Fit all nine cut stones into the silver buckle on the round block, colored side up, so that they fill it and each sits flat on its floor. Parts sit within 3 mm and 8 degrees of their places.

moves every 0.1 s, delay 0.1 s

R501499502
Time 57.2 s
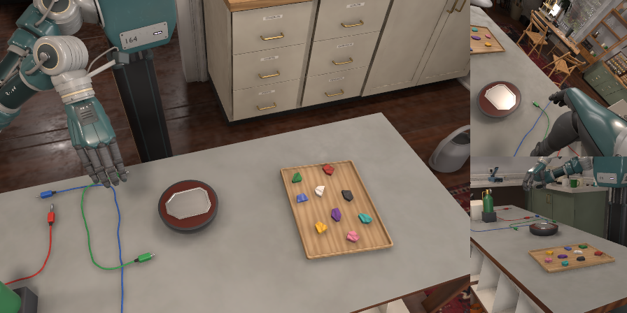C549 R436642374499600500546500411096t515488623i521606624m504606625r487607622l472604602e354636397

Rm500498500
R500500501i498500500m500481499r500489501l500498501
R500500501i496500500m500456485r500458494l502476507
Ri495500500m502444462r502436467l506446496
Rm502458456r503448447l507438468
Ri498500500m502481468r502475456l504461454
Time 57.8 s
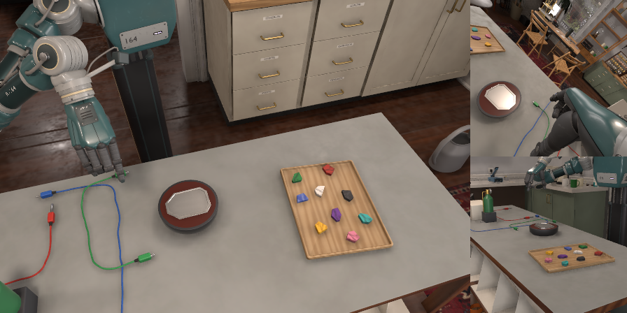C549 R436642374499600500546500411073t515488623i516605624m505548592r489543592l477551599e354636397

Rl502488462
Rm500499494l500500484
Rm500500495r500501495l501500495
B500502500
B502508500
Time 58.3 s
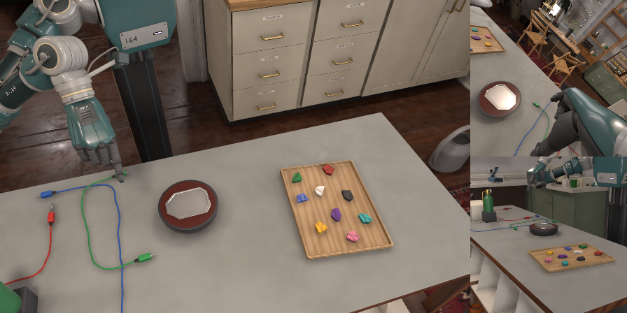C549 R436642374499600500546500411072t515488623i516605624m506543575r490539568l479538561e354636397

Rl500501499 B504516500
B506526500
B507534500
B509542500
B510548499
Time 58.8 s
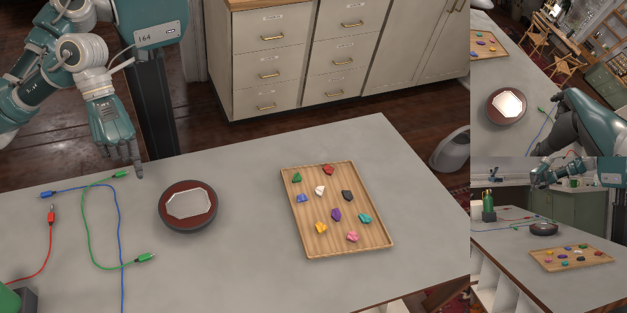C549 R450642378499600500546500411072t515488623i516605624m506543574r490540566l479539560e368636401

B511554499
B512559499
B514564500
B515568500
B515571500
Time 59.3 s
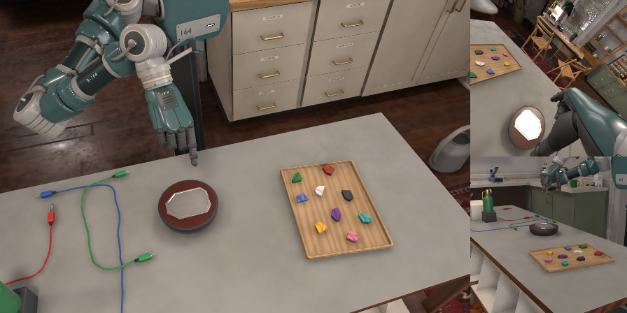C549 R476642386499600500546500411072t515488623i516605624m506543574r490540566l479539560e391636407

B515573499
B516574499
B516573499
B515572500
B515570500
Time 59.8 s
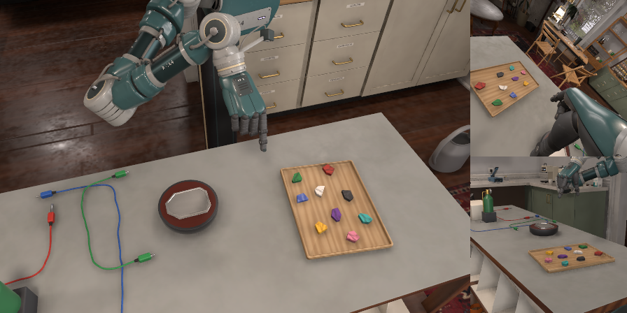C549 R513642396499600500546500411072t515488623i516605624m506543574r490540566l479539560e428636418

B514567499
B513562499
B512557500
B511551500
B510545500
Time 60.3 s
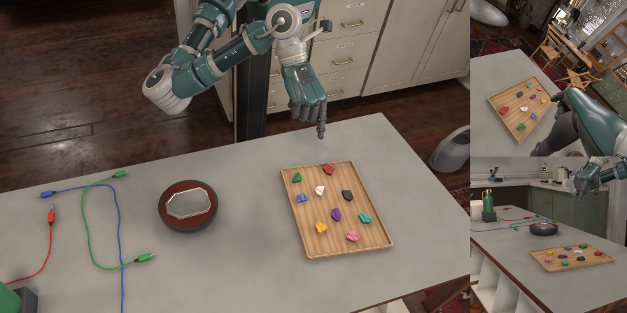C549 R547642405499600500546500411072t515488623i516605624m506543574r490540566l479539560e465636429

B508538499
B507530500
B505522500
B503514500
hold
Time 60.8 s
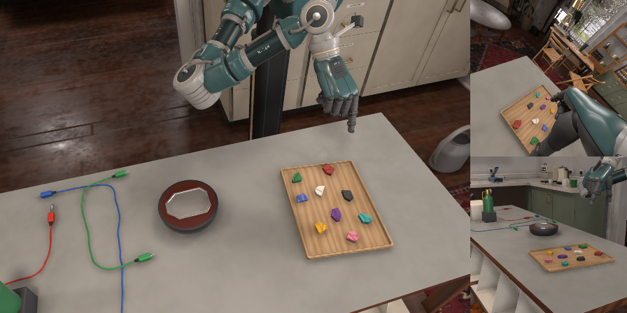C549 R561642409499600500546500411072t515488623i516605624m506543574r490540566l479539560e478636432

hold
hold
hold
hold
hold
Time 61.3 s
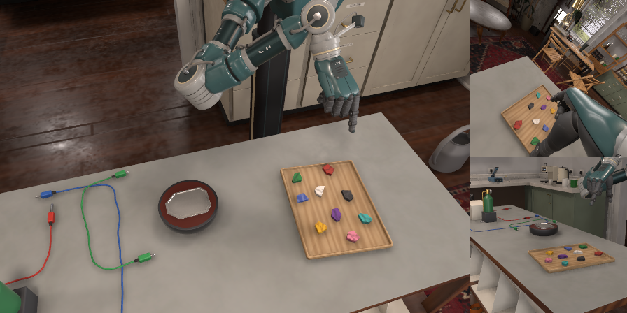C549 R561642409499600500546500411072t515488623i516605624m506543574r490540566l479539560e480636433

hold
hold
R499504501t500503501i500497501
R497510500500501500500t500509501i500492501
R494516498499502500500t500511501i500489501
R493519497499502500500t500512501i500488500
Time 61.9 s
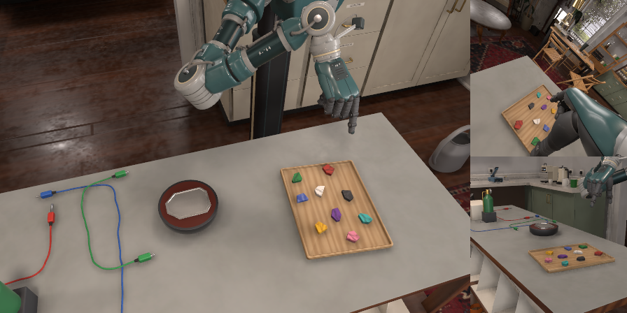C549 R560644409499600500545500411063t515494624i516599625m506543574r490540566l479539560e477637435

R491522497499502500500t500510497i499487491
R491524496500502499500t500511491i500487485
R490526496499503499500t500512484i500489484
R490526495499503500500t500509485i501490490
R490525495499503500500t501510490i501489496
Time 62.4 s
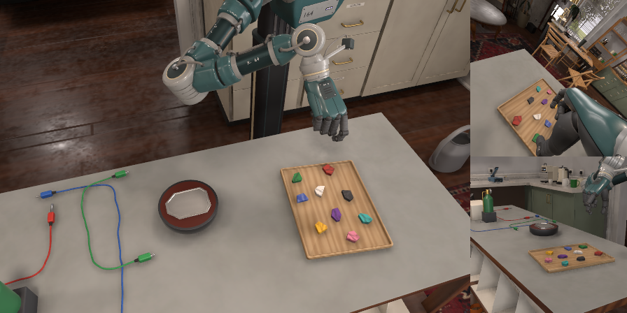C549 R555657406500600499541499409033t516513613i516578610m506543574r490540566l479539560e468639442

R490525495t501510496i501495499
R489525495499503499500t501507498i501497499m500500499r500500499l500500499
R488524495499503499500t500500499i500498500m501500500r500500499l501500500
R488523494499504500500t500501500m500500501r501500500
R487523494499503500500m500500501r500500501l500500501
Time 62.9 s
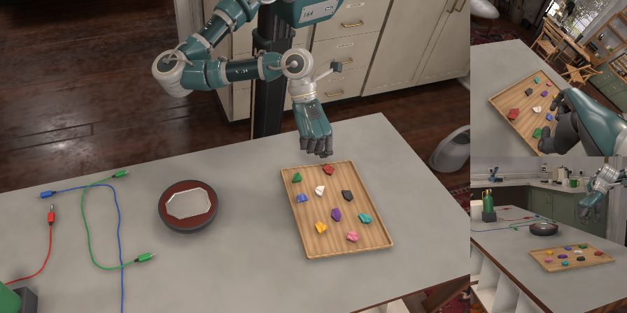C549 R549670403501600498537498407020t517521606i517570607m506543574r490540566l479539559e460638449

R488524495499503499500
R489525495499503499500t501503499i501496499m500500499r500500499l500500499
R493524497t501510497i502490496m500500497r500500497l500500497
R496523498500501500500t500501500i500501500m500501500r500500499l501500500
R498519499500501500500m500500501r500500501l500500501
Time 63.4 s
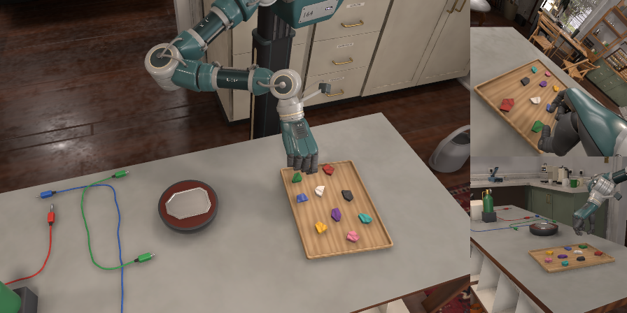C549 R544682401501600497533497406010t517528605i518563605m506543573r490540565l479539558e457638454

R499516500
R500510501e499500501
R500506502e499498500
R500502501
hold
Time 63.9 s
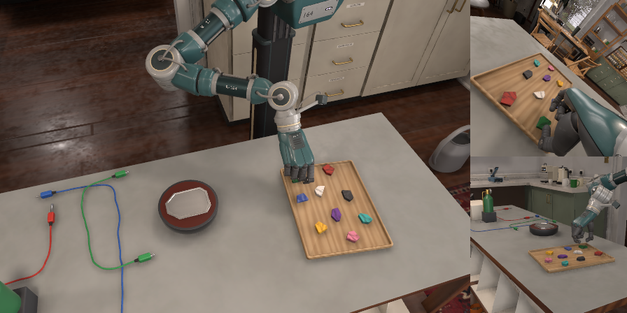C549 R543689400501600497532497405017t517525606i517569607m506543574r490540566l478539560e457639455

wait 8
R501499502
hold
hold
hold
R498501501
R497503502500499500500
R496505502
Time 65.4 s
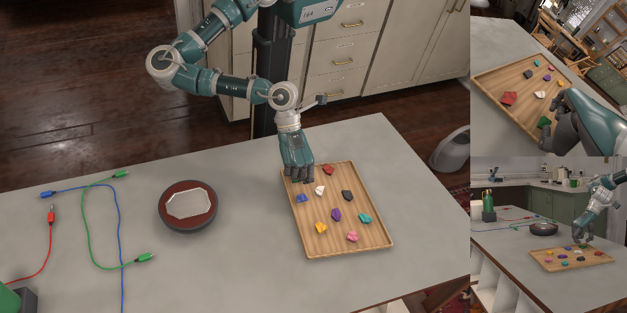C549 R543689401501600497532497405017t517525606i517569607m506543574r490540566l478539560e456639455

R497507502500499500500
R499509501
R500510501
R501507501
R501503501
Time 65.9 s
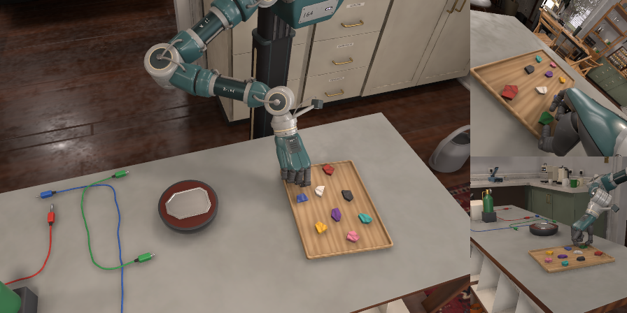C549 R542693401501600497534497406017t517525606i517569607m506543574r490540566l478539560e455639456

hold
hold
Rt501505500i500495500
hold
hold
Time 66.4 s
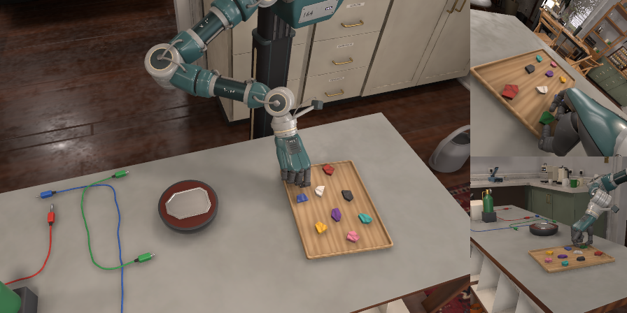C549 R542693401501600497534497406013t517527606i517566608m506543574r490540566l478539560e456639456

Ri501495500
Ri501495500
Rt500498500i500499500
Rt500501499i500498499m500500498r500500498l501500499
Rt500503499m500500497r500500497l501500497
R500499503i501496498m500500497
R500493502t501504499m500500497r500500497
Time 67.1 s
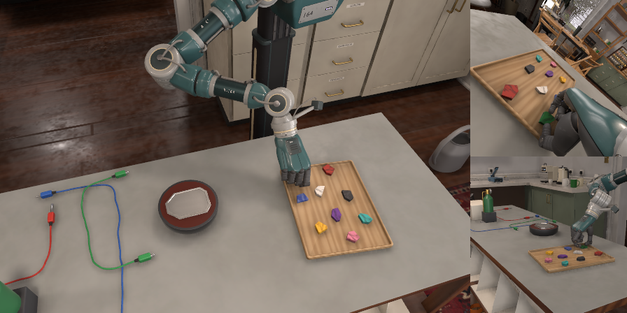C549 R542693401501600497534497406011t517528606i518564608m506543572r490540564l479539558e455639456

R498480501499499500500i501495498m500500497r500500497l500500498
R493463499499498500500m500500497l500500498
R479460494499495500500m500500497r500500497l500501498
R463469488500491500500m500500497r500500497l501501498
R451482483500488500500
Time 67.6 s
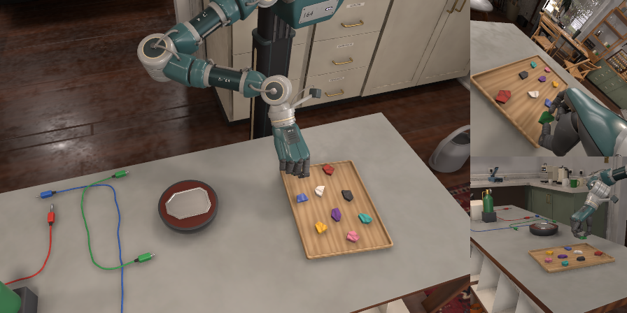C549 R536680399501600496538496408010t518528607i518564608m506544567r490540560l479540555e448619457

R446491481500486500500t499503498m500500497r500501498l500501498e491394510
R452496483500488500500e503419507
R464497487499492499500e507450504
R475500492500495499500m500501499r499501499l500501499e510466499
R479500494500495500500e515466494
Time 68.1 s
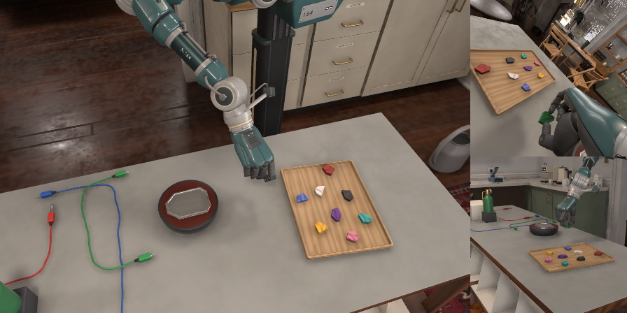C549 R512677391502600497555497417010t518529607i518564608m506544564r490541558l479541552e448583459

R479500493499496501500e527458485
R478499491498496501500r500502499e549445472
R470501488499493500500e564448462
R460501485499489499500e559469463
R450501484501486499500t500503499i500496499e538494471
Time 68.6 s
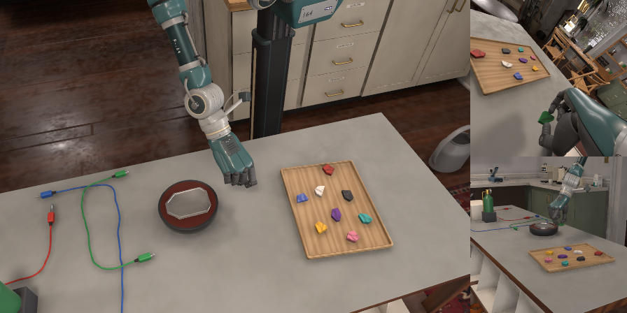C549 R498677386501600496564496423007t517531605i518561606m506544564r490543556l478542552e470561446

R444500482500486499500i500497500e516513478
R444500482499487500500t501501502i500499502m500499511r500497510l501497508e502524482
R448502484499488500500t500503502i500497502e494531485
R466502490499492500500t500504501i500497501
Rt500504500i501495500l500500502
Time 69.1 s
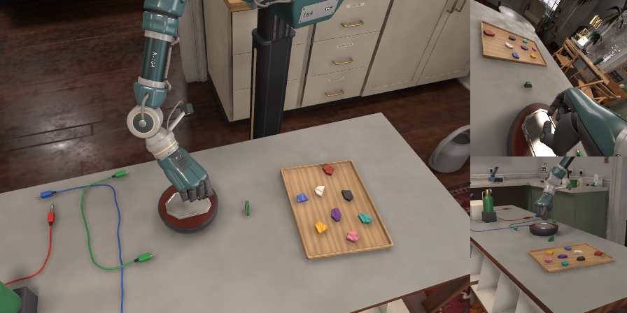C549 R473678378503600498578496438003t518533606i518558608m506543572r490540564l479539557e474568439

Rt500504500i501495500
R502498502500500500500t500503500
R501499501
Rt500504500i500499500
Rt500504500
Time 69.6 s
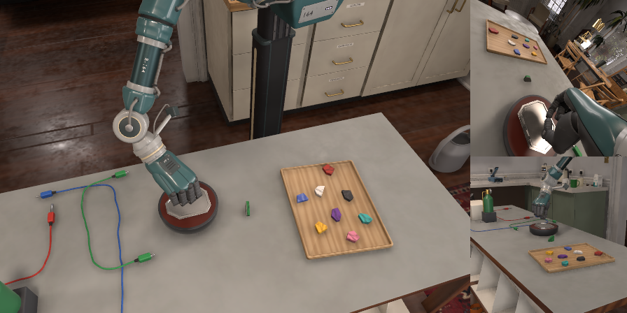C549 R469678377503600498580496441000t517538607i519552608m506543574r490540566l479539560e473570438

Rt500505500
R505498502500504500500t500502498i500496498m500500499r500500499l500500499
R514497501500510500500m500500497r500500497l500500498
R526496501500518500500t501502498l500500497
R537497501501526500500m500500497r500500497
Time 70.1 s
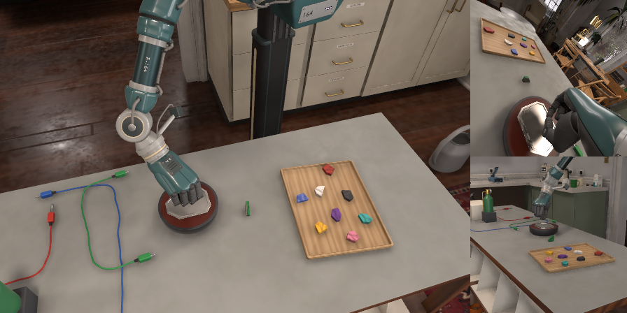C549 R471678377503600498576496436000t517540607i519551608m506543573r490540565l479539559e473569439

R538500503501527500500m500500497r500501498l500501498
R529501504501521500500r500501498e487497512
R520502504500516500500t500502498i500498498m500500498l500501499e480506512
R515502503500514501500r500501499e457525524
R517502505501513500500e437550537
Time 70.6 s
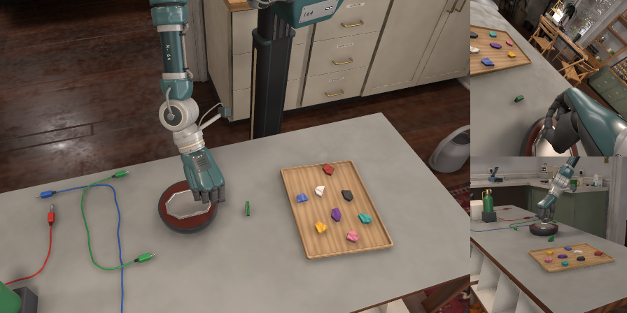C549 R487678376502600497546496411000t517540607i519551608m507544569r490541562l478540556e469564445

R521503505501513500500e440572535
R532507504501518500500i500499499
R540510502500523501500
R539512501500524501500
R531514502500520501500
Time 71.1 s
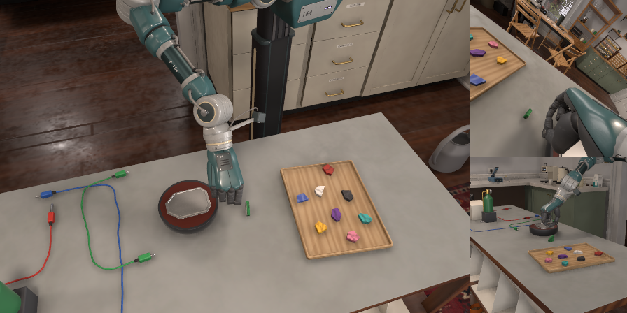C549 R503682377501600497514497401000t517540606i519551607m507544569r490541561l478540555e446608458

R521517502500512501500
R514518502
R506517502
R501514502l501500499
R496509501t501501499
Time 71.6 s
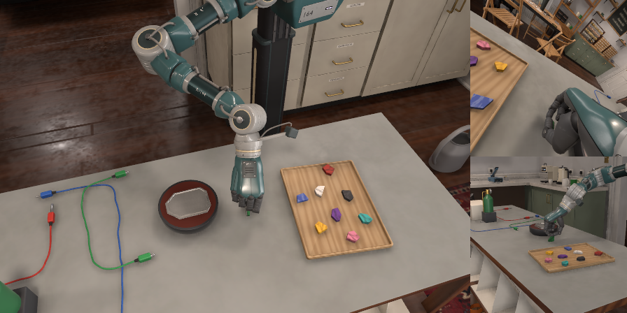C549 R512690377500600497500497400000t517540606i519551607m507544569r490541561l478540555e450628457

R494505501
R493502501t500501499
R493500501
R493499501
R493499501
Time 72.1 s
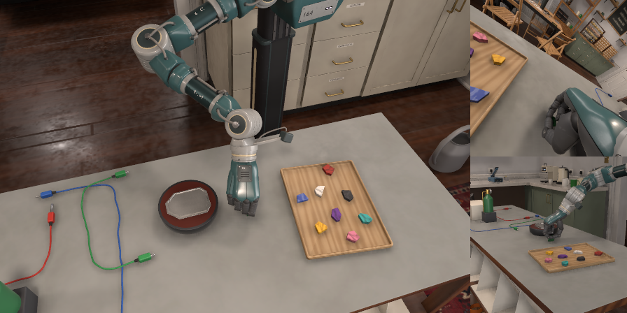C549 R509693377500600497500497400000t517539606i519551607m507544569r490542561l479540555e449626458

R494498501
R495497501
R496493502
R497489502
R499488501t500502499
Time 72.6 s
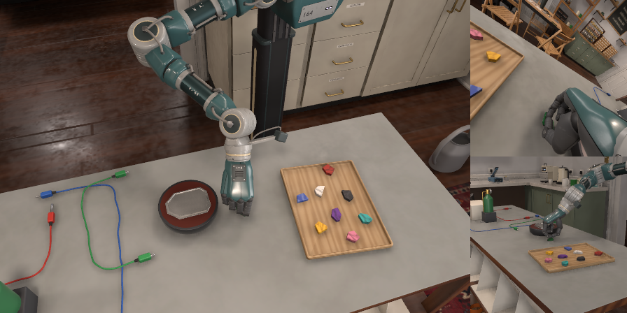C549 R506692377499600497500497400000t517539606i519551607m507544569r490542561l479540555e447621459

R499489501
hold
hold
hold
hold
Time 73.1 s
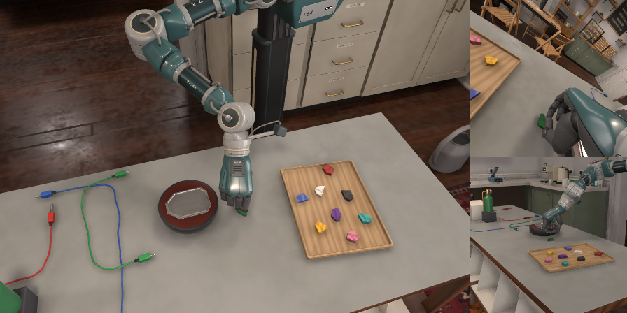C549 R505688377500600497500497400000t517539605i519551607m507544569r490542561l479540555e447617458

R500498501500506500500
R500496502500514500500t501498500i500503500m500500501r500499501l500500501
R499497502501522500500t500491501i499512501m500500502r500500502l500500502
R498499502501527500500t500488501i498517501m500501504r500500503l500500503
R498500501501529501500t500488501r500500503l500500502
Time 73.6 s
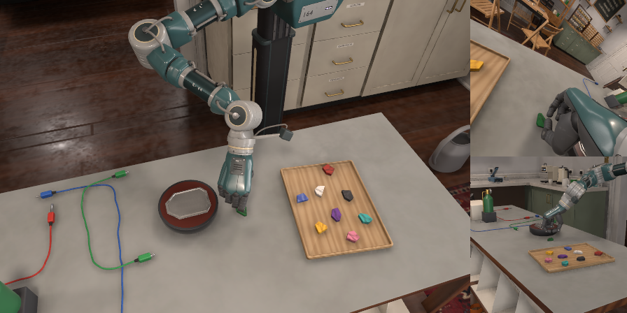C549 R505687377499600497478497403001t517535606i519558608m507544570r490541562l479540556e448623458

R499501501501529501500m500500504l500500502
R499507502501525501500t500497500r500500502
R499512502500519501500r500499501
R499513502500511501500r500499501l500499501
R500510501500506500500
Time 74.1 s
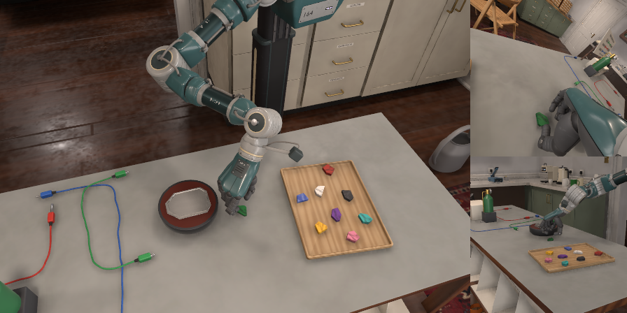C549 R504691377498600498439497421016t517526606i517569608m507544574r490540566l478540559e458641454

R500505501
R501502501
hold
hold
R500499501
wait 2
R501502500499499501500
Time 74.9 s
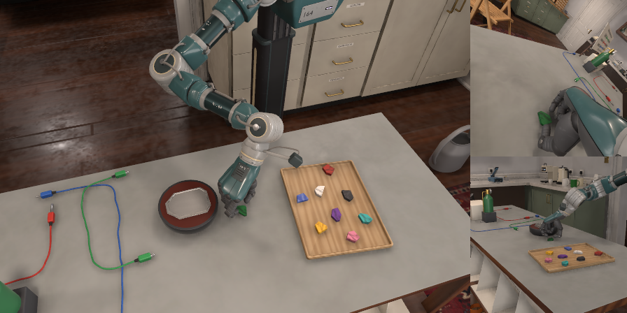C549 R504692377498600498437497422016t517526606i517569608m507544574r490540566l478539559e459642454

R503504500
R503505500
R501504501
R500503501
R500502501500499500500
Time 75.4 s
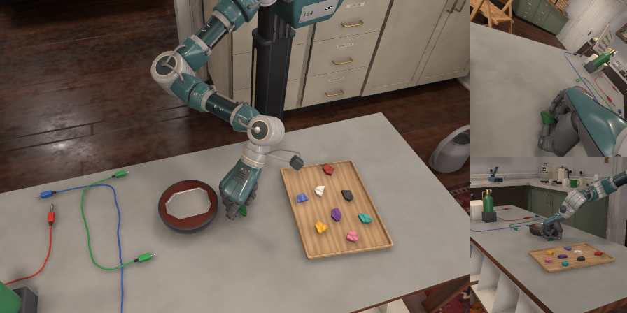C549 R504695376497600498438496422016t517526606i517569608m507544574r490540566l478539559e460644454

R501500501
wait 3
Rt500503500i500497500
Rt500505500i500495500
Ri500495500
Ri501495500
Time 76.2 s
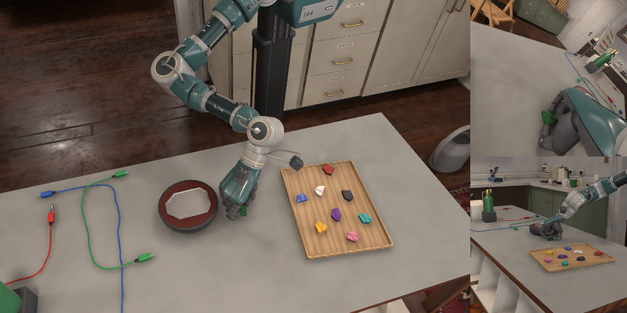C549 R504695376497600498439496421012t517528606i517566608m507544574r490540566l478539559e460644454

Rt500498500i500498499
Rt500501499i501496498m500500498r500500498l501500499
R500499501t500502498m500500497r500500497l501500497
R500493501t501505498i501496498m500500497
R500485502i501495498m500500497r500500497
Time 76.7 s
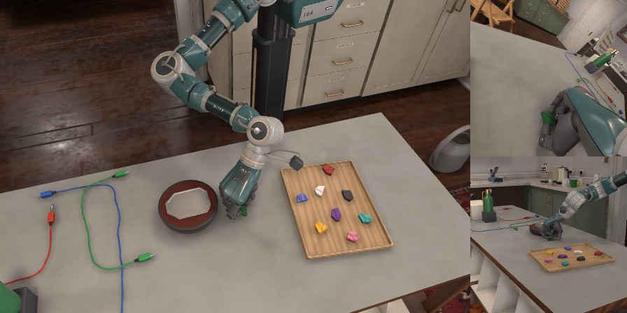C549 R504695376497600498439496421011t517528607i518564608m507544573r490540564l479539558e460644454

R498470502500501500500m500500497r500500497l500500498
R492460501500504500500m500500497l500500498
R476462500500512500500m500500497r500500497l500501498
R459474499500519500500m500500497r500500497l501501498
R447487498501525500500
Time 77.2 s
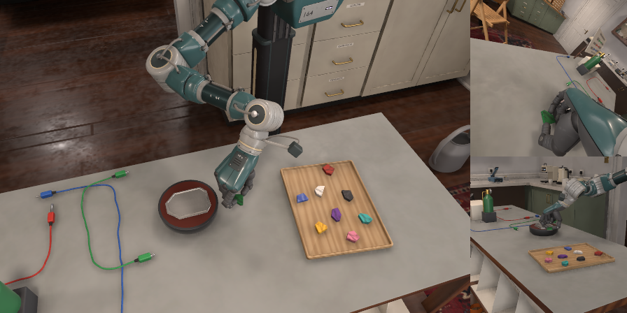C549 R500681376497600498433496426010t518529607i518564608m507544568r490540560l479540555e457638453

R442495498501527500500t499504498m500500497r500501498l500501498
R444499498501527501500
R448500499500525501500e495492502
R458503499500521501500t500504498m500501499r499501499e497495501
R468505500500515501500
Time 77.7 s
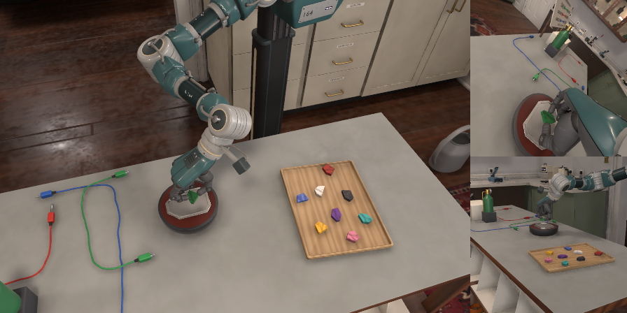C549 R472678375496600500407497463010t518529607i518564608m507544564r491541557l479541552e453632456

R480507500500510501500
R489506501500506500500r500502499
R496504501
hold
R501500501
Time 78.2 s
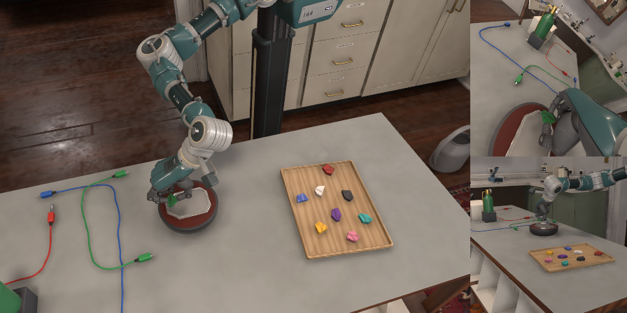C549 R461681375496600501402496479011t518529607i518564608m507545564r490543556l478541552e453632456

hold
hold
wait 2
R501504502498500501500
R502509503497500501500
R502510503
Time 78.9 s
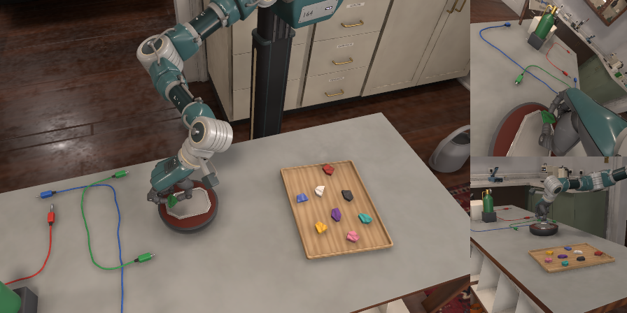C549 R462682375496600500402496479011t518529607i518564608m507545564r490543556l478541552e453633456

R501506502
R500504501499500500500
R499502500
hold
R499500501
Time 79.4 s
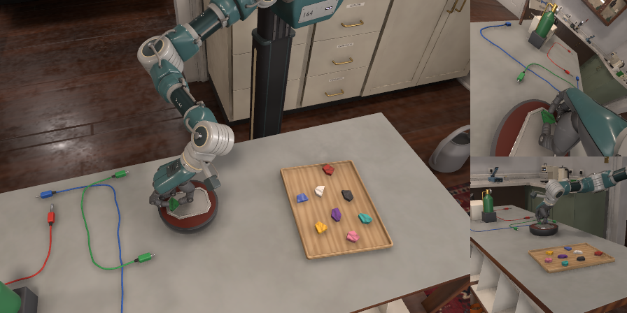C549 R462685375495600497402495479011t518529607i518564608m507545564r490543556l478541552e453634457

hold
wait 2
Rt500502499i500497499
Rt500501500i500499500
Rt500499500i500501500
Rt500498500i500502500
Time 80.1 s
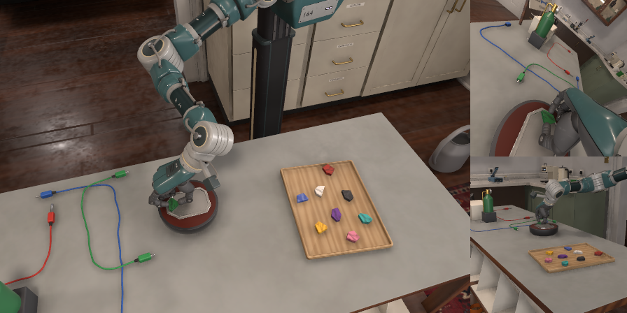C549 R462685375495600497402495479011t518529607i518564608m507545564r490543556l478541552e453634457

Rt500497501i500503500
Rt500496501i500503500
Rt500497500i500504500
R500499501i499503500m500499502r500499502l500499501
Rt499500499m500499505r500497503l500499504
Rm500500506r500497504l500499503
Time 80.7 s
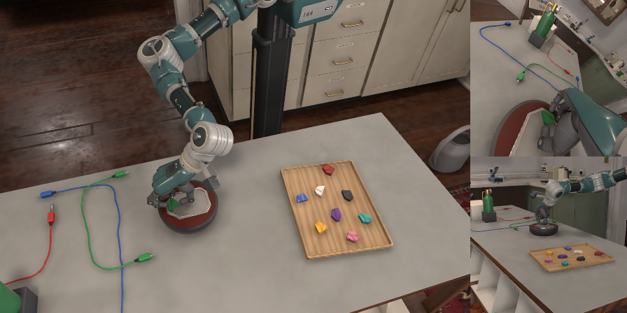C549 R461685375495600497402495479018t518524607i517569608m507544565r490542557l478541552e452634457

R501495501m500500506r500499506
R501488502m500500506l501498503
R511481505500499500500r500499503
R528477511500497500500r500500502l501499503
R546480517501495500500r500500502
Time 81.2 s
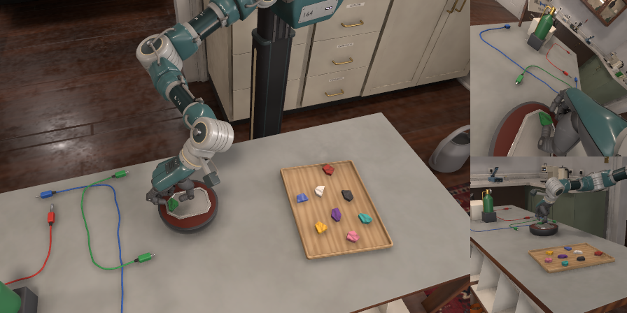C549 R464680376495600497403495478017t517524606i517570608m507544574r490540564l479538557e452632456

R557489521501494500500
R559496521501495500500l500501501e517516488
R556499519501495500500e513499483
R551499517501495500500e508479478
R547499517500496500500e507470476
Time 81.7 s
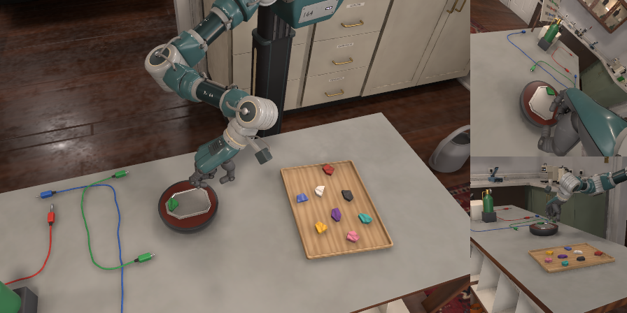C549 R490676384495600498405495470017t517524606i517570608m507544574r490540566l479539559e458637451

R546499518501496499500e511470475
R546500518501496499500e516473474
R549500518501496499500e522475472
R552500519501495499500e529475470
R556498520501495500500e536478469
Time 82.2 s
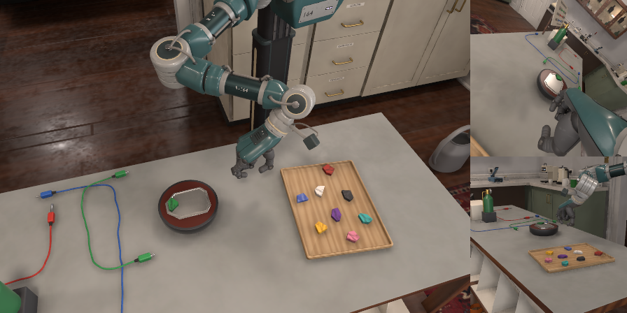C549 R517676392496600497408495462017t517524606i517570608m507544574r490540566l479539559e469621434

R560498522501495500500e544481469
R563501523501494500500e551486471
R564503523501494499500e555490475
R560510522501495499500e555494480
R554518521501495499500e556491484
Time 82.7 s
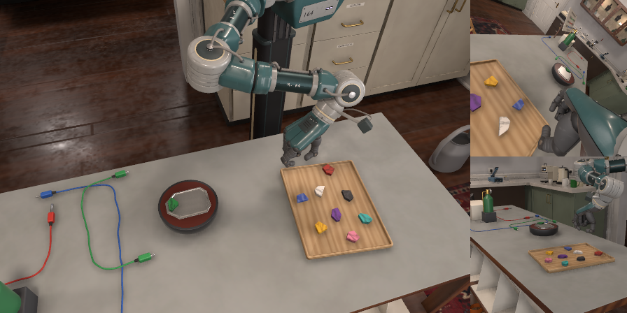C549 R545677401496600498412496454017t517524606i517570608m507544574r490540566l479539559e489615422

R543524517500496500500e549490489
R531525511500497500500e540494494
R518521507e523502498
R508516504e511506500
R503509503e503504500
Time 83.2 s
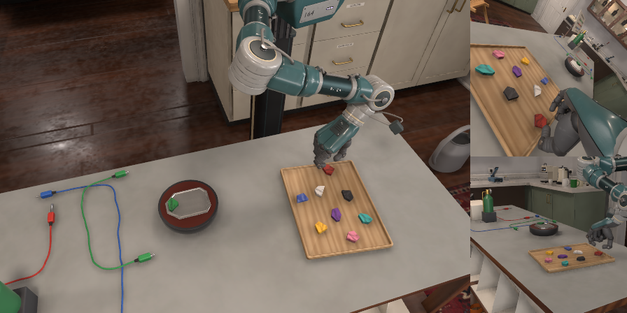C549 R564688408496600498415496448017t517524606i517570608m507544574r490540566l479539559e512612417

R501504502
R501501501
hold
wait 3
R499502500
R498505499
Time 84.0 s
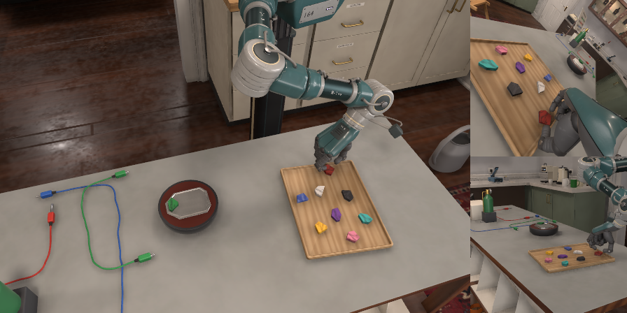C549 R565691408497600498415497448017t517524606i517570608m507544574r490540566l479539559e513613417

R498506499
R499505500
R500503501
R501502501
hold
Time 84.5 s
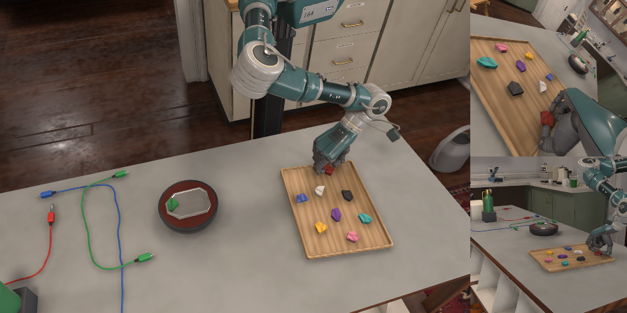C549 R564693408497600498415497448017t517524606i517570608m507544574r490540566l479539559e513614417

hold
R500500502
hold
Rt500503500i500497500
Rt501505500i501495500
Ri501495500
R500500501t500503500i501495500
Rt499498500i500499500
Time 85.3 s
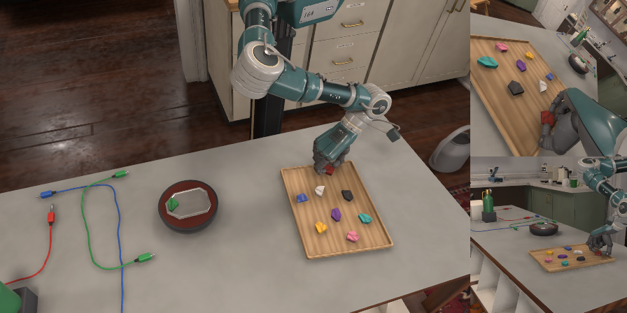C549 R565693408497600498415497448012t518528607i518565608m507544574r490540566l479539559e513615417

Rt499500499i500497498m500500499r500500499l500500499
R500499501t500502499i500497498m500500497r500500497l500500497
R500493501
R499484501500501500500i500498500m500500497r500500497
R493471499500504500500m500500497r500501498l500501498e488482499
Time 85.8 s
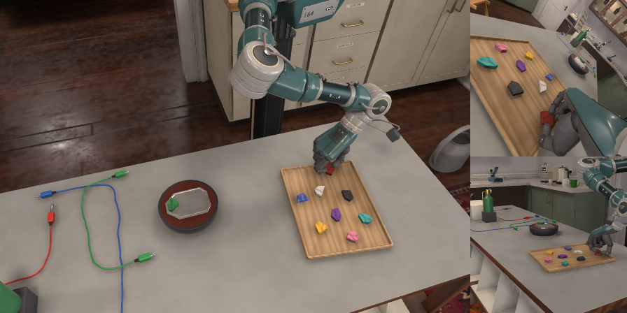C549 R564693408497600498415497448011t517528606i518564607m507544572r490540563l479539557e513614417

R483461496500508500500r500501498e484466499
R466465491500516500500t500502499i500497499
R451477487500524500500
R441490484500529500500
R439496482500530500500m500500499
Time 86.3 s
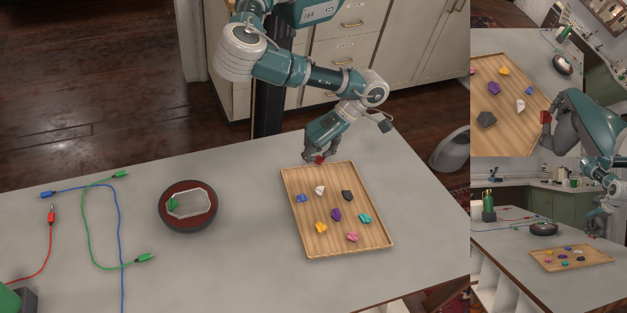C549 R552678404497600499405497468011t518529606i517564608m507544569r490541561l478540555e500604418

R440499482500530500500
R440499483500530500500
R440499483500530500500
R439499483500530500500
R439500482500530500500
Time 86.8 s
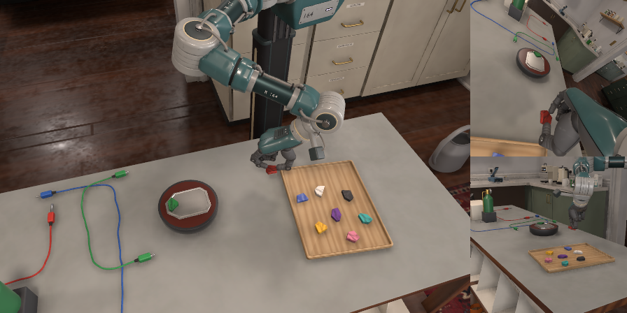C549 R520677395498600500402498521010t518529606i517564608m507544568r490541561l478540555e478605427

R439500482501530500500
R440499482501530500500
R440500483500529500500
R443501484500528500500i501496498
R448503486500525501500t500502499i501495498r500501499
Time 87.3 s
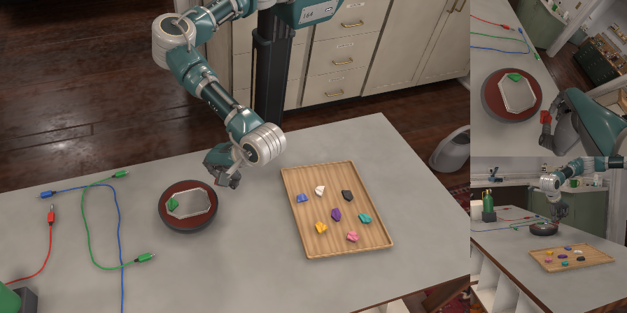C549 R485677385499600502430498571010t518529606i517564608m507544568r490541561l478540555e466607435

R458504488500521501500t500503499m500500499r500501498l500500499e507490493
R468505491499516501500i501494498m500500498l500501498e510490491
R479503493499511501500m500500497r499501497
R488505498500506500500t500504498l500501498
R494503500t500503498i501495498m500501498
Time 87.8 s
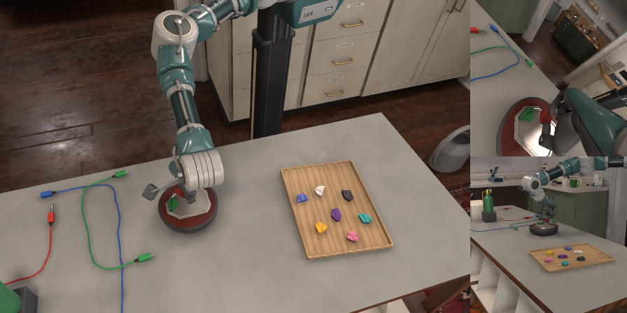C549 R467680380499600503454497589010t518529607i518564608m507544566r490542559l478541553e468605433

R499501501499501500500t500502499i501497498m500501500l501500500
Rm500500502r500499502l501499501
Rl501499502
Rm500499502r500499502
hold
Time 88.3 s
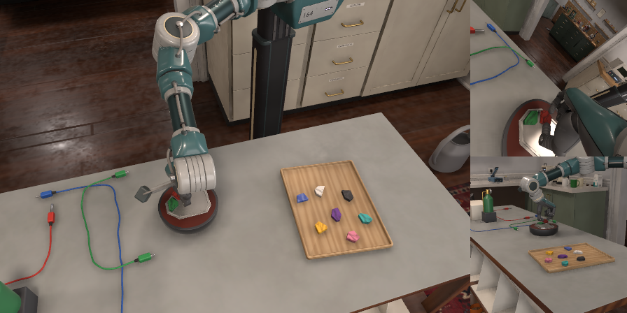C549 R466681380499600502456497590011t518529607i518564608m507544566r490542559l478541553e468606433

hold
hold
hold
R501499503
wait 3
R500500502505498492500
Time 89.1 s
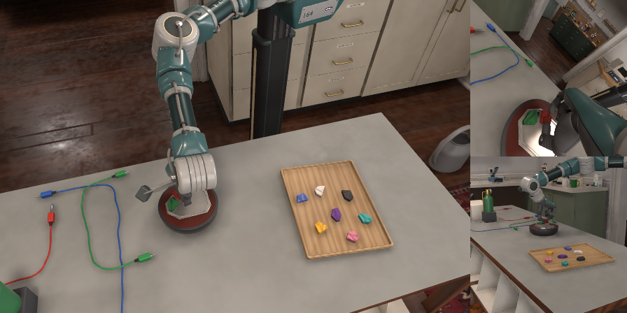C549 R466681380499600502456497590010t518529607i518564608m507544567r490541560l479541554e468606433

R499501502508497485500
R499502502508497485500
R500502502505498489500
R501504502
R501506502501500498500
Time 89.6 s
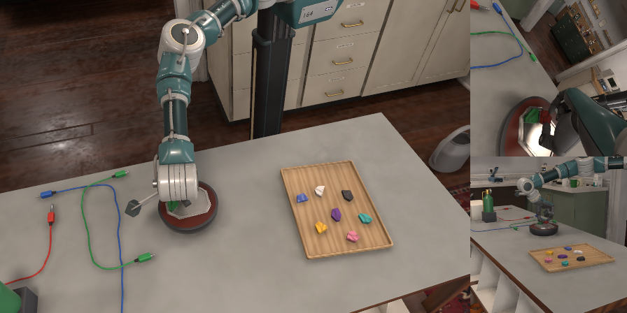C549 R466682381519597513452497588010t518529607i518564608m507544567r490541560l479541554e472609430

R500504502
R500501502
hold
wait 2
R499500502
R497500503501500499500
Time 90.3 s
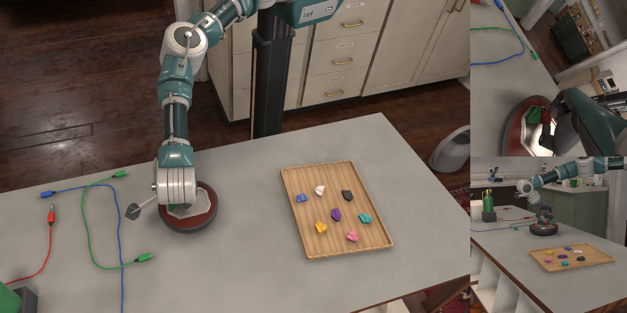C549 R466684381519597514452497588010t518529607i518564608m507544567r490541560l479541554e473610430

R497500503
R499500502500500499500
hold
hold
hold
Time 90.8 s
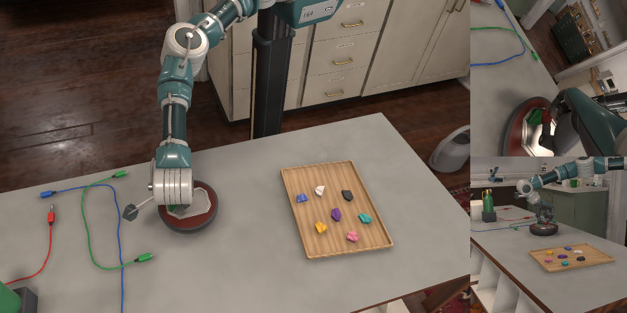C549 R465684381520597514452497588011t518528607i518564608m507544567r490541560l479541554e473610430

Rt500501499i500498500
Rt501500500i500499500
Rt500499500i500501500
Rt500498500i500502500
Rt500497500i500503500
hold
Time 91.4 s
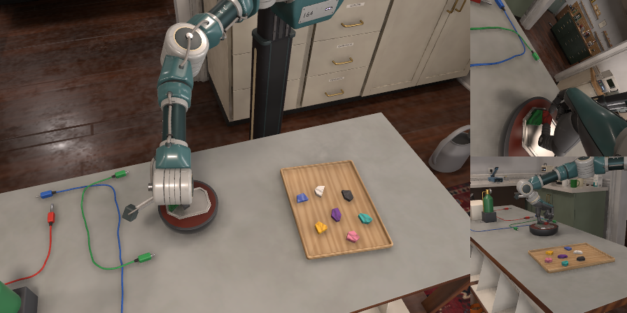C549 R465684381520597514452497588013t518527607i518566608m507544567r490541560l479541554e473611430

Rm500500503r500500502l500500502
Rt499500500m500500505r500498503
R501495502m500500505r500498503l500500503
R502488503m500500504r500499503
R513482503499496500500r500501503
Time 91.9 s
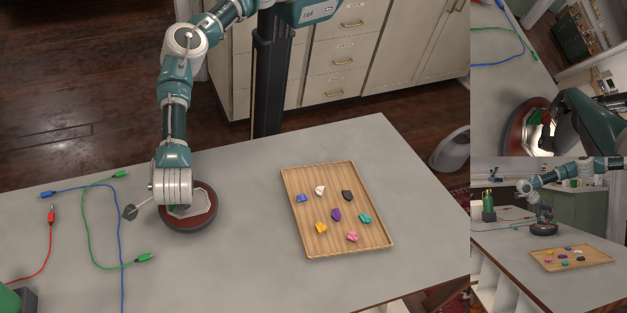C549 R465682381520597514452497588015t517526607i518567608m507543572r490539563l478540557e472610430

R531479505497490501500r500500502l500500501
R550482506495485501500t500501500m499500501r500500502
R561489507494481502500e502488498
R566496507494479502500l501499501
R568499506494479502500
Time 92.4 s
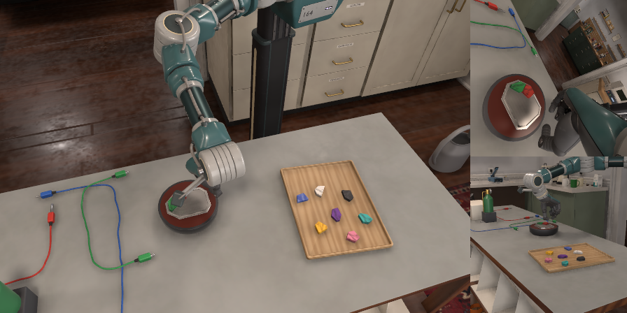C549 R486676382515598512433501575014t517526607i518567608m506543574r490540566l478540558e469605432

R567500506495480502500
R567499507495479502500l500499501
R567499507495479502500
R567499507495479502500
R568499507496479503500
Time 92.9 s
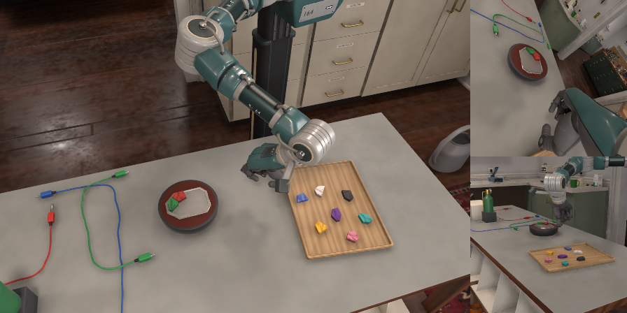C549 R521676384508599507411504545014t517527607i518567608m506543574r490540566l478539560e482603424

R568499507496479503500
R567501506496479503500
R566503506496479503500
R563509507497480503500i499500500
R557518506497482503500
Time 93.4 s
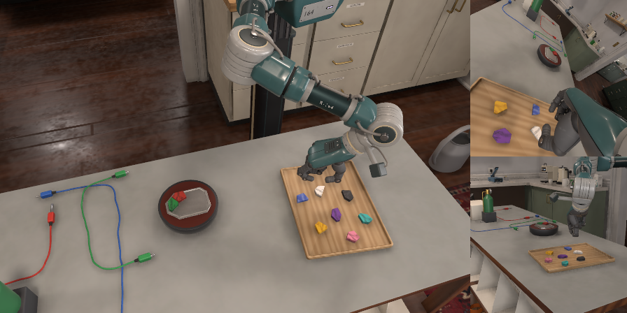C549 R558678386499600502400499505014t517527607i518567608m506543574r490540566l478539560e513606416

R545524505498485502500
R532526504499489501500e544491502
R520522503499494501500
R509514501
R503509502500499500500
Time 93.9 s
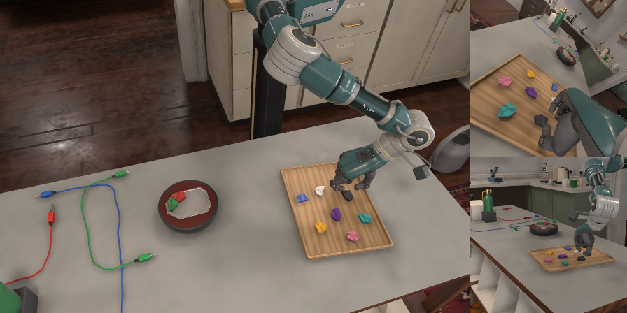C549 R573689386496600499401496488014t517527607i517567608m506543574r490540566l478539560e531605417

R500504501
hold
hold
hold
R500500501
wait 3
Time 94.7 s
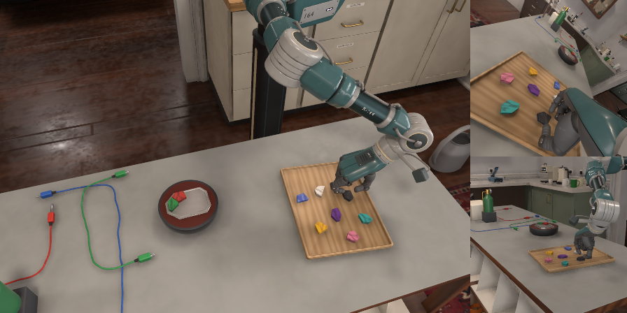C549 R573691386496600499401496487014t517527607i517567608m506543574r490540566l478539560e532607417

R500502499
R499504498499500501500
R499506499
R500505500
R500504501
hold
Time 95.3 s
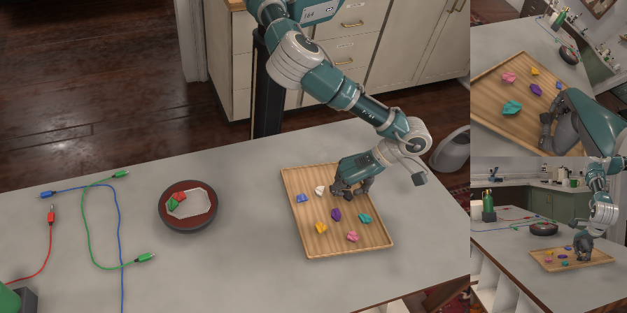C549 R573693385495600499401495487014t517527607i517567608m506543574r490540566l478539560e533609417

hold
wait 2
Rt500503500i500497500
Rt501505500i501495500
Ri501495500
Ri501495500
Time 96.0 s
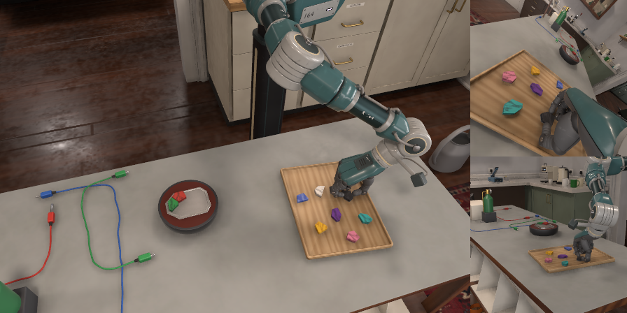C549 R573693385495600499401495487009t518530607i518564609m506543574r490540566l478539560e533609417

Rt500499499i500498499
R501500501t500502498i501496498m501500497r500501498l501501498
R501499501r500500497
R501493501t500505498i500495498m500500497l501501497
R498483501i500495498m500500497r500500497
R490469500500498500500m500500497r500500497l500500498
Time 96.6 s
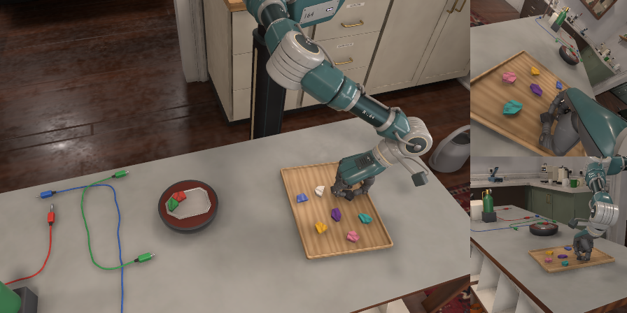C549 R573692385495600499401495487009t518530607i518563608m506543571r490540563l479540557e533609417

R478460498500494500500m500500497r500500497l500500498
R460465495500489500500m500500497r500500497l500500498e455473497
R445478492500486500500e444477500
R436491490500484500500m500500497r500501497l500501498e437483505
R434497490500483501500e436489510
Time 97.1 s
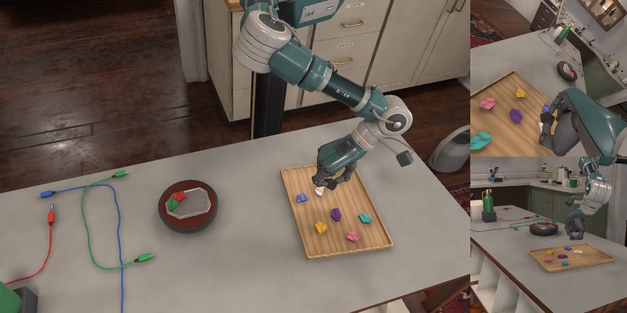C549 R551677382496600498405495469009t518530607i518563608m506543566r490540559l478540554e507595417

R434499491500483501500e433494516
R435499491500483501500m500501499r500501499l500501498e430503522
R434499490500483500500e431508528
R433500490500483500500e432514535
R433499490500482501500r500502499e435517541
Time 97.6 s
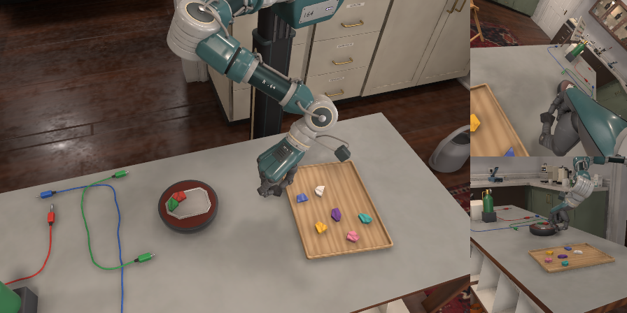C549 R517677377496600499419496441009t518530607i518563608m506544564r490541557l478542551e473597430

R433499491500482501500e442516545
R433498490499483500500
R435499490499483500500
R438500491499484501500
R443502492499485501500
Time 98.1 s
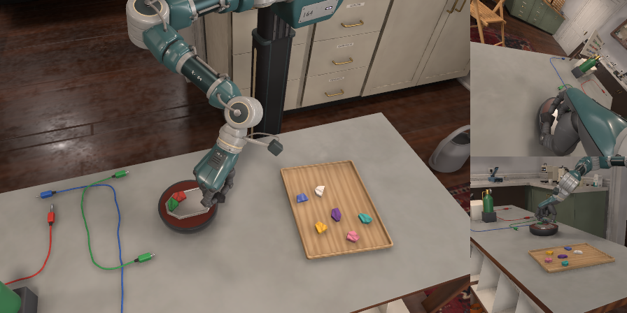C549 R486677373495600499439496421009t518530607i518563608m506544564r490543556l478542551e451603450

R453504493499488500500
R463505495500490500500
R477505497500493500500
R487504499
R495502500499499500500
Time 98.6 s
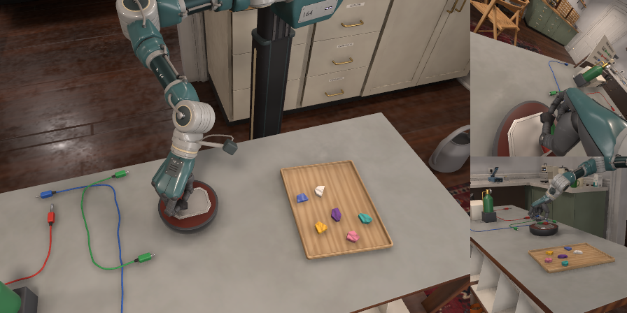C549 R466680370495600498454496411009t518530607i518563608m506544564r490543556l478542551e442607464

R498501501
hold
hold
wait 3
R502502502498498500500
R504505502497497500500
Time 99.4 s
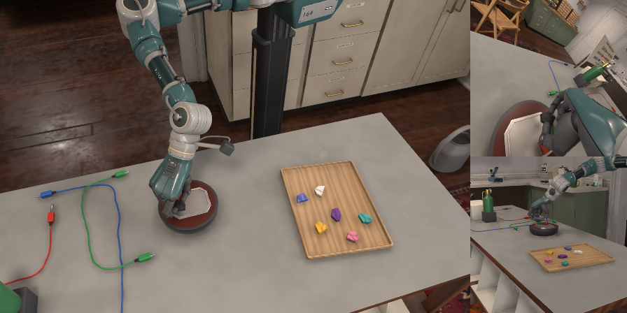C549 R466681370495600497455495411009t518530607i518563608m506544564r490543556l478542551e442607465

R503509503
R502509501499499500500
R499507500
R498503500
R498501500
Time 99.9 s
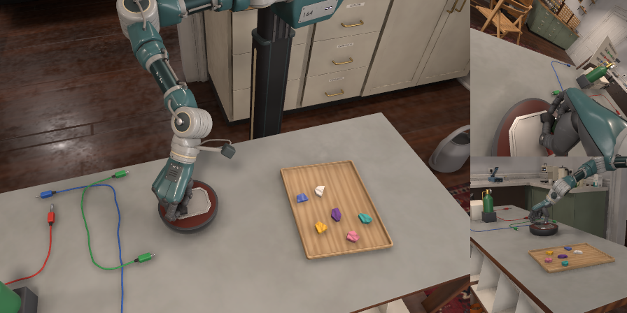C549 R466685370495600495457494410009t518530607i518563608m506544564r490543556l478542551e442607464

hold
hold
hold
hold
Rt500502499i500497499
Rt499500500i500499500
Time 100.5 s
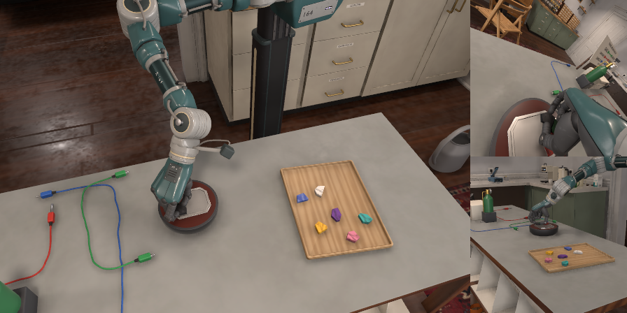C549 R466685370495600495457494410009t518530607i518563608m506544564r490543556l478542551e442607464

Rt500499500i500501500
Rt500498500i500502500
Rt500497500i500503500
Rt500498500
hold
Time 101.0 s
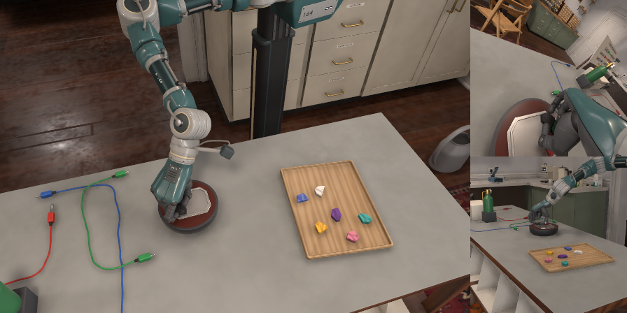C549 R466685370495600495457494410013t518527607i518565608m506544564r490543556l478542551e442607464

hold
R500495502
R500489502
R510481504500495500500m500500501r500500501l500500501
R528476508500487500500t500501500m500499505r500499502l501498503
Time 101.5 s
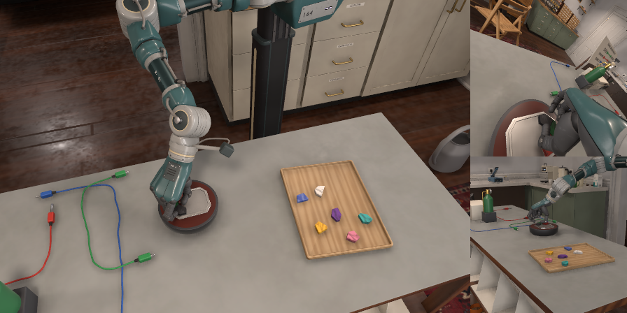C549 R467682370496600495459494409014t518527607i518566608m506544564r490543556l478542551e442607465

R545479512500479501500m500500506r500498506l501497504
R557488515501474501500m500500506r500499504l500499503
R564496516502470500500m500500505l500500502
R566499516502469499500m500500504r500498503l500500502
R565499517501469499500r500498504
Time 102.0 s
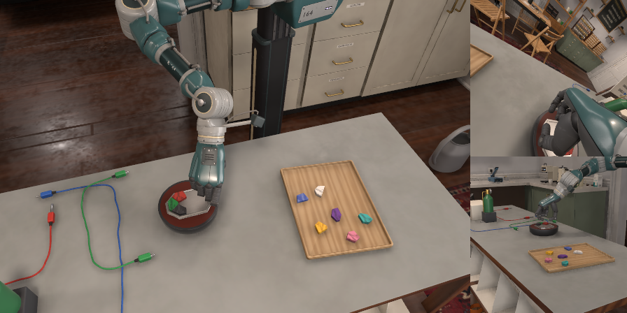C549 R495676376497600496503496400012t518527607i518566608m506544573r490541562l478540556e443606464

R565499517501469499500l500500502
R566499517501469499500m500500501
R566500517500469499500r500501501l500500502
R566500517500470499500
R565501517500470499500
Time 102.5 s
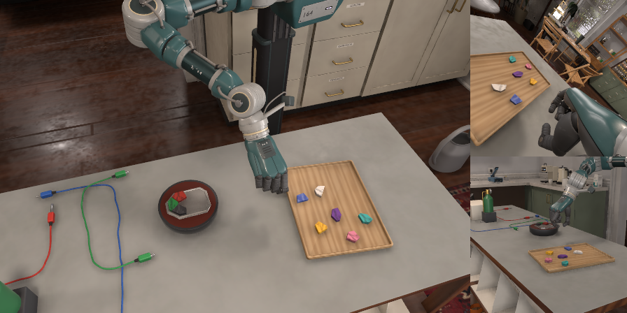C549 R529676384500600497555497416012t518528607i518566608m506544574r490540566l478539558e450605451

R561508515500471499500l501500501
R554518514500474498500
R543526511500480498500
R530527508500487499500
R517523506500492499500
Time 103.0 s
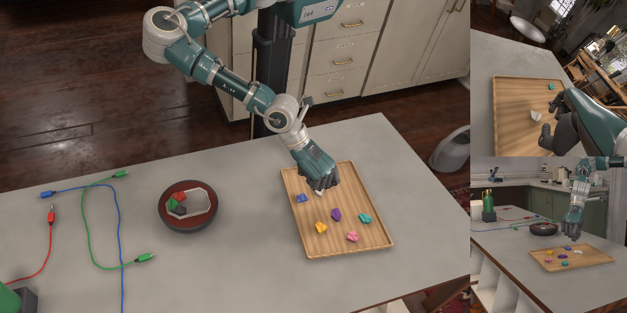C549 R553684389502600498582497443012t518528607i518566608m506544574r490540566l479539559e461606439

R508517504
R503511502e510489491
hold
hold
R499501502
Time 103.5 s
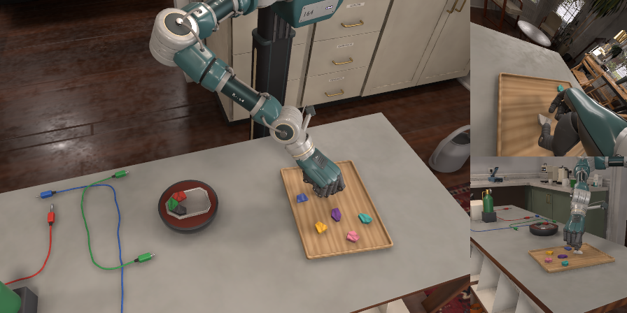C549 R556691390503600498585496448012t518528607i518566608m506544574r490540566l479539559e467604433

hold
hold
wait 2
R500502502500499500500
R499504503499499500500
R498506502
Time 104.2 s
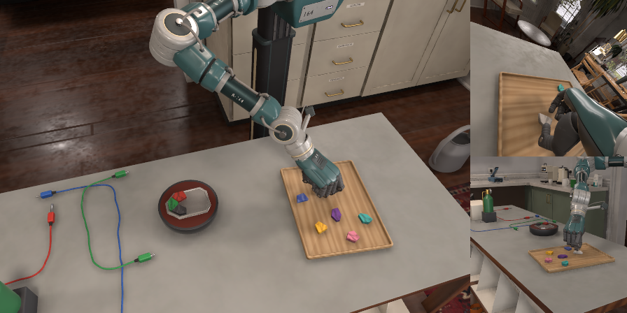C549 R555692390503600498585496448012t518528607i518566608m506544574r490540566l479539559e467605434

R499505502
R500504501
R501502501
hold
hold
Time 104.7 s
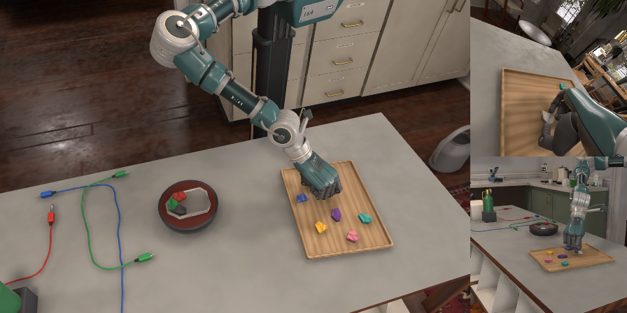C549 R555694390503600497586496448012t518528607i518566608m506544574r490540566l479539559e467605433

hold
Rt499505500i500495500
hold
Ri501495500
Rt500500499i500499499
Ri501497498m500500499
Rt501503497i501495497m500500497r500500497l500500497
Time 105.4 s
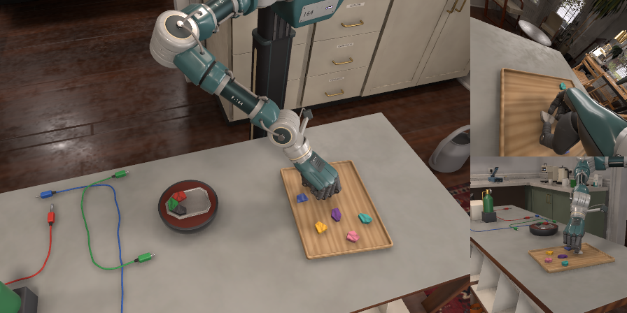C549 R555694390503600497586496448008t517531607i518563609m506544574r490540566l479539559e467605433

R501496502t501503498
R501490502t501504498m500500497
R497478501t500504498m500500497r500500497l501500498
R491466500500502500500m500500497l501501498
R478462497500507500500m500500497r499500497l500501498
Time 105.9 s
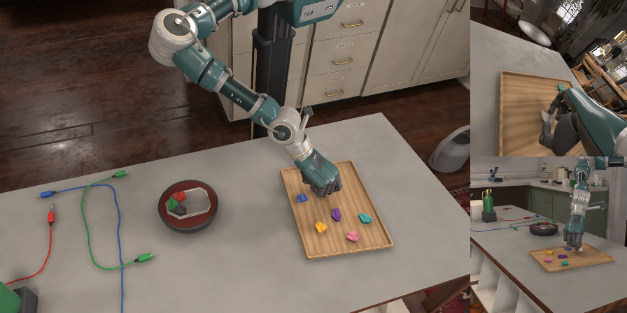C549 R554690390503600497585496448008t518530607i518562608m506544570r491540563l479539556e466604435

R461471493500512500500m500500497r499500497l500500498
R448484489501516500500m500500497l500500498
R443493487501518500500
R442498486500518501500m500501497r500501498l500501498
R441500486500518501500
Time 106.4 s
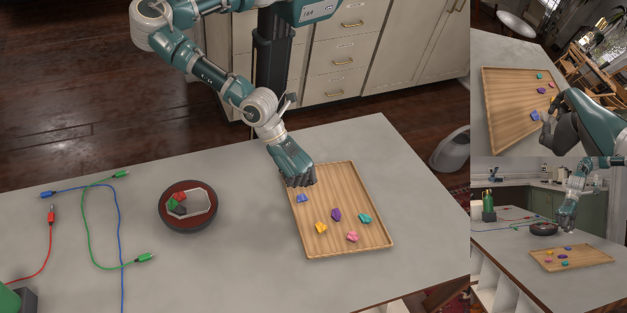C549 R534678385503600497572496431008t518530607i518562608m506544566r490540559l479540553e452604449

R441500487500518501500
R441499487500519500500e485507528
R442499487500519500500r500502499e487508525
R442499486500518500500e490509523
R444500487500518501500
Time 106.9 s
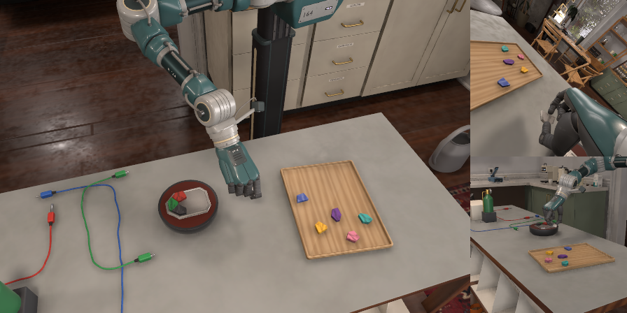C549 R503678378502600497546496411008t518530607i518562608m506545563r490541557l478541552e442607464

R447502488500517501500
R454504490499515501500
R463505492499512500500
R474505494500508500500
R484505497500505501500
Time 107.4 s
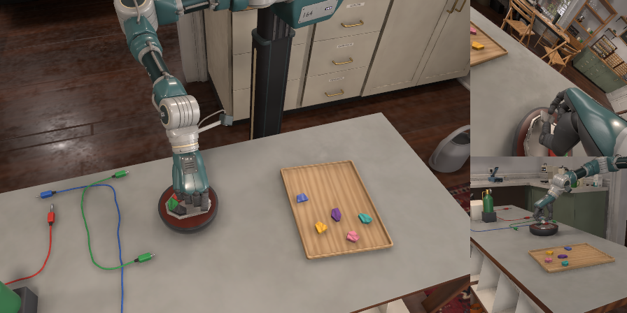C549 R476680372501600496518496402008t518530607i518562608m506545563r490543556l478541551e439609471

R493503499
R498502501
hold
hold
hold
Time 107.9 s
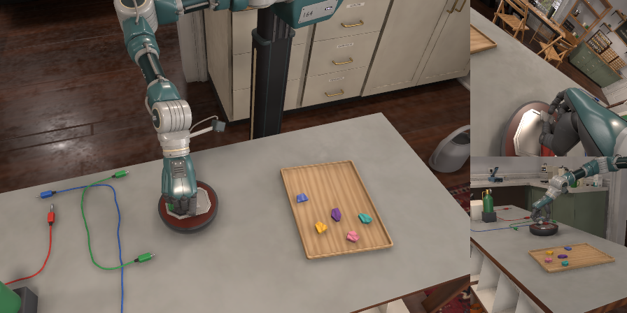C549 R473681371499600496516496401008t518530607i518562608m506545563r490543556l478541551e440608471

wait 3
R502501502502499500500
R503504503503497500500
R503508502503498500500
R501510501
R500507500
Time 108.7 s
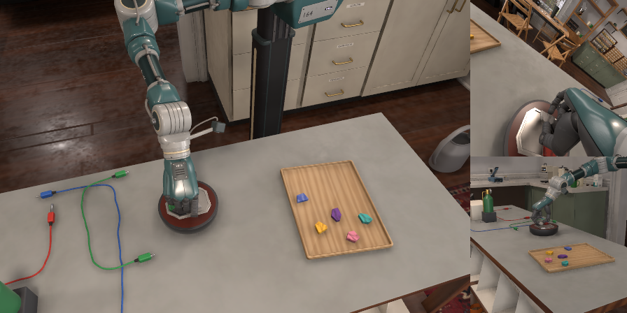C549 R474683372500600500518500402008t518530607i518562608m506545563r490543556l478541551e440608469

R499503500
R500501500
hold
hold
R500499501
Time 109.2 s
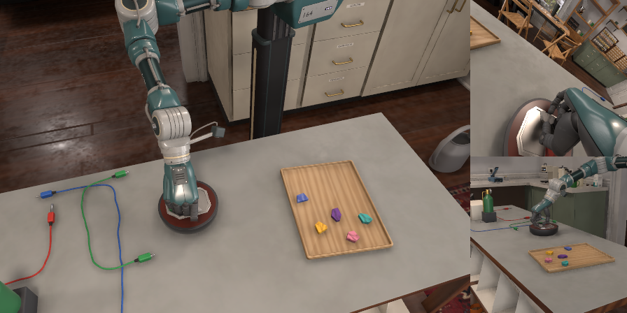C549 R473686371500600500518500402008t518530607i518562608m506545563r490543556l478541551e441608468

hold
hold
R501499501
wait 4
R502499500
hold
hold
Rt500502499i500498500
Rt500501500i500499500
Rt500499500i500501500
Rt500498500i500502500
R501500501t500497500i500504500
Rt500497500
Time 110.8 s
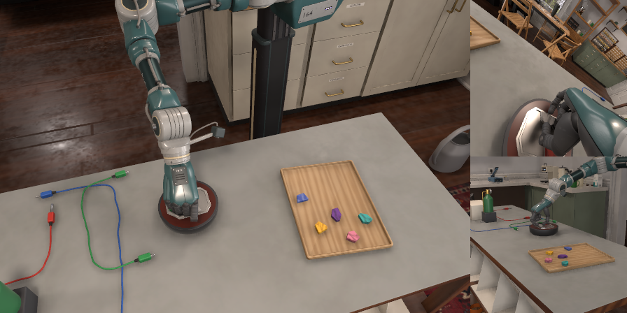C549 R473686371500600500518500402011t518529607i518563608m506545563r490543556l478541551e441608467

Ri500503500m500500501r500500501l500500501
Rt499500500i499501500m500499505r500499502
R501496502t499501499i499501500m500498507r500498506l500498505
R501489502m500499507r500499505l500499504
R509481503500499500500m500500506r500499503
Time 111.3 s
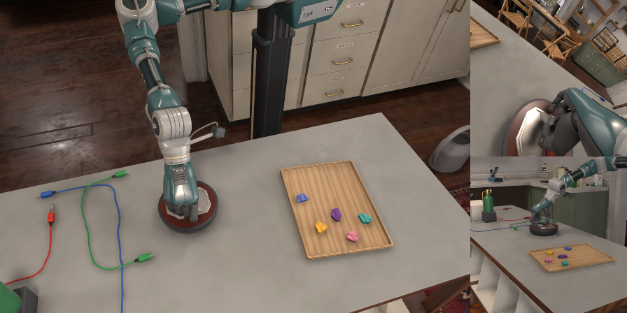C549 R474684371499600500518500402013t517527607i517566608m506543570r490541561l478539555e441608468

R522475506500498500500r500500502l501500502
R539477510499496500500r500500502
R552487513499495500500m500500501r500500502
R559496514500495500500r500500502l500500502
R562500513500495500500r500500502
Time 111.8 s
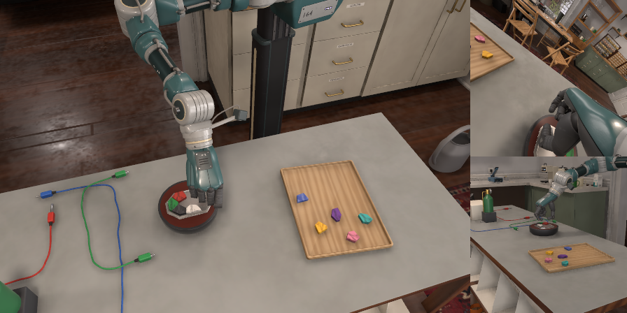C549 R493676375500600499524499403013t517527606i517567608m506543574r490541564l479539558e442607465

R562500513499495500500
R562500514499494499500r500499501l500500501
R561500515500494499500
R561501514500495500500
R557508513499495500500
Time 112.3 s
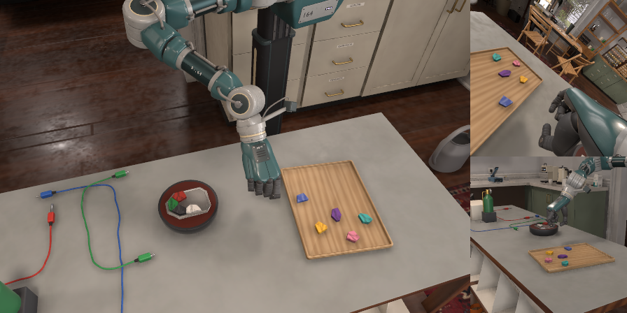C549 R522676380501600498532498405013t517527606i517567608m506543574r490540566l478539559e448605454

R550519511499496500500
R537527509500497500500
R524528506500498499500
R513523504
R506517503e512491488
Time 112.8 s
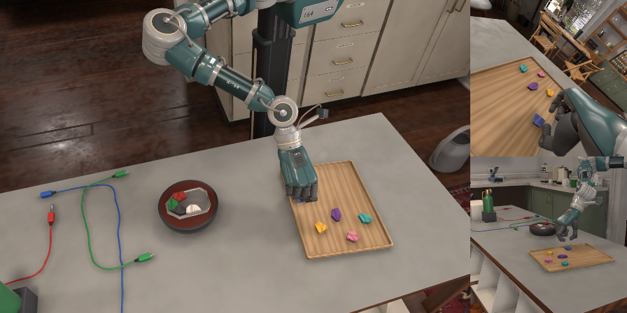C549 R542688384501600498538497407013t517527606i517567608m506543574r490540566l478539560e462608438

R502509502e510488491
R501502500
hold
R500500501
hold
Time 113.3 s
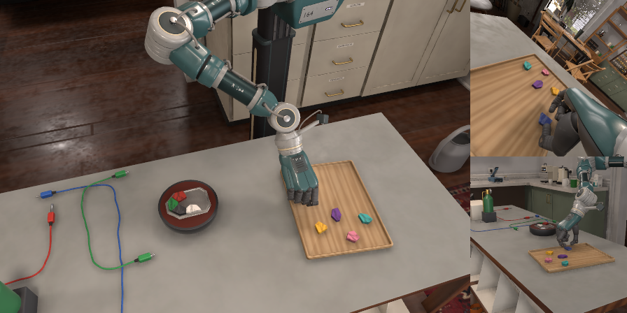C549 R543691384502600497538497407013t517527606i517567608m506543574r490540566l478539560e464605436

hold
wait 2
R500502502499500500500
R499505502
R499506502499499500500
R500506501
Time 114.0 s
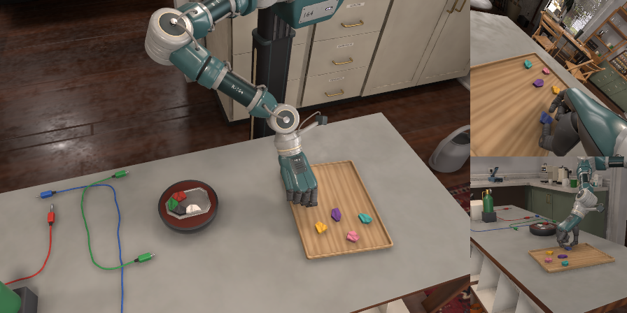C549 R542693384502600497538496408013t517527606i517567608m506543574r490540566l478539560e464605436

hold
R501502501
hold
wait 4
R499499501
hold
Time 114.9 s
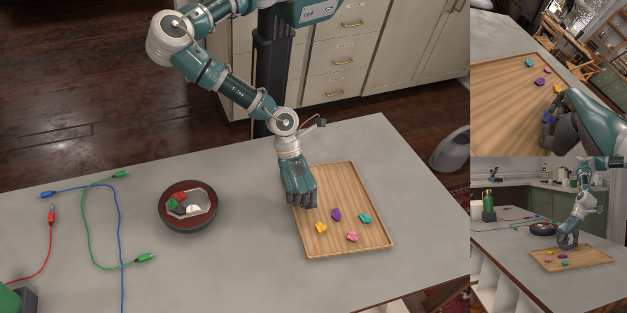C549 R542694384502600496539496408013t517527606i517567608m506543574r490540566l478539560e464606436

hold
hold
Rt501505500i501495500
hold
Ri500495500
Rt499500500i500499500
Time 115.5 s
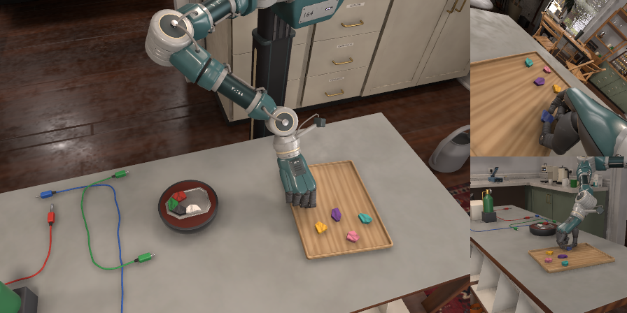C549 R542694384502600496539496408008t518531607i518563608m506543574r490540566l478539560e464606436

Rt500500499i500497498m500500499r500500499l501500499
Rt500502498i501496497m500500497r500500497l501500497
R501496502i501496498
R501489502t501503499m500500497r500500497
R497476502500505500500t500504499i500496499m500500497r500500497l500500498
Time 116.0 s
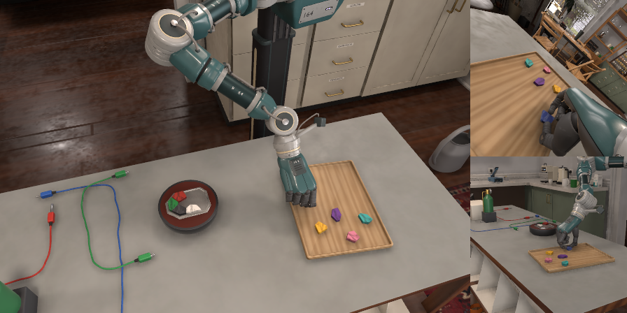C549 R542692384502600496539496408007t518531606i518562607m507543571r490540563l479539557e464606436

R490462502501513500500i500495499m500500497l500500498
R482460501501522500500m500500497r500500497l500500498
R475471501502531500500t500504498i501495498m500500497r500500497l500501498
R470486501502538500500e500497501
R469495500502541500500m500500497r500501498l500501498e503497497
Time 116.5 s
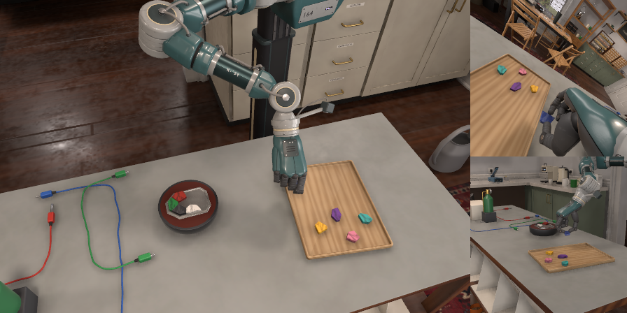C549 R534678384501600497504497400007t518531607i518561608m507544567r490540559l479540554e459603440

R469499500502541501500e506498494
R469500501502541501500e508499493
R469500501501541501500m500501499r499501499l500501499e509500492
R470500500501540501500e508499493
R469500500501540501500e508501493
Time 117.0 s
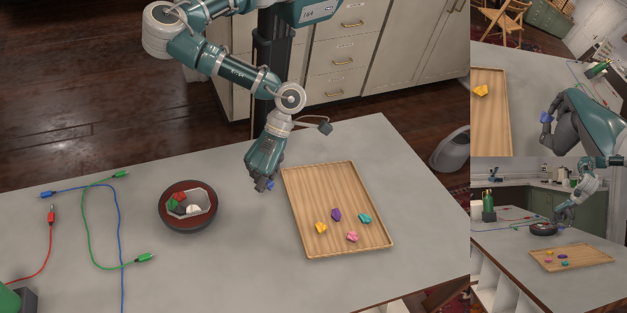C549 R518677384500600498438499422007t518531607i518561608m507544564r490541557l478541552e462602438

R469500500502541501500r500502499e509501493
R469500501502541502500e507501494
R470500500501541502500e506501495
R470500500501540502500e506502495
R470499500501540501500e505502496
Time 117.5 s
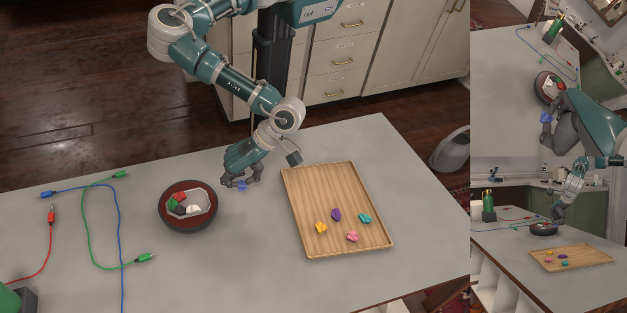C549 R502677384498600500402498482007t518531607i518561608m507544564r490543556l478542552e465603435

R469499500501540501500
R469499500500540502500
R470500500500540502500
R470500500500540502500
R471502500500538502500
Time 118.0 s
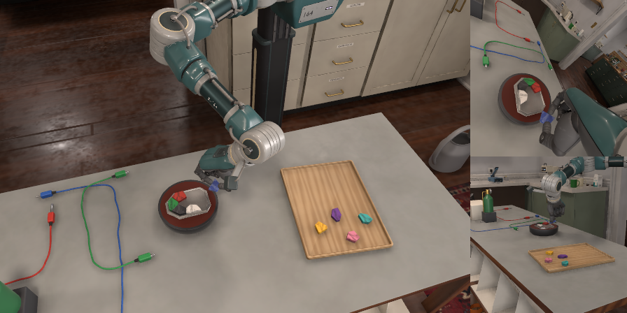C549 R486677383497600502414496551007t518531607i518561608m507544564r490543556l478542552e466604434

R472503500500536502500
R479504500500528501500e506496494
R488503501500518500500
R494502501500511500500
R494502502500510501500
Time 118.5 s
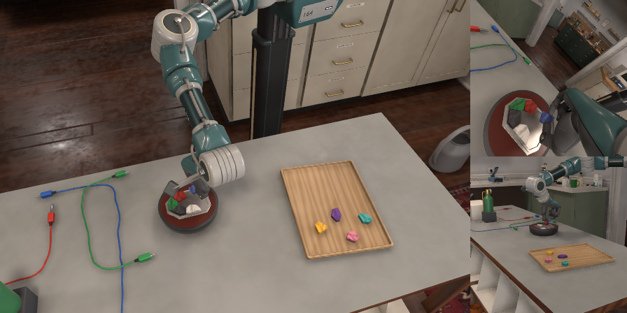C549 R475679383496600503449495586007t518531607i518561608m507544564r490543556l478542552e468604433

R493502501499509501500
R494502500499508501500
R495503501499506501500
R497501501500504500500e515487493
R499499501e511492496
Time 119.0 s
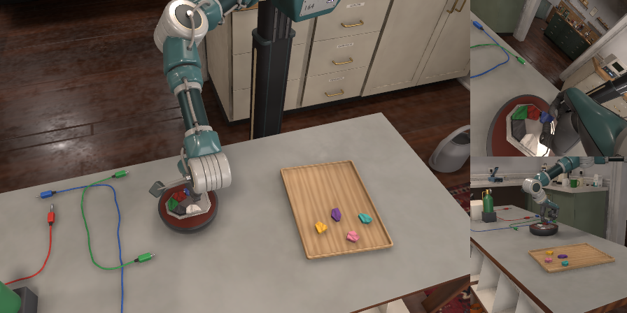C549 R471681383495600504462495592007t518531607i518561608m507544564r490543556l478542552e474596429

hold
hold
hold
hold
hold
hold
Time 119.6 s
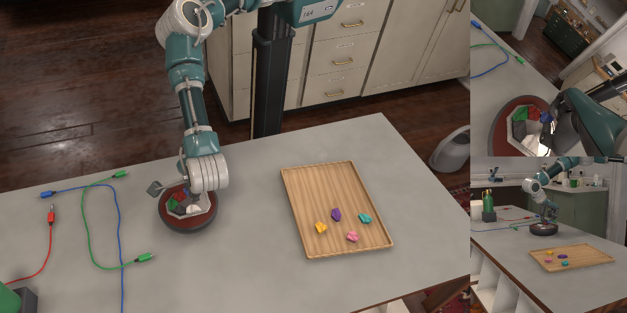C549 R471681383495600504462495592007t518531607i518561608m507544564r490543556l478542552e475595429

hold
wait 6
R499504501500505500500
hold
hold
R501499501500500499500
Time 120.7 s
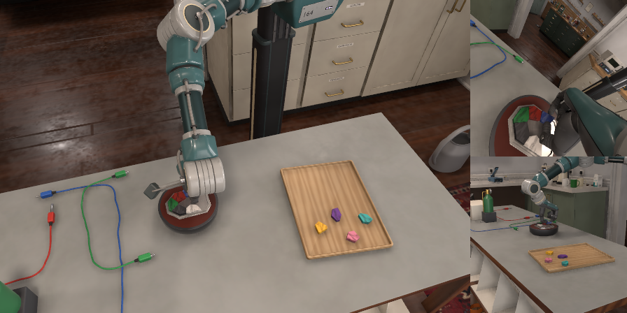C549 R470682383496600504466494594007t518531607i518562608m507544564r490543556l478542552e475596428

hold
R500499502500500500500
hold
R502499502
R503500502
R502502502
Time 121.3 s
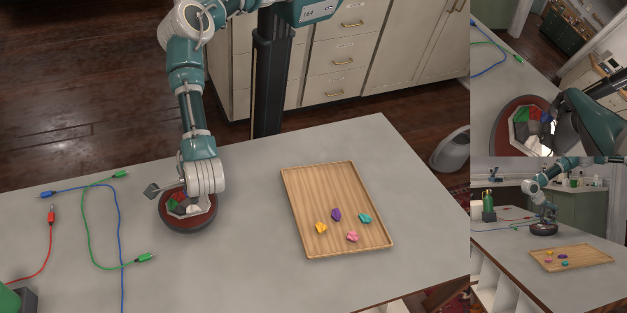C549 R471682383496600504466494594007t518531607i518561608m507544564r490543556l478542552e476596428

R501503502
R501503501
R502502501
R502501502
R502501503
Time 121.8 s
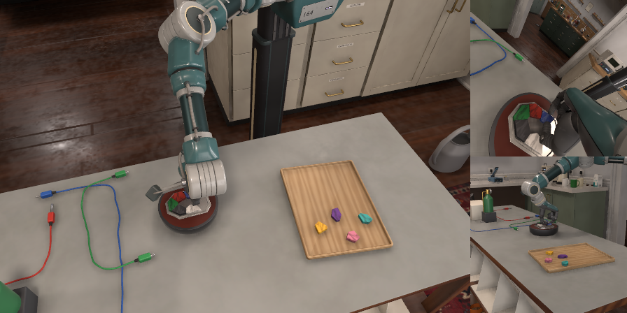C549 R471684383496600504466495594007t518531607i518562608m507544564r490543556l478542552e476597428

hold
hold
hold
R500500502500498500500
R500501503500497500500
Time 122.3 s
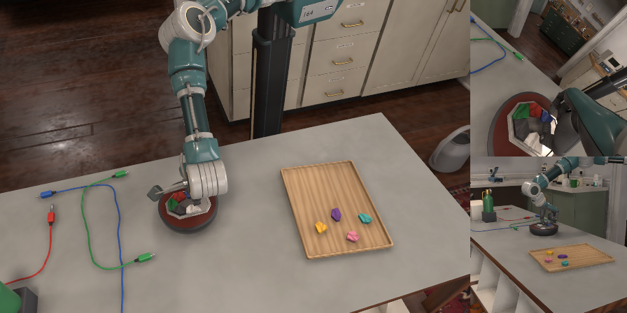C549 R472684383496600504466495594007t518531607i518562608m507544564r490543556l478542552e476597428

R499500503500497500500
R498500504
hold
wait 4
R499500502
R498500502
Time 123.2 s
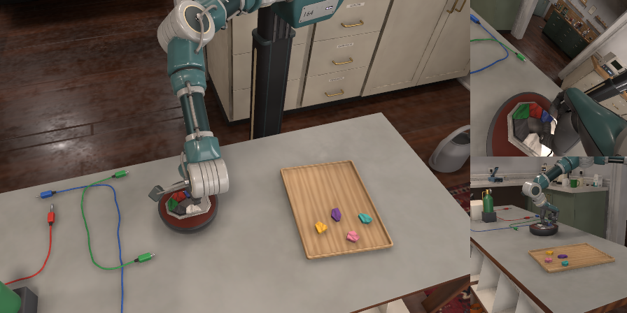C549 R471684383496600504463495593007t518531607i518562608m507544564r490543556l478542552e475597428

Re500506499
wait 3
Rt500503498i501497499
Rt500501500i500499500
Rt500499500i500501500
Rt500498500
Rt500497500i500503500
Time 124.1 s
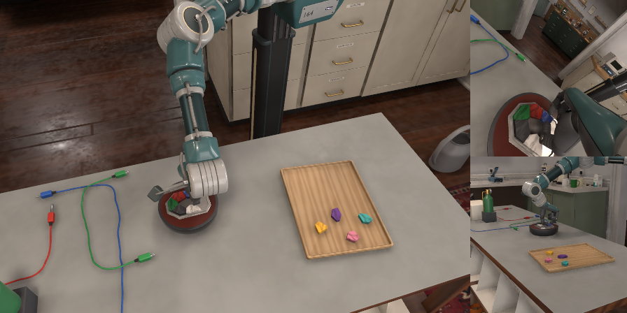C549 R471685383496600505463494593008t518530607i518562608m507544564r490543556l478542552e475598428

Rt500497501i499503500
R500499502t500494502i499507500m500500502r500499501l500499501
Rt499489500i499509500m500499505r500498504l501498503
Rt499489499m500500506r500499504l500499502
Rt499490498m500500506r500497504l501499505
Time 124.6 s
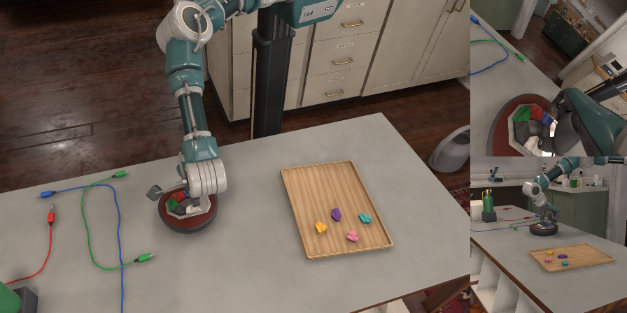C549 R470684384496600504463495593022t517520607i517572608m507544568r490541559l478540554e474598429

Rt500494499m500500506r500499506
Rl501499504
R501499501t501498499
R501493501l500500502
R503487501500497500500t502499499r500500501l500500501
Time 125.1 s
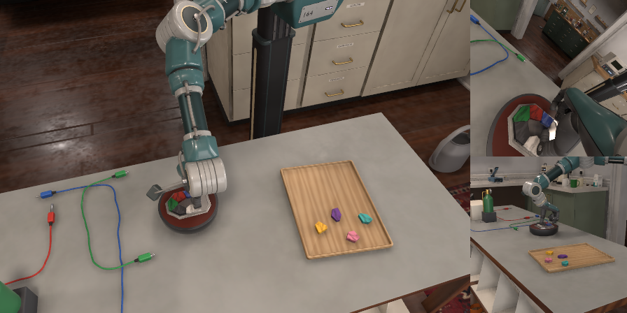C549 R470684384496600504463495593027t517517607i517573608m507544574r490540565l479539558e474598429

R515480501500486500500t501502499
R528478500500474499500t500503500e496495503
R538483498500465499500t499503500e498502501
R541493497500461499500e504503497
R544498497499459499500t499501500e507503495
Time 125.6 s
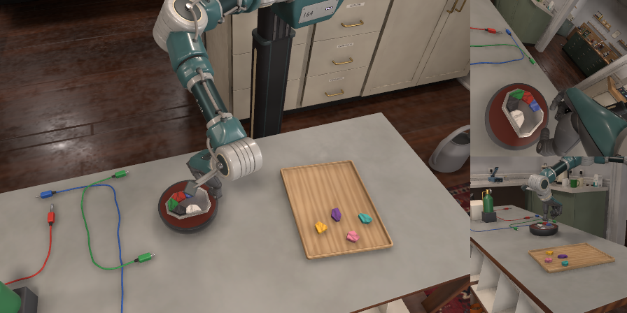C549 R482676382496600503431495572024t517520606i517573608m507544574r490540566l479539559e472595430

R544499497499458498500e508499495
R543499497499459498500
R544498496499459499500
R544499496499459499500e508503495
R544499496499458499500e507502496
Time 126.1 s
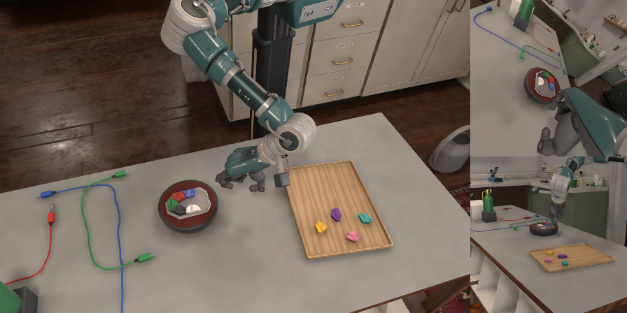C549 R508676378497600501400497499023t516520606i517573608m507544574r490540566l479539559e478594427

R543500497499459499500e505503497
R544499497499459499500e503504498
R543499496499459499500
R543499496498458499500
R544499496498458499500
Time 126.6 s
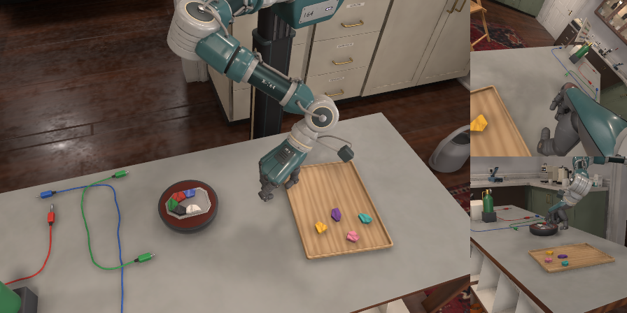C549 R530676375498600499427498431023t516520606i517573608m507544574r490540566l479539559e480595426

R544499496498459499500e505497498
R544502495498459499500e505496498
R544506495498459499500e503504498
R541515496499461499500e503516497
R537522495499465499500e508516495
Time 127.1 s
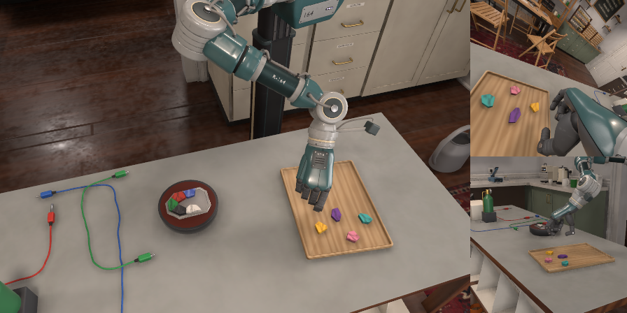C549 R553679372499600497492497400023t516520606i517573608m507544574r490540566l479539559e483597424

R529526496498473499500e509513495
R521525497498481499500
R511520499499489500500
R503514500
R500507501
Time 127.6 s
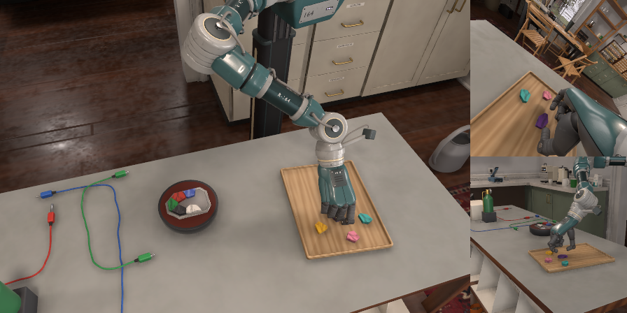C549 R562690371500600496523496403023t516520606i517573608m507544574r490540566l479539559e487601422

hold
hold
R500500501
hold
hold
hold
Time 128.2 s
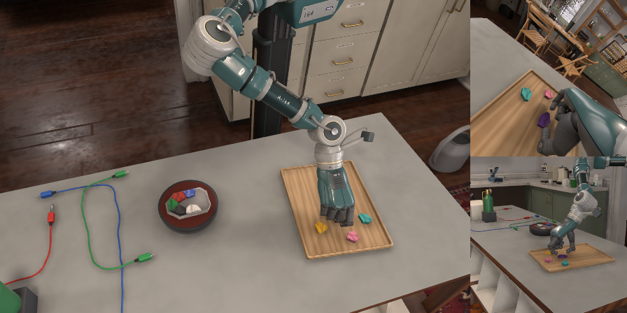C549 R562691371500600496522496403023t516520606i517573608m507544574r490540566l479539559e488603422

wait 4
R501502500500498500500
R502504500
R502506501500498500500
R501506502
R500504502
R500501501
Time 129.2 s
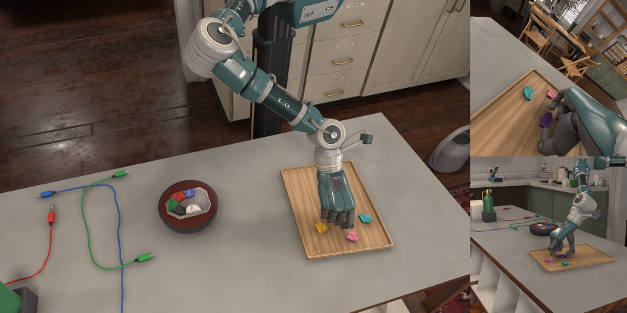C549 R562694371500600496525496403023t516520606i517573608m507544574r490540566l479539559e488604422

hold
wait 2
Rt501505500i501494500
hold
hold
Rt500499500i500499499
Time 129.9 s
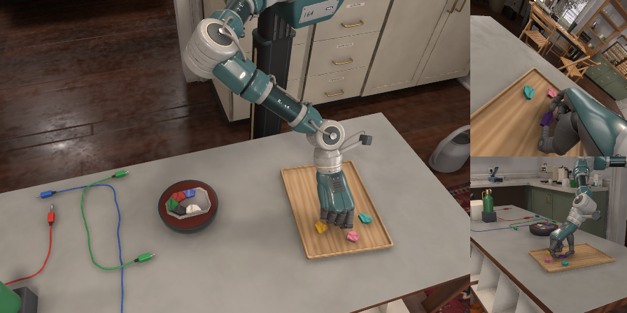C549 R562694371500600496525496403018t517523607i518569608m507544574r490540566l479539559e488604422

Rt500501499i500497498m500500499r500501499l500500499
Rt500503499i500496498m500500497r500500497l500500497
R500496501l501500497
R500490502t500504499i501495499m500500497r500500497
R497479502t500504499m500500497r500500497l501501498
R491466502m500500497l500500498e485482507
R478462502m500500497r500500497l500500498
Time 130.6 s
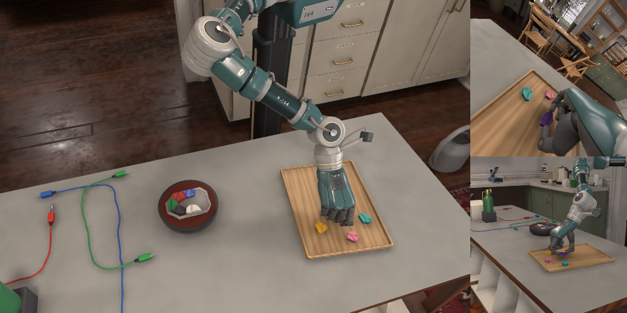C549 R561689371500600496525496403018t517524607i518568608m507544569r490540562l479540556e485600423

R460470503500499500500t500504498m500500497r500500497l500500498
R446483503e448504530
R440493503m500500497r500501498l500501498
R440498503
R440499503500499500500
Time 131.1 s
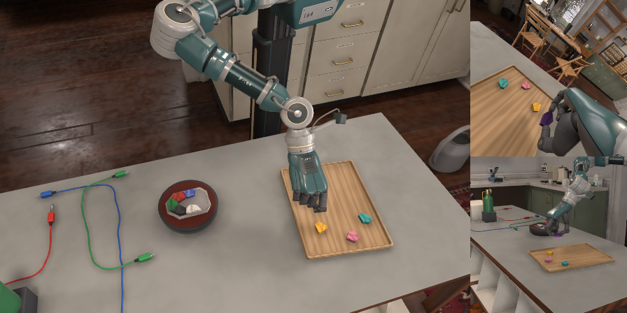C549 R541678372501600496525496403017t517524607i518568608m507544566r490540559l479540553e466600435

R440499503m500501499r499501499l500501499
R439499503
R439499503
R439499503500499499500r500502499
R442500503
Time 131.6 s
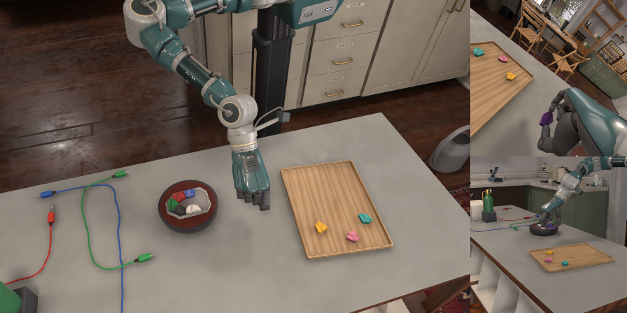C549 R507678374501600497526497404018t517524607i518569608m507545563r490541557l478541552e445607460

R445502504
R453503503
R462505502
R474505501
R484505502
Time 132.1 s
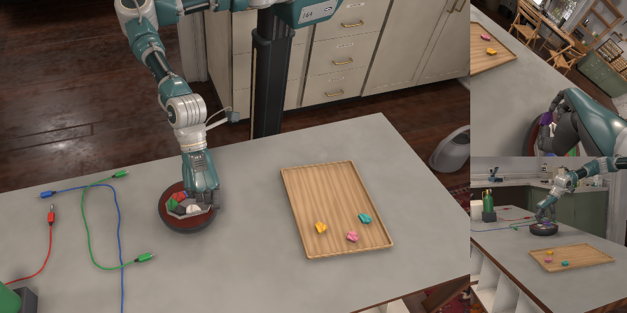C549 R482680375502600497527497404018t517524607i518569608m507545563r490543556l478541551e439609471

R492504502
hold
hold
hold
hold
hold
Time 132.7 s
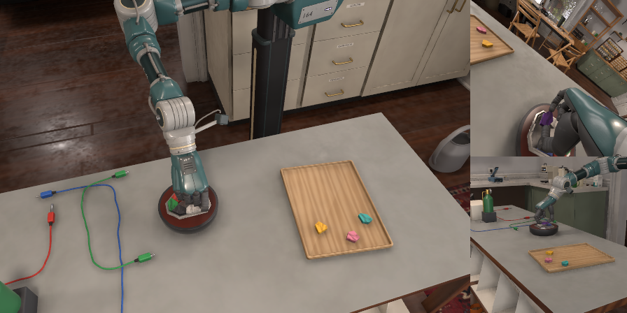C549 R479682375502600497527497404018t517524607i518569608m507545563r490543556l478541551e439609472

hold
hold
R501503501500499501500
R502506501499498502500
hold
R501501501
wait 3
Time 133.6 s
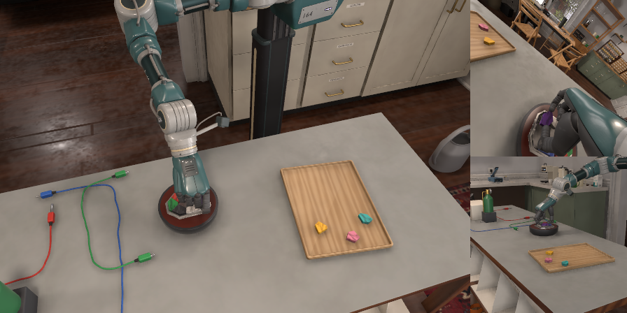C549 R479683375500600497529497404018t517524607i518569608m507545563r490543556l478541551e439609471

R501500502
R500500502
R500502502
R500504501
R501505501
R501505501
hold
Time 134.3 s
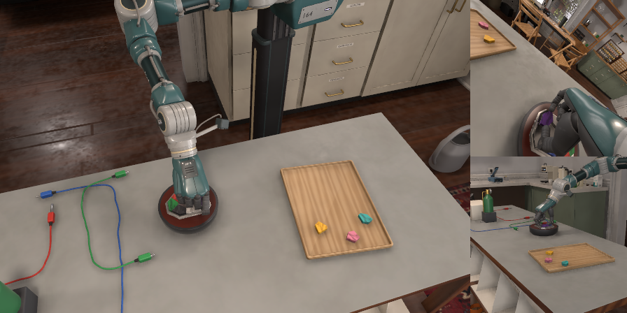C549 R479685375500600497529497404018t517524607i518569608m507545563r490543556l478541551e440609470

R501501502
hold
hold
Rt499503499i500496499
Rt500501500i500498500
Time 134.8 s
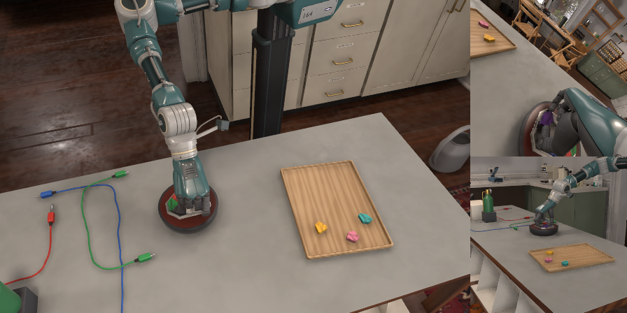C549 R479686375500600496529497404018t517524607i517569608m507545563r490543556l478541551e440609470

Rt500499500i500501500
Rt500498500
Rt500497500i500502500
R501500501t500498500i500502500
R501499501
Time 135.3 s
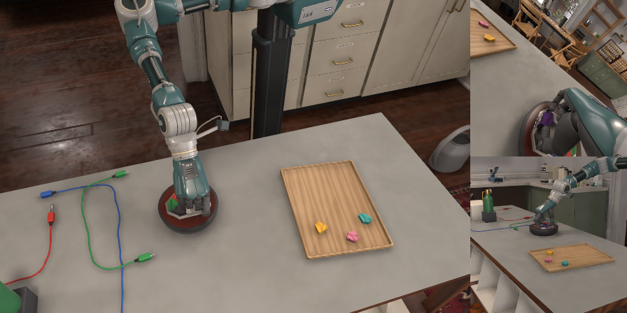C549 R479686375500600497529497404021t517522607i517570608m507545563r490543556l478541551e440609470

R501493501
R503486502
R517477501500503500500m500500502r500499501l500499501
R533474500500505500500t500501500m500499505r500500503l500499504
R550480498500507500500t499501500m500498507r500498506l500499503
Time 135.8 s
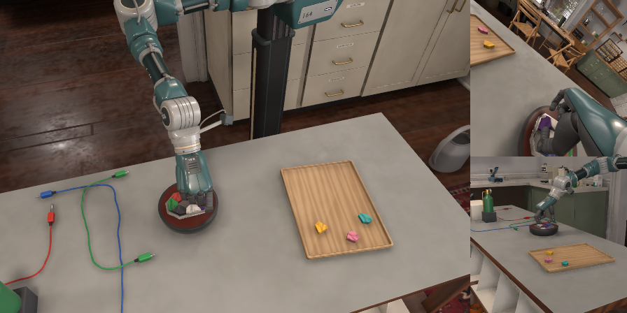C549 R485678375500600497525497403021t517521607i517571608m507544566r490542558l478541553e440609469

R560491498500509500500m500499507r500499503l501499506
R565498498500510500500m500500505r500497504
R565500498500510500500m500501503r500498503l501499504
R564500498500510500500m500500502r500499503
R565500498500510500500r500500502
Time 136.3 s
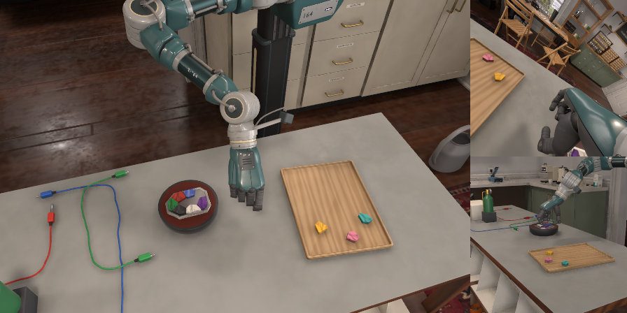C549 R513676372499600496511496401020t517522607i517571608m507544573r490539564l479539559e448605453

R565499498500510500500
R564499498500510500500r500501502
R564499498500510500500e560476458
R564500499500510500500e567476461
R564499497499510500500e565487469
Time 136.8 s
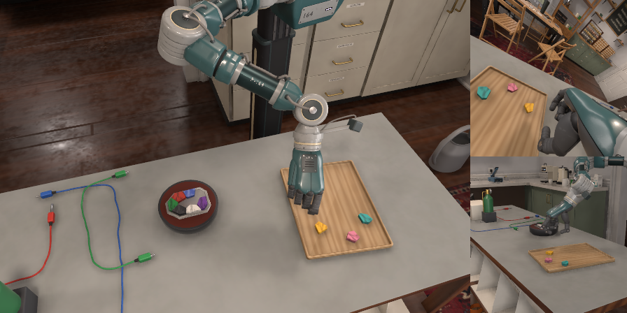C549 R549676369499600496492495400020t516522607i517571608m507543574r490540566l479539559e480597426

R562507500501509500500e565506475
R556515499500508500500e562511481
R548523499500507500500e557514487
R535527500500506500500
R524524500
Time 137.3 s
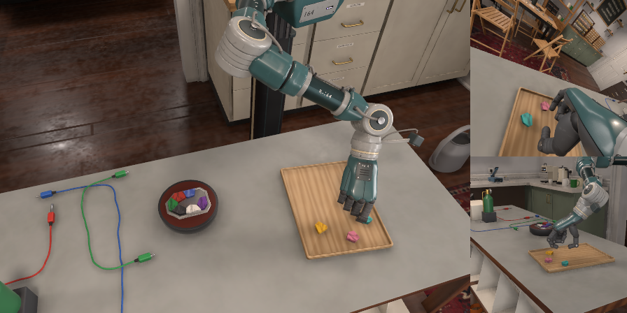C549 R574684368498600496479496402020t516522607i517571608m507543574r490540566l479539559e505600417

R512518501499502499500
R505512501
R501506501
R501502501
hold
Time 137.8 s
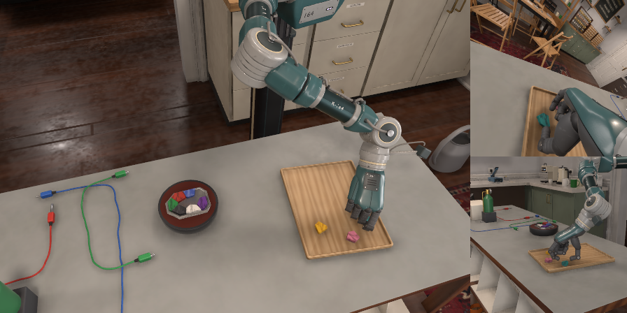C549 R579691367499600495476495403020t516522607i517571608m507543574r490540566l479539559e514606416

hold
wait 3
R501502501t500502499i499499499
R501505501500499501500t500503499i500496498m500500499r500500499l500500499
R501506502t501502500i500497500m499500500r500499500l500500501
R501505502i500499500l500500501
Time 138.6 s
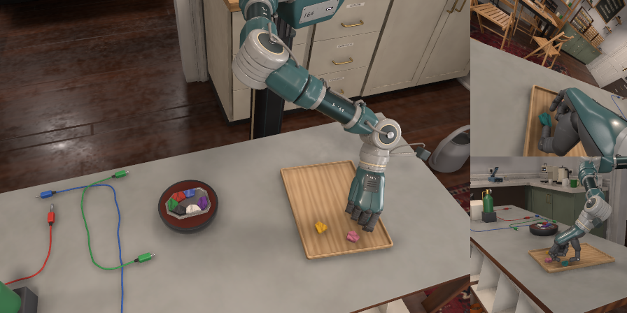C549 R579692367498600496477495403017t517524606i517569607m507543574r490540566l479539559e514607416

R501503501t500503499i500498499m500500499r500500498l500500499
R500502501t500501500i500499500m500500501r500501500l501500500
R500500501i501497500m501500500r500501499l500500499
Rt500500501i500500501m500500501r500500501l500500501
Rt500501500i500499500
Ri499501500
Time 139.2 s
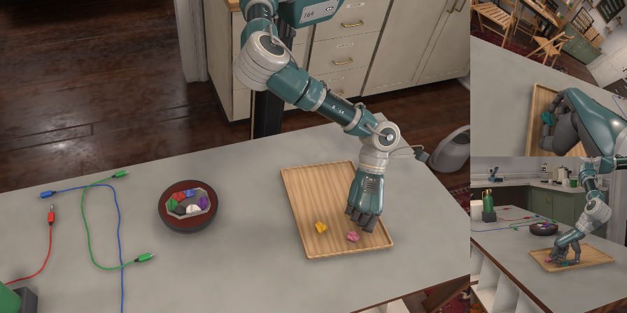C549 R579694367498600496477495403013t517527606i517567607m506543574r490540566l478539560e515608416

Rt500502500i500497500
Rt500504500i500495500
Rt501504500
Ri500500501
Rt500501499i500498499l500500499
Rt500503498i501496498m500500497r500500497l501500497
R500499501
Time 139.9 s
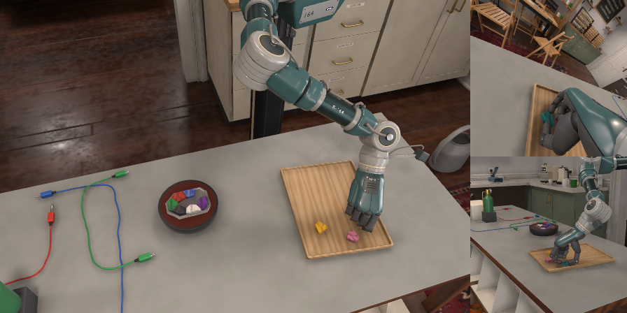C549 R580694368498600496477495403010t518529607i517565608m506543574r490540566l478539560e515608416

R500493501t501504499i501495498m500500497r500500497
R499484502m500500497r500500497l501500497
R492470503500501499500m500500497r500500497e486483500
R481461504500502500500t500504498m500500497r500500497
R463465506500504500500m500500497r500500497l500500498
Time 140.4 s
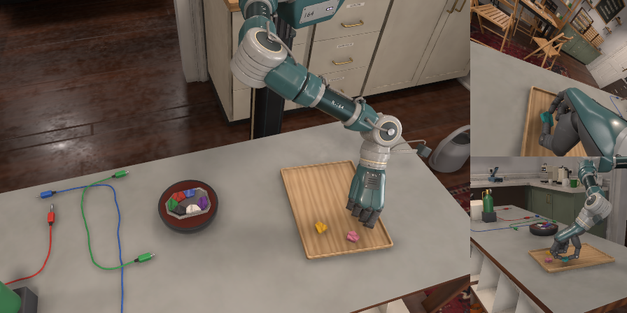C549 R578688368498600496477495403009t518529607i518564608m506543569r490540561l479539555e512605416

R448478508500505500500e452488509
R438490509500506500500m500500497r500501498l500501498e445492514
R437496509500506500500e447497517
R437499510501506500500e447500521
R437499509501507500500m500501499r499501499l500501499e447502525
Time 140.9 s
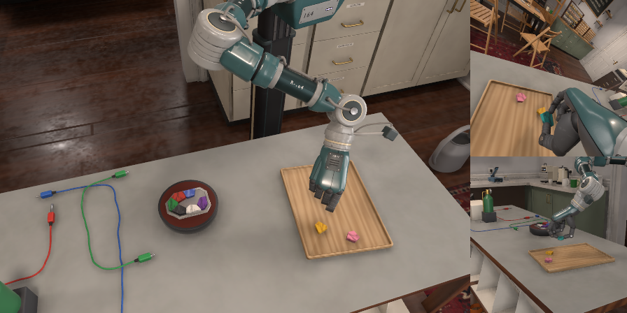C549 R552678371499600495468495405009t518529607i518564608m506543565r491540558l479540552e488598422

R436500510500507500500e449504529
R436500510500507500500e450505533
R437499509500506500500r500502499l500501500
R437500509500506500500
R437500509500507500500
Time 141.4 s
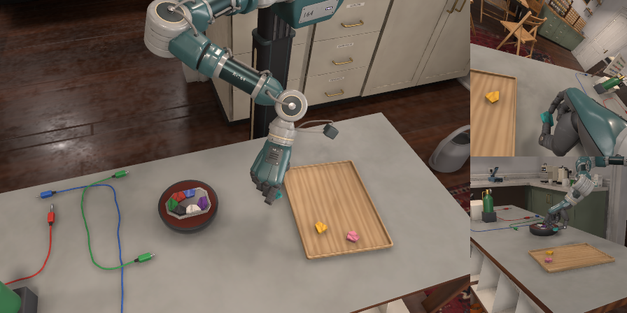C549 R517678377499600496456496410010t518529607i518564608m506544564r490542557l478541552e457602442

R436500509500507500500
R440501509500506500500
R445503509500505500500
R456504507500505501500
R466505505500504501500
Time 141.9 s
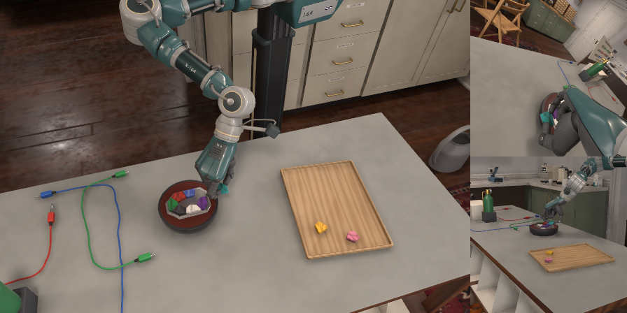C549 R486679382499600497447497415010t518529607i518564608m506544564r490543557l478542552e443607463

R478505504
R486504503500502500500
R494502502
R499501501
hold
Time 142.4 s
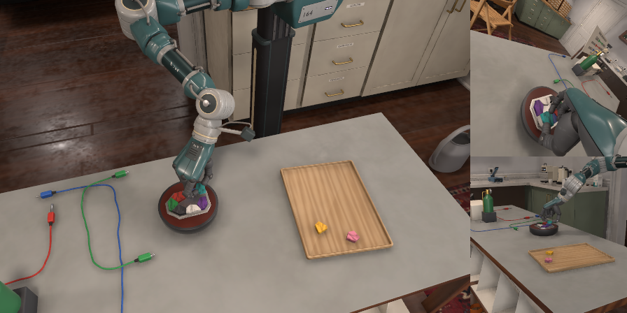C549 R477681383499600497444497417010t518529607i518564608m506544564r490543557l478542552e441607467

hold
hold
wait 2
R499502501501498500500
R498505502501497500500
R498505502501497500500
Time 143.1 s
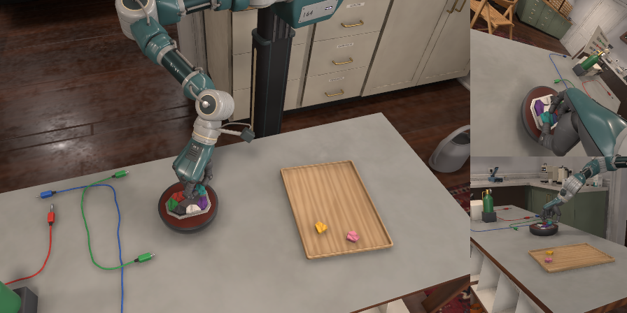C549 R477682383499600498445498416010t518529607i518564608m506544564r490543557l478542552e441607466

hold
hold
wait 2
R500499501500500501500
R500500501500501501500
R501502501
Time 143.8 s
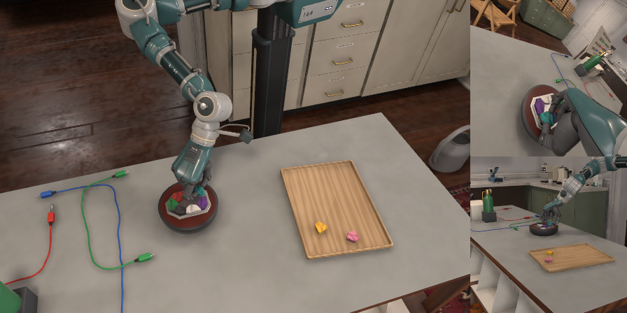C549 R477683383498600499447498415010t518529607i518564608m506544564r490543557l478542552e441607467

R501504502
R501504501
R500504501
R500503501
hold
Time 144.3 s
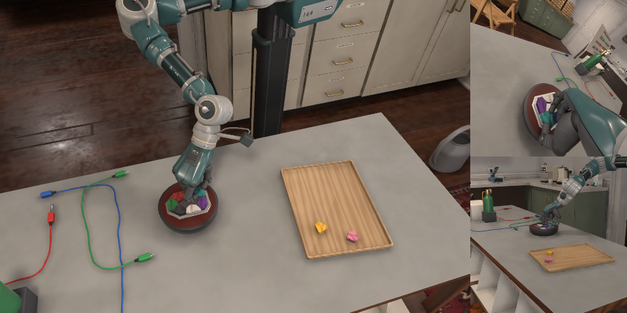C549 R477685383498600499446498416010t518529607i518564608m506544564r490543557l478542552e442607466

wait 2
Rt499502499i500498499
Rt501500500i500499500
Rt500499500i500501500
Rt500498500i500502500
Rt500497501i500503500
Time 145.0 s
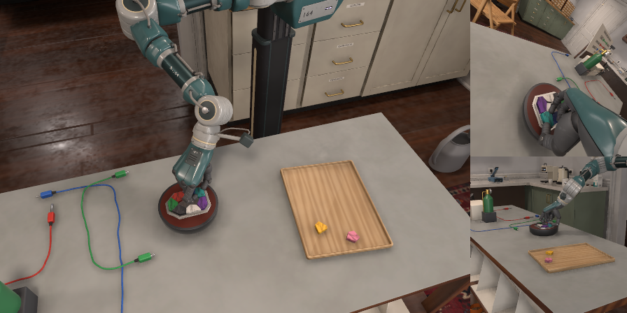C549 R477685383498600499446498416012t518528607i518565608m506544564r490543557l478542552e442607465

Rt500497500i500503500
Rt499497500i499504500m500500503r500499502l500499501
Rm500499504r500498503l500498502
Rm500500506r500498504l500498503
Rm500500506r500500504l501498503
R501496501m500500505r500500504l501499505
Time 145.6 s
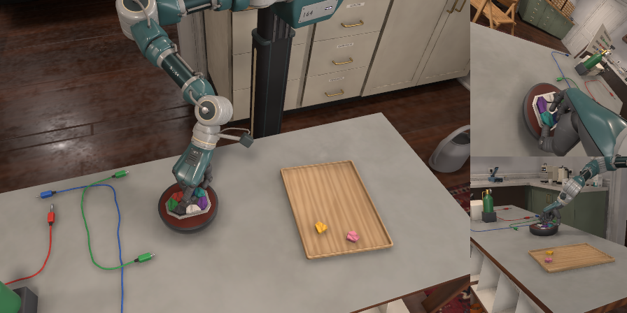C549 R477686383498600499446498416017t517524607i517570608m506544569r490541560l478540554e442607465

R501489501m500500504r500500503e499504505
R509481499500492500500
R524475496501479500500r500500502l500500502
R538478492501468500500
R548487488500460499500r500500502
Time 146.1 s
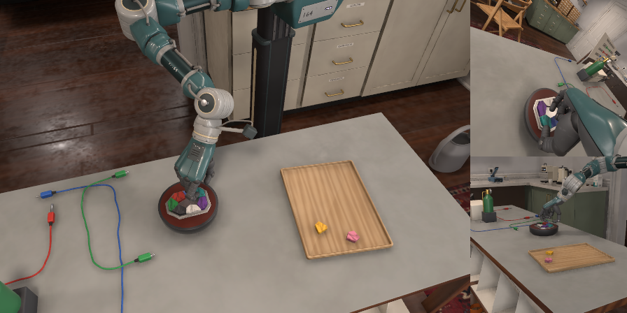C549 R483678381498600500463499407018t517524607i517570608m506544574r490541564l479539559e441608467

R552496486500456499500r500499501
R553498486500455499500r500499501
R553498487500456498500
R552498487499457498500
R550499488499458498500e524491467
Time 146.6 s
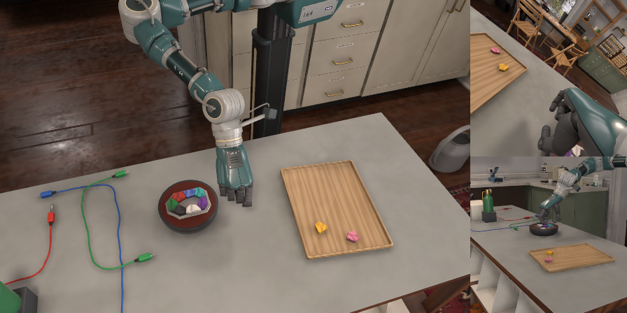C549 R506676375499600501530501405018t517524607i517570608m506544574r490540566l479539560e446605458

R548499488499459498500e529491465
R547499488499460498500e532496463
R549500488499459498500
R551502488499457498500
R550511488498458498500e554522460
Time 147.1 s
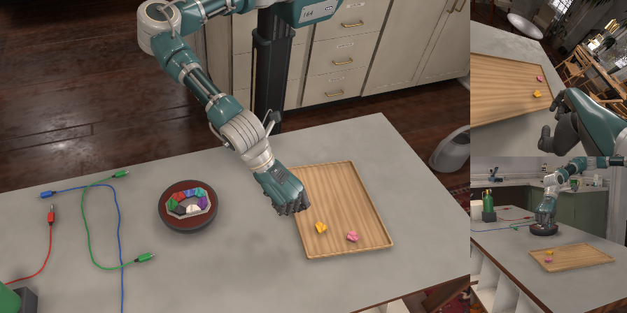C549 R530676367500600501586500448018t517524607i517570608m506544574r490540566l479539560e461603439

R545521490498462498500
R534527494499472498500
R523526497499481498500
R511520500499490499500
R504513501
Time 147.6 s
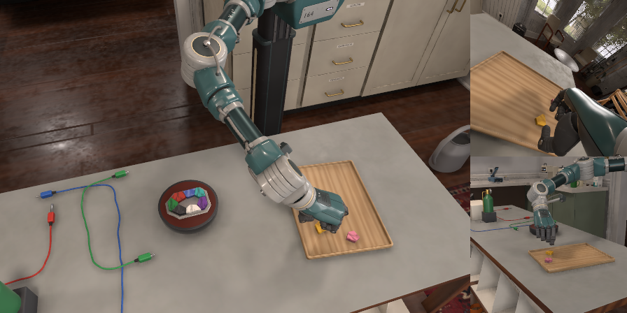C549 R550687362502600502600498504018t517524607i517570608m506544574r490540566l479539560e485614424

R500506501
hold
hold
hold
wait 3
R502503500500499502500
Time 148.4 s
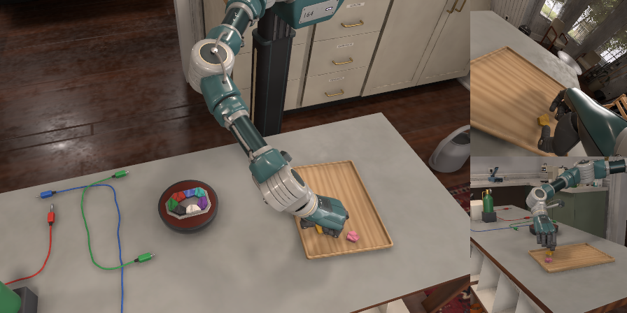C549 R551691362502600501600497507018t517524607i517570608m506544574r490540566l479539560e488616423

R503506500500499503500
R503508500
R501507501
R500505502
R500502502
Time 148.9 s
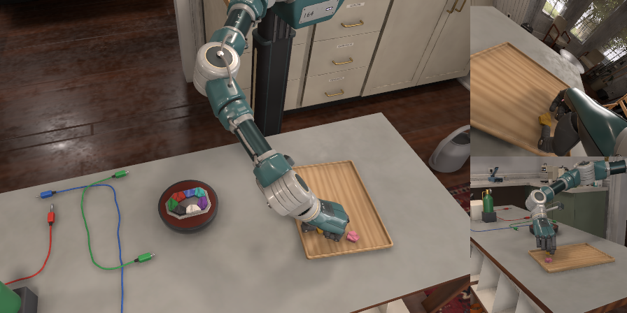C549 R552694361500600502600500508018t517524607i517570608m506544574r490540566l479539560e490618422

hold
hold
R500499502
R499499503
hold
hold
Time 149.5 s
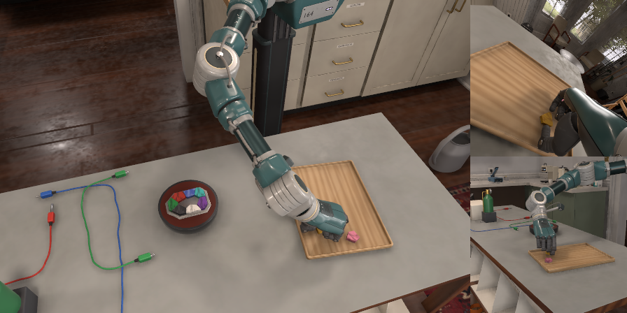C549 R551694361500600501600500508018t517524607i517570608m506544574r490540566l479539560e490618422

hold
Rt500503500i500497500
Rt501505500i501495500
Ri501495500
Ri501495500
Rt499499499i500499499
Rt499501498i500497498m500500498r500500498l500501498
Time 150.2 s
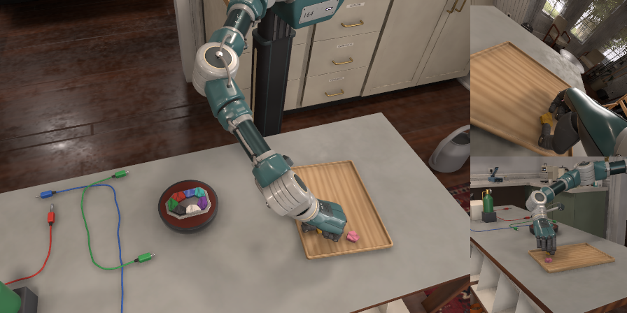C549 R551694361500600501600500508012t518528607i518566608m506544574r490540566l479539560e490618422

Rt500502498i501496498m500500497r500500497l501500497
R500493502t501504499m500500497
R499483502500501501500i501496499m500500497r500500497l501501497e496490501
R494468502499506501500t500504499i500495499m500500497r500500497l500500497e483480505
R486458504500514501500m500500497e470474510
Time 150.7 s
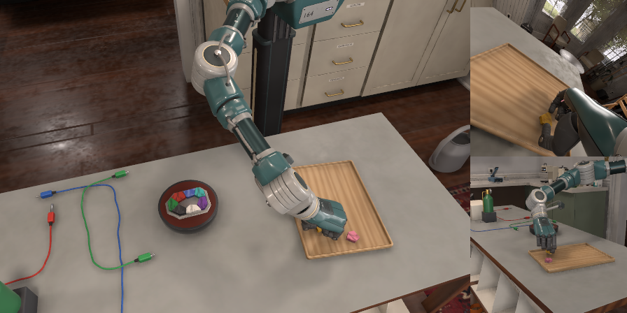C549 R551692361500600502600500507012t518528606i518565608m506544571r490540563l479539556e489616422

R474462506500525501500t500505498m500500497r500500497l500500498e457475518
R467475507500533501500e453479524
R463488507500538501500m500500497r500501498l500501498
R463496507501539500500
R464499508500539500500
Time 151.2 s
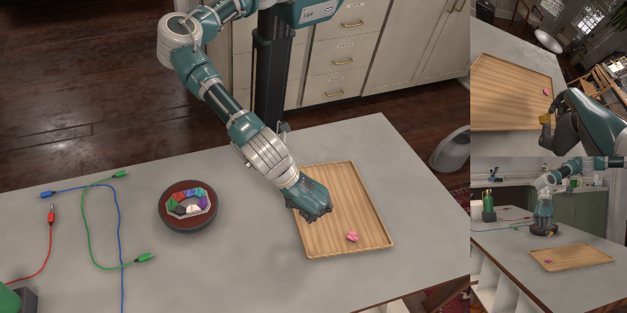C549 R536677364498600500590502457011t518528606i517564609m506544566r491540559l479540553e465604436

R464500508500539501500i501495497m500501498r499501499l500501499
R464500508500539501500
R463500507500539501500
R463500507500539501500t500504499r500501499
R463500506499539500500
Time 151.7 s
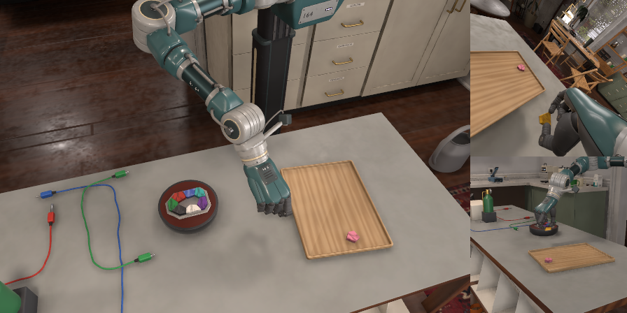C549 R519677367499600501549501413011t518528607i517565608m506545563r490541558l478541552e454603446

R463500507499539501500
R463500507500539501500
R464500507500539501500
R463500507500539501500e498498501
R463500507500539501500e501497498
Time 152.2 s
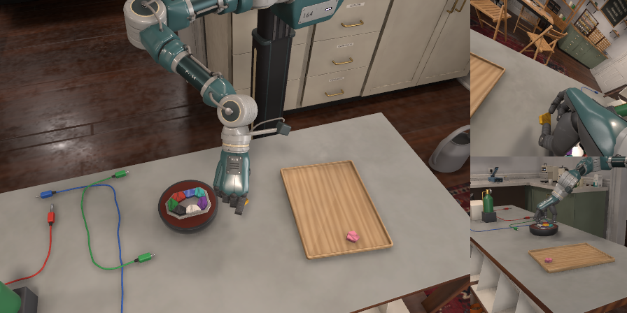C549 R499677371499600499476499403012t518528607i518564608m506545563r490542557l478541552e449605453

R463500507500539501500
R464501507500539501500
R464501507500539501500
R466503507500537500500
R469505507500534500500
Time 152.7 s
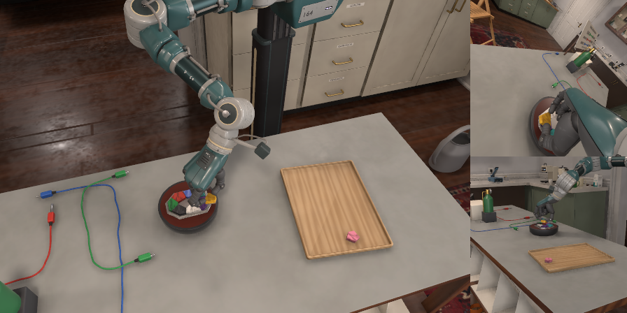C549 R480677374497600498420497440012t518528607i518564608m506545563r490542557l478541552e450605451

R474505506500528500500
R480505505500522501500
R487504504500515501500
R493503503501509500500
R497502502501504500500
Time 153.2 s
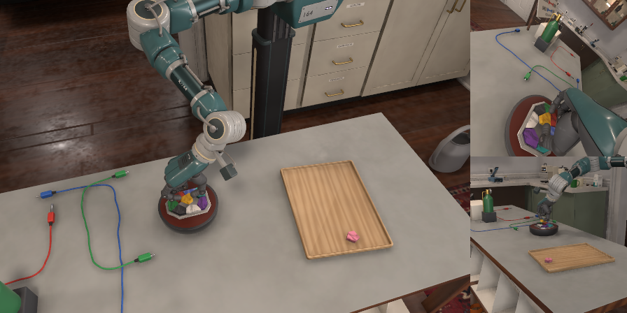C549 R469680376497600498403496476012t518528607i518564608m506545563r490542557l478541552e452605449

hold
hold
hold
hold
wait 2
R500501501506499501500
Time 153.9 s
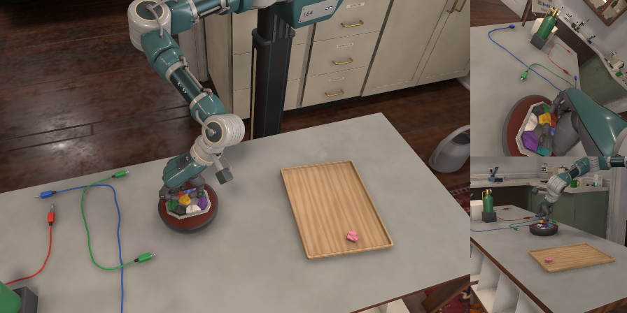C549 R468680376497600499403496478012t518528607i518564608m506545563r490542557l478541552e452605449

R499502500512498502500
R499502499512497502500
R500500500508498502500
R500499502504499501500
R500499502
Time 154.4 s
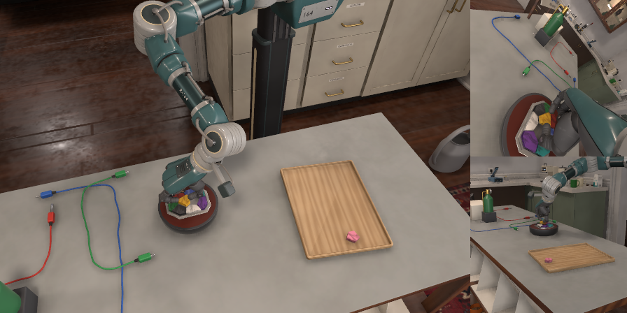C549 R467681376494599514403497475012t518528607i518564608m506545563r490542557l478541552e456605444

hold
hold
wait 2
R500500501501500500500
R500501501
R500503501
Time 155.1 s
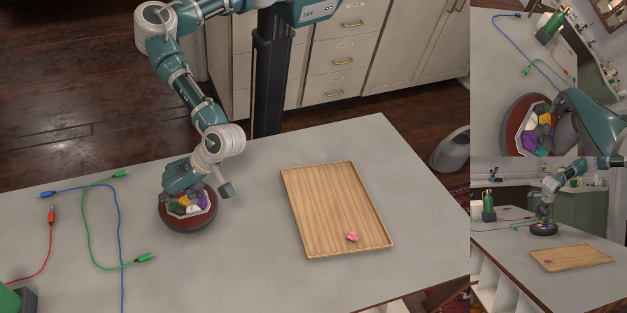C549 R467681376494599516403498475012t518528607i518564608m506545563r490542557l478541552e456605444

R500504502
R500504502
R500503501
hold
hold
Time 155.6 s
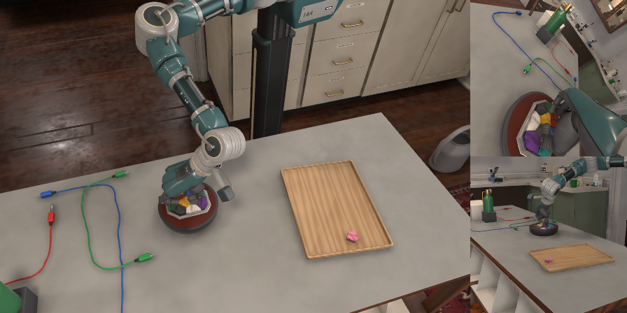C549 R467684376494599516403498475012t518528607i518564608m506545563r490542557l478541552e457605443

R501499502
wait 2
Rt500504498i500497499
Rt500501500i500499500
Rt500499500i500501500
Rt500498500
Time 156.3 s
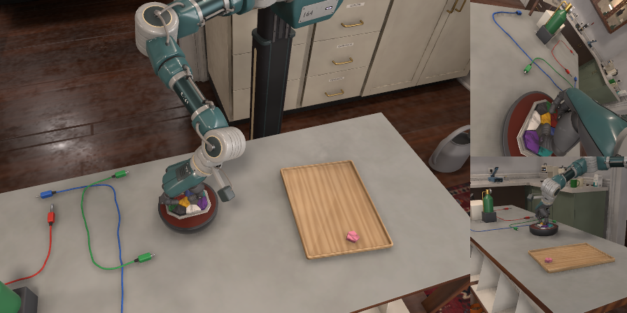C549 R467684376494599516403498475012t518528607i517564608m506545563r490542557l478541552e456605443

Rt500497500i500503500
Rt499497500i499504500m500499504r500500502l500499503
Rm500500506r500497504
Rm500500506r500498506
R500498501i500501500m500500505l500500502
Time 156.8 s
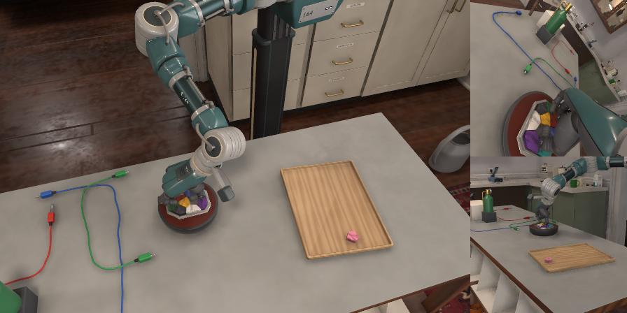C549 R467684376494599516403498475017t517525607i517568608m506544567r490541559l478540554e456605443

R501492501500499500500m500499504r500501503
R505486500500497500500r500500502l500500502
R520482498500487498500m500500502r500500502
R538482495499476496500t500500499m500500502r500500502l500500502
R553486492499467494500
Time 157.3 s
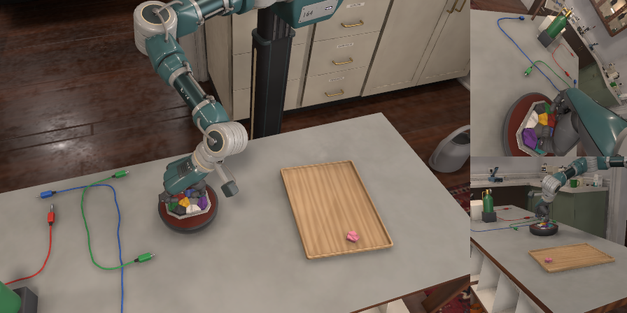C549 R470679375494599515405499468017t517524607i517569608m506544573r490540564l478540556e456605444

R560493490498462494500r500500501l501500502
R563498489498459494500
R563499490498459494500
R564499489498459494500l500499501
R564499489497459494500
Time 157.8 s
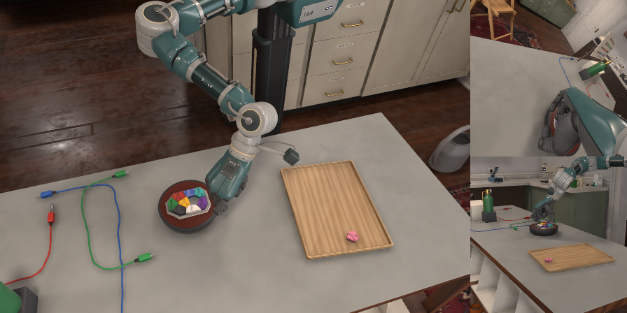C549 R503676368495599510451506413017t517524606i517569608m506544574r490540566l479540559e459604441

R564499489497459494500
R564498489497459495500
R564498489497459495500
R564499489497459496500
R564502489496459496500
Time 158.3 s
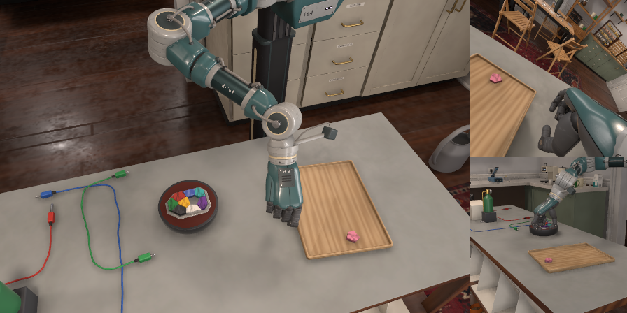C549 R532676362498600505515505401017t517524606i517569608m506544574r490540566l478539559e466605434

R563506489496460496500
R557514490496464497500
R549522492496470497500
R536527495497477498500e539500483
R524525496498485498500
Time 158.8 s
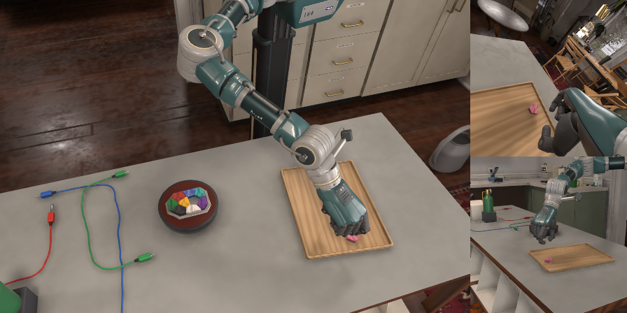C549 R562682356500600499573500431017t517524606i517569608m506544574r490540566l478539559e484610424

R512516496498492499500
R504515501
R500507501
hold
hold
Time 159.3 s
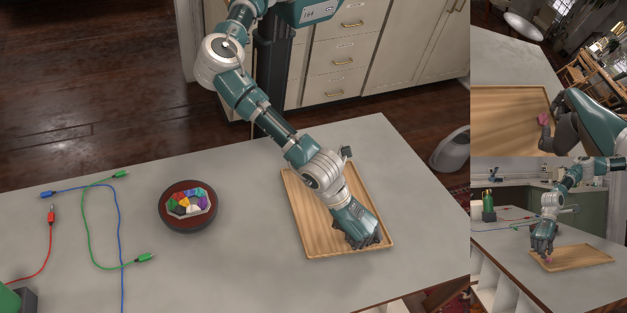C549 R568691354501600498582498443017t517524606i517569608m506544574r490540566l478539559e492612421

R501500502
hold
hold
hold
R501501503500501501500
R502504504
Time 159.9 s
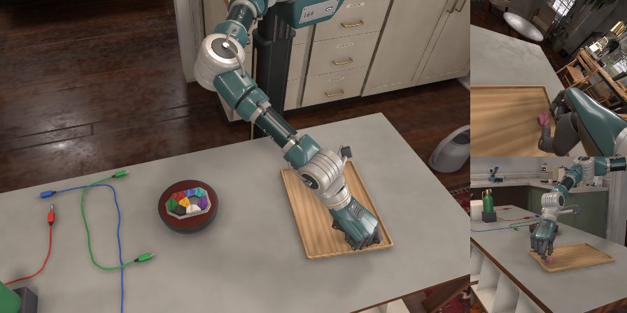C549 R569691354501600498582498443017t517524606i517569608m506544574r490540566l478539559e492612421

R502505503
R501506502
hold
R500502502
R500500502
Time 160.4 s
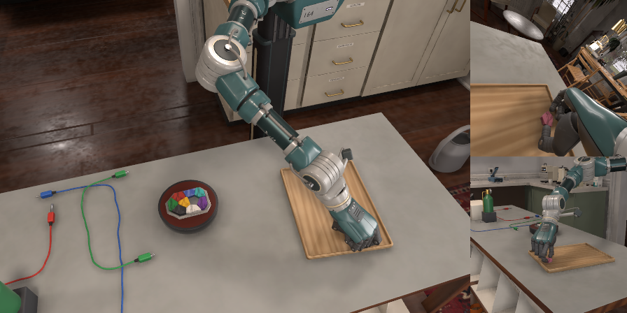C549 R569694355501600498582498443017t517524606i517569608m506544574r490540566l478539559e493613420

hold
hold
Rt501505500i501495500
hold
Ri501495500
Rt500498500i500499499
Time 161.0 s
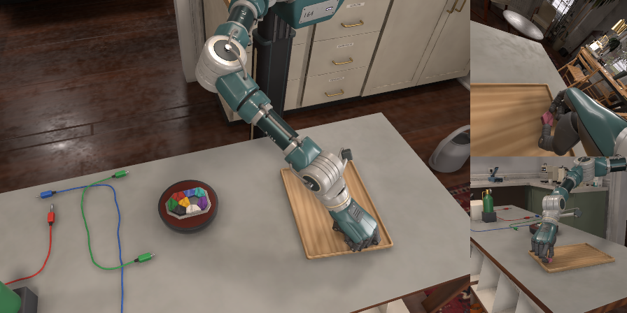C549 R569694355501600498582498443012t517528606i518566608m506544574r490540566l478539559e493613420

Rt500500499i500497498m500500499r500500499l501500499
Rt500502499i500496498m500500497r500500497l501500497
R501496502
R501490502t500504499m500500497r500500497
R497478503500501500500t500504498i500496499m500500497r500500497l501500498
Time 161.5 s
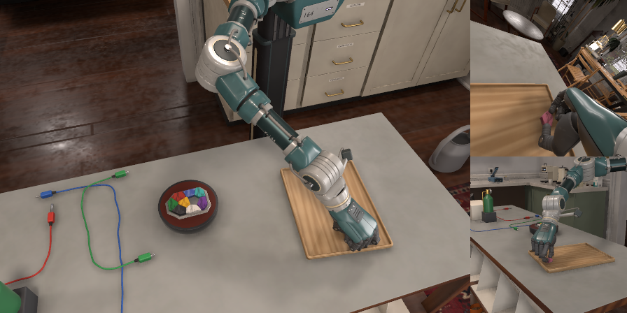C549 R569693355501600498582499443011t517528606i518564607m506544571r490540563l479539557e493612420

R490464504500502500500i501495499m500500497l501501498e486480503
R476461507500505500500m500500497r500500497l500501498
R459469510500509500500m500500497r500500497l500500498
R446483513501512500500
R440492514501513500500t500503499i501494497m500500497r500501498l500501498
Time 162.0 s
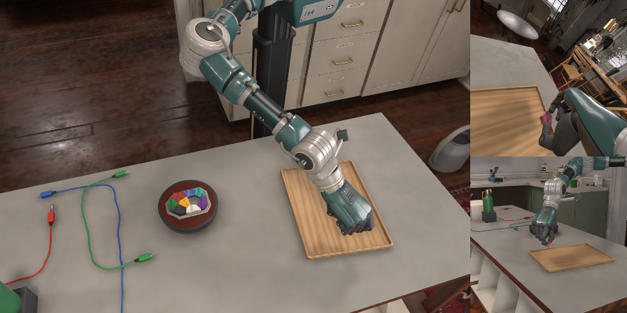C549 R557679358501600498576498435011t517529606i518565609m506544567r490540559l479540554e477603427

R440498514500513500500
R440499514500513500500
R440500515501514500500m500501499r499501499l500501499
R440500515501514500500
R440500514500513500500
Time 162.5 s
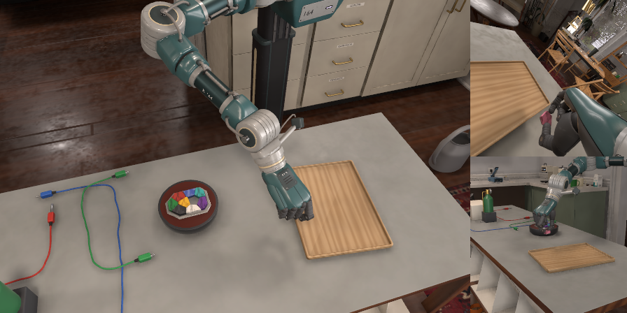C549 R526678365501600499558498419011t517529607i518565608m506544564r490541557l478541552e455604445

R440499514500513500500r500502499
R440499514500513500500
R440500514500513501500e477507539
R442501514501513500500e481509538
R445502513501512500500e484509535
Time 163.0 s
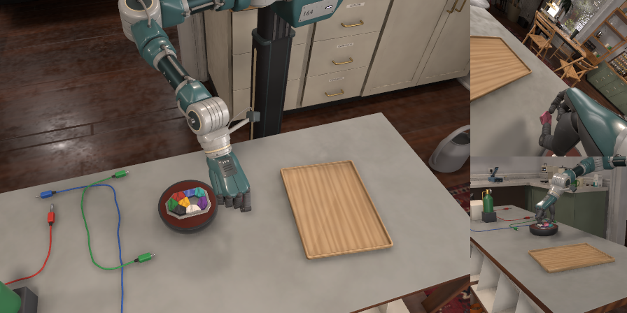C549 R495678372501600498538498407011t517529607i518565608m506545564r490543556l478542552e442607465

R452503511500511500500
R462506510500509500500
R474506507500506500500
R484505504500503501500
R492503503500502501500
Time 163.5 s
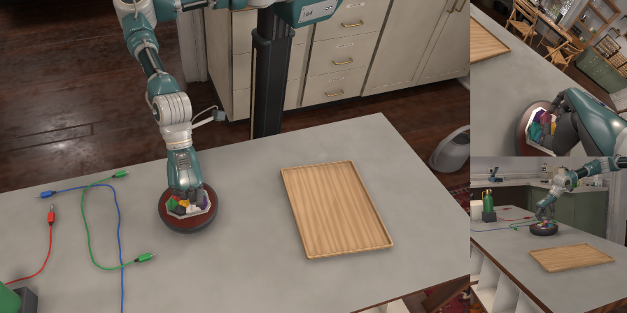C549 R475680377502600498523498403011t517529607i518565608m506545564r490543556l478542551e438608475

hold
R500500501
R501500501
hold
hold
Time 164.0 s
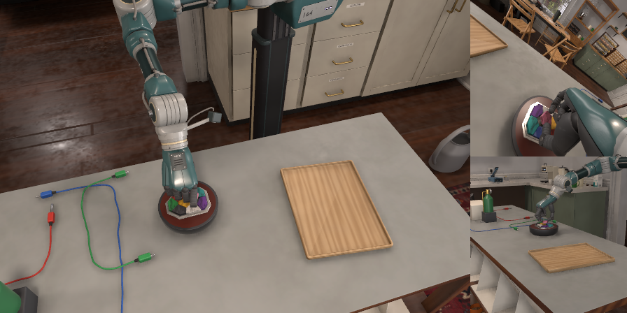C549 R473681377501600498521498402011t517529607i518565608m506545564r490543556l478542552e438608475

hold
R501499501
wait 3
R501501502495502505500
R501503502491503509500
R502502503492502508500
hold
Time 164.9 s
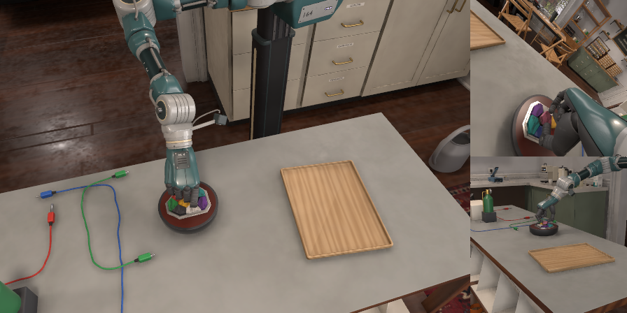C549 R473682377492599490520492402011t517529607i518565608m506545564r490543556l478542551e438608476

hold
hold
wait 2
R501500501499499500500
R501502501
R501504501
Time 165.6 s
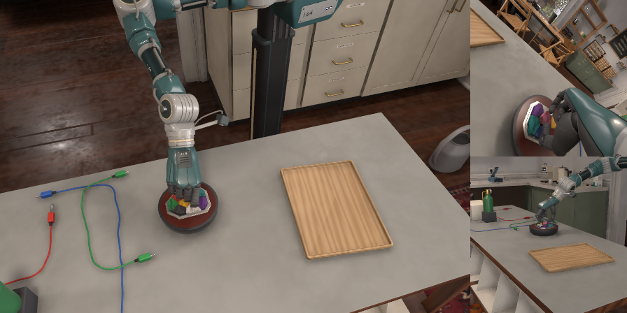C549 R473682377492599489520490403011t517529607i518565608m506545564r490543556l478542551e437608477

R501504501
R501504501
R501503501
R501502501
hold
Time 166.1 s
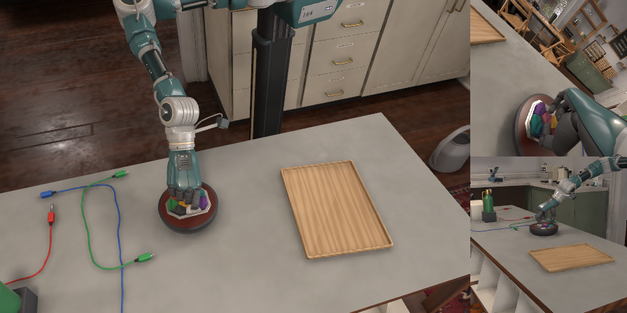C549 R473684377492599489520490403011t517529607i518565608m506545564r490543556l478542551e438608476

hold
Ri501496498
Rt500501500i500499500
Rt500499500i500501500
Rt500498500
Rt500497500i500502499
Rt500496501i500503500
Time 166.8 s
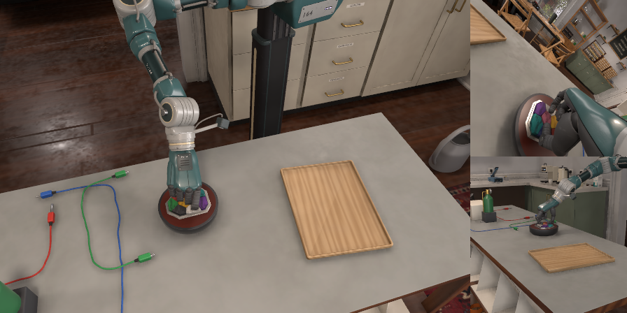C549 R473684377492599489520490403012t517528606i518565608m506545564r490543556l478542551e438608476

Rt499494501i499506500m500500502r500499501l500499501
Rt499494500m500499505r500498504l501498503
Rt499494500m500500506r500499504l500499502
Rm500500506r500499503l501499505
Rm500500505r500498504
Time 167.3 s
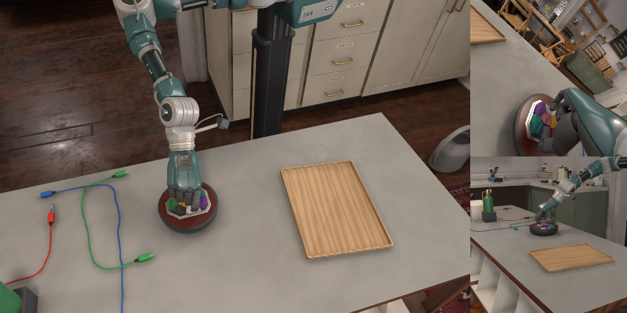C549 R473684377492599489520490403022t516521606i517572608m506544569r490541560l478540554e438608476

R501495502m500499504r500498504l500500503
R501488503501500499500l500500502
R502478506503500498500t500501500r500500502l500500502
R503471510504500497500t500503500e497502511
R506465518504500497500r500501501e495505519
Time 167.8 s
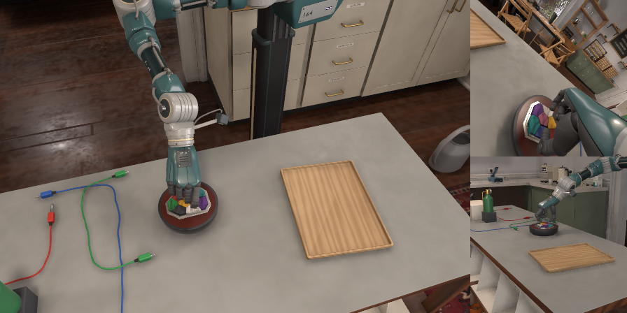C549 R473680378493599490520492402023t516520606i517572608m506543574r490539564l478540558e437608477

R509462525504500497500r500501501l500499501
R511463532505499497500
R511468534505499497500
R510476529504500497500
R508484522
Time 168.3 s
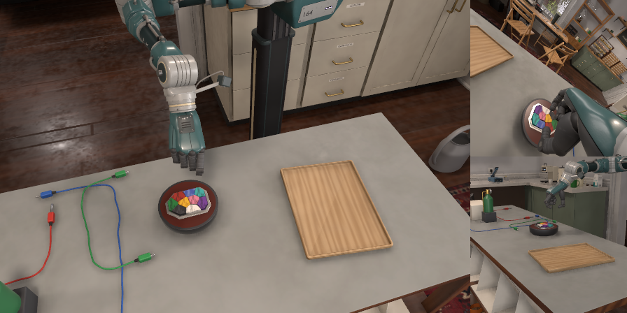C549 R478661392499600498520498402020t516523606i517572608m506543574r490540566l478539560e435610491

R505492512
R502497505
hold
hold
hold
hold
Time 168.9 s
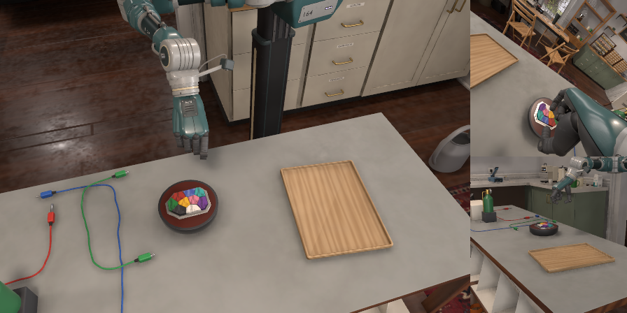C549 R480658396500600500519500402020t516523606i517572608m506543574r490540566l478539560e434610493

R502500500
hold
hold
hold
hold
hold
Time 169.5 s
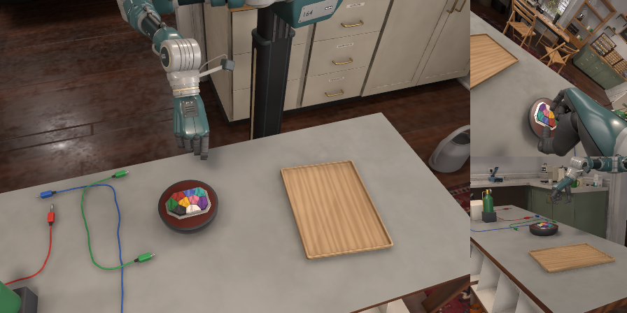C549 R480658396500600500519500402020t516523606i517572608m506543574r490540566l478539560e434610492

hold
hold
hold
hold
hold
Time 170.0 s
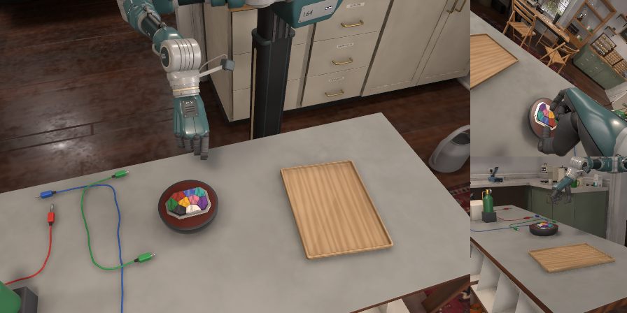C549 R480658396500600500519500402020t516523606i517572608m506543574r490540566l478539560e434610492

done
